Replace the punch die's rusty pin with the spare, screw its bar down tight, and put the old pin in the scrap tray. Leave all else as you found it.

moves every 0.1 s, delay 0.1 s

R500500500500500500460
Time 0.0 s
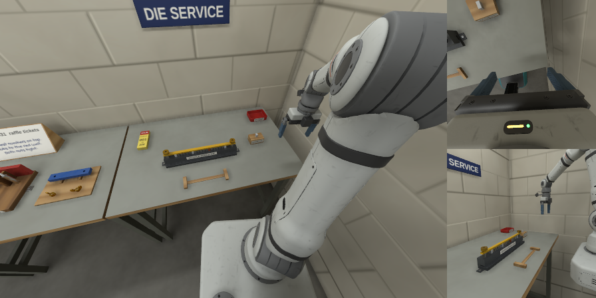C549 R577617372499600501600501505110e546518293

R495500501500505500460
R489500503500513499460
R477501506500525499460
R466502509500538500460
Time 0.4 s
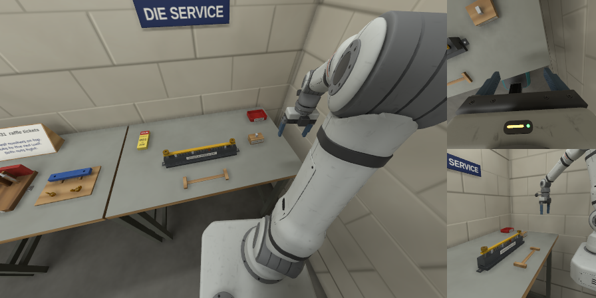C549 R573617373500600501599500487086e544518293

R457503511500548500460
R453504512501554500500
R451506513501556500500
R451507513501557500500
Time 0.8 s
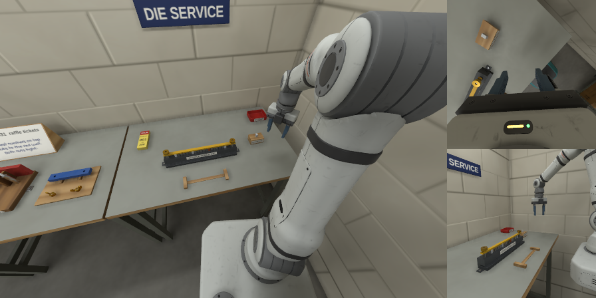C549 R554619378501600500566500425050e540518295

R451509514501557500500
R451510513501557500500
R451510513501556501500
R452511513501556501500
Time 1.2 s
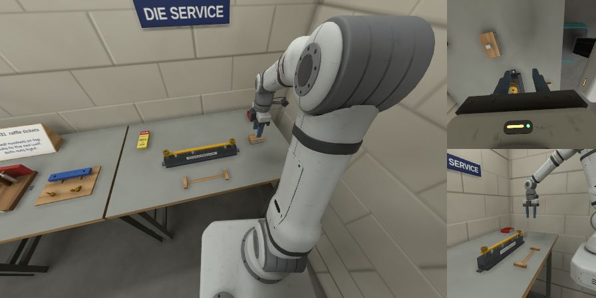C549 R534623383501600500494500400046e535520301

R454512513501555501500
R456513511501553501500
R464511509501544500500
R475509507501532500500
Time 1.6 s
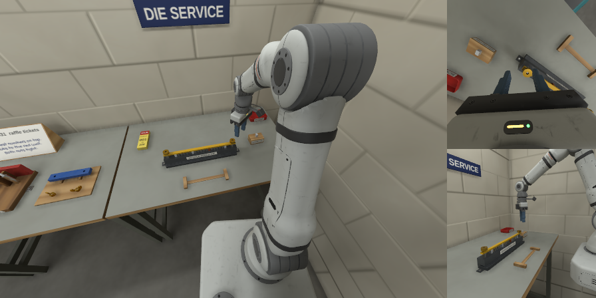C549 R516628388501600500430500429046e530523308

R486506504500518501500
R494502502500508501500
R499500500
hold
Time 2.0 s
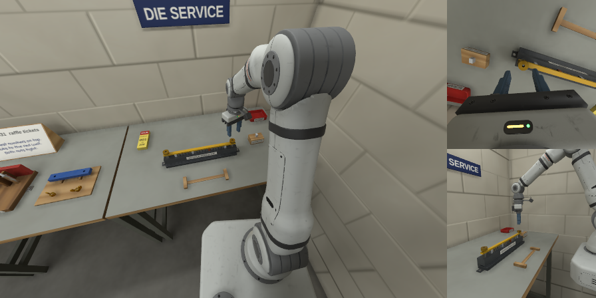C549 R513629389500600500419500442046e528524310

hold
hold
R499509500
R498519499
R497527499
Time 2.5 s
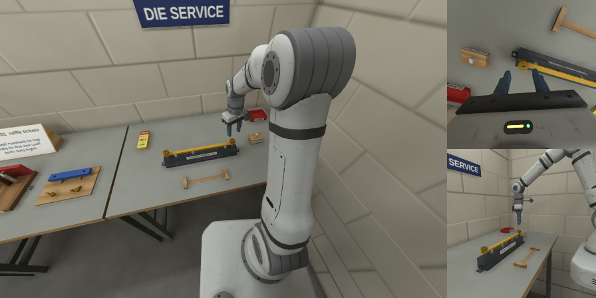C549 R512632389500600500419500442046e528524311

R497528499
R498525499
R499520500
R500511500
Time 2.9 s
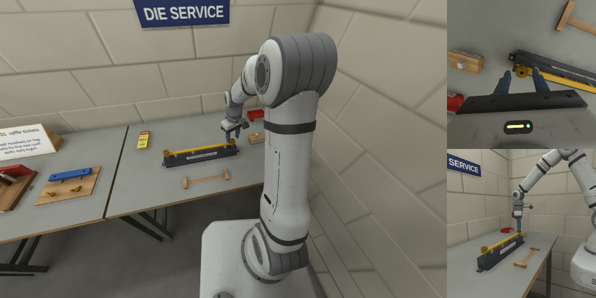C549 R512642388500600500419500442046e527527316

hold
hold
R500499499501499500460
R500500500500499500460
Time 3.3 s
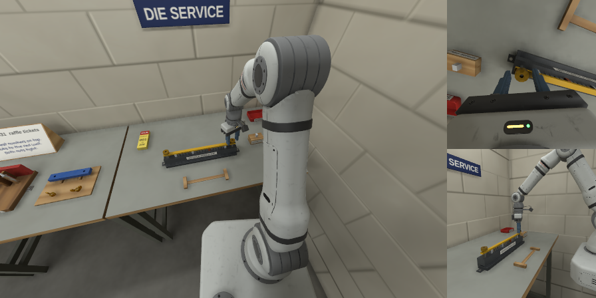C549 R512644389500600500419500442046e526527317

R499500500500500500460
R500500500500501500463
hold
hold
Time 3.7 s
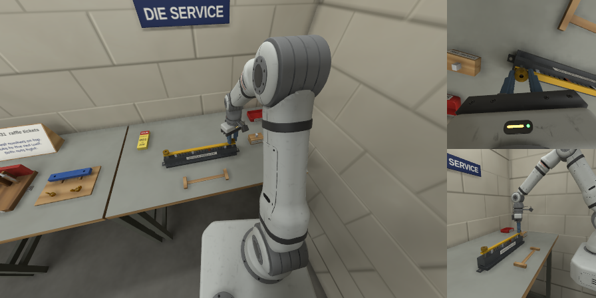C549 R512644388500600500419500442027e526527317

hold
hold
R500499500500475500500
R500499500500450500500
R500499500500437500500
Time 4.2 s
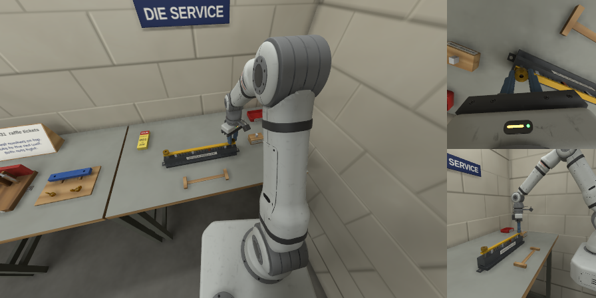C549 R511644388500600500442500419027e526527317

R500499500500436500500
R500499500499436500500
R500499500499436500500
R500499500499436500500
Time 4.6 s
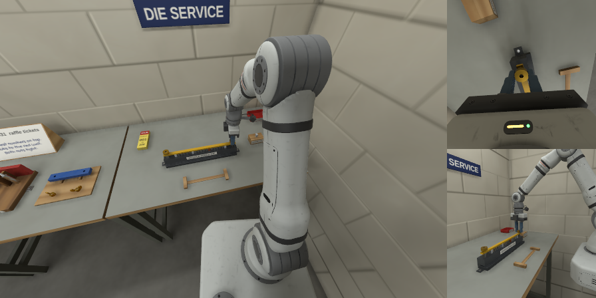C549 R511644388500600501527501404027e526527316

R500499500499436500500
R500499500499436500500
R500499500499436499500
R500499501499436499500
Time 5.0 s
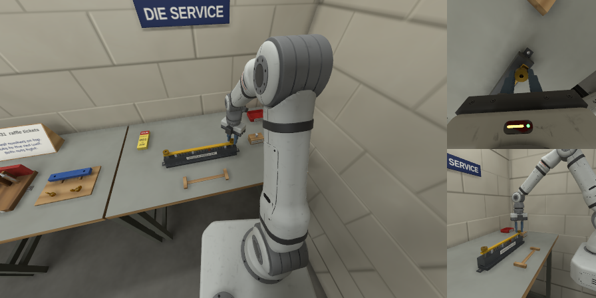C549 R511644388499600501592501461027e527527316

R500499501499435499500
R500499501499435499500
R500499501499436499500
R500499501499436499500
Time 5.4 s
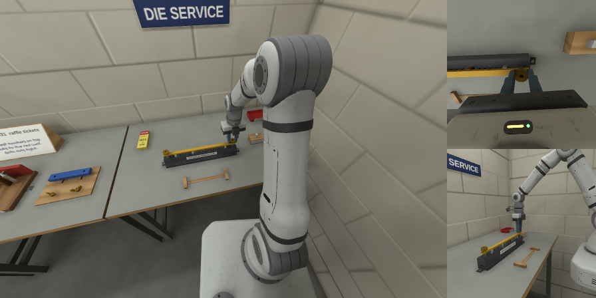C549 R512644388499600500588500548027e527527317

R500499501499436500500
R500499501500436500500
R499499500500436500500
R499499500499436500500
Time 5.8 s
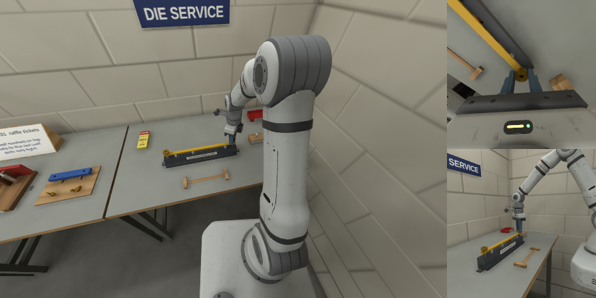C549 R512644388500600500517500599027e526527317

R499499500499436500500
R499499500499436500500
R499499500499438500500
R499499500499448500500
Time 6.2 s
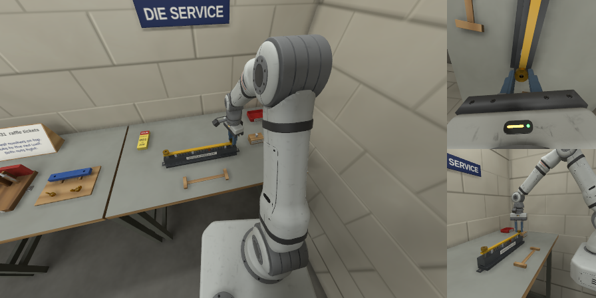C549 R512644389500600501434499575027e526527316

R500499500499461500512
R500499500499478499500
hold
hold
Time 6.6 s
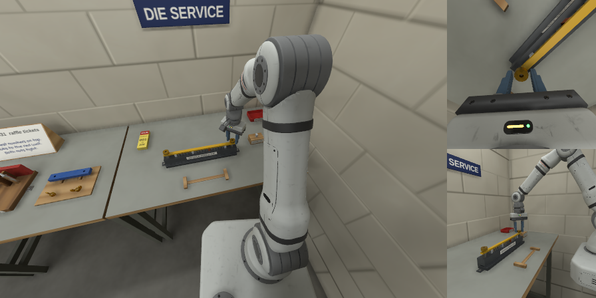C549 R512644389500600500412500547039e526527317

R500500499500504500500
R500500499500525500500
R500500499500548500500
R500500500500561500500
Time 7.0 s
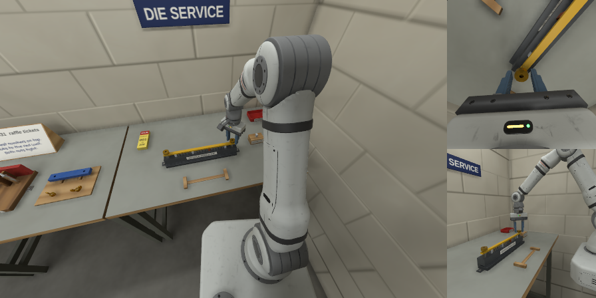C549 R512644388500600500431500573039e526527317

R500500500501564500500
R500500500501564500500
R500500500501564500500
R500500500500564500500
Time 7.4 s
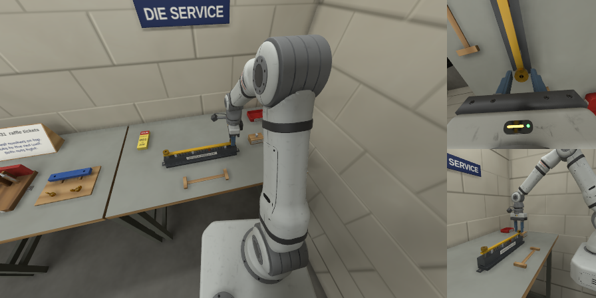C549 R512644389500600500514500599039e526527317

R500500500500564500500
R500499500500564500500
R500499500501564500500
R500500500501564500500
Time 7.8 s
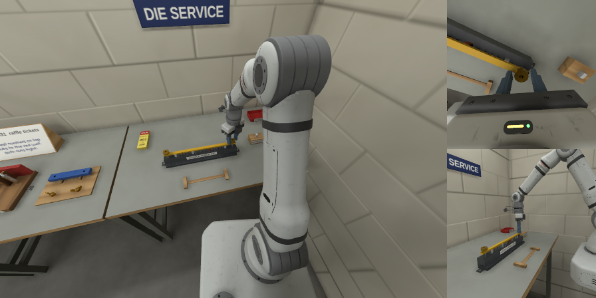C549 R512644389500600500586500551039e526527317

R500500499500564500500
R500500500500564500500
R500500500500564500500
R500500500501564500500
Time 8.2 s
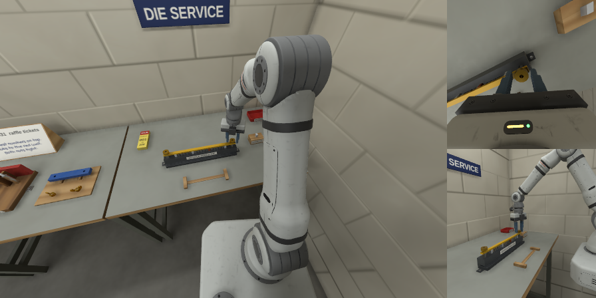C549 R512644389500600500593500464039e526527317

R500500500501564500500
R500499500501564500500
R500499500500564500500
R500500500500564500500
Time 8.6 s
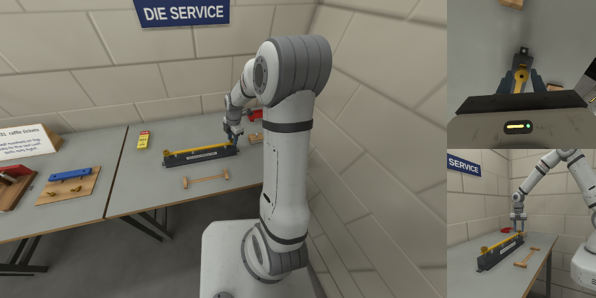C549 R512644389500600500530500405039e527527316

R500500500500562500500
R500500500501551500500
R500499500501538500461
R500500499500521500500
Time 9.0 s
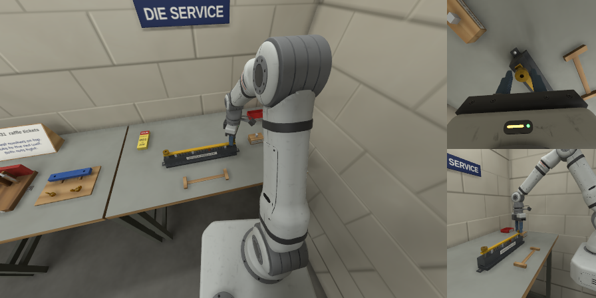C549 R512644389500600500459500409039e527527316

R500500500500508500500
R500500500
hold
hold
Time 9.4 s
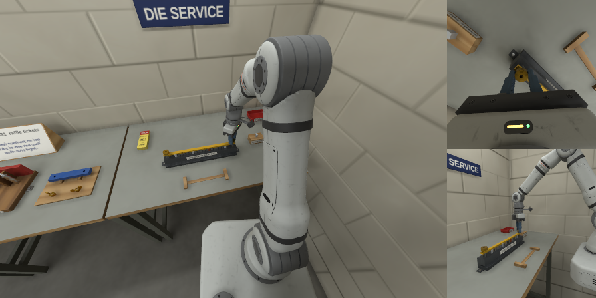C549 R512644388500600500453500412027e527527317

R500500500500496500500
R500499500500475500500
R500499500500452500500
R500499500500439500500
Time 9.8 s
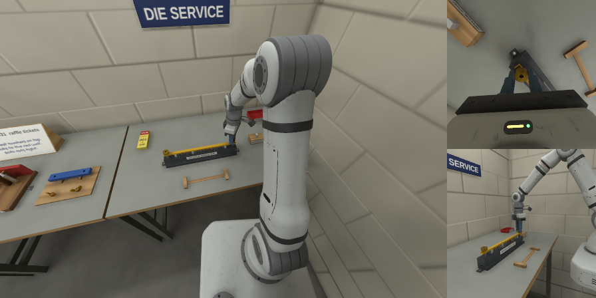C549 R512644388500600500484500401027e527527316

R500499500499436500500
R500499500499436500500
R500499500499436500500
R500499500499436500500
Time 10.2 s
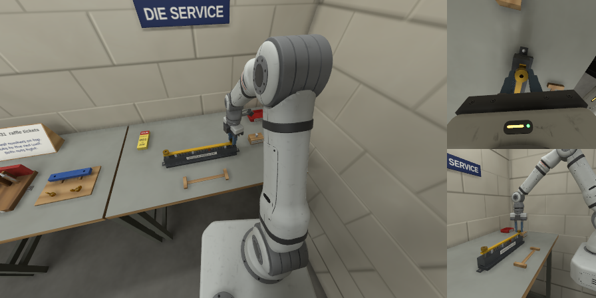C549 R512644388500600501567501426027e527527316

R500499500499436500500
R500499500499436500500
R500499500499436499500
R500499500499436499500
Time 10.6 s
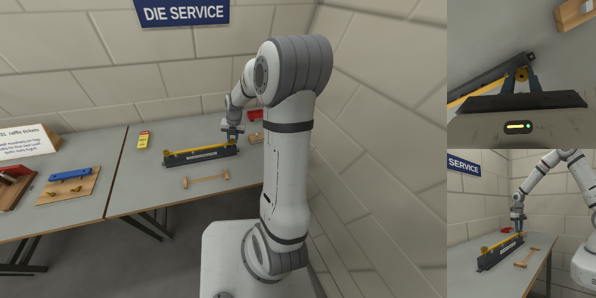C549 R512644388499600500600501506027e527527316

R500499500499436499500
R500499500499436499500
R500499500499436500500
R500499500499436500500
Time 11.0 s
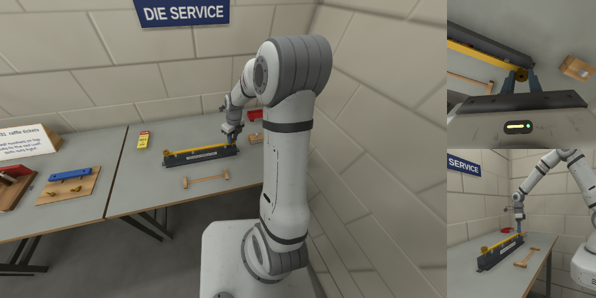C549 R512644388500600500558500582027e527527317

R500499500500436500500
R500499500500436500500
R500499500499436500500
R500499500499436500500
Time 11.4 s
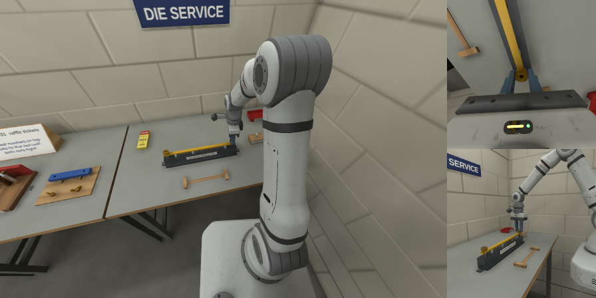C549 R512644388500600500472500596027e527527316

R500499500499438500500
R500499500499448500500
R500499500499461500512
R500499500499479500500
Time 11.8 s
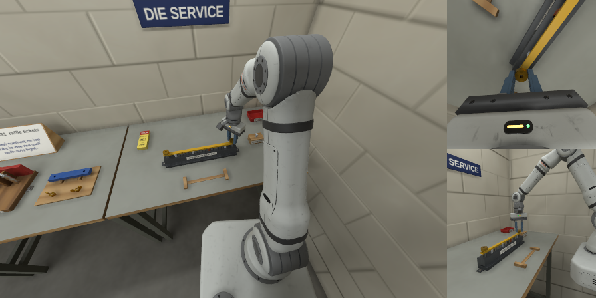C549 R512644388500600501415499553027e527527316

R500499500499492499500
hold
hold
hold
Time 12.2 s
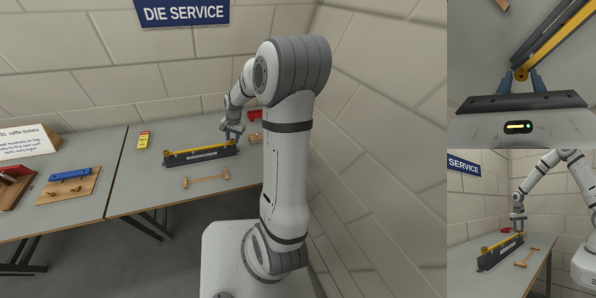C549 R512644389501600500412501547039e526527316

R500500500500525500500
R500500500501550500500
R500500500501563500500
R500500499501564500500
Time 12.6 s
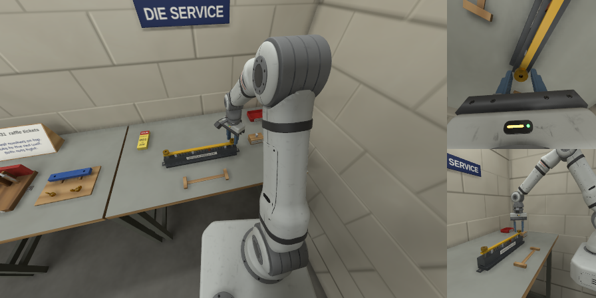C549 R511644389500600500449500586039e526527316

R500500500500564500500
R500500500500564500500
R500500500500564500500
R500500499501564500500
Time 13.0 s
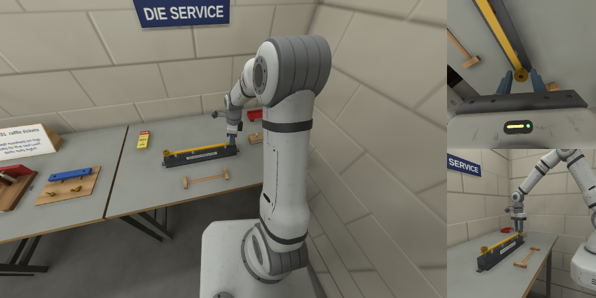C549 R511644389500600499536500593039e526527317

R500499500501564500500
R500499500501564500500
R500500500500564500500
R500500500500564500500
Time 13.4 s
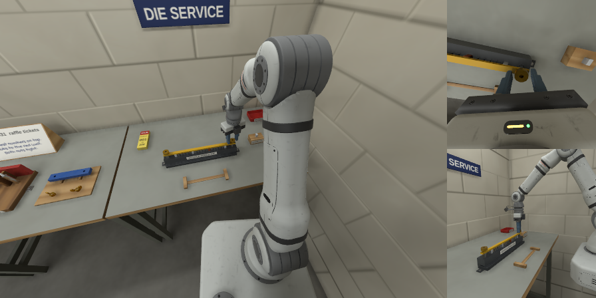C549 R511644388500600500595500530039e527527316

R500500500500564500500
R500500500501564500500
R500500499501564500500
R500499500500564500500
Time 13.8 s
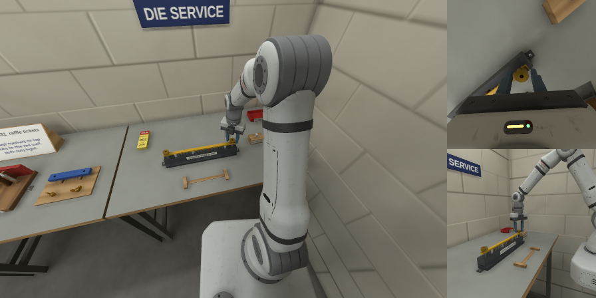C549 R512644388500600500583500444039e527527316

R500499500500564500500
R500500500500564500500
R500500500501564500500
R500500500501562500500
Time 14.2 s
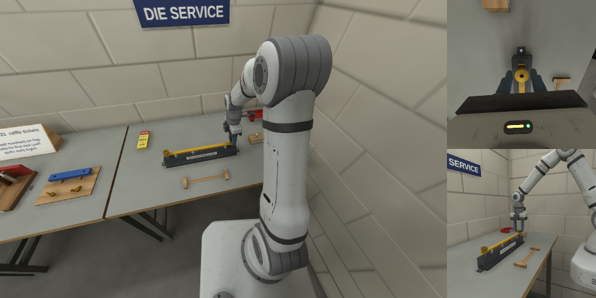C549 R511644389500600500508500400039e527527316

R500500500501551500500
R500500500500538500461
R500500500500521500500
R500500500500508500500
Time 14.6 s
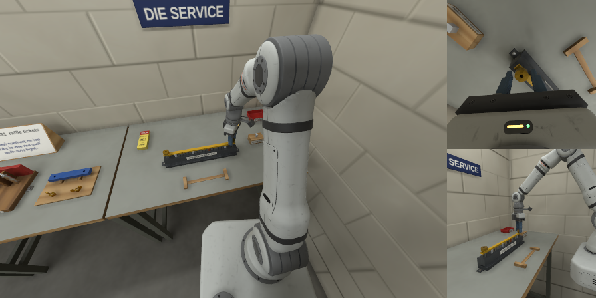C549 R511644389500600500454500411034e527527316

hold
hold
hold
R500499500500496500500
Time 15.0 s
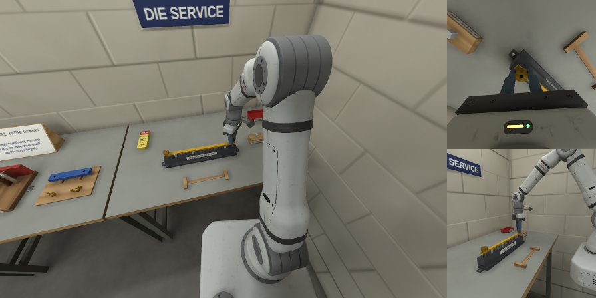C549 R511644388500600500453500412027e527527316

R500499500500475500500
R500499500500452500500
R500499500500439500500
R500499500499436500500
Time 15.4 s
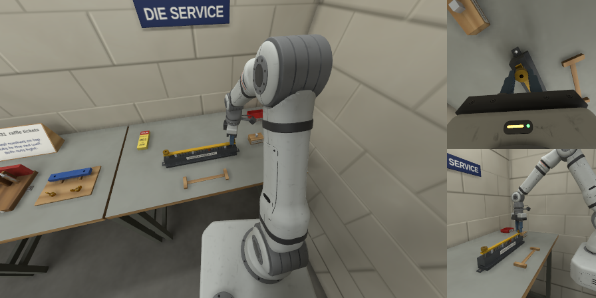C549 R511644388500600500506500400027e527527316

R500499500499436500500
R500499500499436500500
R500499500499436500500
R500499500499436500500
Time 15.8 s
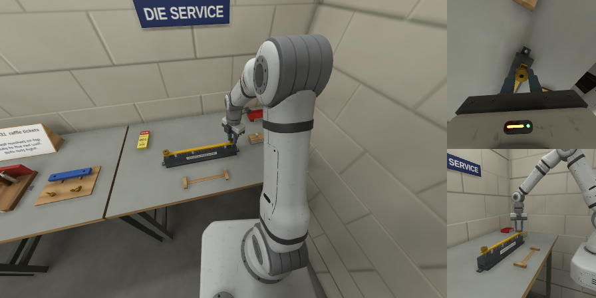C549 R511644388500600500582501442027e527527316

R500499500499436500500
R500499500499436500500
R500499500499436500500
R500499500499436499500
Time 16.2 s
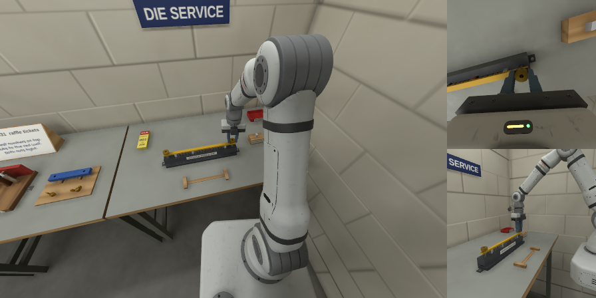C549 R512644388499600500596501528027e527527316

R500499500499436499500
R500499500499436500500
R500499500499436500500
R500499500499436500500
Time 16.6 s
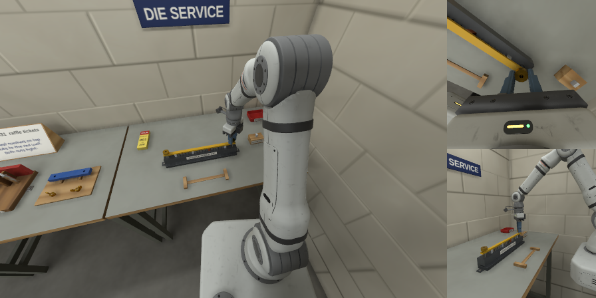C549 R512644388500600500538500592027e527527316

R500499500499436500500
R500499500499436500500
R500499500499436500500
R500499500499438500500
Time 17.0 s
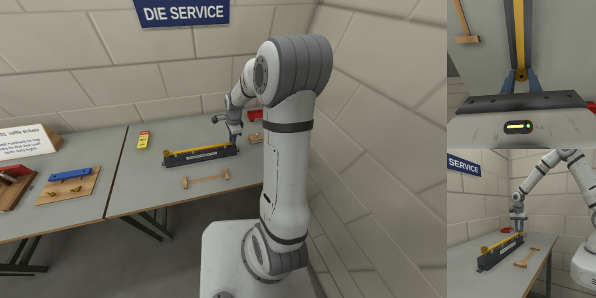C549 R512644388500600501452499588027e527527316

R500499500499448499500
R500499500499462499512
R500499500499479499500
hold
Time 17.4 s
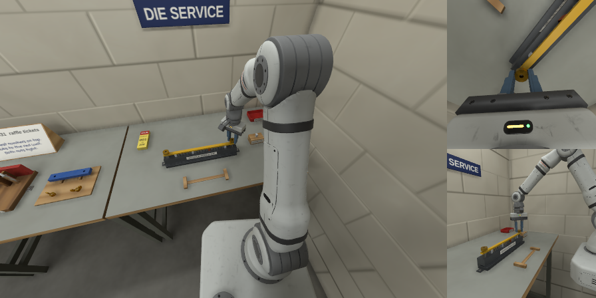C549 R512644389500600500412500548027e527527316

hold
hold
hold
hold
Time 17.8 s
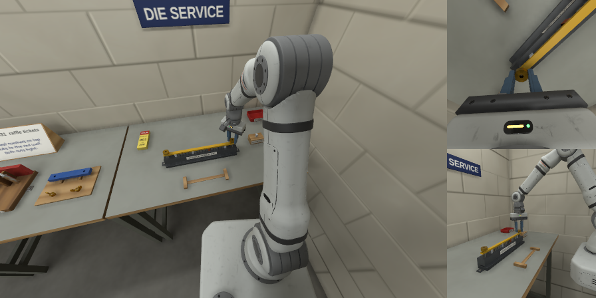C549 R512643389500600500412500548035e527527316

hold
R500500499500503500500
R500500499500524500500
R500500500500548500500
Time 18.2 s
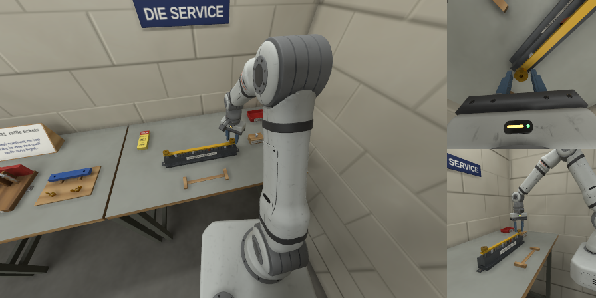C549 R512643388500600500418500558039e526527316

R500500500500561500500
R500500500501564500500
R500500499501564500500
R500500500500564500500
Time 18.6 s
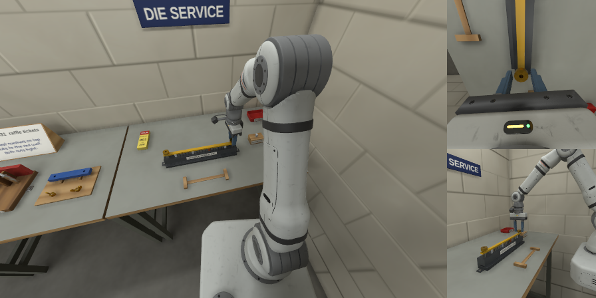C549 R511643388500600500492500600039e526527316

R500500500500564500500
R500500500500564500500
R500499499501564500500
R500499500500564500500
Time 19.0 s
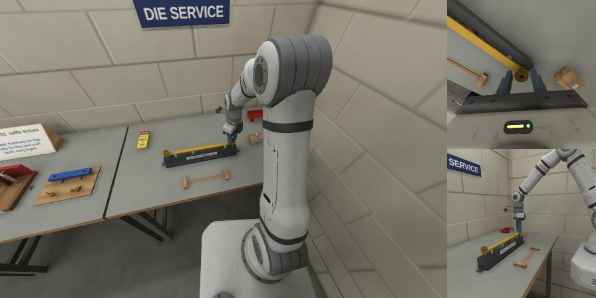C549 R512643388500600500573500569039e527527316

R500500500500564500500
R500500500500564500500
R500500500501564500500
R500499500501564500500
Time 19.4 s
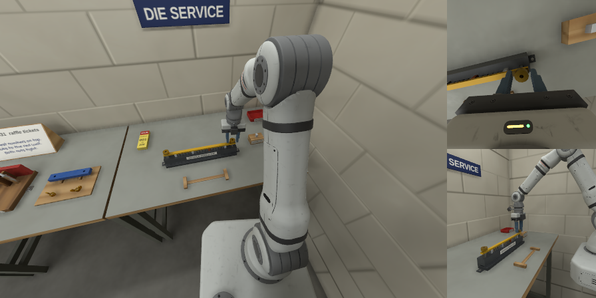C549 R512643388500600500599500486039e527527316

R500500500500564500500
R500500500500564500500
R500500500500564500500
R500500500501564500500
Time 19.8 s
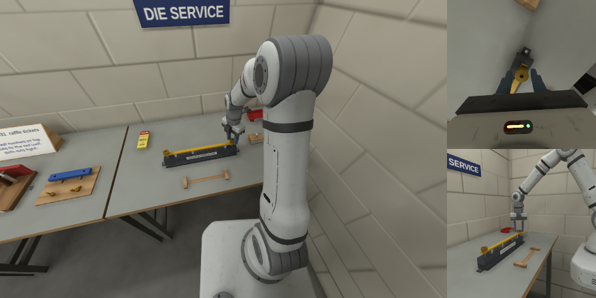C549 R512643388500600500551500414039e527527316

R500499500501564500500
R500500500500562500500
R500500500500551500500
R500500500500538500461
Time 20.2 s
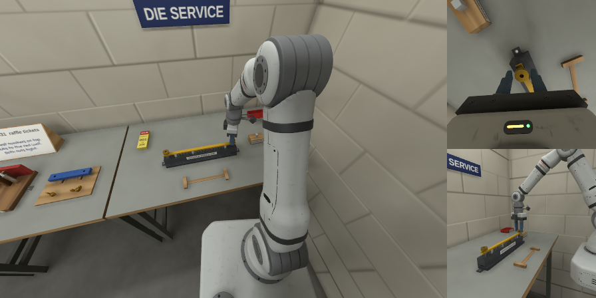C549 R512644389500600500470500405039e527527316

R500499499500521500500
R500499499500508500500
hold
hold
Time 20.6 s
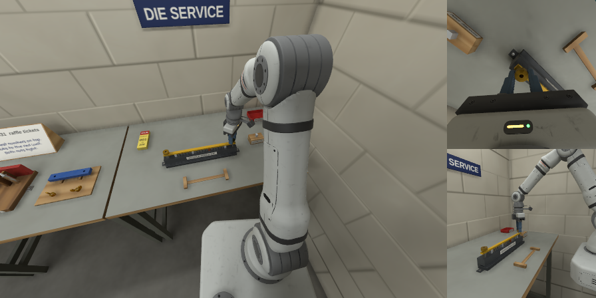C549 R511643388500600500453500412027e527527316

hold
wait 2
R500500500500476500500
R500500500500452500500
R500500500500440500500
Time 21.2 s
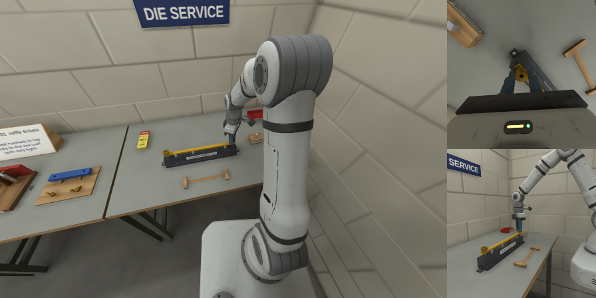C549 R512643388500600500483500402027e527527316

R500500500500439500500
R500500500500439500500
R500500500499439500500
R500500500499439500500
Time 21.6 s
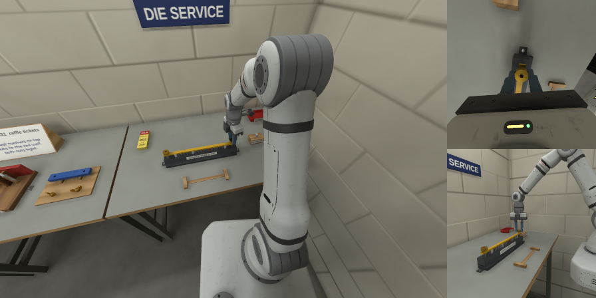C549 R511643388500600500563500422027e527527316

R500500500499439500500
R500500500499438500500
R500500500499438500500
R500500500499439500500
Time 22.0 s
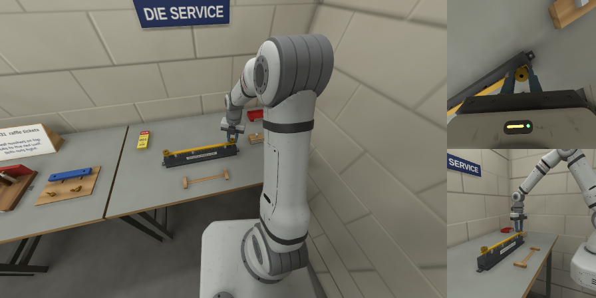C549 R512643388499600500600501497027e527527316

R500500500499439500500
R500500500499439499500
R500500500499439499500
R500500500499439500500
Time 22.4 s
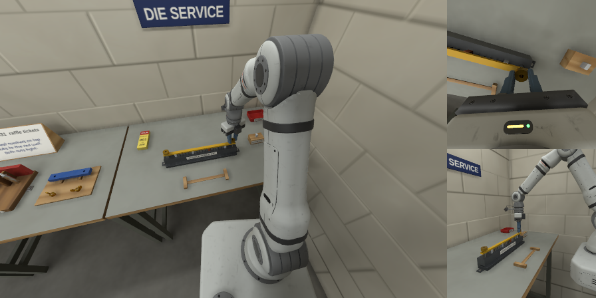C549 R512643388500600500568500573027e527527316

R500500500499438500500
R500500500499438500500
R500500500499439500500
R500500500499439500500
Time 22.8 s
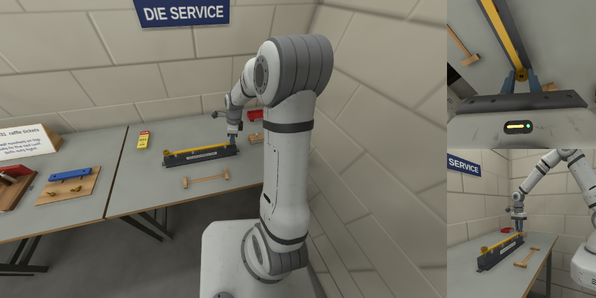C549 R512643389500600500489500599027e527527316

R500500500499440499500
R500498500499447499500
R500497500499457499500
R500497500499475500500
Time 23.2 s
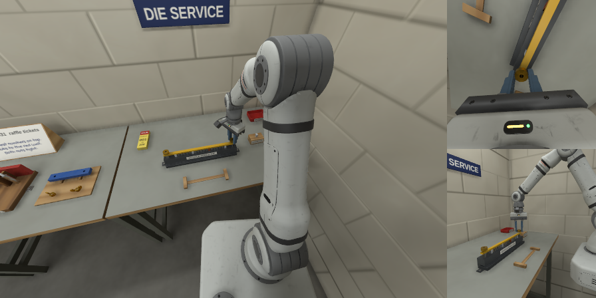C549 R512643388500600500425500566027e527527316

R500498500500490500500
hold
hold
R500493500500502500500
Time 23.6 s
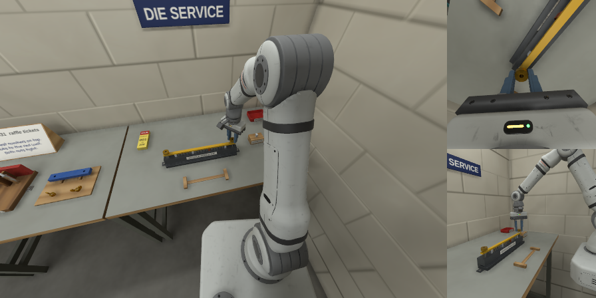C549 R512642389501600500419500559027e527527316

R499486501500505500500
R495485506500513500500
R489491512501521500500
R482502521500532500500
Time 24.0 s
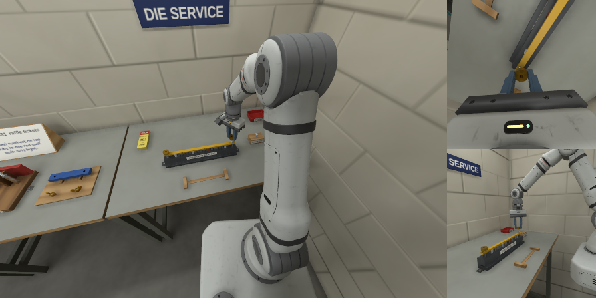C549 R509637391500600500430500571027e526526315

R478512527500540500500
R476522529500546500500
R476527528501550500500
R479532525501551500500
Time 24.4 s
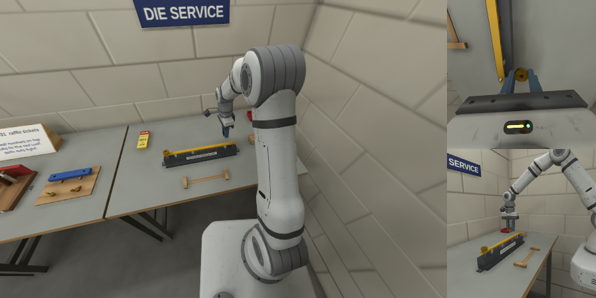C549 R500645402500600499484501599027e521535327

R482535522501550500500
R488533515501543500500
R493528508501534500500
R497522503501520500500
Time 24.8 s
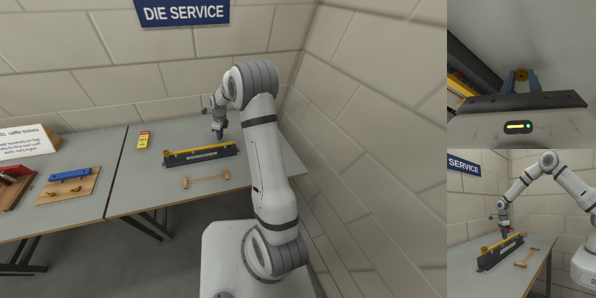C549 R495658408500600499544500590027e516544337

R499518501501509500519
R500510500500503500500
R500504499
R500500500
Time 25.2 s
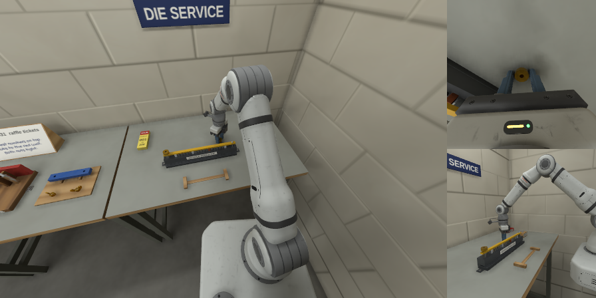C549 R494663409500600499551500586044e515546339

hold
hold
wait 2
R500491500
R499482499500502500500
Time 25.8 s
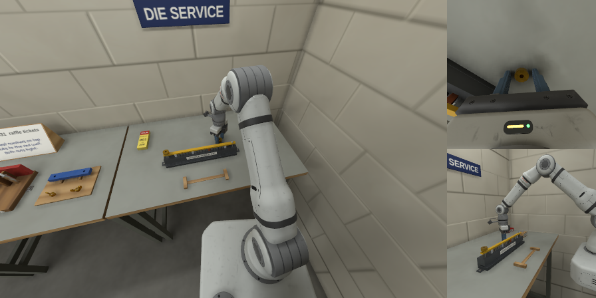C549 R494663409500600499551500586046e515546339

R495476496501511500500
R489477493501522500500
R479476487500534500500
R470475481500542500500
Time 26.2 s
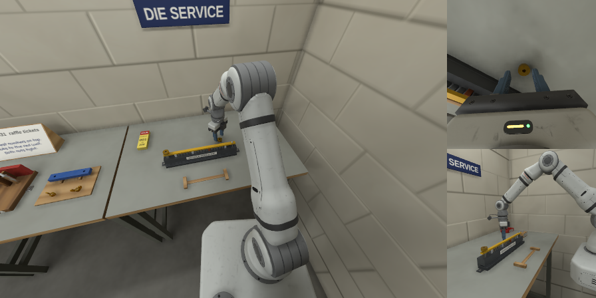C549 R491654407500600500568500574046e515541333

R463476477500548500500
R460478475501551500500
R458481474501552500500
R457483474500552501500
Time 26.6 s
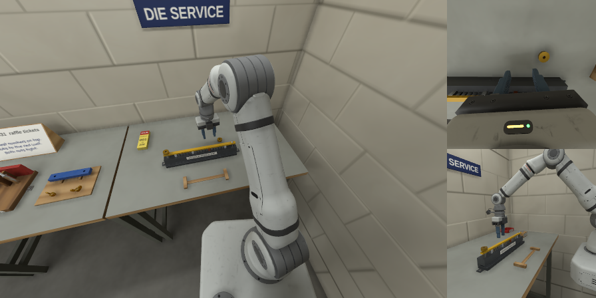C549 R476645398500600500599500515046e509536325

R457484474500552501500
R457486474500552501500
R456487473501551500500
R456488473501551500500
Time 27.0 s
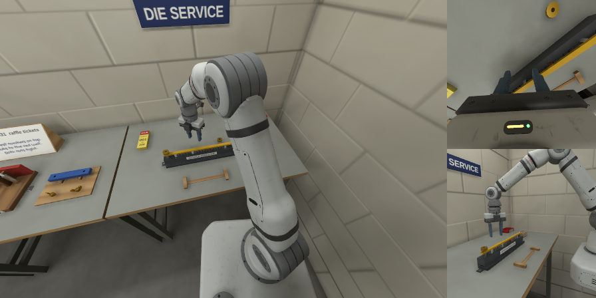C549 R459639387500600500584500446046e503534318

R456490473500552501500
R456492473500552501500
R458495474500549501500
R463498477500543500500
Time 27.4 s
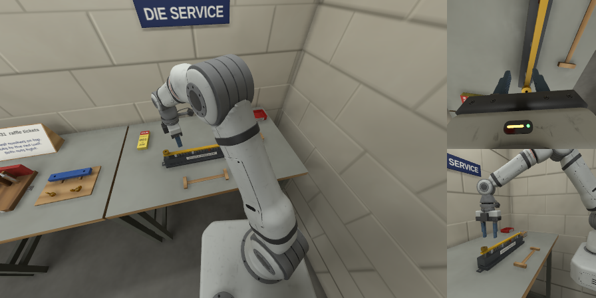C549 R440635376500600500528500404046e496534313

R472501483500533500500
R481503488500523500500
R490502494500512501500
hold
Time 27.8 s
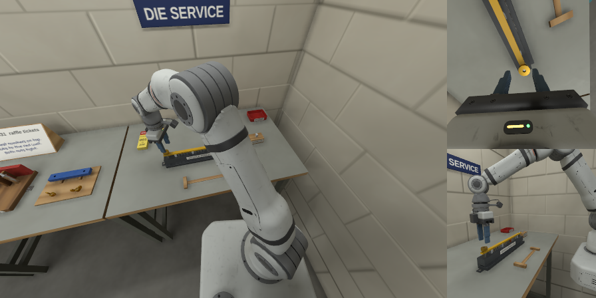C549 R430635369501600500485500401046e491536312

hold
R501500500500500500500
hold
hold
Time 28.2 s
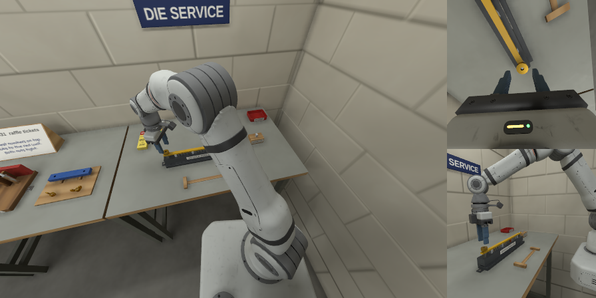C549 R430635369500600500484500401046e491536312

R500509500
R500518499
R500523499
R500519499
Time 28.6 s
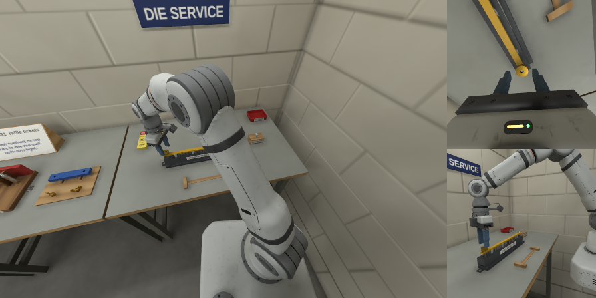C549 R430641369500600500484500401046e490537313

R500512499
hold
hold
R500499500500500500460
R500500500500500500460
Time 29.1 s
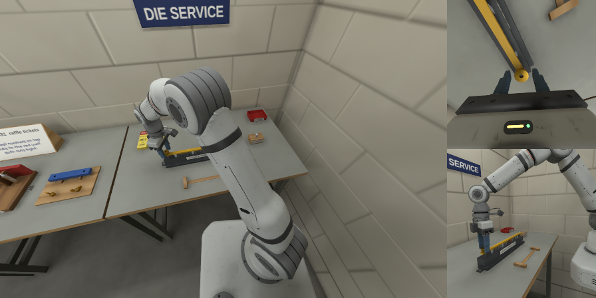C549 R430644369500600500484500401046e489538314

R500500500500500500460
R500500500500500500461
hold
hold
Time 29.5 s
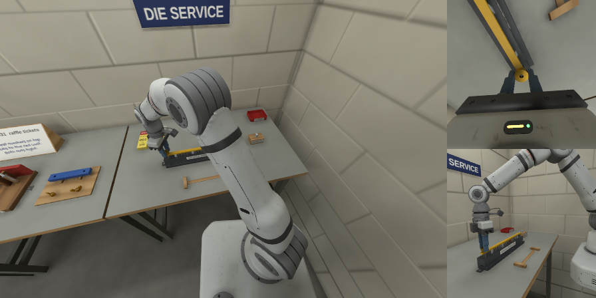C549 R430644369500600500484500401027e489538314

hold
hold
R500499500500475500500
R500499500500450500500
R500499500500437500500
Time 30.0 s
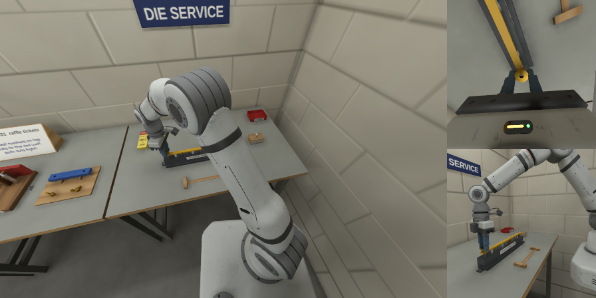C549 R430644369500600500517500401027e489538314

R500499500499436500500
R500499500499436500500
R500499500499436500500
R500499500499436499500
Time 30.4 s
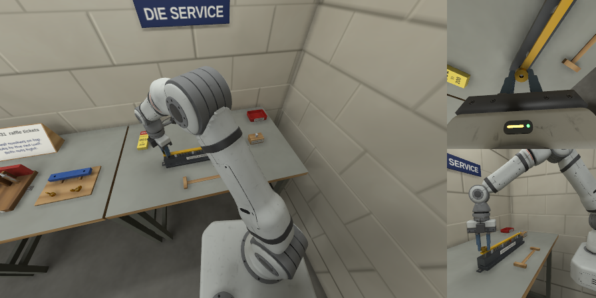C549 R430644369499600500587501451027e489538314

R500499500499436499500
R500499500499436499500
R500499500499436499500
R500499500499436499500
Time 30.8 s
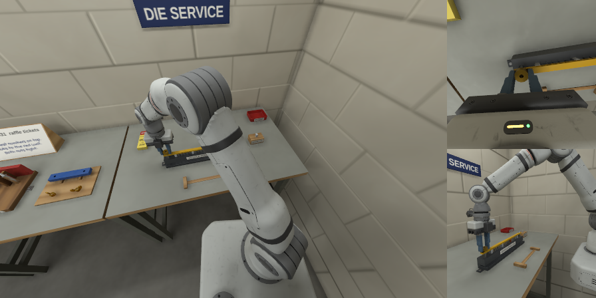C549 R430644369499600500593501538027e489538314

R500499500500436499500
R500499500500435499500
R500499500500435499500
R500499500500436499500
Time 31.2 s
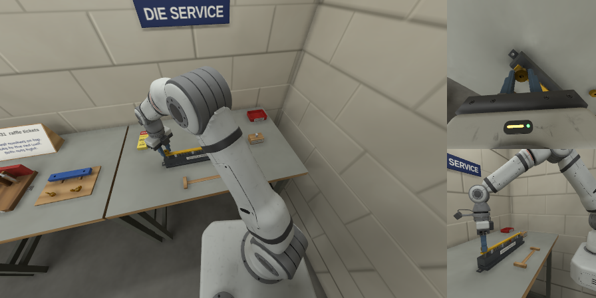C549 R430644369499600500527500596027e489538314

R500499500500436499500
R500499500500436499500
R500499500500436499500
R500499500500436499500
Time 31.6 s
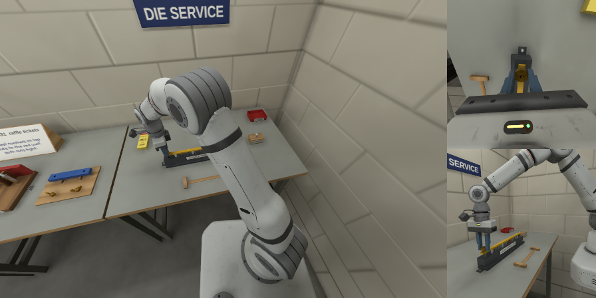C549 R430644369500600500442500582027e489538314

R500499500500436499500
R500499500500436499500
R500499500500438499500
R500499500500448499500
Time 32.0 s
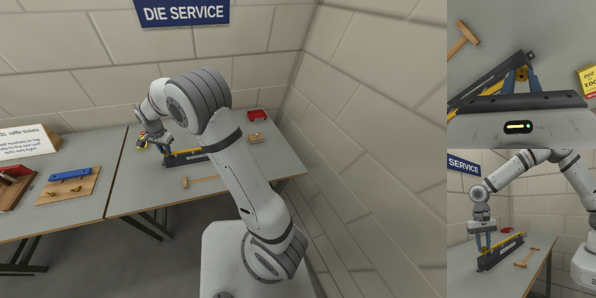C549 R430644369499600500400499507027e489538314

R500499500500461499512
R500499500500478499500
hold
hold
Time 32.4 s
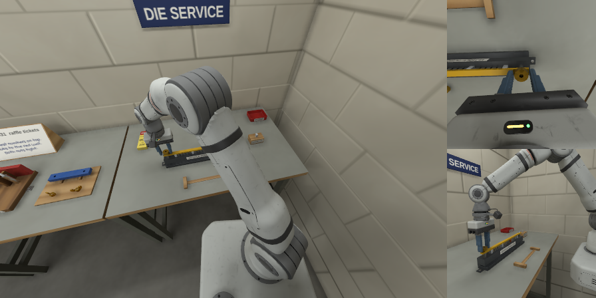C549 R430644369500600500405500470039e489538314

R500501500500505499500
R500500500500525500500
R500500500500548500500
R501500500501561500500
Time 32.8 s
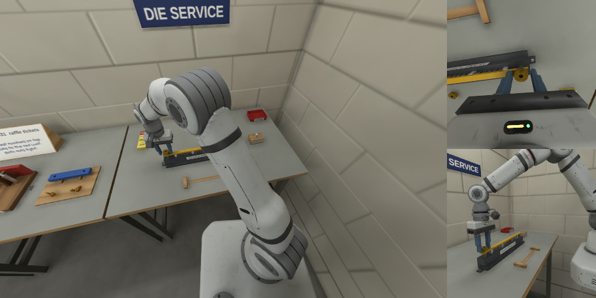C549 R430644369500600500400500503039e489538314

R500500500501564500500
R500500500501564500500
R500499500500564500500
R500500500500564500500
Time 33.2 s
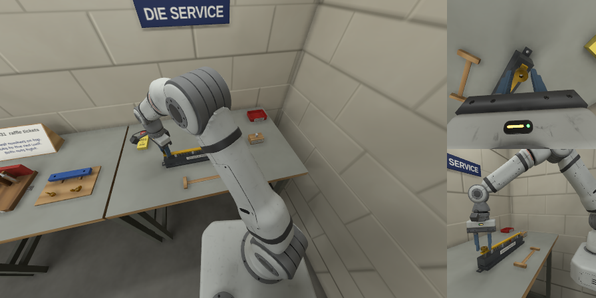C549 R430644369500600500440500580039e489538314

R500500500501564500500
R501500499501564500500
R500500499501564501500
R500500500500564501500
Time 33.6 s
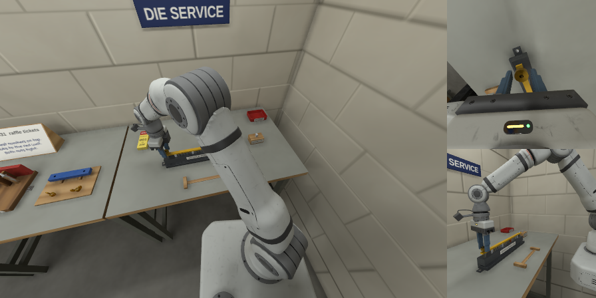C549 R430644369500600500525500597039e489538314

R500500500500564500500
R500499500500564500500
R500499500501564500500
R500499500501564500500
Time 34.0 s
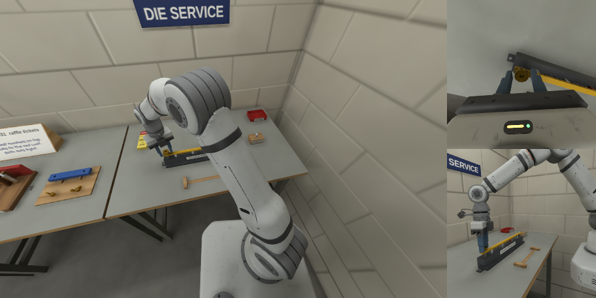C549 R430644369500600500591500541039e489538314

R500500500501564500500
R500500500501564501500
R500500500501564501500
R500500500500564501500
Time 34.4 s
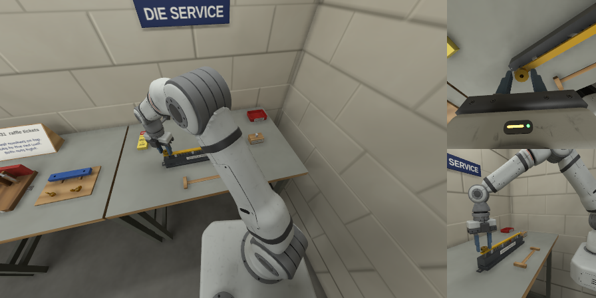C549 R430644369500600500589500454039e489538313

R500500500500562500500
R500500500500551500500
R500499500501538500461
R500500500500521500500
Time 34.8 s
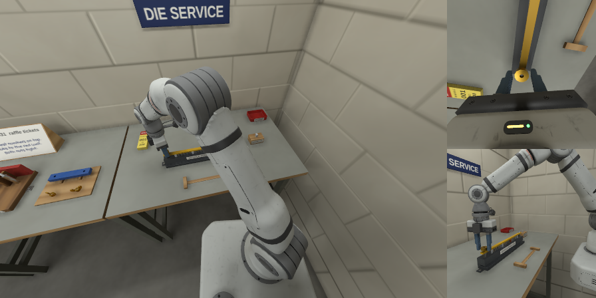C549 R430644369500600500536500407039e489538314

R500500500500508500500
hold
hold
hold
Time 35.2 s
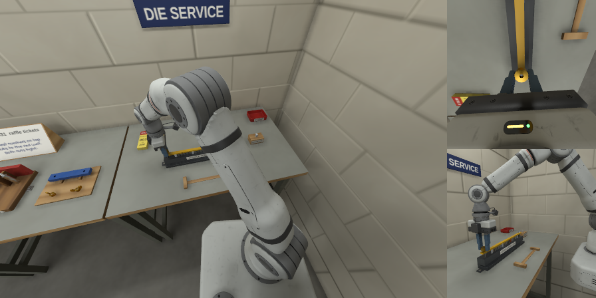C549 R430644369500600500529500404027e489538314

R500499500500496500500
R500499500500475500500
R500499500500452500500
R500499500500439500500
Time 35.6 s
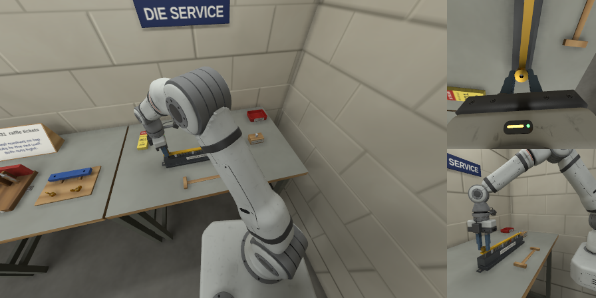C549 R430644369500600500558500419027e489538314

R500499500499436500500
R500499500499436500500
R500499500499436500500
R500499500499436499500
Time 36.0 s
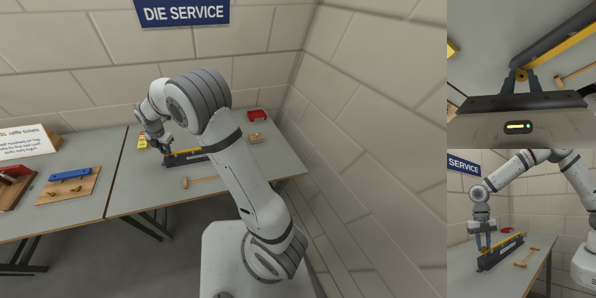C549 R430644369499600500600501495027e489538313

R500499500499436499500
R500499500499436499500
R500499500499436499500
R500499500499436499500
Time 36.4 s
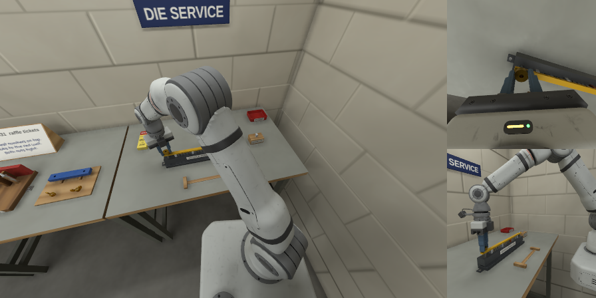C549 R430644369499600500567500575027e489538314

R500499500500436499500
R500499500500436499500
R500499500500436499500
R500499500500436499500
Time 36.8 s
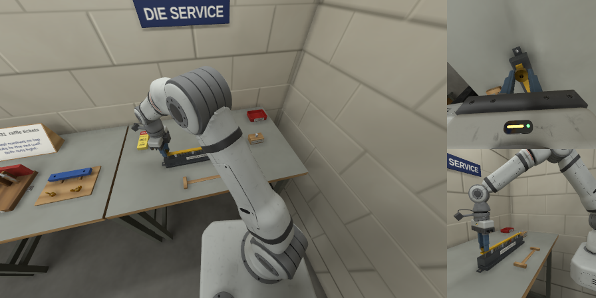C549 R430644369500600500483500599027e489538314

R500499500500436499500
R500499500499436499500
R500499500499436499500
R500499500499436499500
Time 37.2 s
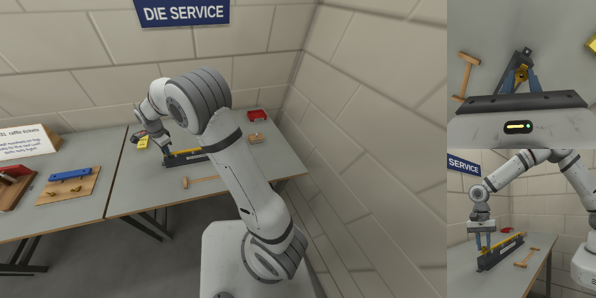C549 R430644369500600500413500549027e489538314

R500499500500438499500
R500499500500448499500
R500499500500461499512
R500499500500479499500
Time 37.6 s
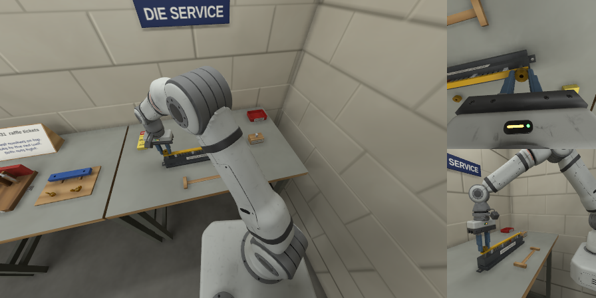C549 R430644369499600500403499478027e489538313

R500499500500492499500
hold
hold
hold
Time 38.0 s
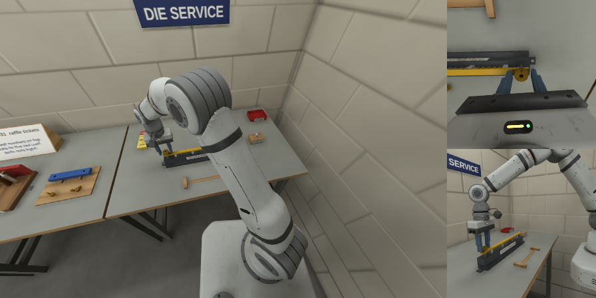C549 R430644369500600500404500471039e489538313

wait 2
R500500500500525500500
R500500500500550500500
R500500500500563500500
R500500500501564500500
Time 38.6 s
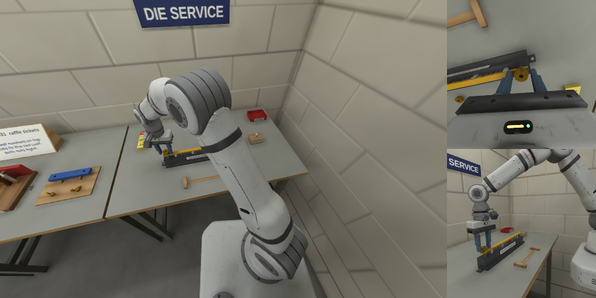C549 R430644369500600500401500514039e489538314

R501500500501564500500
R500500499501564500500
R500500500500564501500
R500500500500564501500
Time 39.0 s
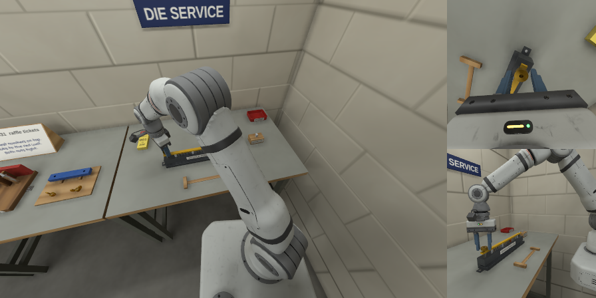C549 R430644369500600500449500586039e489538314

R501499500500564500500
R500499500501564500500
R499500500501564500500
R500500500500564500500
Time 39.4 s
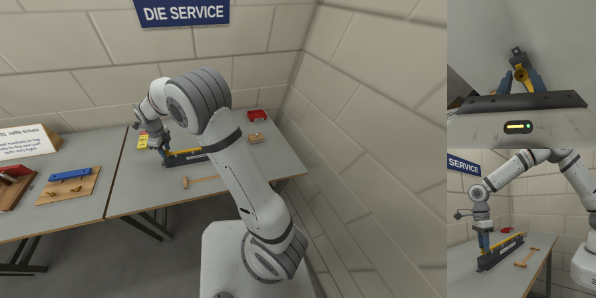C549 R430644369500600500536500593039e489538314

R500500500500564500500
R500500500500564500500
R500500499501563500500
R500499500501564500500
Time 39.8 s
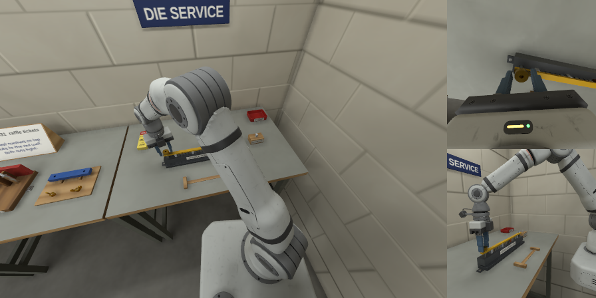C549 R430644369500600500595500530039e489538314

R500499500501564501500
R500500500501564501500
R501500500500564500500
R500500500500562500500
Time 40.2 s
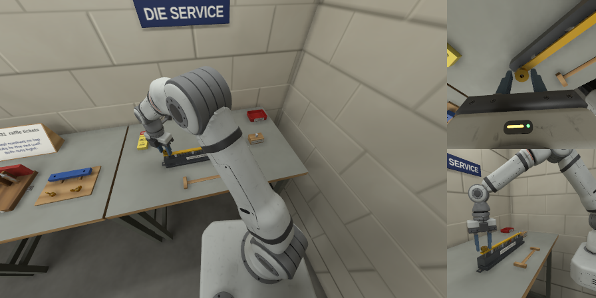C549 R430644369500600500583500445039e489538314

R500500500501552500500
R500500499501538500461
R500499500500521501500
hold
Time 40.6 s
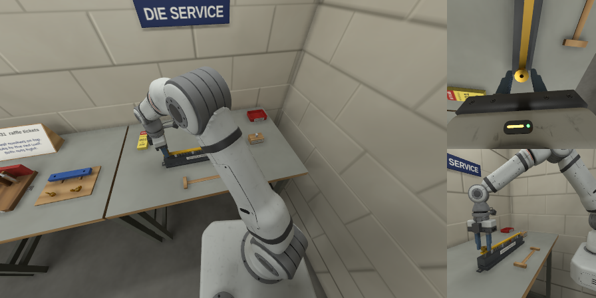C549 R430644369500600500532500405039e489538314

R500500500500501500500
hold
hold
R500500500500496500500
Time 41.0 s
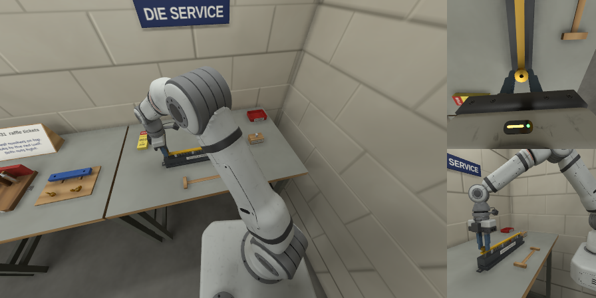C549 R430644369500600500529500404027e489538314

R500500500500475500500
R500500500500452500500
R500500500500439500500
R500500500500436500500
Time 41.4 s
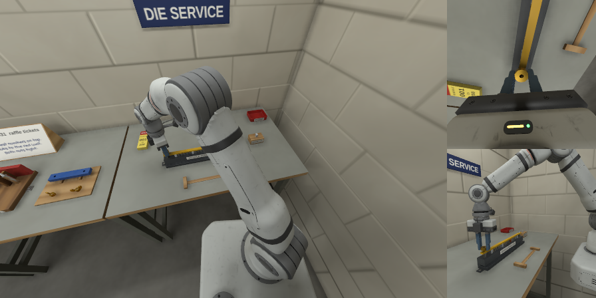C549 R430644369500600500567500426027e489538313

R500500500499436499500
R500500500499436499500
R500500500499436499500
R500500500499436499500
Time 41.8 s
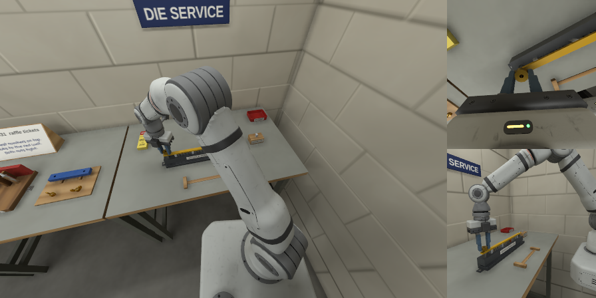C549 R430644369499600500600501506027e489538314

R500500500499436499500
R500500500500436499500
R500500500500436499500
R500500500499436499500
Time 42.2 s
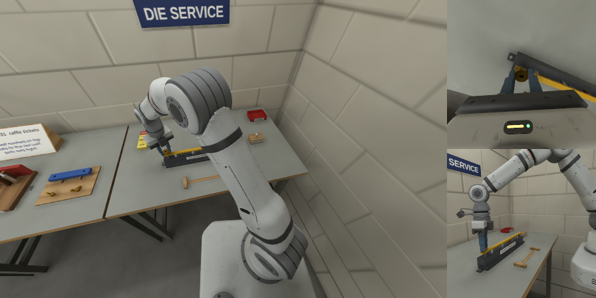C549 R430644369499600500558500582027e489538314

R500500500500436499500
R500500500500436499500
R500500500499436499500
R500500500500436499500
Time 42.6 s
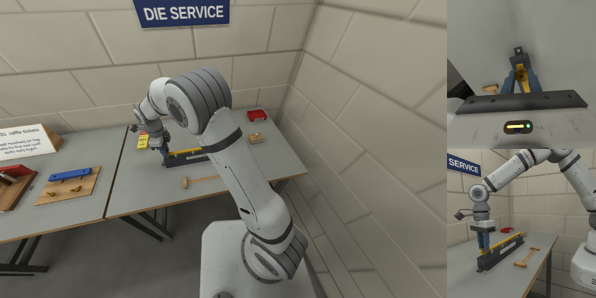C549 R430644369500600500472500596027e489538314

R500500500500436499500
R500500500499436499500
R500500500499436499500
R500500500500438499500
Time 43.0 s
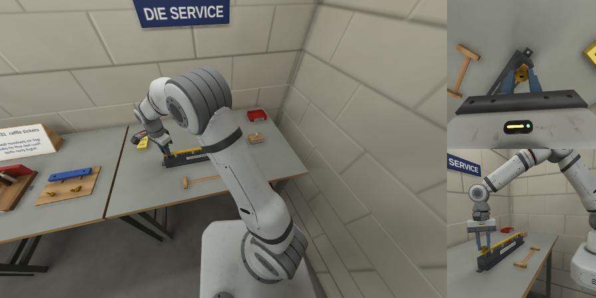C549 R430643369500600500408500538027e489538314

R500500500500448499500
R500500500500461499512
R500500500500478499500
hold
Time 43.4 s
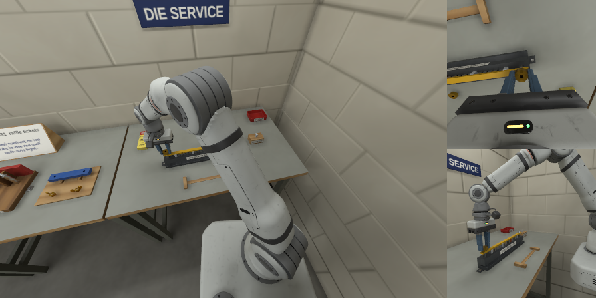C549 R430643369500600500404500473033e489538313

hold
R500499500500505500500
R500499500500525500500
R500500500500548500500
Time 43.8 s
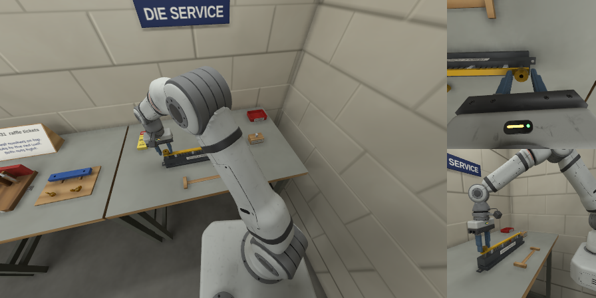C549 R430643369500600500403500475039e489538313

R500500500500561500500
R500500500501564500500
R501500500501564500500
R501500500501564500500
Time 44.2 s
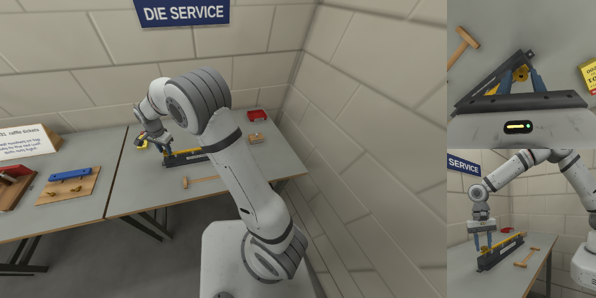C549 R430643369500600500417500556039e489538313

R500499500500564500500
R500499500500564500500
R500500500501564500500
R500500500501564500500
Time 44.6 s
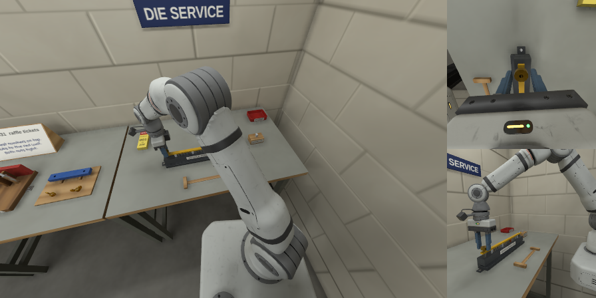C549 R430643369500600500492500600039e489538314

R500500499501564501500
R500500500500564501500
R500500500500564500500
R500500500500564500500
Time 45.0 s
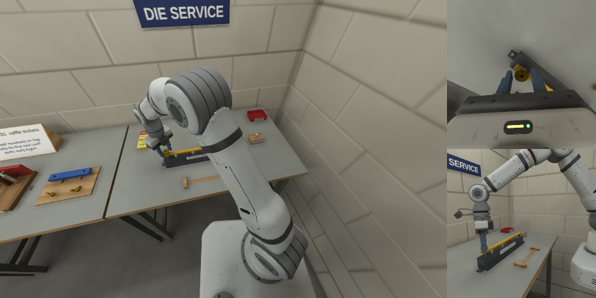C549 R430643369500600500573500569039e489538314

R500500500501564500500
R500499500501564500500
R500499500501564501500
R500500500501564501500
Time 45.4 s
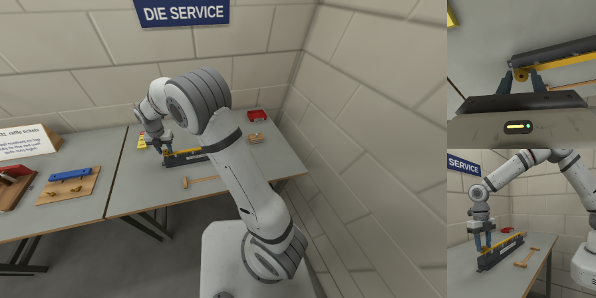C549 R430643369500600500599500486039e489538313

R501500500500564500500
R500500500500561500500
R500500500500551500500
R500499499501538500461
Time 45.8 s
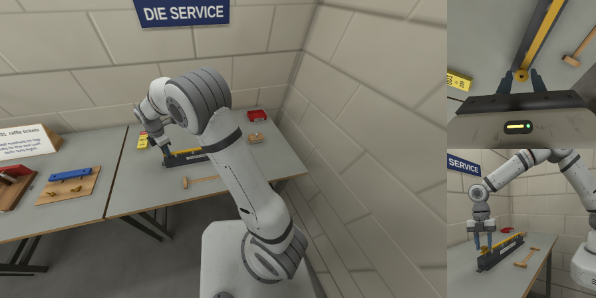C549 R430644369500600500553500415039e489538313

R500499500501522500500
hold
R500500500
hold
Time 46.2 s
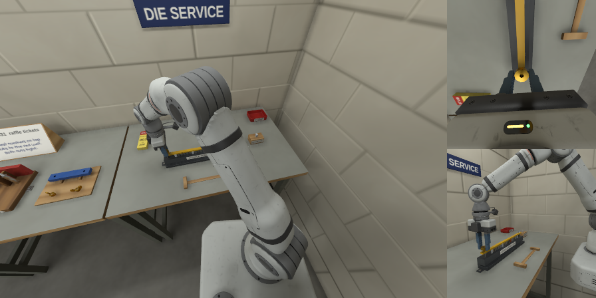C549 R430643369500600500529500404027e489538313

hold
hold
hold
R500500500500476500500
R500500500499452500500
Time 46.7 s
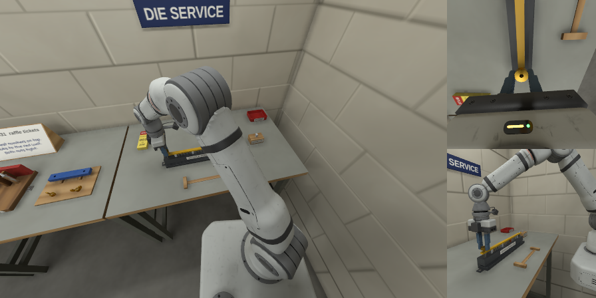C549 R430643369500600500539500408027e489538313

R500500500499440500500
R500500500499439500500
R500500500499439500500
R500500500499439499500
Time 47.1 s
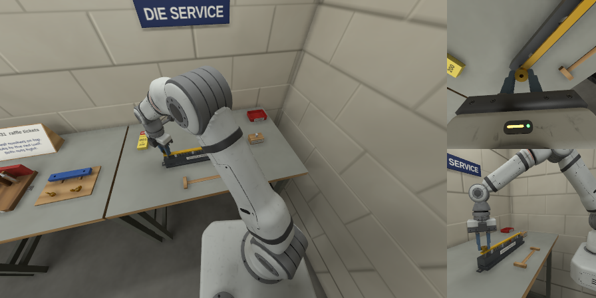C549 R430643369499600501595501468027e489538313

R500500500499439499500
R500500500499438499500
R500500500499438499500
R500500500499439499500
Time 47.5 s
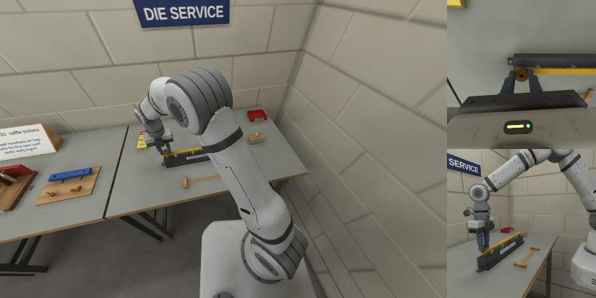C549 R430643369499600500586501552027e490538313

R500500500499439499500
R500500500500439499500
R500500500500439499500
R500500500500439499500
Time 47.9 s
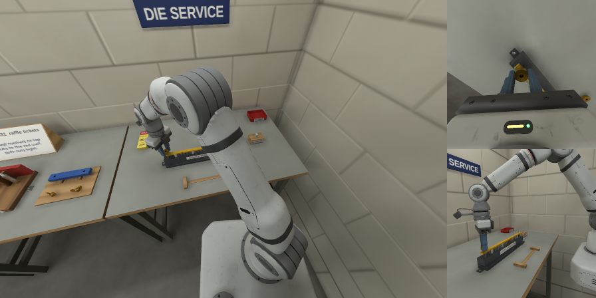C549 R430643369499600500518501598027e489538314

R500500500500438499500
R500500500500438499500
R500500500500439499500
R500500500500439499500
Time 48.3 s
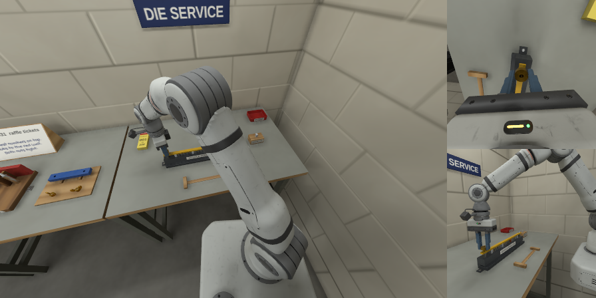C549 R430643369500600500437500577027e489538313

R500500500500439499500
R500499500500440499500
R500498500500447499500
R500497500500457499500
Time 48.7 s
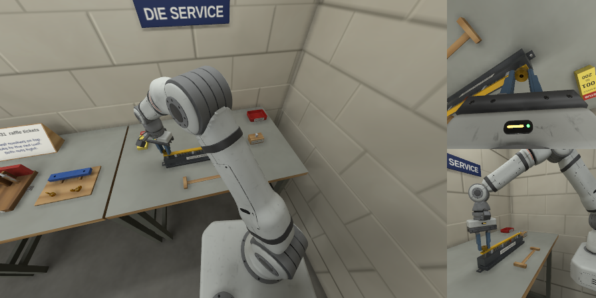C549 R430643369500600500400500507027e489538313

R500497500500474499500
hold
hold
hold
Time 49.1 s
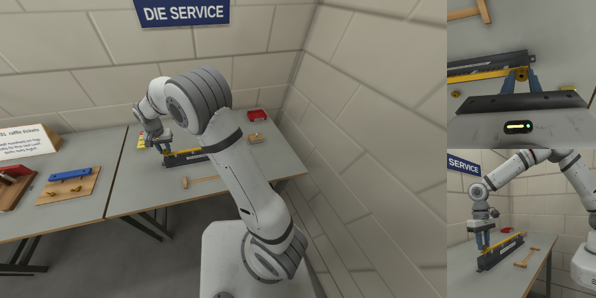C549 R430642369501600501401501484027e489538313

R500491501500501500500
R501484503500503500500
R503485511500506501500
R506495521500509500500
R508509533499514500500
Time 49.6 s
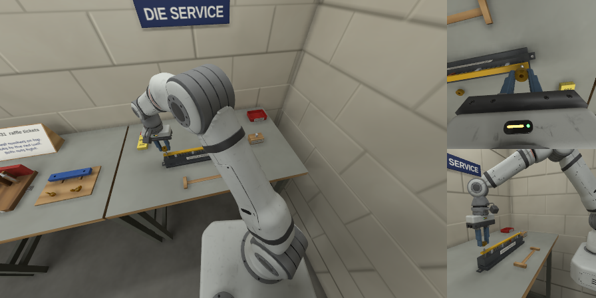C549 R430638372500600501401500490027e491538315

R509520541500518500500
R510531543500521500500
R510537539501521500500
R507541529501520500500
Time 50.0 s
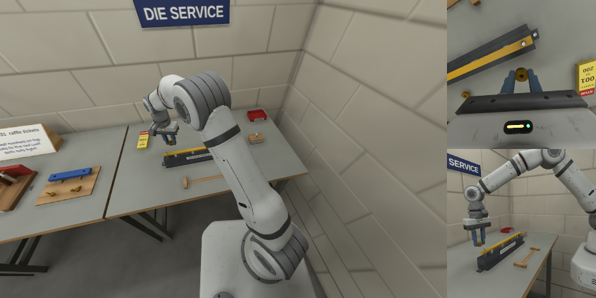C549 R434647388500600499401500515027e488548326

R505539519501517500500
R502532509500511500500
R501522504500505500519
R500511501
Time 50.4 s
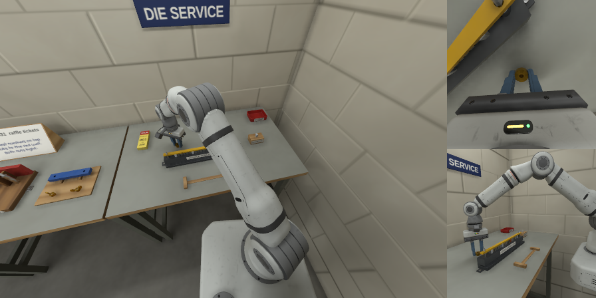C549 R436662394501600499406501535027e486555332

hold
hold
hold
hold
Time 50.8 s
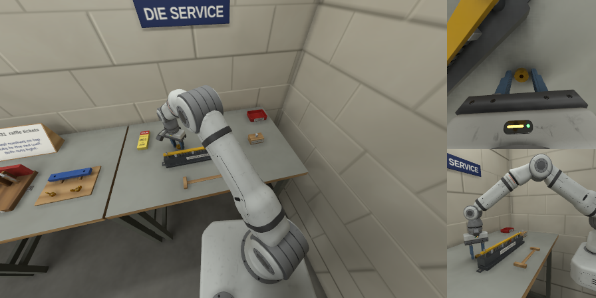C549 R436663395501600500407501536046e486556333

hold
hold
R500491499
R501481499500502500490
R506469497501511500500
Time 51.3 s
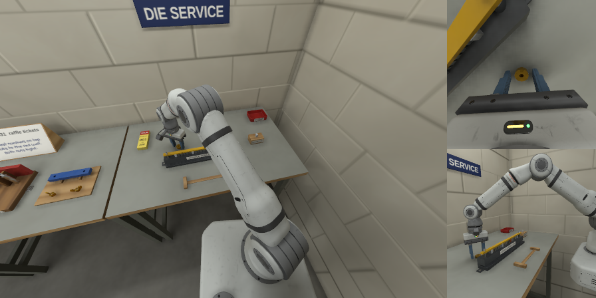C549 R436660394501600500407501536046e486554332

R513464494501520500500
R525463488500528500500
R535466483500531500500
R544472480500533500500
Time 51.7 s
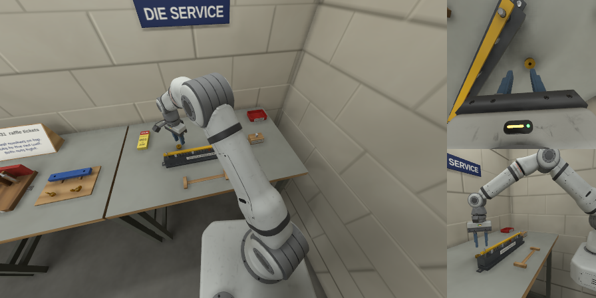C549 R445646390500600500425500566036e495542325

R547478478500533500500
R548486477500533500500
R545492479500530500500
R537498483500524500500
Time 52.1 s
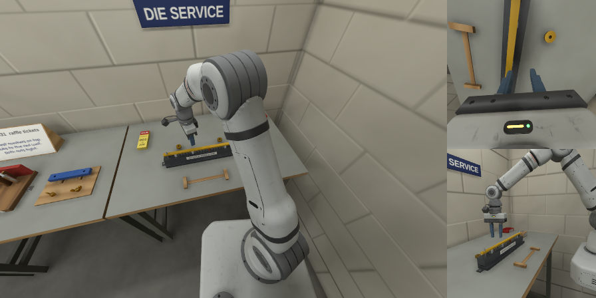C549 R464639382500600500462500592036e507531315

R525501488499516500500
R512502494499509499500
R504501498
hold
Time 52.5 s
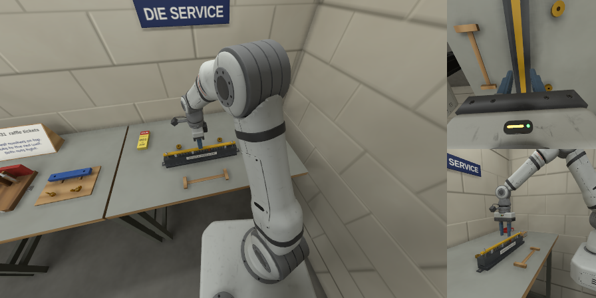C549 R471639378500600500477500597036e511528312

hold
R500509500
R499517500
R499521500
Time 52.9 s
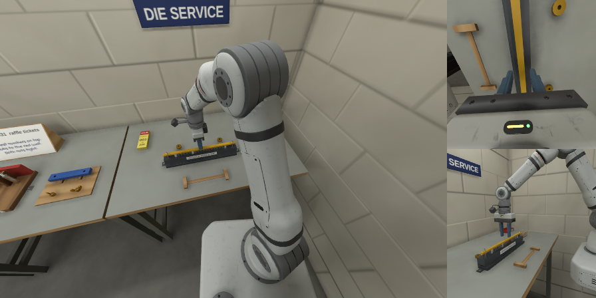C549 R471643378500600499477501597036e510529314

R500518501
R501512500
hold
hold
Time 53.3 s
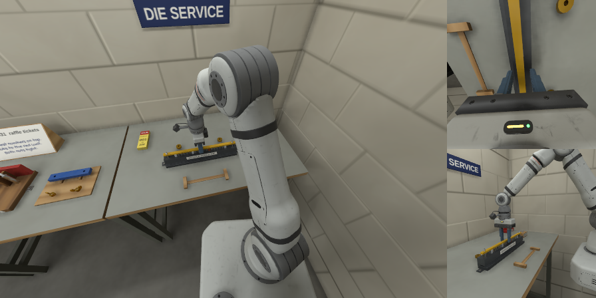C549 R471648379500600500477501597036e508531316

R500499499501500501464
hold
R500499500500500500500
hold
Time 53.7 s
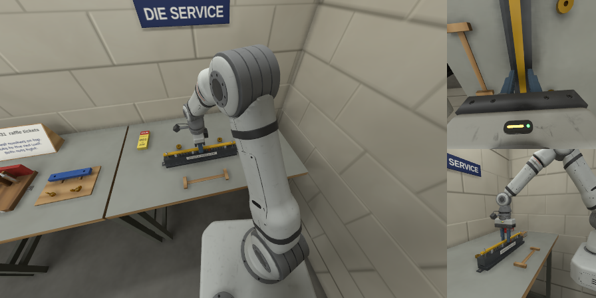C549 R471648379500600500477500597017e508531316

hold
hold
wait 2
R500491500
R500482499
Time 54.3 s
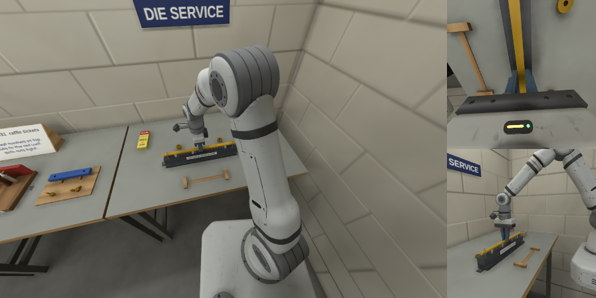C549 R471647378500600500477500597015e509530315

R501476497
R502478492
R505487481
R507498469
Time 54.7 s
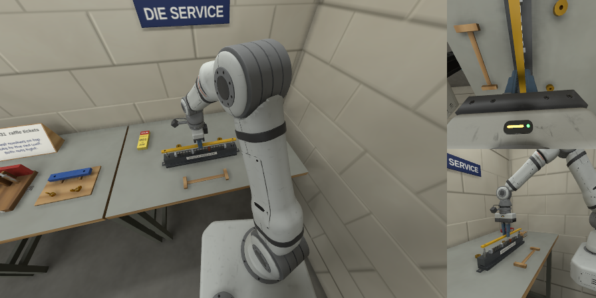C549 R472639375500600500477500597015e512527310

R510510458
R511518452
R512525451
R511529454
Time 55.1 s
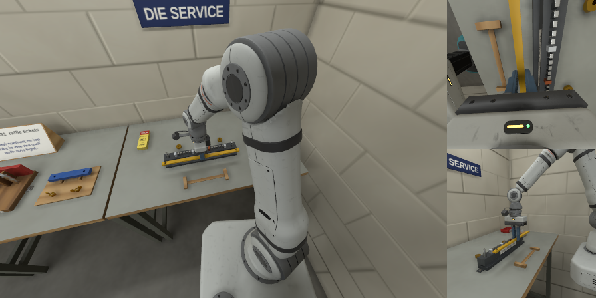C549 R476646357500600500477500597015e514523301

R509532462
R507531472
R504526484
R501520493500499500521
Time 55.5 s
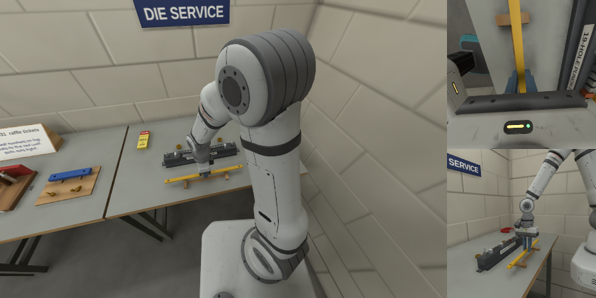C549 R479659345500600500477500597015e511524302

R500511499
hold
hold
R500500500
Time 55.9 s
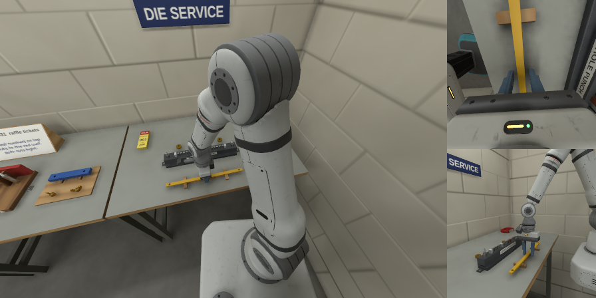C549 R479662345500600500476500597036e510525304

hold
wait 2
R500490500500500501500
R500481502499500502500
R502474508498500507500
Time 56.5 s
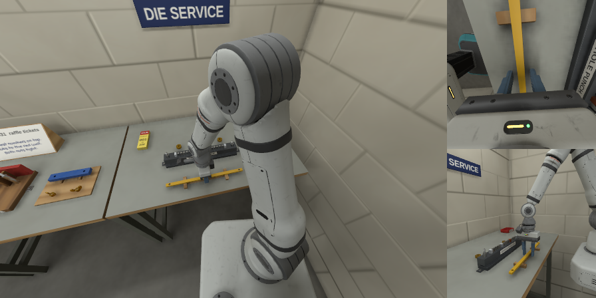C549 R479659345499600500476500597036e512523301

R503474517497500513500
R505473530495500519500
R507473541494500522500
R509476549494500524500
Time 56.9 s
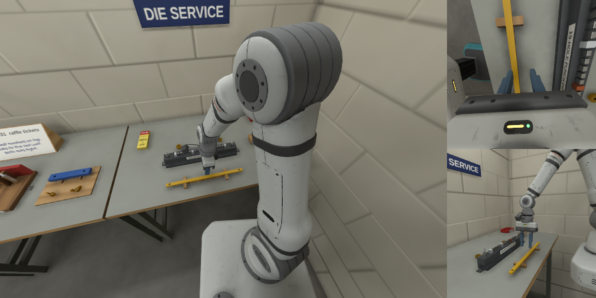C549 R480649354480598495476500597036e521522302

R510481551494500525500
R510487550495500524500
R510493546495499521500
R508500535496499516500
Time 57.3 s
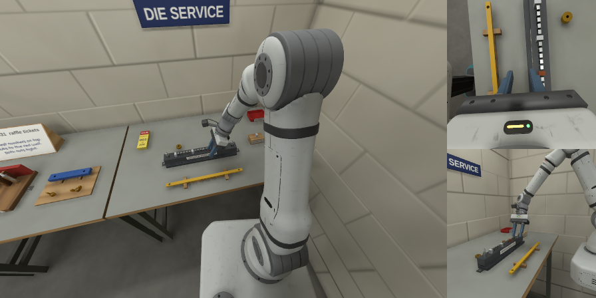C549 R484642374449585488477500597036e528528318

R505505523497500512500
R501504510
hold
hold
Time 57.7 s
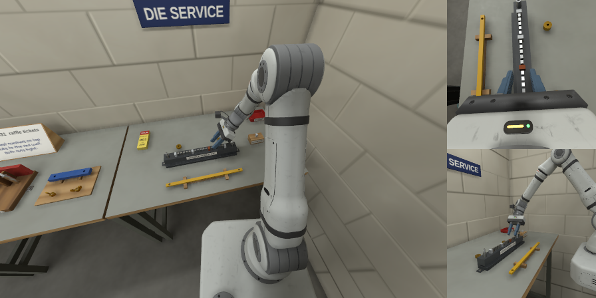C549 R486643382438577485476500597036e530532325

R500500499
R500502500
R495507499
R490513498
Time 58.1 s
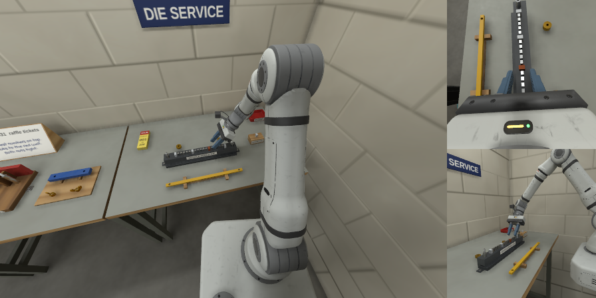C549 R486643382438577485476500597036e530532326

R488516498
R489515498
R493509498
R497503499
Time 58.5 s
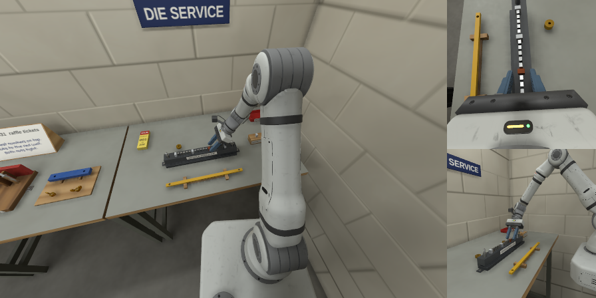C549 R482649381438577485476500597036e527535329

R500500500
R500500500500501501464
R500500500
R500500500500500500500
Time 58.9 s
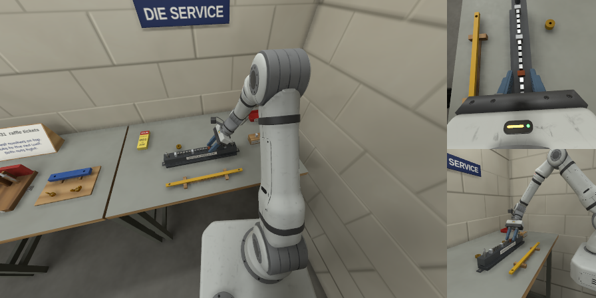C549 R481650381437576485477500597033e527535329

hold
hold
hold
hold
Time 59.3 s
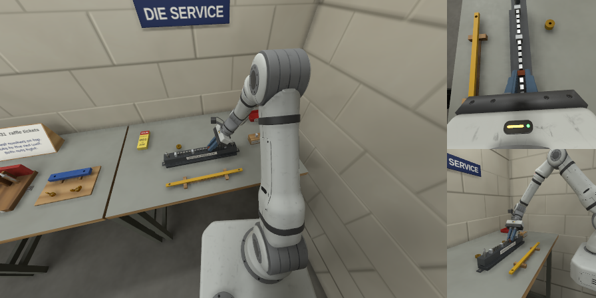C549 R481650381437577485477500597015e527535329

hold
R501490500
R501480500
R500472500
R501471500
R504473504501498497500
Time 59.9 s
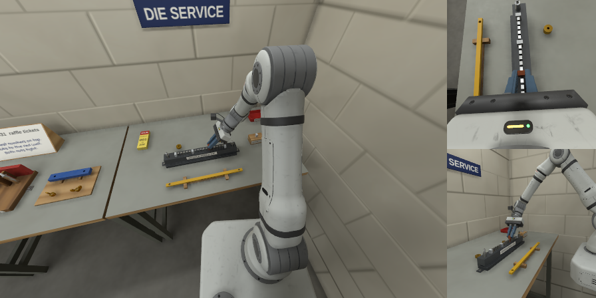C549 R481642382437577485477500597015e528531323

R510476508502497494500
R519483519503495490500
R528489529504493487500
R536496538505491484500
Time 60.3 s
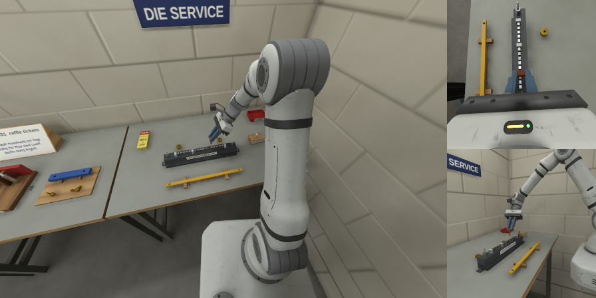C549 R487633387446583485471499596015e529530322

R540500543506490483500
R543504545507490482500
R543506546508490482500
R542508546509490482500
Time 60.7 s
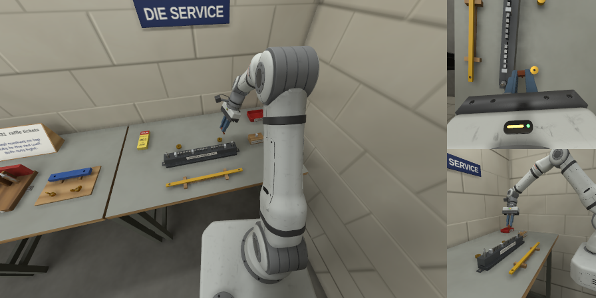C549 R503633404469594486458500591015e530536331

R542508547510489483500
R542509547510489483500
R542510548511490484500
R542511548511490484500
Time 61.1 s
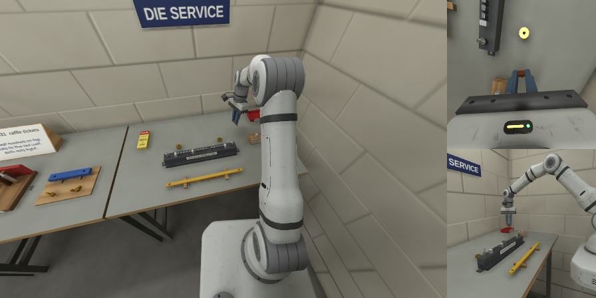C549 R520637423494600496445500584015e531544340

R542511547512489484500
R541512547513489485500
R540512548513489486500
R540512548514489486500
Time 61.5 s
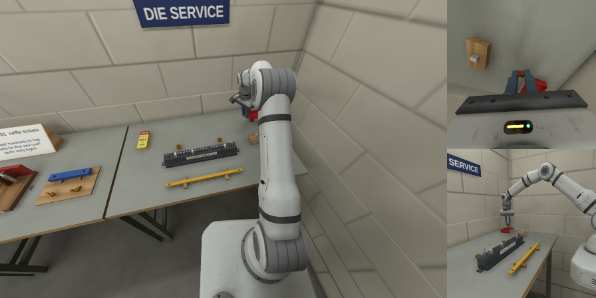C549 R537641442514598513434500575015e533552348

R539513548514489486500
R537513546515490487500
R534513543514490489500
R527511534511492491500
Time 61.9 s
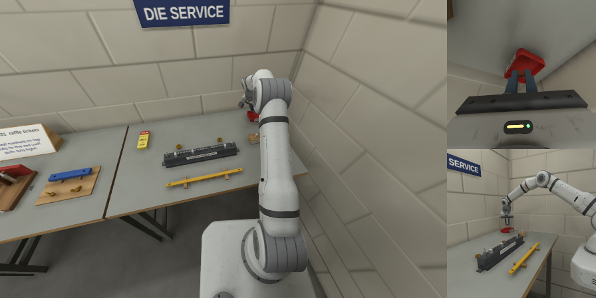C549 R552646461528590534424500565015e537562354

R519508523508494494500
R508505511
R502501504502499499500
R500500500
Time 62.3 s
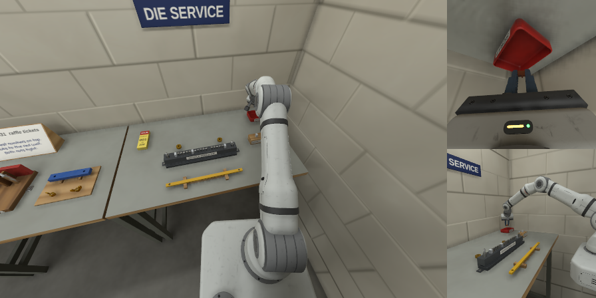C549 R559649469532584544419500559015e538565357

hold
R500501499
R499506498
R499513497
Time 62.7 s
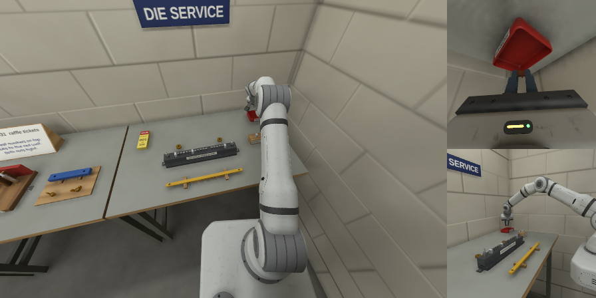C549 R559649469532584544419500559015e538565357

R499518498
R499519499
R499517499
R500514499500500500513
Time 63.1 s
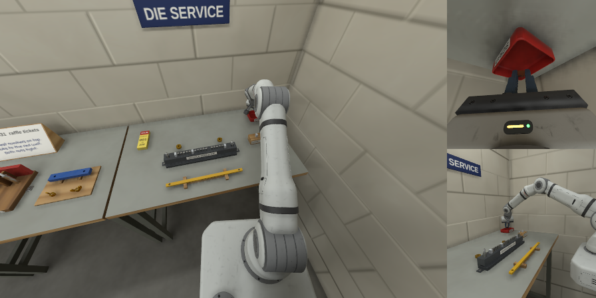C549 R559657468532584544420500559015e538568358

R500509500
hold
hold
hold
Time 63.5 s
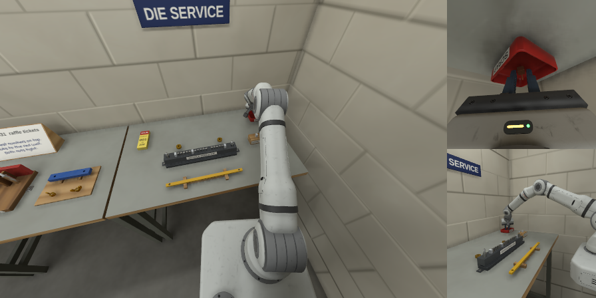C549 R559660468532584544419500559028e538569359

hold
hold
hold
R500490499
R500481499
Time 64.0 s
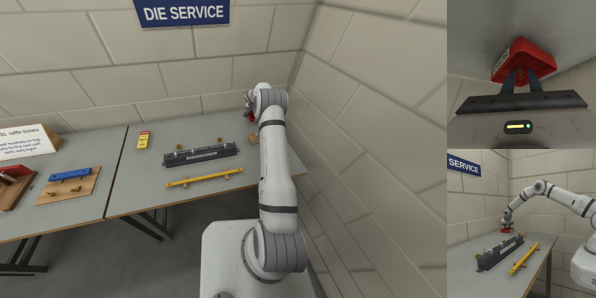C549 R559659468532584544419500559028e538569358

R500474497499501501500
R499475493498503502508
R498477483495508504500
R496480470493512506500
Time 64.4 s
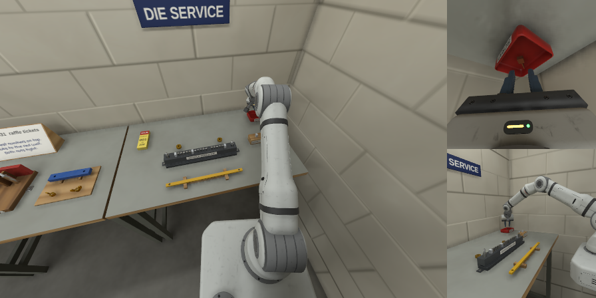C549 R558649465532586539423500563032e538563355

R493484456491515508500
R491488446490518510500
R490492441490519512500
R490495441490519513500
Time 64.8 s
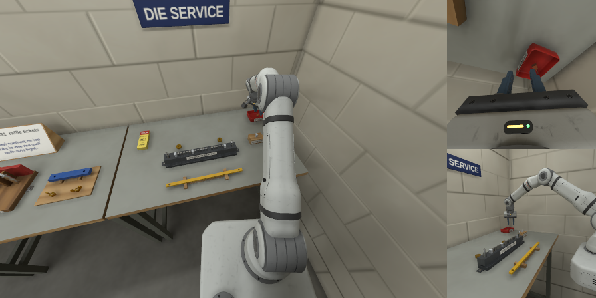C549 R555644446527594521439499580036e538551347

R490498440491519514500
R489501441491519514500
R489503444493519514500
R490505449494517514500
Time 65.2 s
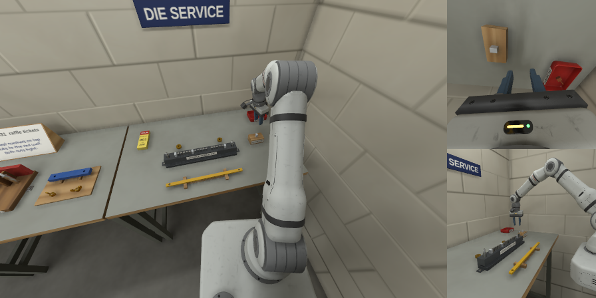C549 R551643422512599505462499593036e540541337

R492506460496514511500
R495506472497509508500
R497504486498505504500
hold
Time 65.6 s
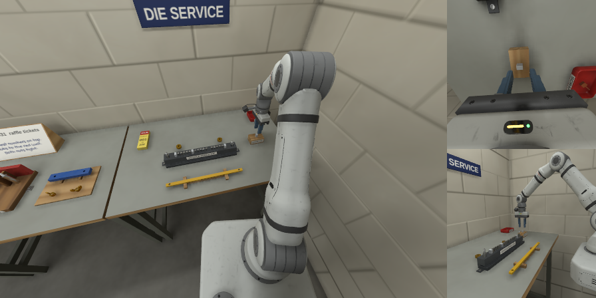C549 R548645410500600501476500597036e541536331

hold
hold
R500509500
R499518500
R499522500
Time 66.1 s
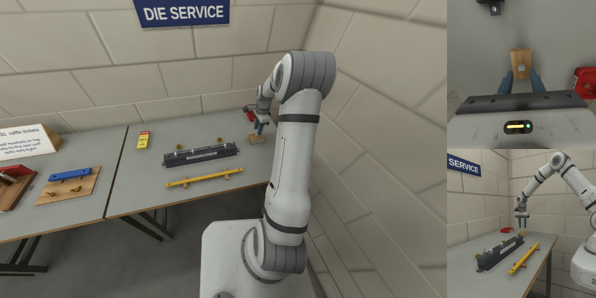C549 R548647410500600500476500597036e541537333

R500519500
R500511500
hold
hold
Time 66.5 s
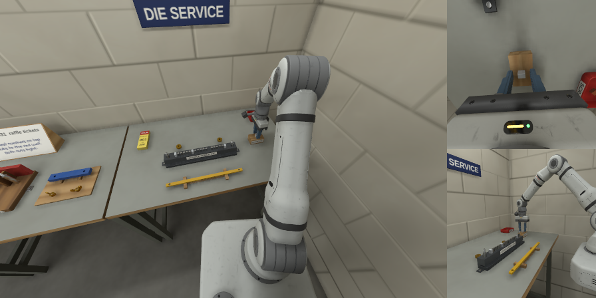C549 R548654410500600500476500597036e542539335

R500500500500500500464
hold
hold
hold
hold
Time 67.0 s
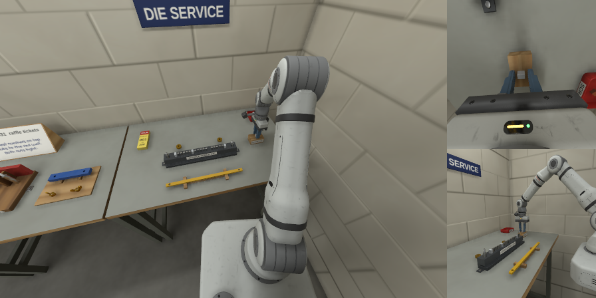C549 R548654410500600500476500597018e542540335

hold
hold
hold
R500489500
R500479499
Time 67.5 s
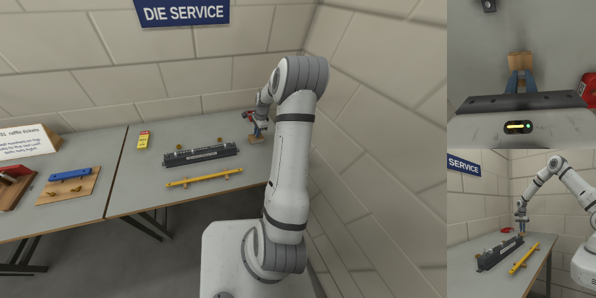C549 R548653410500600500476500597015e542539335

R498472498
R494471497
R483472493
R471474487
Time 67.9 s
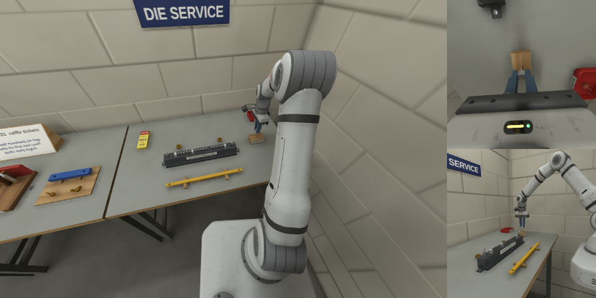C549 R545642409500600500476500597015e540534329

R459478481
R451482479
R447486477
R446489477
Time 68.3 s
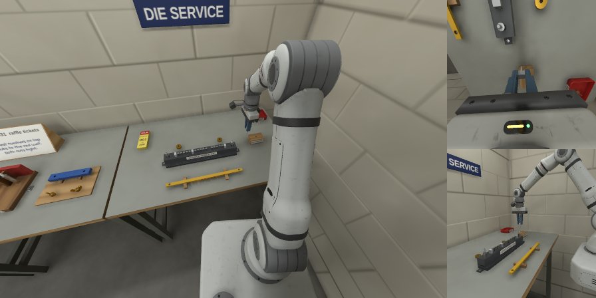C549 R526634401500600500476500597015e532528320

R446491477
R446494477
R446496476
R446499476
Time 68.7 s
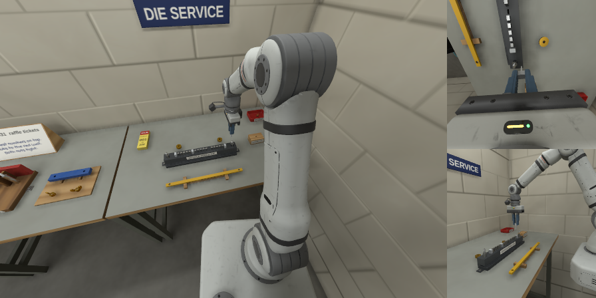C549 R504631391501600500476500597015e525526313

R447503477
R450508479
R461513484
R473518488500500501500
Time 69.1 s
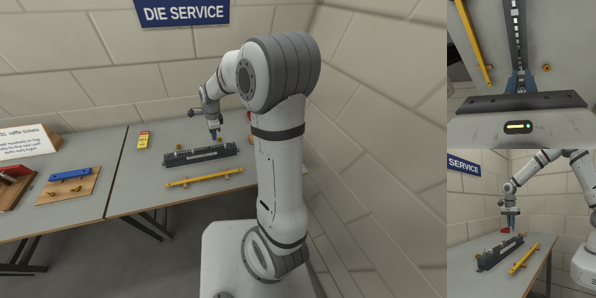C549 R484634383501600500476500597015e517526311

R487520494
R495518498
R499511500
hold
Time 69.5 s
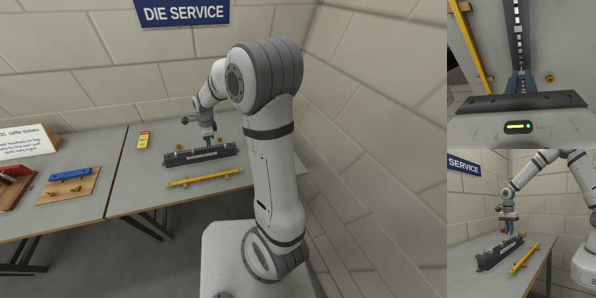C549 R481641381500600500477500597015e515528313

hold
hold
hold
R501502501
R501504501
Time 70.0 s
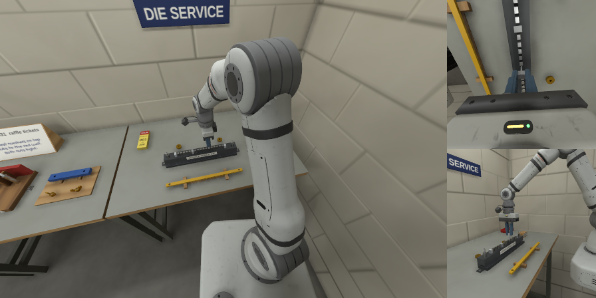C549 R481641381500600500476500597015e515528313

R501505500
R500505500
R500506500
R500506500
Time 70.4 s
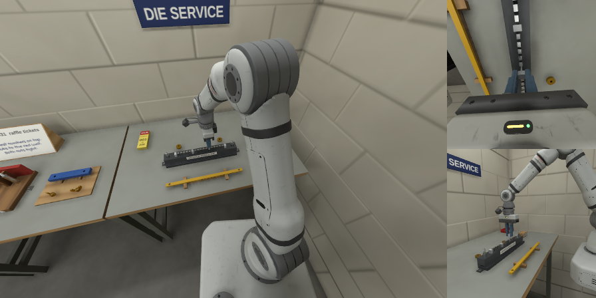C549 R481644381500600500476500597015e514528315

R500506499
R500506500
R500506500
R500506500
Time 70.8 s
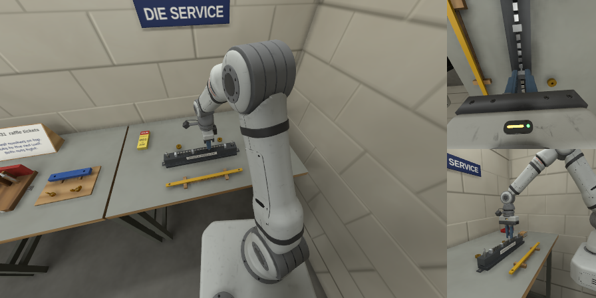C549 R481646381500600500477500597015e514529316

R501506500
R500506500
R500506500
R500506500
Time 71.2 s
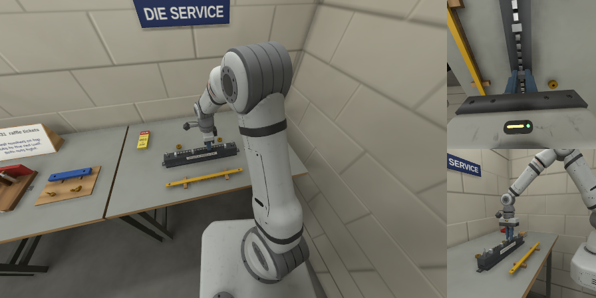C549 R481649381500600500477500597015e513530317

R500505500
R501505500
R501505500
hold
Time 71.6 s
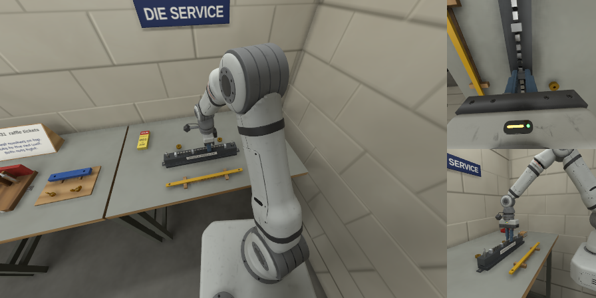C549 R481651381499600500477500597015e513531318

R500500500
hold
hold
hold
hold
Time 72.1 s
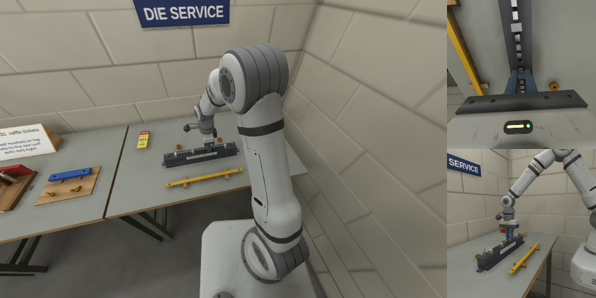C549 R481651381500600500477500597015e512531318

hold
R500500500500500500521
hold
hold
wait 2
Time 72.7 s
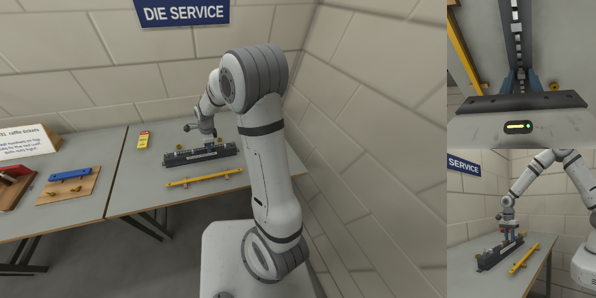C549 R481651381500600500477500597036e512531318

hold
R500498500
R501490500
R501483498
R500480492501500500500
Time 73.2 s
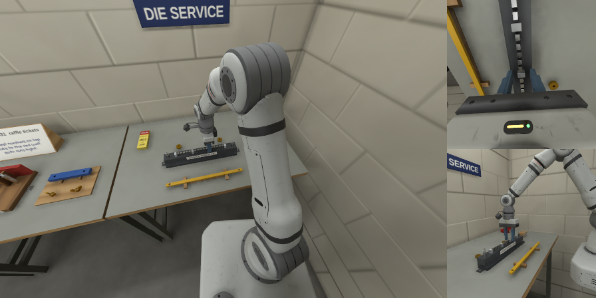C549 R481647381500600500477500597036e513529316

R499484484
R498491471
R498498459
R497506451
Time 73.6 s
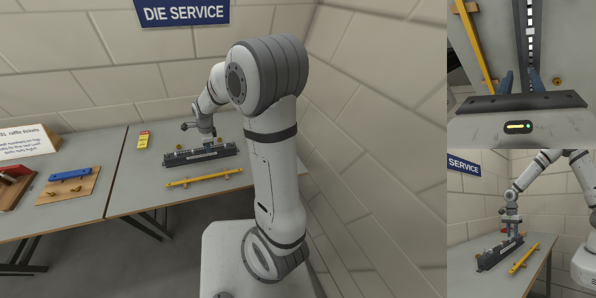C549 R480643370500600501476499597036e515524307

R497512449
R497517451
R497519455
R498518466
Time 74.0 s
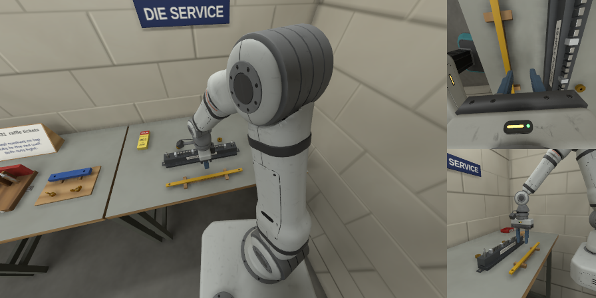C549 R479649351500600501477499597036e516521299

R499515478
R500509490
hold
hold
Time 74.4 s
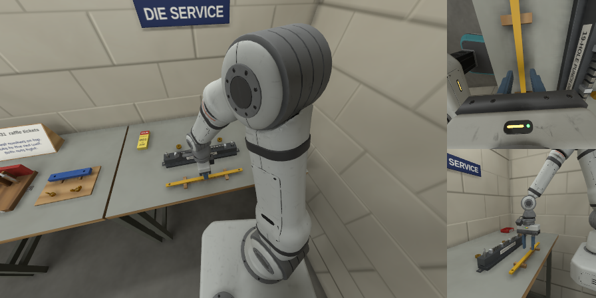C549 R479653345500600501477499597036e515521298

hold
R499508500
R499517500499499500500
R499521500
R500518501
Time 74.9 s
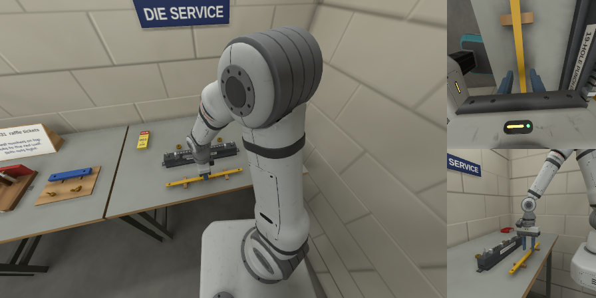C549 R479658345500600500476500597036e512524302

R500511500
hold
R500500500
R500499499500500500464
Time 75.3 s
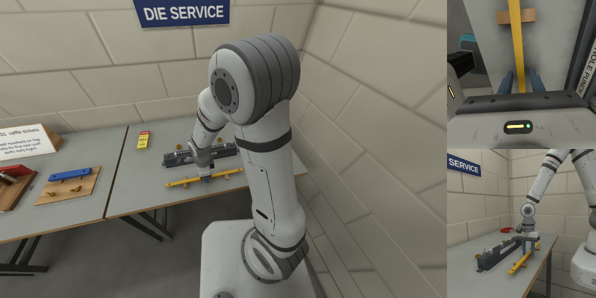C549 R479662345500600500476500597036e510525304

hold
R500500500
hold
hold
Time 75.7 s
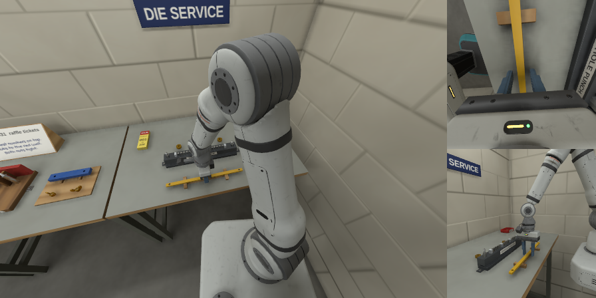C549 R479662345500600500476500597032e510525304

hold
hold
hold
hold
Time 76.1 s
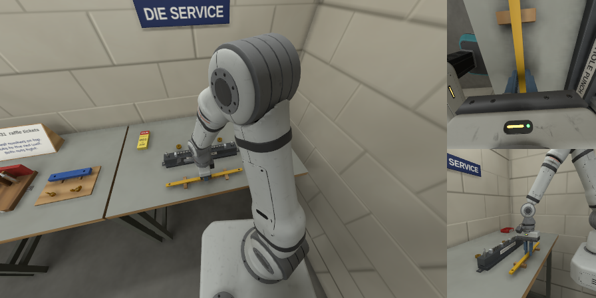C549 R479662345500600500476500597015e510525304

hold
R500489502
R499478505
R496467516
R494463527500501500500
R491462539
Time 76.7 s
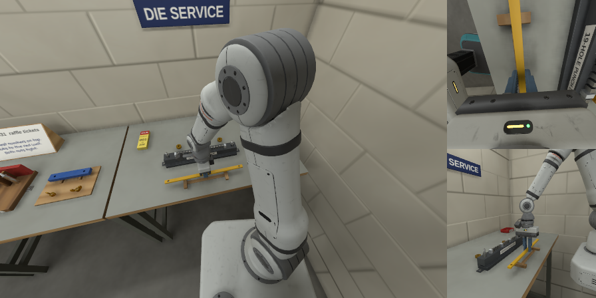C549 R478652349500600500476500597015e514522300

R490465544
R488470548
R488477549
R490487542
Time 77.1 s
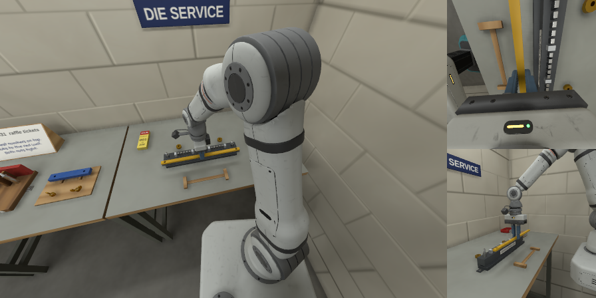C549 R473639367500600499476501597015e513525306

R493496532
R496506518
R498512508
R499510502
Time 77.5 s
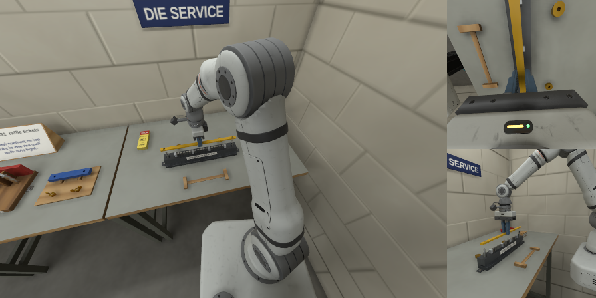C549 R471639378500600499476501597015e511528312

hold
hold
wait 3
R501500499
R501502499
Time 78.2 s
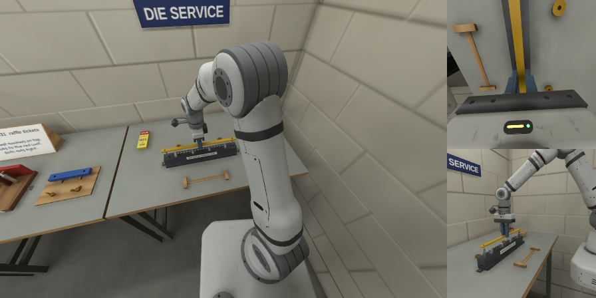C549 R471641379500600500476500597015e510529313

R501504500
R500505500
R500505500
R500505499
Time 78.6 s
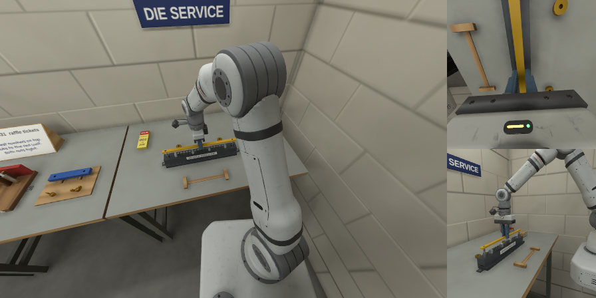C549 R471643379500600500476500597015e510529314

R500505499
R500505499
R500505500
R500505500
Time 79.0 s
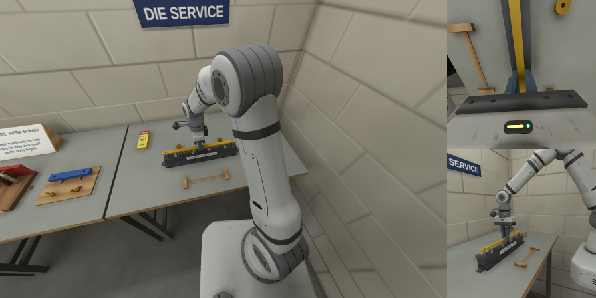C549 R471646378500600500476500597015e509530315

R500505500
R500504500
R500504500
R501503500501500500500
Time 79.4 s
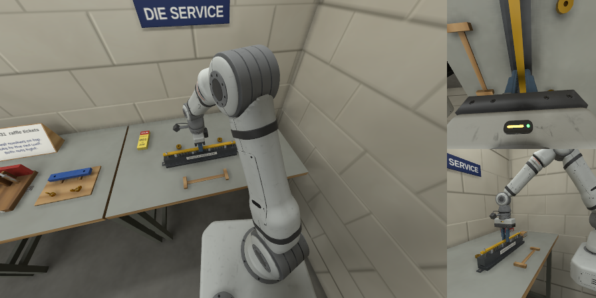C549 R471648379500600500476500597015e508531316

R500499500500500500500
hold
R500499500
hold
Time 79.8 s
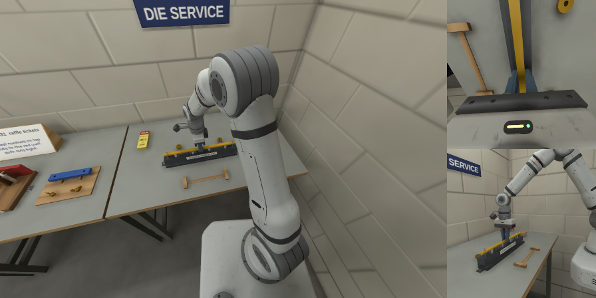C549 R471648379500600500477500597015e508531316

hold
hold
R500500500500500500521
hold
hold
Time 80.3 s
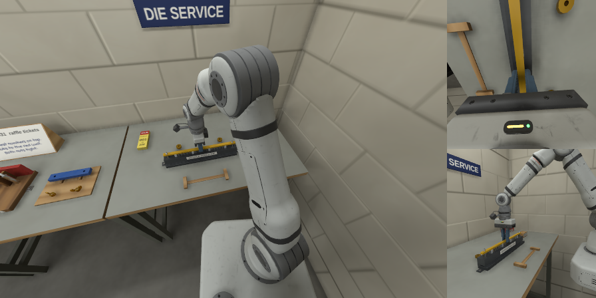C549 R471648379500600500477500597022e508531316

hold
R501499500
R501491500501500500500
R501483501501498500510
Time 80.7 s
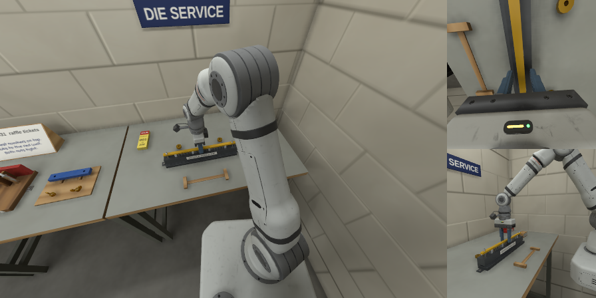C549 R471648379500600500476500597036e509530316

R506479507501493500500
R513482515500487500500
R522488528499481500500
R528495537500476500500
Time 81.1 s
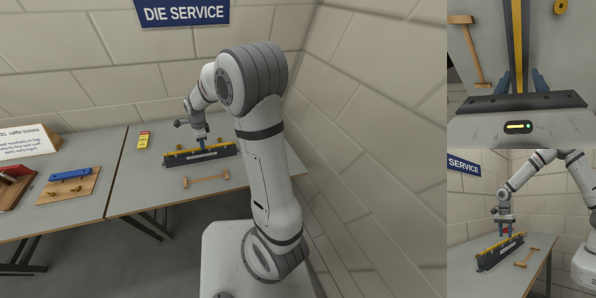C549 R474640383500600501464499593046e512529316

R533506542500473499500
R534514543500472499500
R531522540500472500500
R527528535500473500500
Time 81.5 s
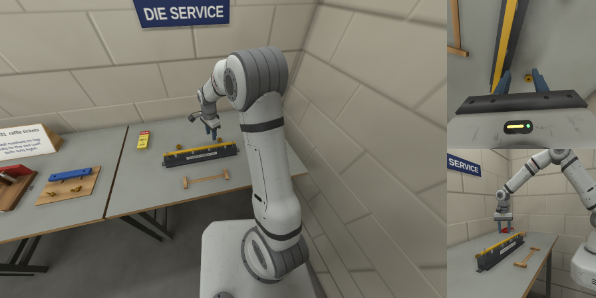C549 R487643400500600500433500574046e516536327

R519528524500478500500
R511523514500485500500
R504513506501492500500
R501505502
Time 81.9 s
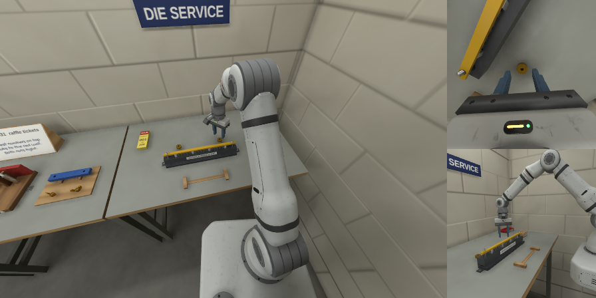C549 R494654409500600500415500553046e517542335

hold
hold
R500509500500500500500
R500518500500499500500
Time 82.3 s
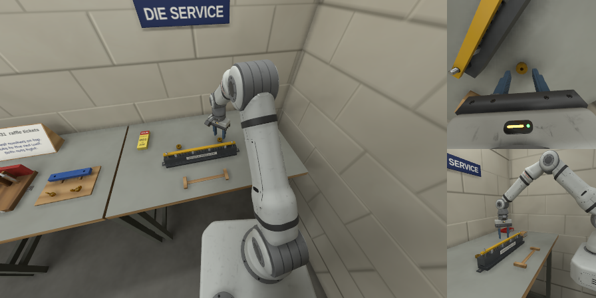C549 R494655409500600501414499552046e516542336

R500522500
R500519500
R500511499
R500505500
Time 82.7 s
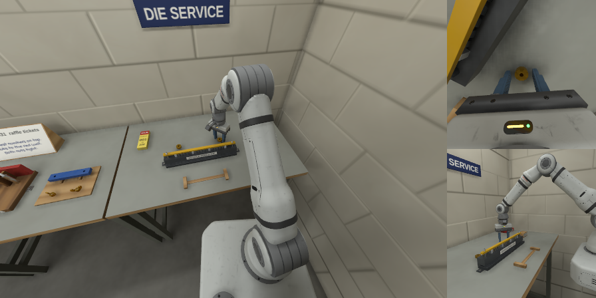C549 R494663409500600500414500551046e516546339

hold
R500500500500500500460
R500499500500500500460
R500499499500500500460
hold
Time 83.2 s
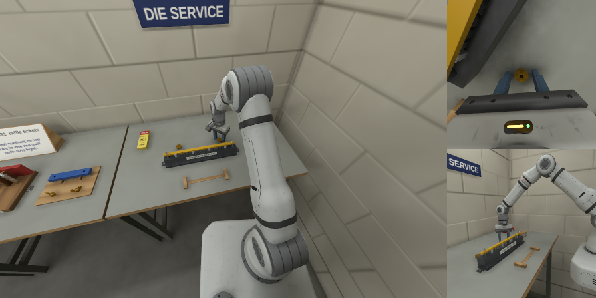C549 R494663409500600501414500551041e515546339

R500500500500500500463
hold
hold
hold
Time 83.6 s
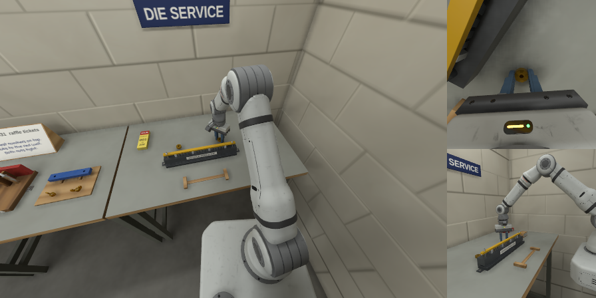C549 R494663409500600501414500551027e515546339

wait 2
R500491499500499500500
R502481497500497500500
R507468491500493500500
R513461484500489500500
R519458478500486500500
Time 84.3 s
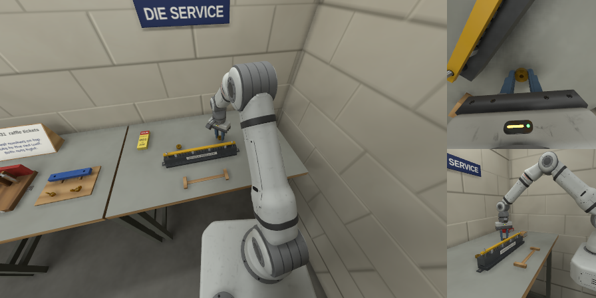C549 R496654407500600501411499545027e518539332

R523461472499485500500
R526466469499485500500
R526472469499486499500
R522482473500489499500
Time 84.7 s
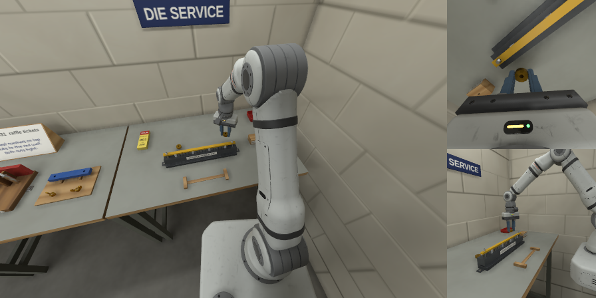C549 R506639396499600501403499526027e525528318

R516493479500492500500
R510505488499495500500
R505511495499497500500
R501509499
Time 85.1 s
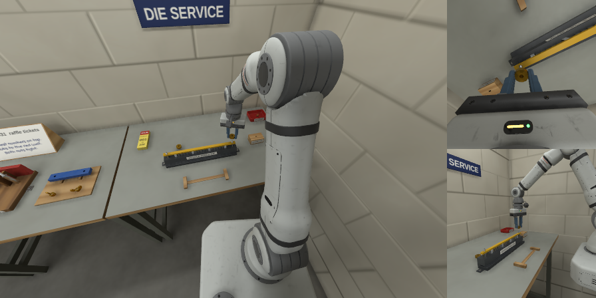C549 R511638388500600500401500515027e527526314

hold
R500500499
hold
hold
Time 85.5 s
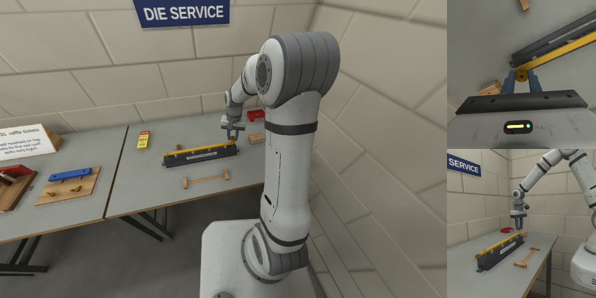C549 R512639388500600500401500515027e527526314

R500503500
R500508500
R500511500
R500510500500504500500
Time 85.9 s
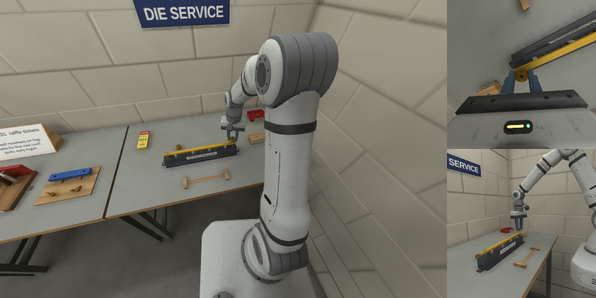C549 R512642388500600500401500515027e527526315

R500506500500525500500
R500502500500548500500
R500502500500561500500
R500502500501564499500
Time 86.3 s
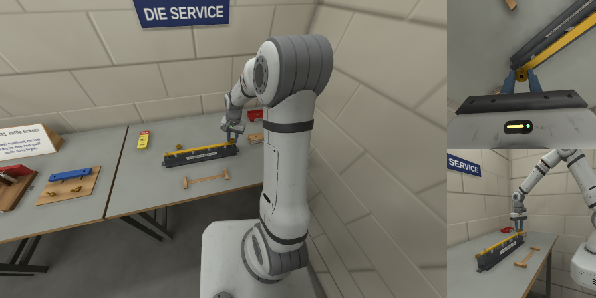C549 R511643388500600500416500555027e527527316

R500502500501565499500
R500502500501565499500
R500502500500565500500
R500502500501565500500
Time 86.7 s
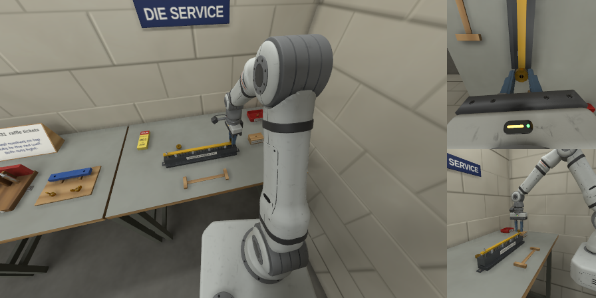C549 R511643388500600500490500600027e526527316

R500502500501565500500
R500502500501564500500
R501502500500564500500
R501502500501565499500
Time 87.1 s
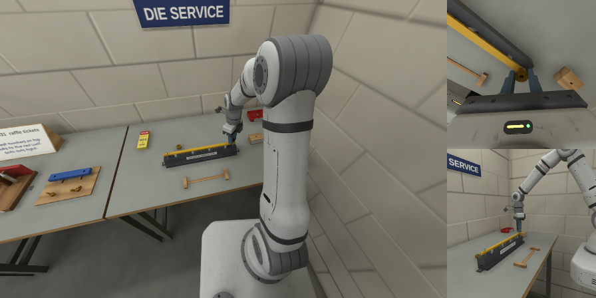C549 R511643389500600500572500570027e527527316

R501502500501565499500
R501502500501565499500
R501502500501565499500
R501502500501565499500
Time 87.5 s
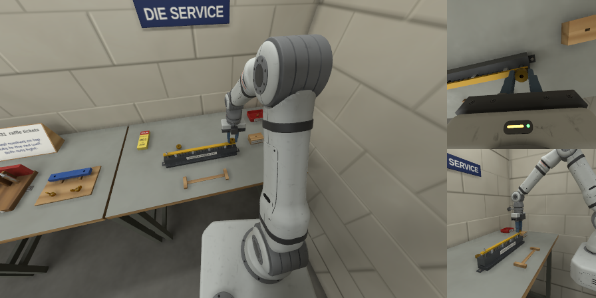C549 R512643389500600500599500487027e527527317

R501502500501565499500
R501502500500565500500
R501502500500565500500
R501502499501565499500
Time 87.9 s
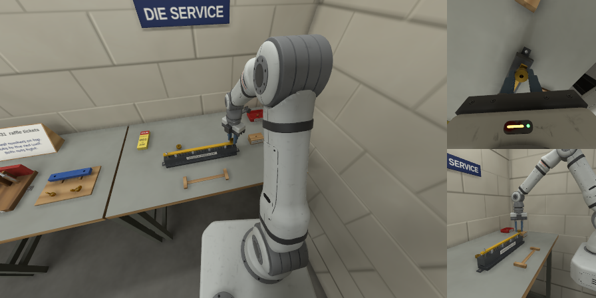C549 R512643389499600500552500414027e527527317

R501502499501565499500
R500502499500564499500
R500502499500564500500
R500502499501559500500
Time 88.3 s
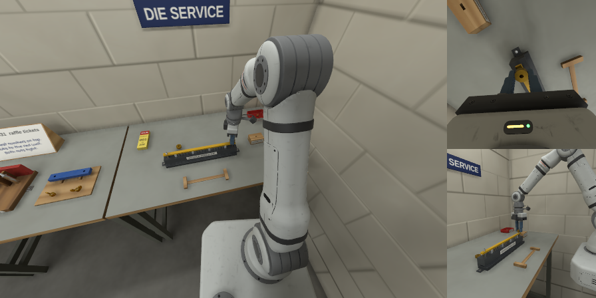C549 R512643388500600500466500406027e527527316

R500502500500539499500
R500502500500517499500
hold
hold
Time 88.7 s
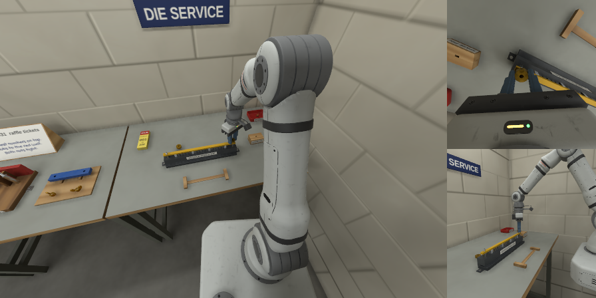C549 R512643388500600500428500431027e527527316

R500500500500500500500
hold
hold
hold
R500500500500500500512
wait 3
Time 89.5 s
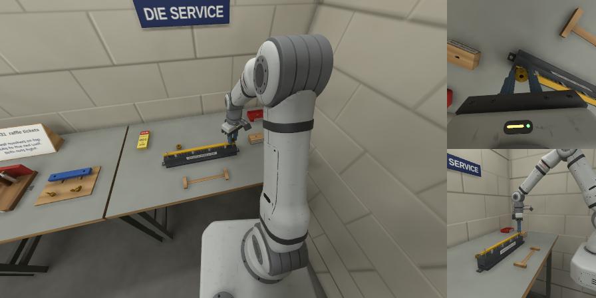C549 R512643388499600500427499431035e527527316

R500500500500498500500
R500501500500480500500
R500501500500456500500
R500501499500441500500
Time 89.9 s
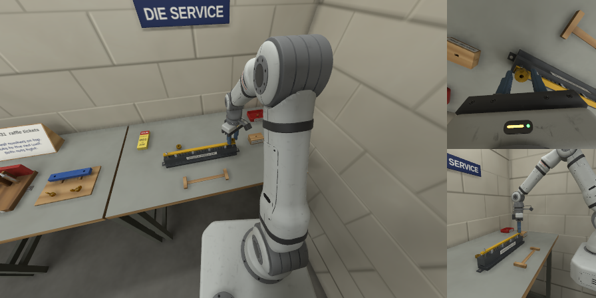C549 R512644388500600500441500419039e527527316

R500500499500437500500
R500500500500436500500
R500500501499436500500
R501500500499436500500
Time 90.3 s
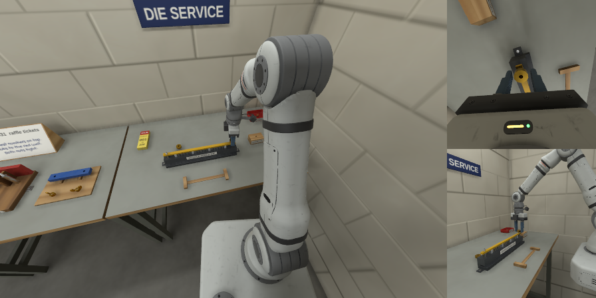C549 R512644388500600500525500403039e527527317

R501500500499436500500
R500499500500436500500
R500499500500436500500
R500500500500436500500
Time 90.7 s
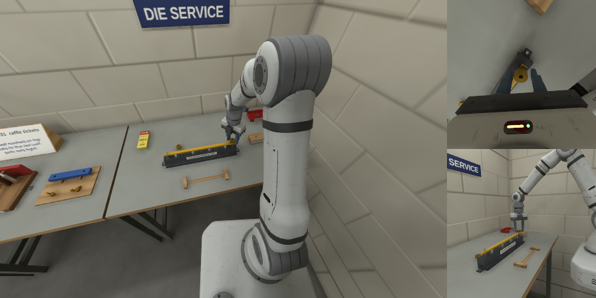C549 R512644388500600500591500459039e527527316

R500500500499436500500
R500500500499436500500
R500500500499436500500
R500500500500436500500
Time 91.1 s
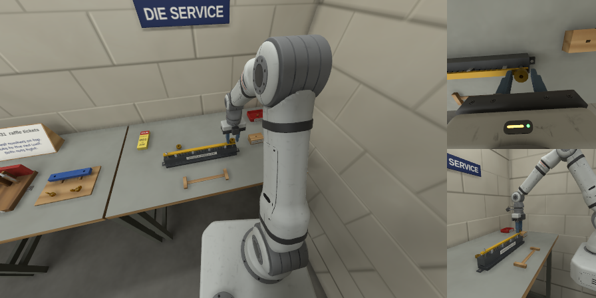C549 R512644388500600500589500546039e527527316

R500499500500436500500
R500499500499436500500
R500499500499436500500
R500500500500436500500
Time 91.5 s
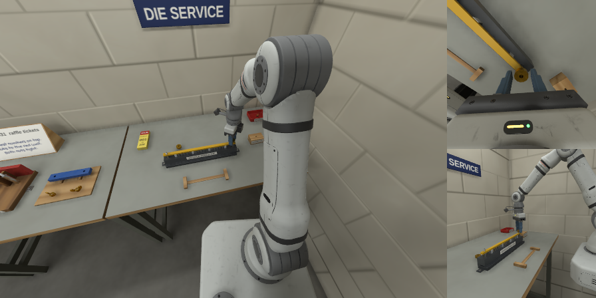C549 R512644389500600500520500598039e527527317

R500500500500437500500
R500500500500446500500
R500500500499458500461
R500500500500476500500
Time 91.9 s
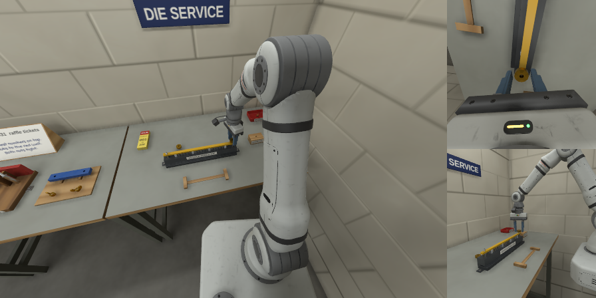C549 R512644389500600500442500582039e527527316

R500499500500490500500
hold
R500500500
hold
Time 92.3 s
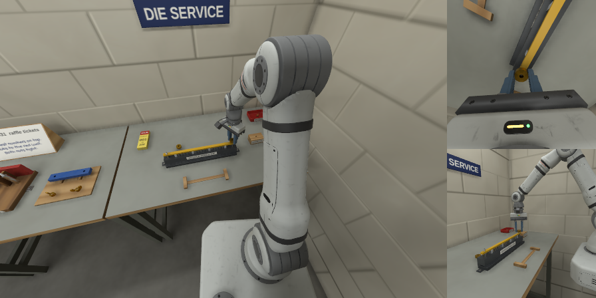C549 R512644389500600500431500572027e527527316

R500500500500502500500
R500500500500520500500
R500500500500544500500
R500500500500560500500
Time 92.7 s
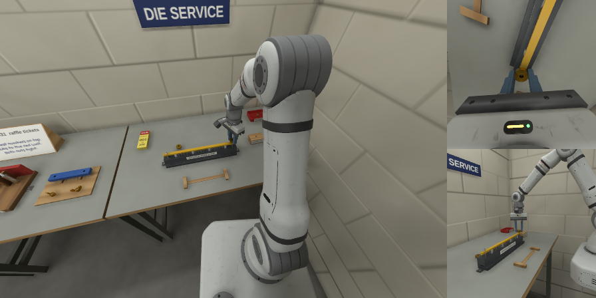C549 R512644389500600500454500589027e526527317

R500500500501564500500
R500500500501564500500
R500500500501564500500
R500500500501564500500
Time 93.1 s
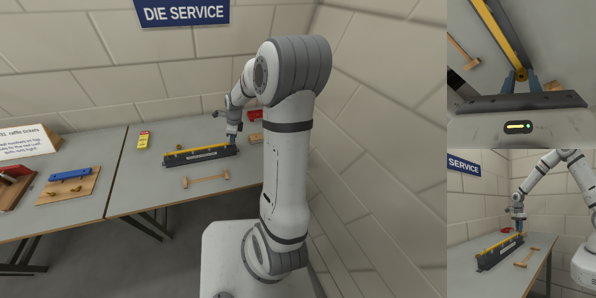C549 R512644388500600499540501591027e527527317

R500500501501564499500
R500500501501564499500
R500500501501564499500
R500500501501564499500
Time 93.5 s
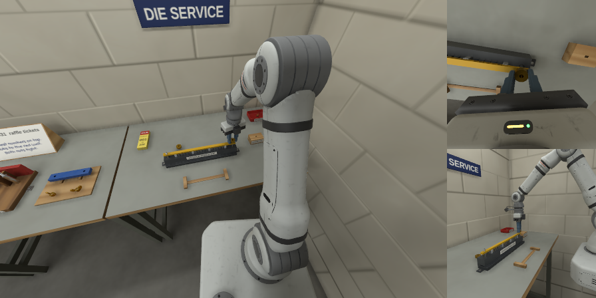C549 R512644388499600499597501525027e527527317

R501500501501564499500
R501500501501564499500
R501500501501564498500
R501500501501564498500
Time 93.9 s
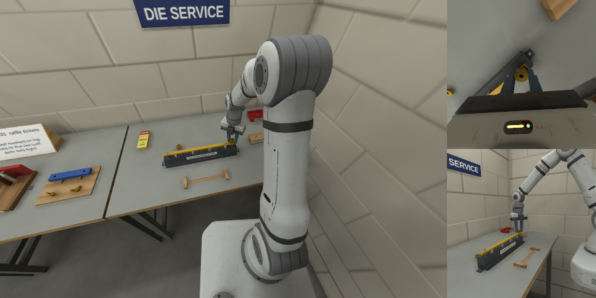C549 R511644388499600500580501440027e527527317

R501500501500564499500
R501500501500564499500
R501500501500564499500
R501500500500564499500
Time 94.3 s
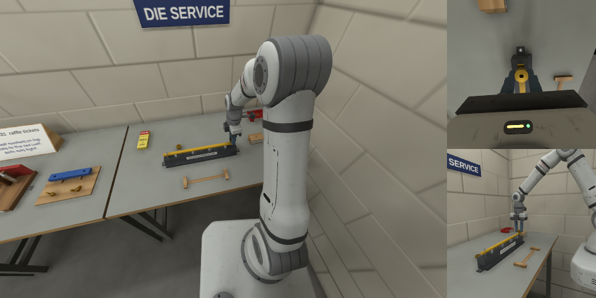C549 R511644389499600500503500400027e527527317

R501500500500563499500
R501500500500554499500
R501500500500541499512
R501500500500524499500
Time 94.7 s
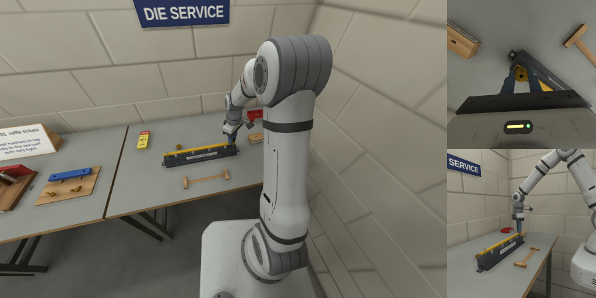C549 R512644389499600500434499425029e527527317

R501500500500510499500
hold
R500500500500499500500
R500500500500480500500
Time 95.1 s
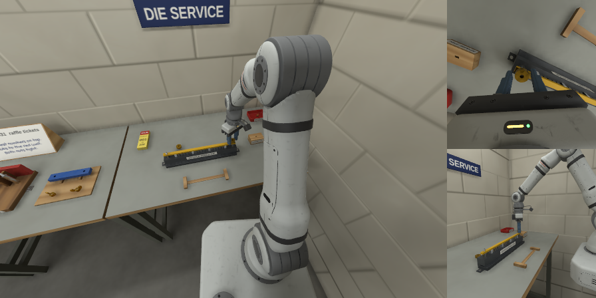C549 R512644389500600500428500431039e527527317

R500500500500456500500
R500499499500440500500
R500499499499436500500
R500500500499436500500
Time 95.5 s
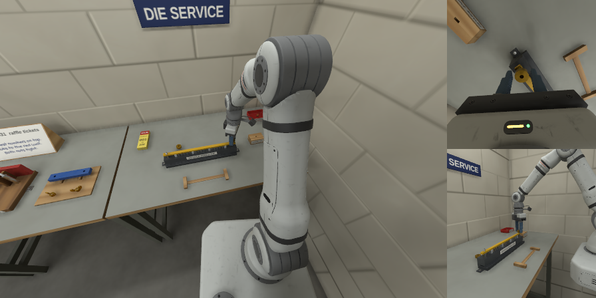C549 R512644388500600500492500400039e527527316

R500500500499436500500
R500500500500436500500
R500499500500436500500
R500500500499436500500
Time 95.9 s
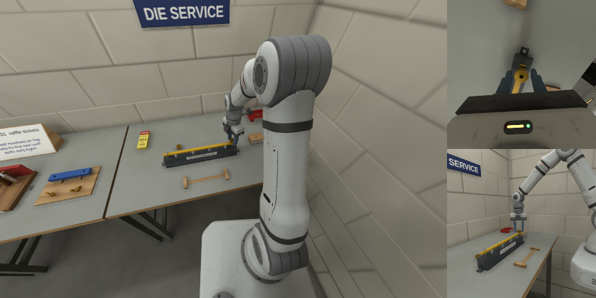C549 R512644389500600500573500432039e526527317

R500500500499436500500
R500500500499436500500
R500500500500436500500
R500500500500436500500
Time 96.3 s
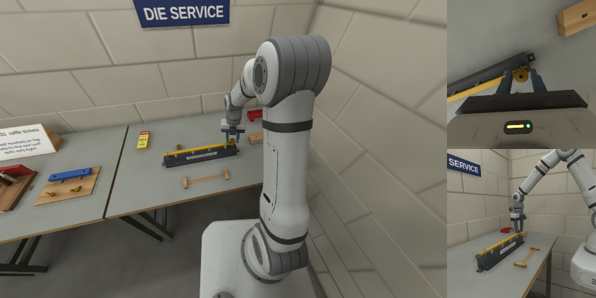C549 R512644389500600500599500514039e526527317

R500500499499436500500
R500499500499436500500
R500500500499436500500
R501500500500436500500
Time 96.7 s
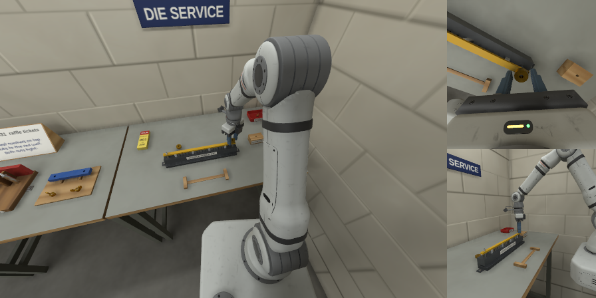C549 R512644389500600500550500586039e526527317

R501500500500436500500
R500499500499436500500
R500500500499437500500
R500500500500446500500
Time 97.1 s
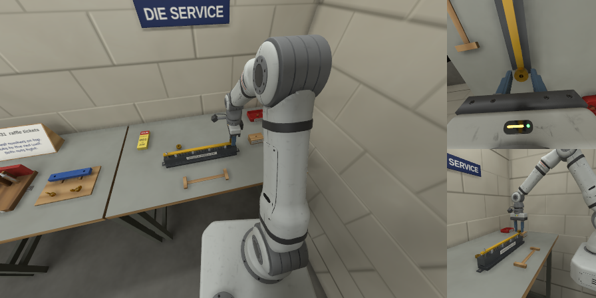C549 R512644389500600500464500593039e526527317

R500500499500459500461
R500499500500476500500
hold
R500500500500498500500
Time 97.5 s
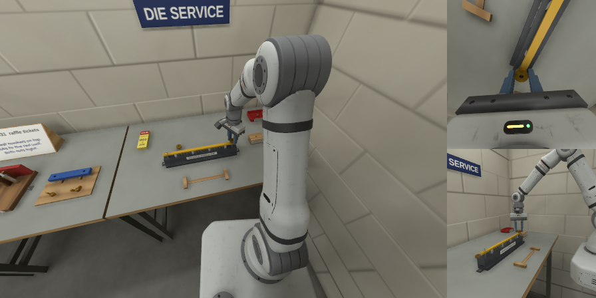C549 R512644389500600500431500572028e527527316

hold
hold
R500500500500525500500
R500500500500550500500
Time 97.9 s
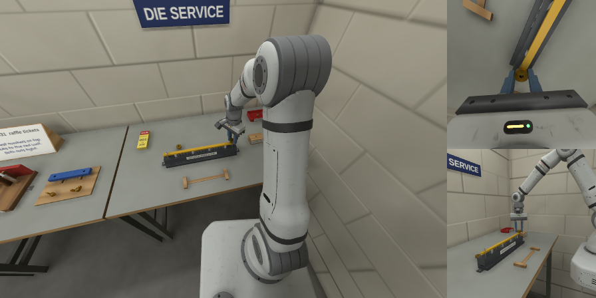C549 R512644389500600500439500579027e526527317

R500500500500563500500
R500500500501564500500
R500500500501564500500
R500500500501564500500
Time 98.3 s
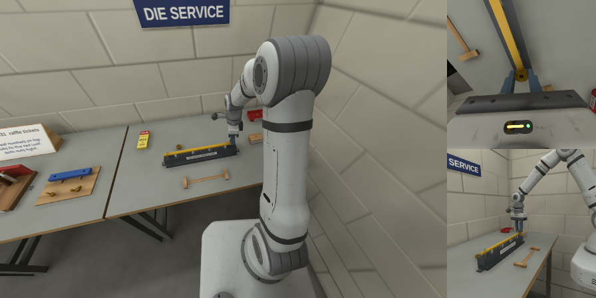C549 R512644388500600499523501597027e527527317

R500500500501564499500
R500500501501564499500
R500500501501564499500
R500500501501564499500
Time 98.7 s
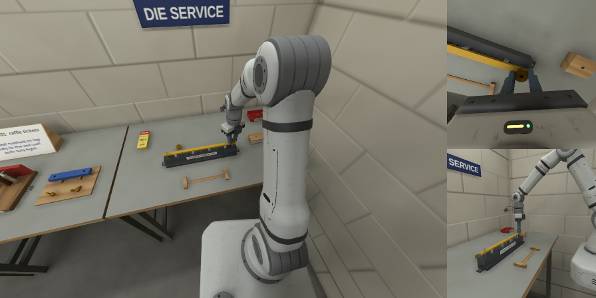C549 R512644388499600499590501543027e527527317

R500500501501564499500
R501500501501564499500
R501500501501564498500
R501500501501564498500
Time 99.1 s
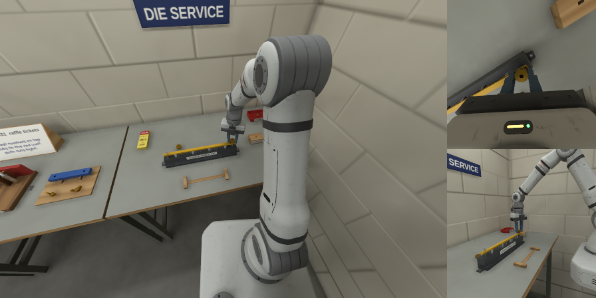C549 R512644388499600500590501456027e527527317

R501500501501564499500
R501500501500564499500
R501500501500564499500
R501500501500564499500
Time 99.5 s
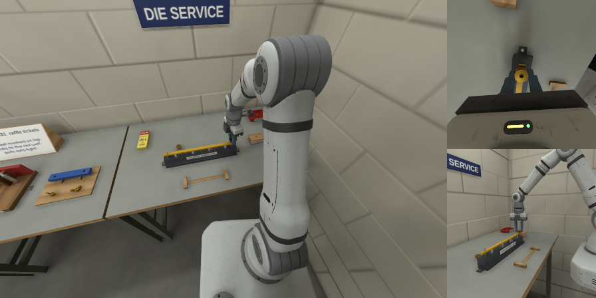C549 R511644388499600500522500402027e527527317

R501500500500564499500
R502500500500562499500
R501500500500552499500
R501500500500539499512
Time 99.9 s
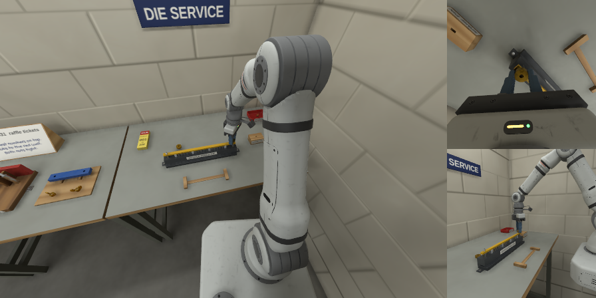C549 R512644389499600500442499419027e527527317

R501500500500521499500
R501500500500508499500
hold
R500499500500496499500
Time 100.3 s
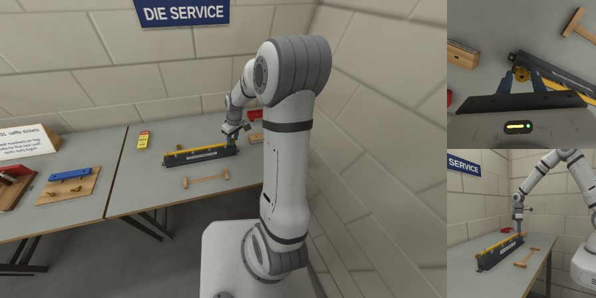C549 R512644389500600500427500431039e527527317

R500499500500475500500
R500500500500452500500
R501500499499439500500
R500500499499436500500
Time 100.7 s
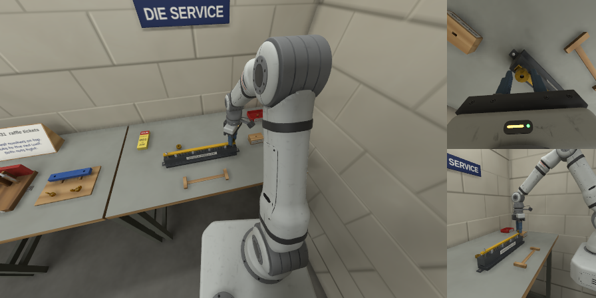C549 R512644388500600500474500403039e527527317

R500500500499436500500
R500500500500436500500
R500500500500436500500
R500499500499436500500
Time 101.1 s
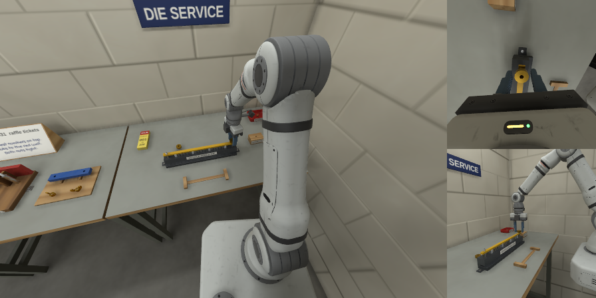C549 R512644388500600500559500419039e526527317

R500499500499436500500
R500500500499436500500
R500500499499436500500
R500500500499436500500
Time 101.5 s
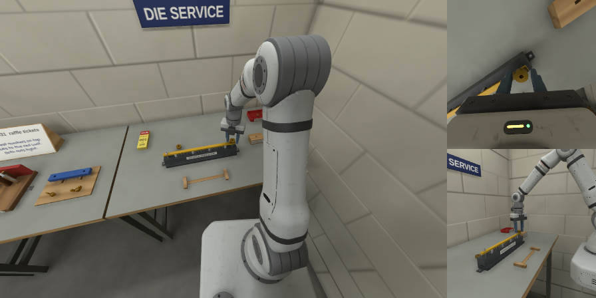C549 R512644388500600500600500496039e526527317

R500500500500436501500
R500500500500436501500
R500499500500436500500
R500500500499436500500
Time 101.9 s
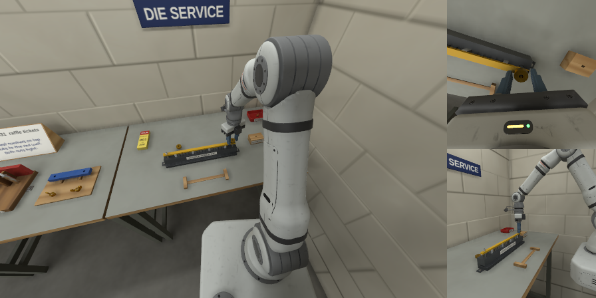C549 R512644389500600500565500576039e527527317

R500500500499436500500
R501500500500436500500
R500499500500436500500
R500500499500438500500
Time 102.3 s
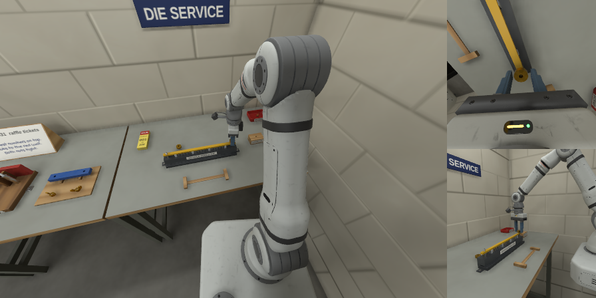C549 R512644389500600500482500598039e527527317

R500500500500448500500
R500500500500462500461
R500499500500479500500
hold
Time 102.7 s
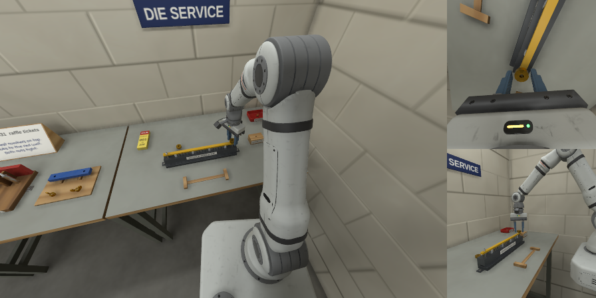C549 R512644389500600500432500573037e527527317

hold
hold
hold
R500500500500504500500
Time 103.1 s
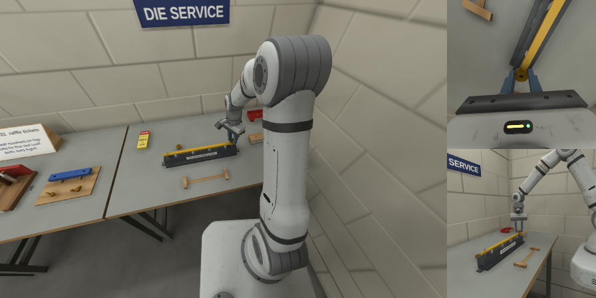C549 R512644389500600500431500572027e527527317

R500500500500522500500
R500500500500543500500
R500500500500555500500
R500500500500558500500
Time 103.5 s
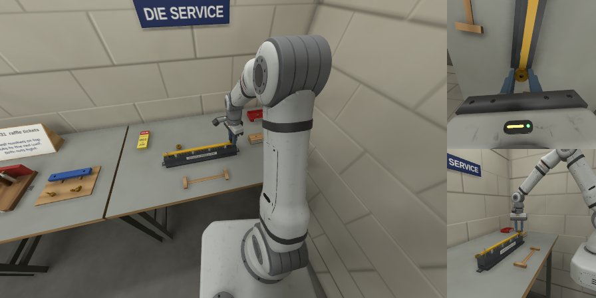C549 R512644389500600500474500596027e527527317

R500500500501558500500
R500500500501558500500
R500500500501557499500
R500500500501557499500
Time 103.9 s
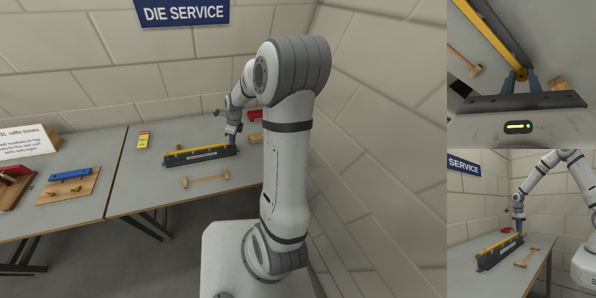C549 R512644388500600500552500586027e527527317

R500500501501558500500
R500500501501558500500
R500500501501558499500
R500500501501558499500
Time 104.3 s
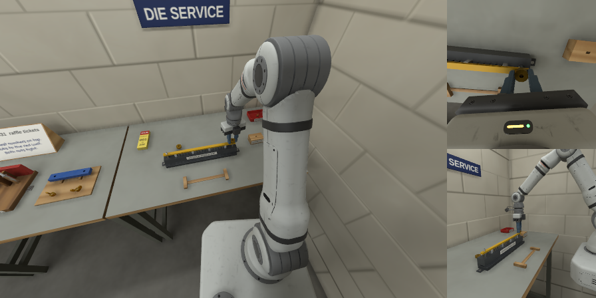C549 R512644388500600499598501522027e527527317

R501500501501558499500
R501500501501558499500
R501500501501558499500
R501500501501557499500
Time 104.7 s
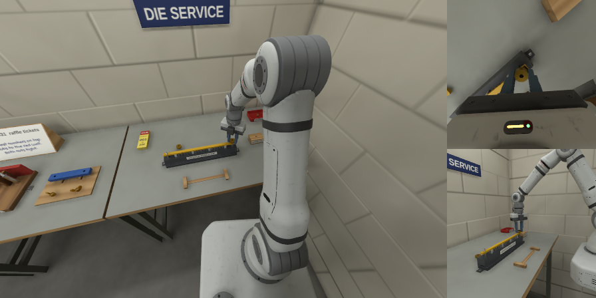C549 R511644388499600499583501444027e527527317

R501500501501557498500
R501500501501558498500
R501500501501558499500
R501500501500557499500
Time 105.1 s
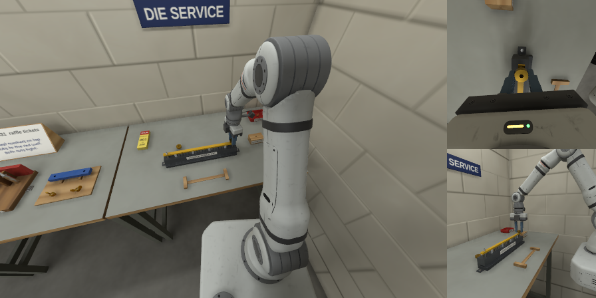C549 R511644388499600500517500401027e527527317

R501500500500551499500
R501500500500543499500
R501500500500534499500
R501500500501527500500
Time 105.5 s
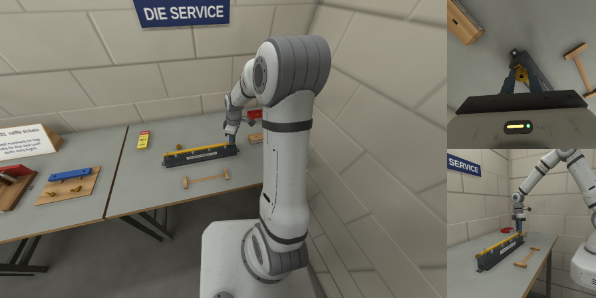C549 R512644388500600500458500409027e526527317

R501500500501516500500
R501500500500508500500
hold
hold
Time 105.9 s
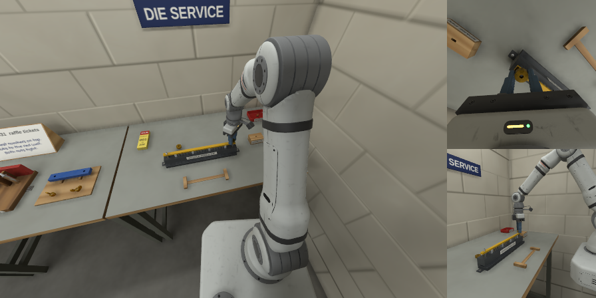C549 R512644388500600500446500416028e527527317

R500500500500502500518
hold
hold
hold
hold
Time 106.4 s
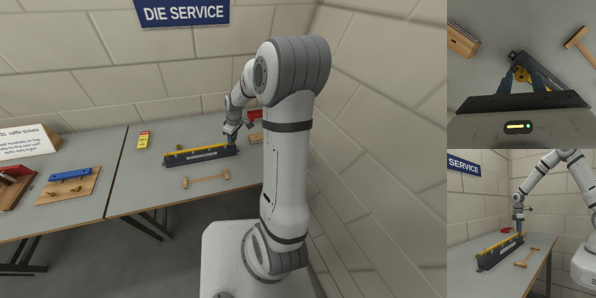C549 R512644388500600500445500416046e527527317

R500500500
R500499500
R500491500
R499483500500497500500
R496481500500488500500
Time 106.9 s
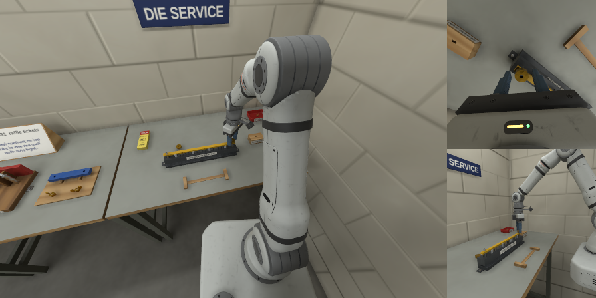C549 R512642388500600500445500416046e527526315

R490485501500477500500
R480490502500464500500
R471494502500454500500
R466499502499448500500
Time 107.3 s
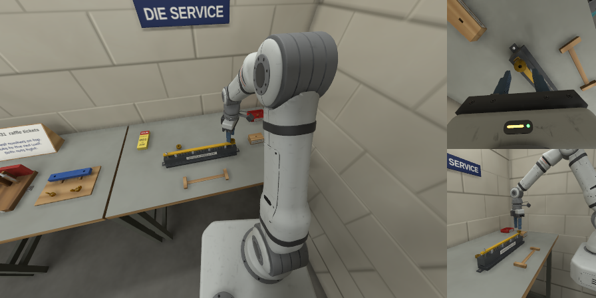C549 R506637389500600500480500402046e524526314

R465502503499447500500
R464504504500446500500
R464506503500446500500
R464507503499445500500
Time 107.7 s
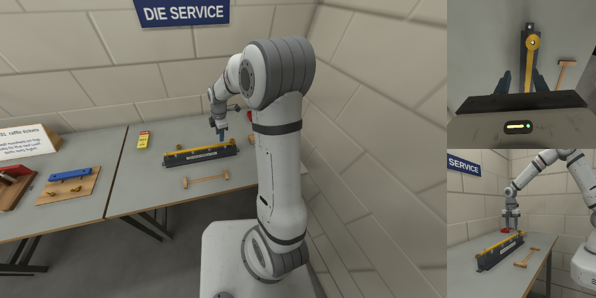C549 R491638390500600500553500415046e518529317

R465508503499445501500
R465508503499446501500
R465508503500446501500
R465509503500446500500
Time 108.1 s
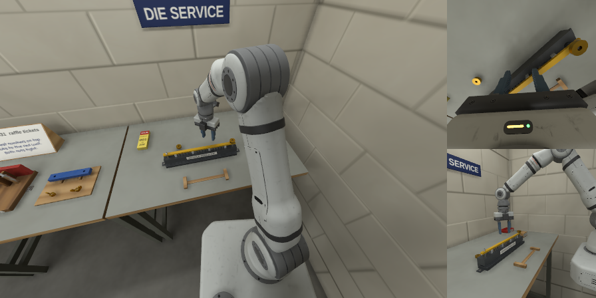C549 R477641391500600500597500475046e511533321

R465510503500445500500
R465511503500445500500
R465510503499446500500
R466510503499446500500
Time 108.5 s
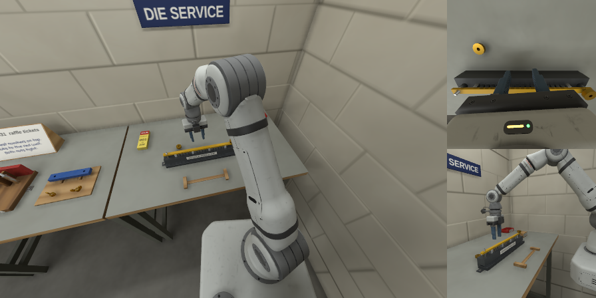C549 R463645393500600500587500550046e503538325

R466511503500446500500
R466512503500446501500
R466512503500446501500
R467512503500447500500
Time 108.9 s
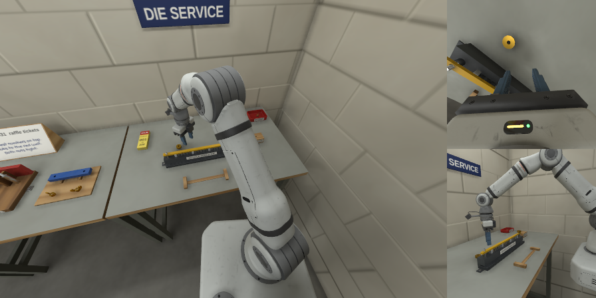C549 R449650394500600500529500596046e494545328

R469511502500450500500
R476509501500461500500
R484507501500473500500
R492503501500486500500
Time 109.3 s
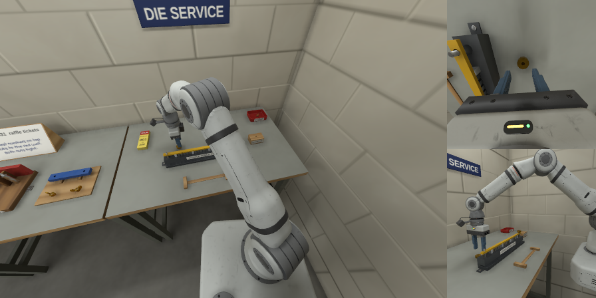C549 R438654395500600500467500594046e488551330

hold
hold
hold
R500500500
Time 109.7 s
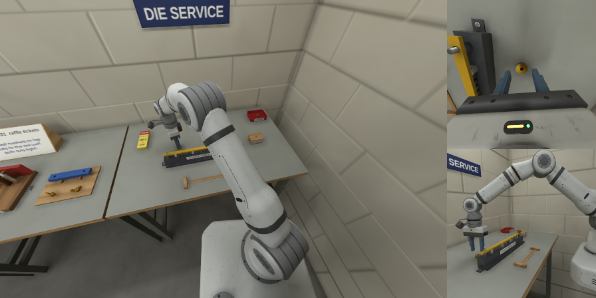C549 R436655395500600500459500591046e488552330

R500502500
R500509500500499501500
R500517500
R500521501
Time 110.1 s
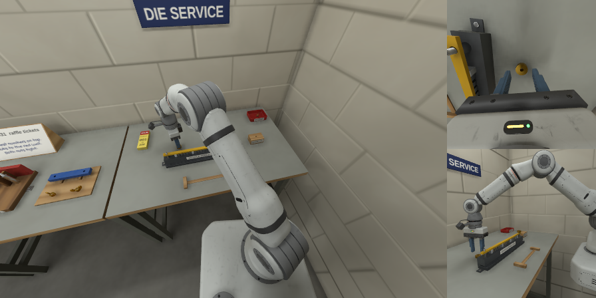C549 R436658395500600500459500591046e487553331

R500519500
R500511500
hold
hold
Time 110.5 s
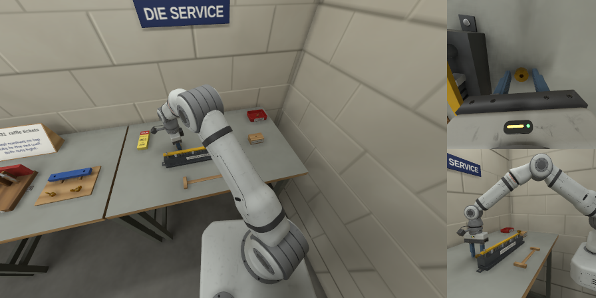C549 R436663395500600500459500591046e486555333

R500500500500499500460
R500500500500499500460
R500500500500500500460
R500500500500501500467
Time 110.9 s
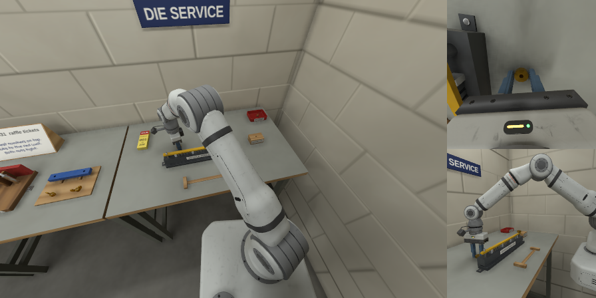C549 R436663395500600500458500591028e486555333

hold
hold
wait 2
R500493499500497500500
R500485498500492500500
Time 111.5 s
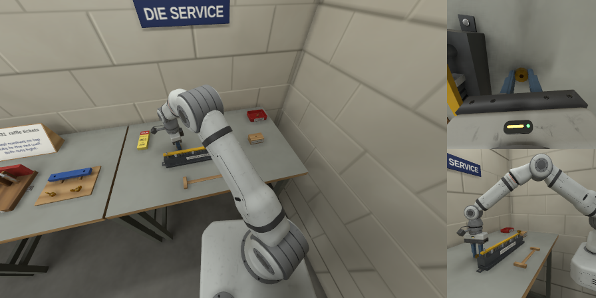C549 R436663395500600500457500591027e486555332

R499476495500482500500
R498472490500470500500
R496469483499459499500
R495467476499453499500
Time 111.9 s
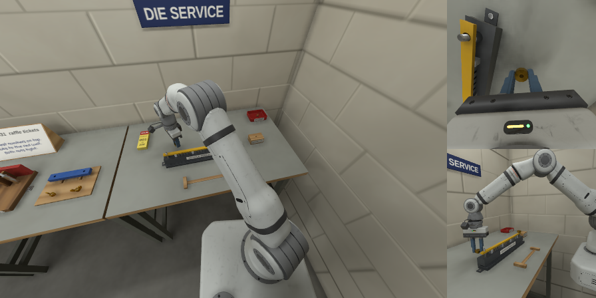C549 R435652391500600500427500568027e488549328

R493467471499450500500
R493470468500449500500
R492474467500449500500
R492479467499452500500
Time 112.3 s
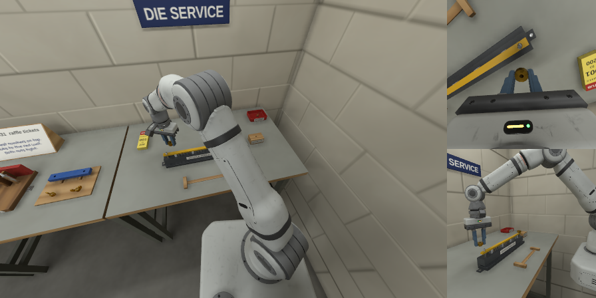C549 R432640379500600500400500504027e490540318

R494487471499460500500
R495495477499469500500
R497505487500480500500
R498511494500488500500
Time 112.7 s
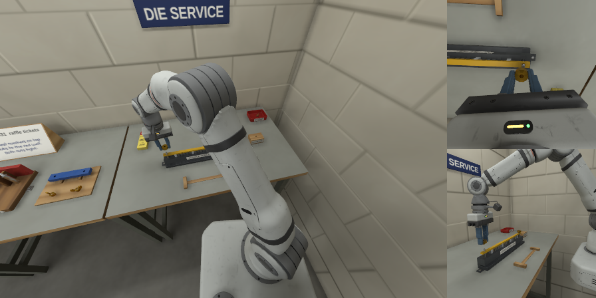C549 R430637369500600500409500459027e491536312

R500509499
R500503499
R500500500500500500500
hold
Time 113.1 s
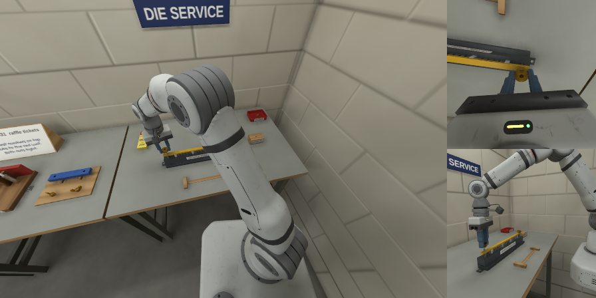C549 R430640369500600500411500455027e490537313

hold
R500503500
R500507500
R500510500
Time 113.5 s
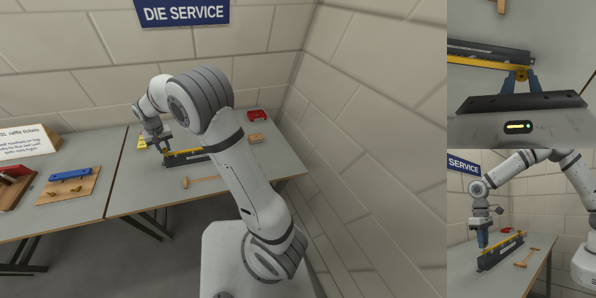C549 R430641369500600500411500455027e490538313

R500510500500504500500
R500506500500525500500
R500502500500548500500
R500502500500561500500
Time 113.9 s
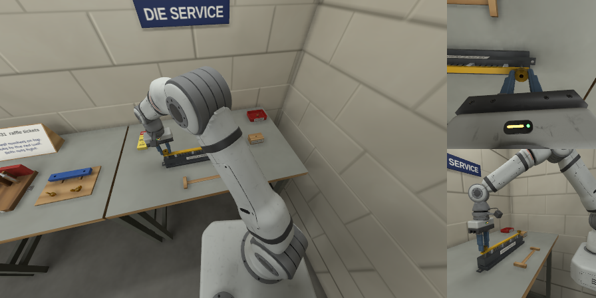C549 R430643369500600500401500485027e489538314

R500502500501564500500
R500502500501565500500
R500502500501565500500
R500502500501565500500
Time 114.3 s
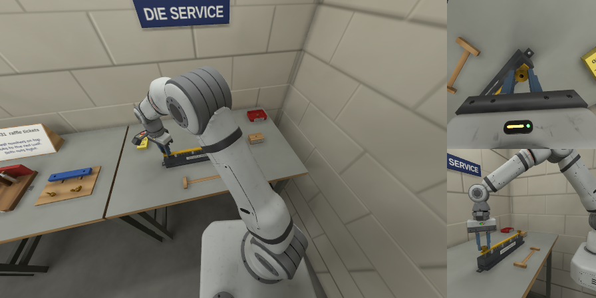C549 R430643369500600500426500568027e489538314

R500502501501565500500
R500502501501565500500
R500502501501565500500
R500502501501565500500
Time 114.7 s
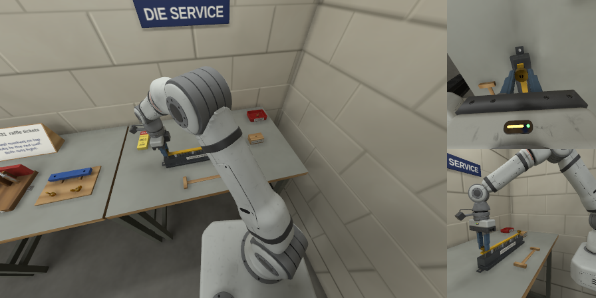C549 R430643369500600499507501600027e489538314

R500502501501564500500
R500502501501564500500
R500502501501565500500
R500502501501565499500
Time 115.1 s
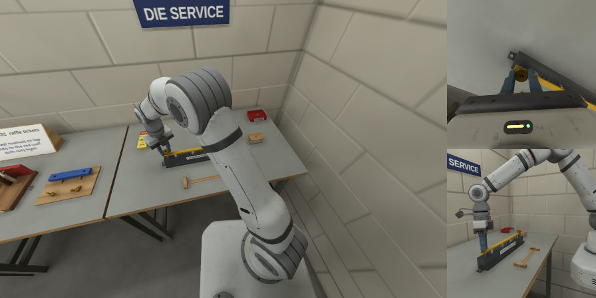C549 R430643369499600499582501557027e489538314

R500502501501565499500
R500502501501565499500
R500502501501565499500
R500502501501565499500
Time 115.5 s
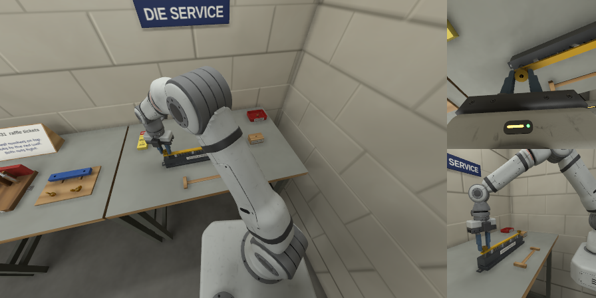C549 R430644369499600499596500471027e489538314

R500502501501565499500
R500502501501565499500
R500502501501565499500
R501502501501564499500
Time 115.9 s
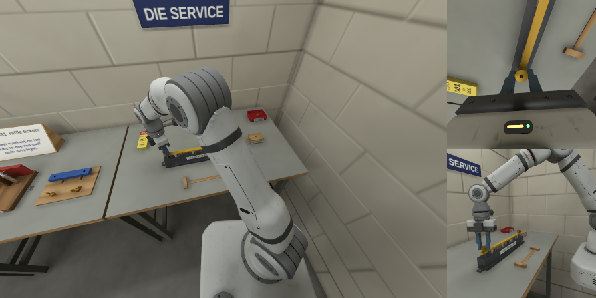C549 R430644369500600500537500407027e489538314

R501502501501559500500
R501502501501539500500
hold
hold
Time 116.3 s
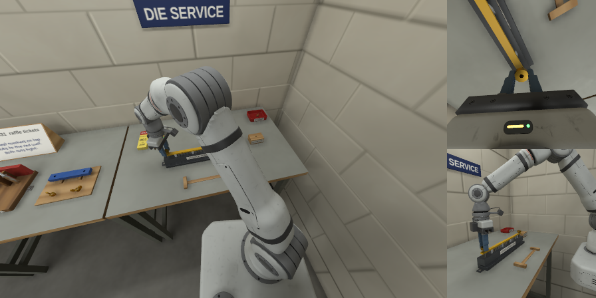C549 R430644369500600500482499402027e489538314

R501502501501501499500
hold
hold
R500500500500500500500
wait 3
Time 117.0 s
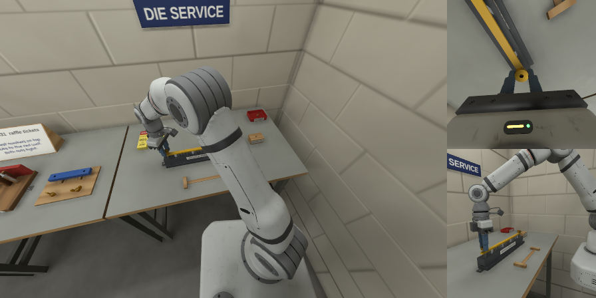C549 R430644369500600500481499402027e489538314

R500500500500500500512
hold
hold
hold
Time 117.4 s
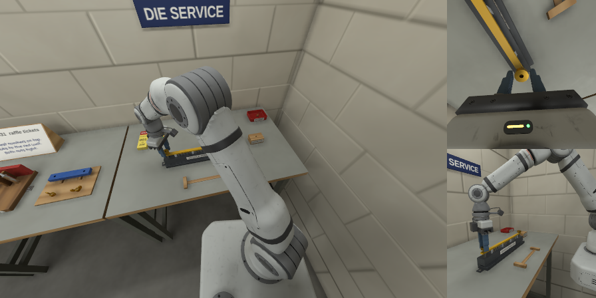C549 R430644369500600499481499402039e489538314

R500500500500498500500
R500500500500480499500
R500501500500456499500
R500501500500441500500
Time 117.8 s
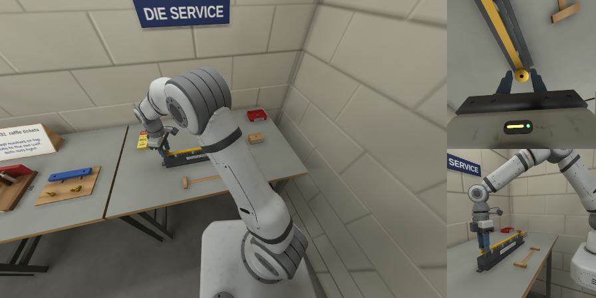C549 R430644369500600500509500400039e489538314

R501501500500437500500
R501500500500436500500
R500500500499436500500
R500499500499436500500
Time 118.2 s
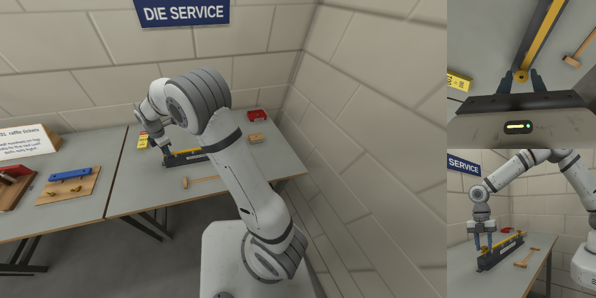C549 R430644369500600500583500445039e489538314

R500499501499436500500
R500500500500436500500
R500500500500436500500
R500500500500436499500
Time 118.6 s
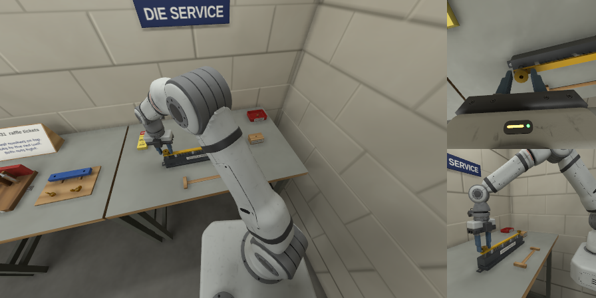C549 R430644369500600500595500531039e489538314

R500499500500436499500
R500500500499436500500
R500500500499436500500
R500500500499436500500
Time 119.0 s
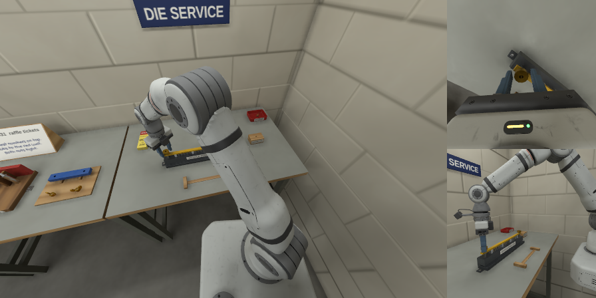C549 R430644369500600500535500594039e489538314

R500500499500436500500
R500499499500436500500
R500499500500436500500
R500499500500436499500
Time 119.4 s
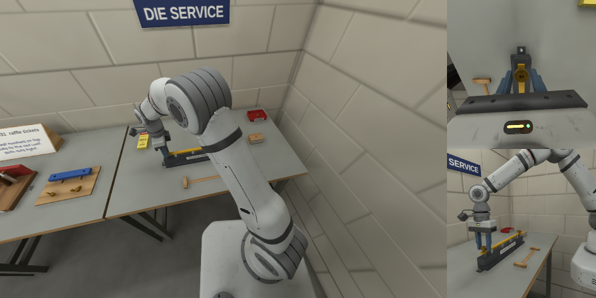C549 R430644369500600500449500586039e489538314

R500500500500437499500
R500500500500446500500
R500500500499459500461
R501500500499476500500
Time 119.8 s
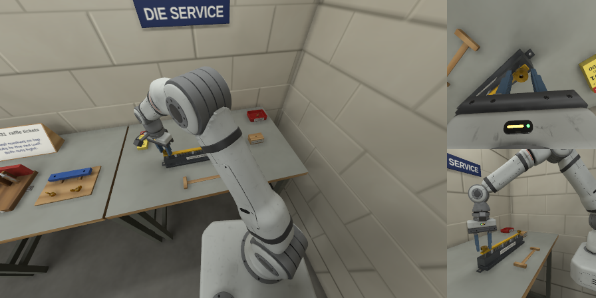C549 R430644369500600500404500528036e489538314

R500500500500490500500
hold
R500500500500501500500
R500500500500520500500
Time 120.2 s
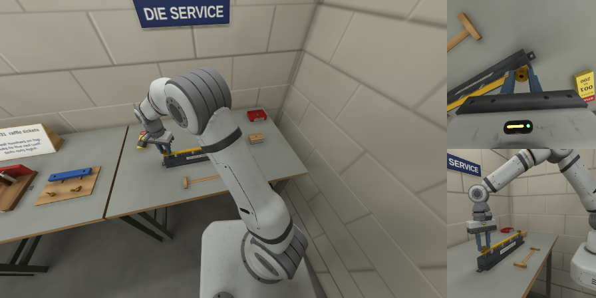C549 R430644369500600500402500519027e489538314

R500500500501544500500
R500500500501560500500
R500500500501564500500
R500500500501564500500
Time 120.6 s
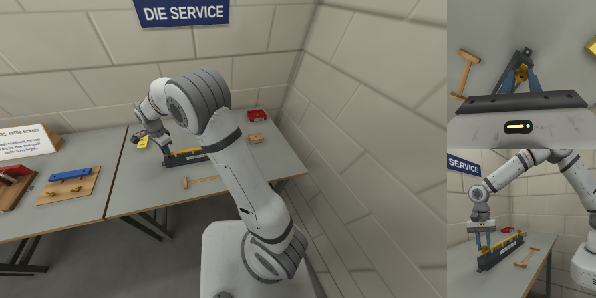C549 R430644369500600499439500579027e489538314

R500500500501564500500
R500500500501564500500
R500500500501564500500
R500500501501564500500
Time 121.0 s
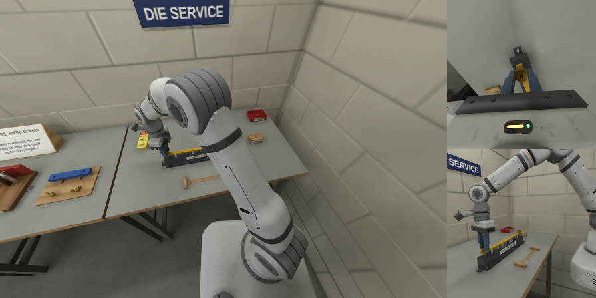C549 R430644369499600499524501597027e489538314

R500500501501564500500
R500500501502564499500
R500500501502564499500
R500500501501564499500
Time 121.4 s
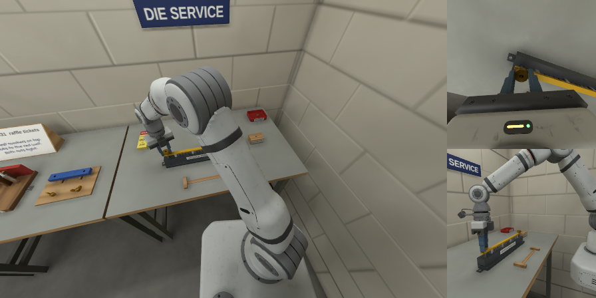C549 R430644369499600500591501542027e489538314

R500500501501564500500
R500500501501564499500
R500500501501564499500
R500500501501564499500
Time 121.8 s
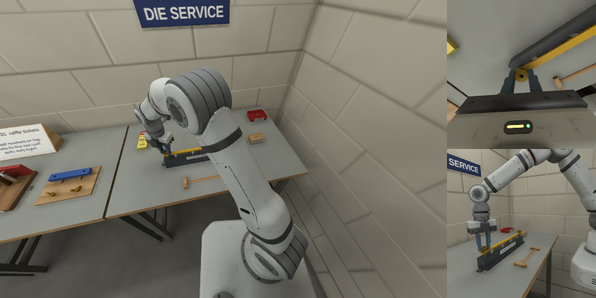C549 R430644369500600500589500455027e489538314

R501500501501564499500
R501500501501564500500
R501500501501563500500
R501500501501554499500
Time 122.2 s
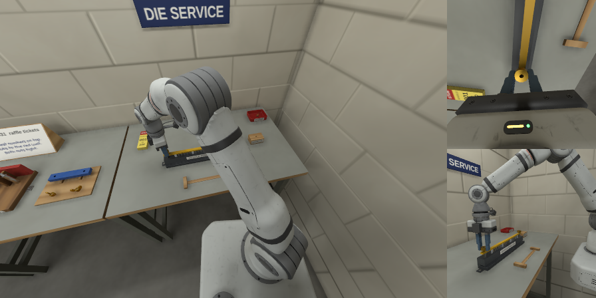C549 R430644369500600499521500402027e489538314

R501500501501542499512
R501500501501525499500
hold
hold
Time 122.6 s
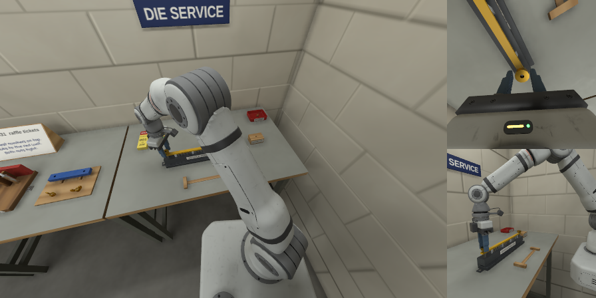C549 R430644369500600500481500402039e489539314

R500500499500498500500
R500500499500480500500
R500500500500456500500
R500499500500440500500
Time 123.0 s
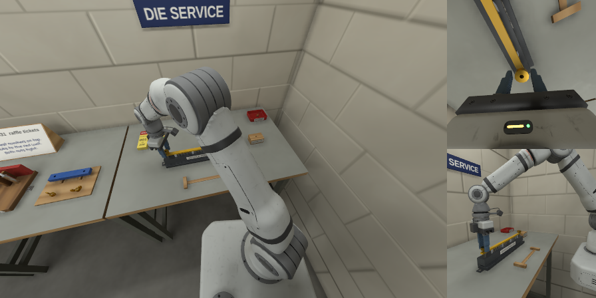C549 R430644369500600500509500400039e489538314

R500499500499436500500
R500499500499436500500
R500500500500436500500
R500500500500436500500
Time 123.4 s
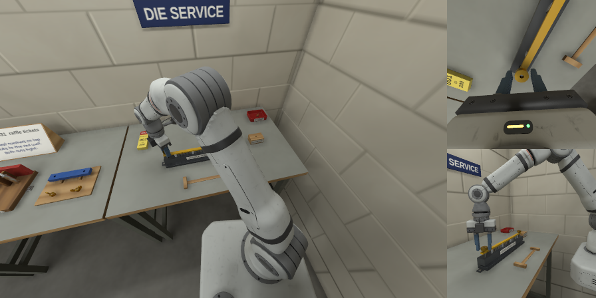C549 R430644369500600500584500445039e489538314

R500500500500436499500
R500500500499436499500
R500500500499436500500
R500500500499436500500
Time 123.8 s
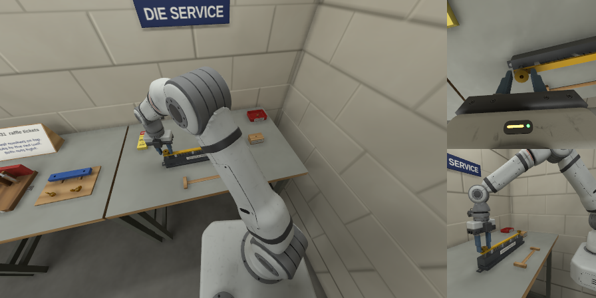C549 R430644369500600500595500531039e489538314

R500500500500436500500
R500500500500436500500
R500499500500437500500
R501499500499437499500
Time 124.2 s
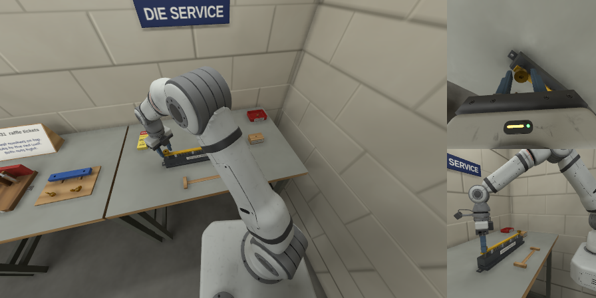C549 R430644369499600500535500594039e489538314

R500500499500436499500
R500500500500436500500
R500500500499436500500
R500499500499436500500
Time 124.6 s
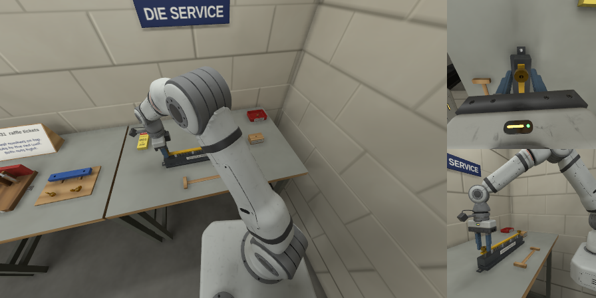C549 R430644369500600500449500586039e489538314

R500500500500437500500
R500500500500446500500
R500500500500458500461
R500500500500475500500
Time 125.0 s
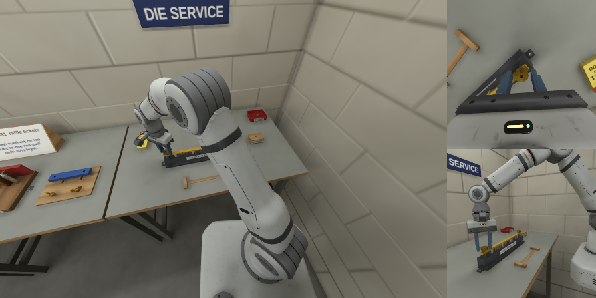C549 R430644369500600500404500527039e489539314

hold
hold
hold
hold
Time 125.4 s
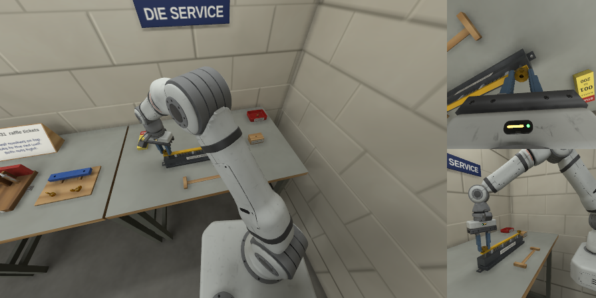C549 R430644369500600500402500519028e489538314

hold
hold
R500500500500525500500
R500500500500550500500
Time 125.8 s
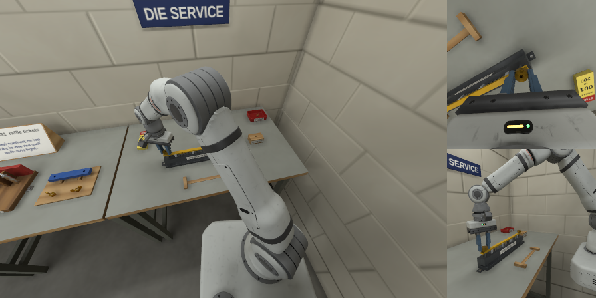C549 R430644369500600500404500529027e489538314

R500500500500563500500
R500500500501563500500
R500500500501564500500
R500500500501564500500
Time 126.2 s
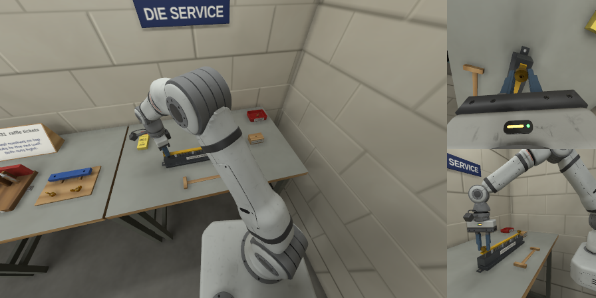C549 R430644369500600499462500593027e489538314

R500500500501564500500
R499500500501564500500
R499500501501564500500
R500500501501564500500
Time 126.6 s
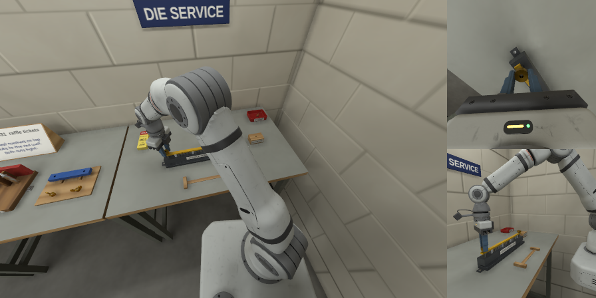C549 R430644369499600499549501587027e489538314

R500500501502564500500
R500500501502564499500
R500500501501564499500
R500500501501564499500
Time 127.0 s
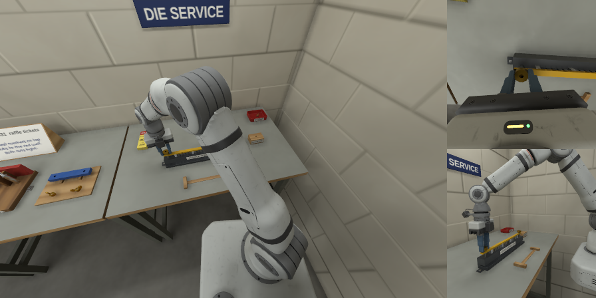C549 R430644369499600500599501516027e489538314

R500500501501564499500
R500500501501564499500
R501500501501564500500
R501500501501564500500
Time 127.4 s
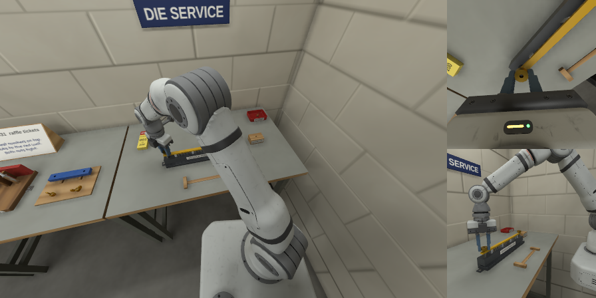C549 R430644369500600500574500433027e489538314

R501500501501564500500
R501500501501562499500
R501500501501552499500
R501500501501538499512
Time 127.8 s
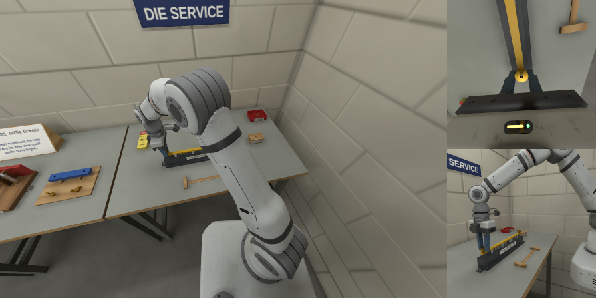C549 R430644369500600499500499400027e489539314

R501500501501521500500
hold
hold
R500499499500496499500
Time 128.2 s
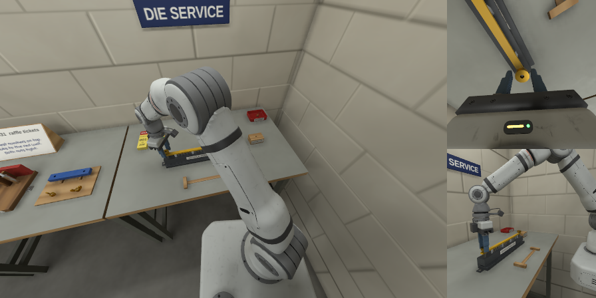C549 R430644369500600500481500402039e489538314

R500499499500475499500
R500500500500452500500
R500500500500439500500
R500500500499437500500
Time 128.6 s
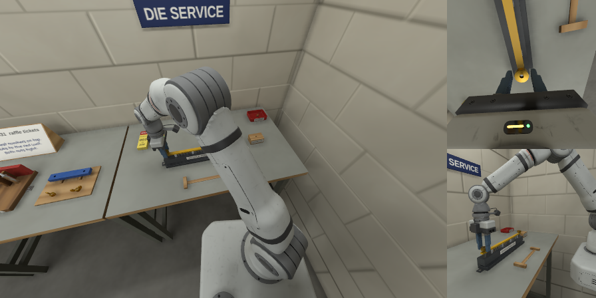C549 R430644369500600500535500406039e489538314

R500500500499436499500
R500500500500436500500
R500500500500436500500
R500499500499436500500
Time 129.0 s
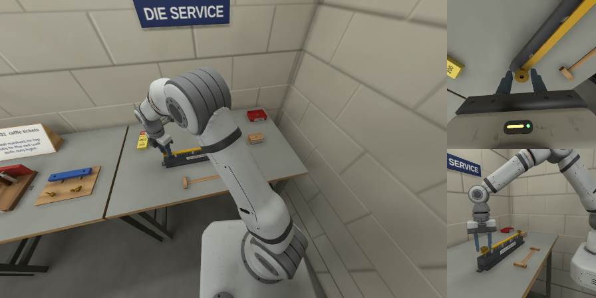C549 R430644369500600501595501469039e489538314

R500500500499436499500
R500500500500436500500
R500500499500436500500
R500499500500436500500
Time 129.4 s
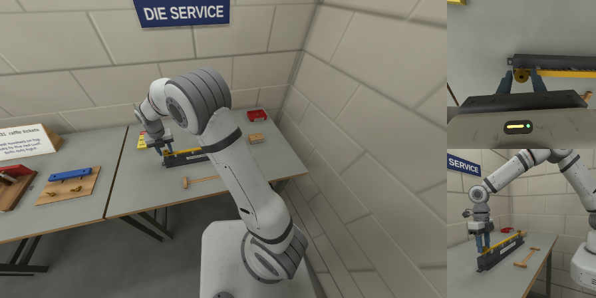C549 R430644369499600500583500555039e489538314

R500500500499436499500
R500500500499436499500
R500500500500436500500
R500500500500436500500
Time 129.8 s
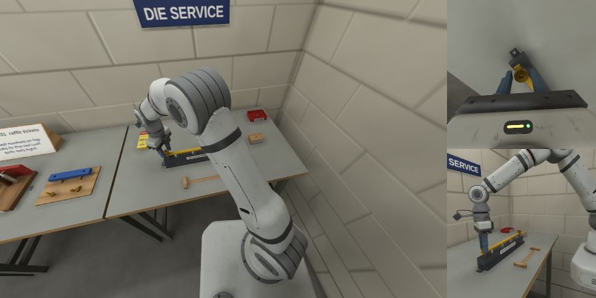C549 R430644369500600500509500600039e489538314

R501499500500436500500
R500500500499436499500
R500500500499436500500
R500500500500438500500
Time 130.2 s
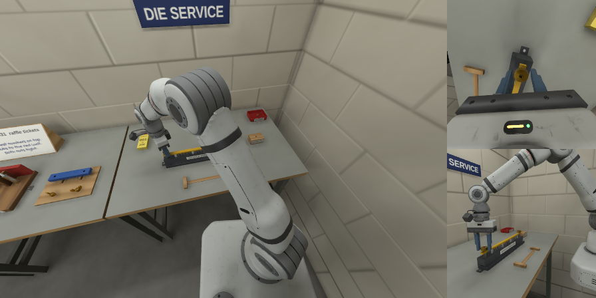C549 R430644369500600499428500569039e489539314

R501499500500449500500
R500499499500462500461
R500500500500479500500
R500500500500492500500
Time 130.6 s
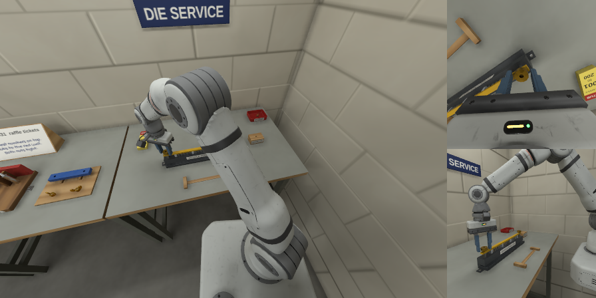C549 R430644369500600500402500520030e489538314

hold
hold
hold
R500500500500504500500
R500500500500522500500
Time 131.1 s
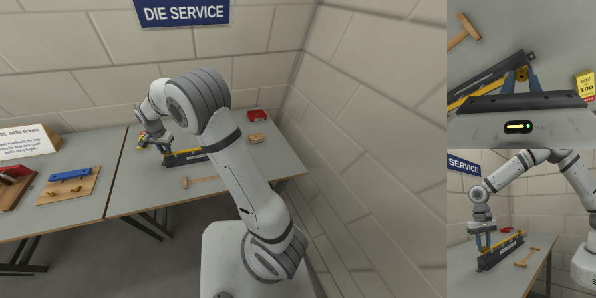C549 R430644369500600500402500520027e489538314

R500500500500543500500
R500500500500555500500
R500500500501558500500
R500500500501558500500
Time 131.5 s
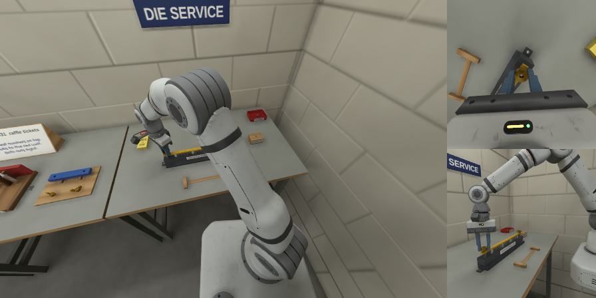C549 R430644369500600500437500578027e489539314

R500500500501558500500
R500500500501558500500
R500500500501558500500
R500500501501557500500
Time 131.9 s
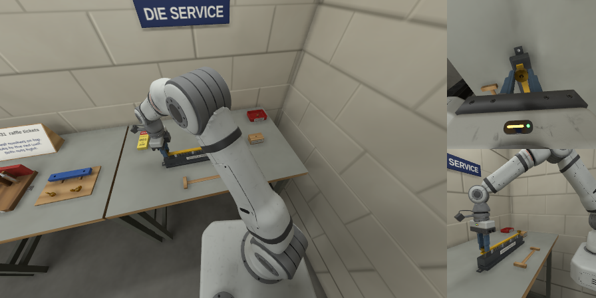C549 R430644369500600499513501599027e489539314

R500500501501557500500
R500500501502558500500
R500500501502558500500
R500500501502558500500
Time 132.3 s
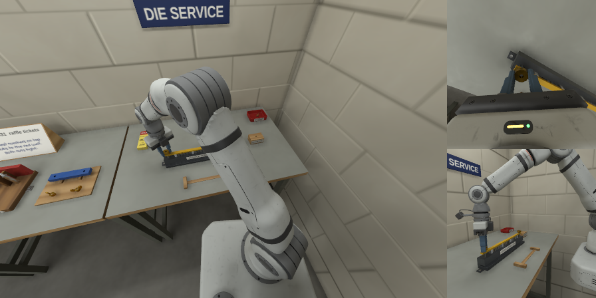C549 R430644369500600499581501559027e489539314

R500500501501558500500
R500500501501558500500
R500500501501558500500
R500500501501557499500
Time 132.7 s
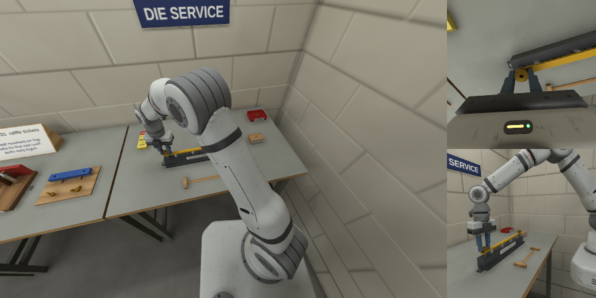C549 R430645369499600499598501482027e489538314

R500500501501557499500
R501500501501558499500
R501500501501557499500
R501500501501551499500
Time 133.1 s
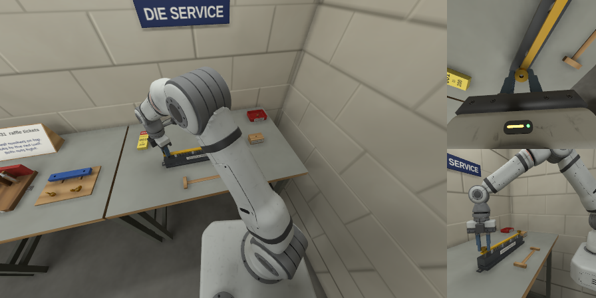C549 R430645369500600499556500417027e489538314

R501500501501543499500
R501500501501534499500
R501500501501526500500
R501500501501515500500
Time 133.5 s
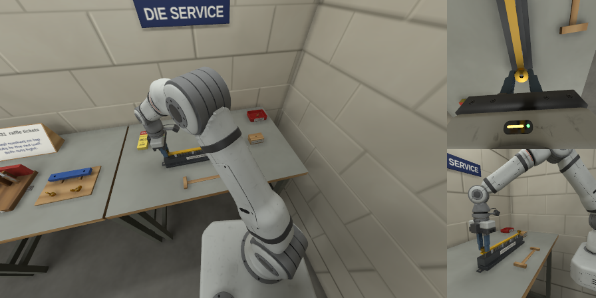C549 R430645369500600500510500401027e489539314

R501500501500507500500
hold
hold
R500500501500502500519
hold
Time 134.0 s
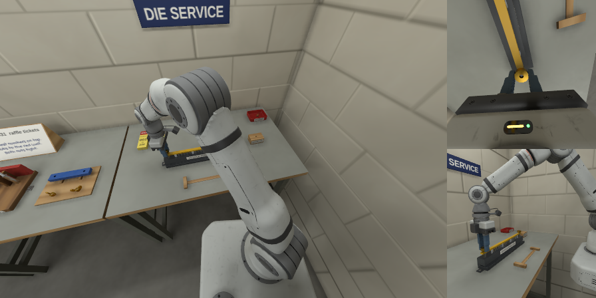C549 R430645369500600500505500400027e489539314

hold
hold
hold
hold
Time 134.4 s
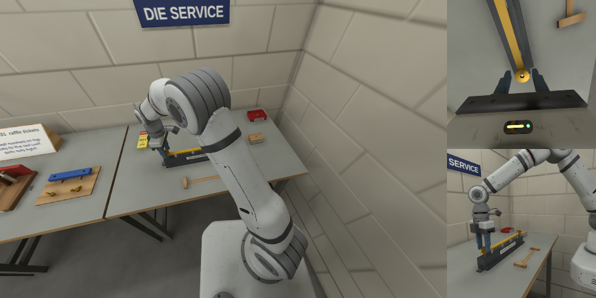C549 R430645369500600500504500400046e489539314

R500498499
R501491499
R502482499
R505473495
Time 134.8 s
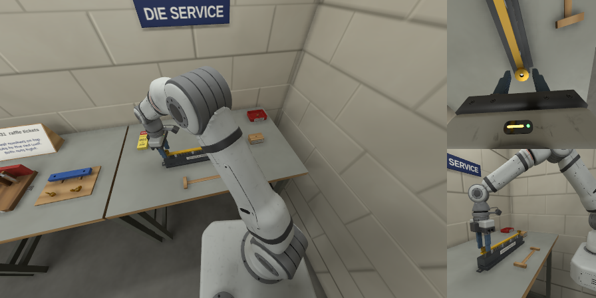C549 R430641369500600500504500400046e490537313

R511467490500500500540
R519465481500500500540
R527465475500500500540
R532469470500500499540
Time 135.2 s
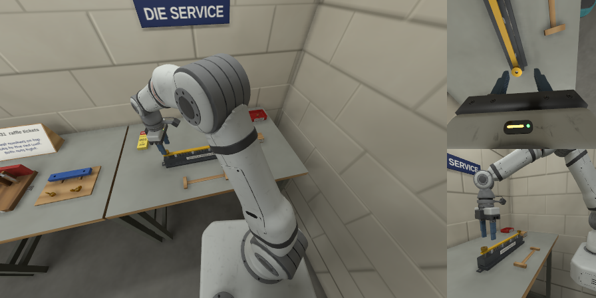C549 R437628362500600500504500400062e499529304

R534472468500500499540
R535477467500500500539
R535482468
R529490474
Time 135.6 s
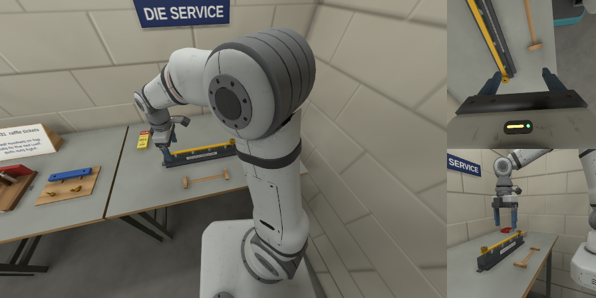C549 R451618349499600501504501400098e513520291

R520497481
R510501490499500499500
hold
R501500500
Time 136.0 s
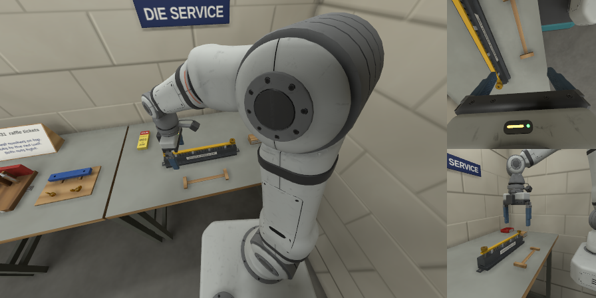C549 R456617344500600500504500400110e518518286

hold
hold
hold
hold
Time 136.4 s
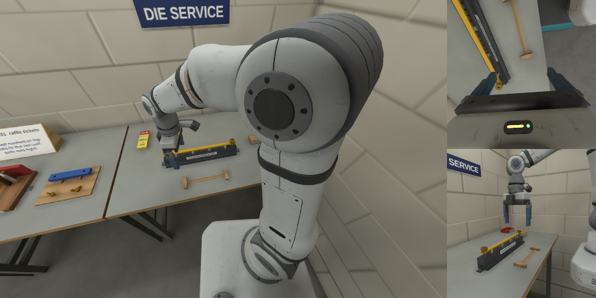C549 R456617344500600500504500400110e518518287

hold
hold
hold
hold
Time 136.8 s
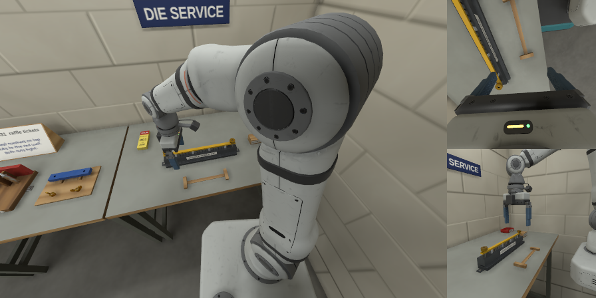C549 R456617344500600500504500400110e518518287

done
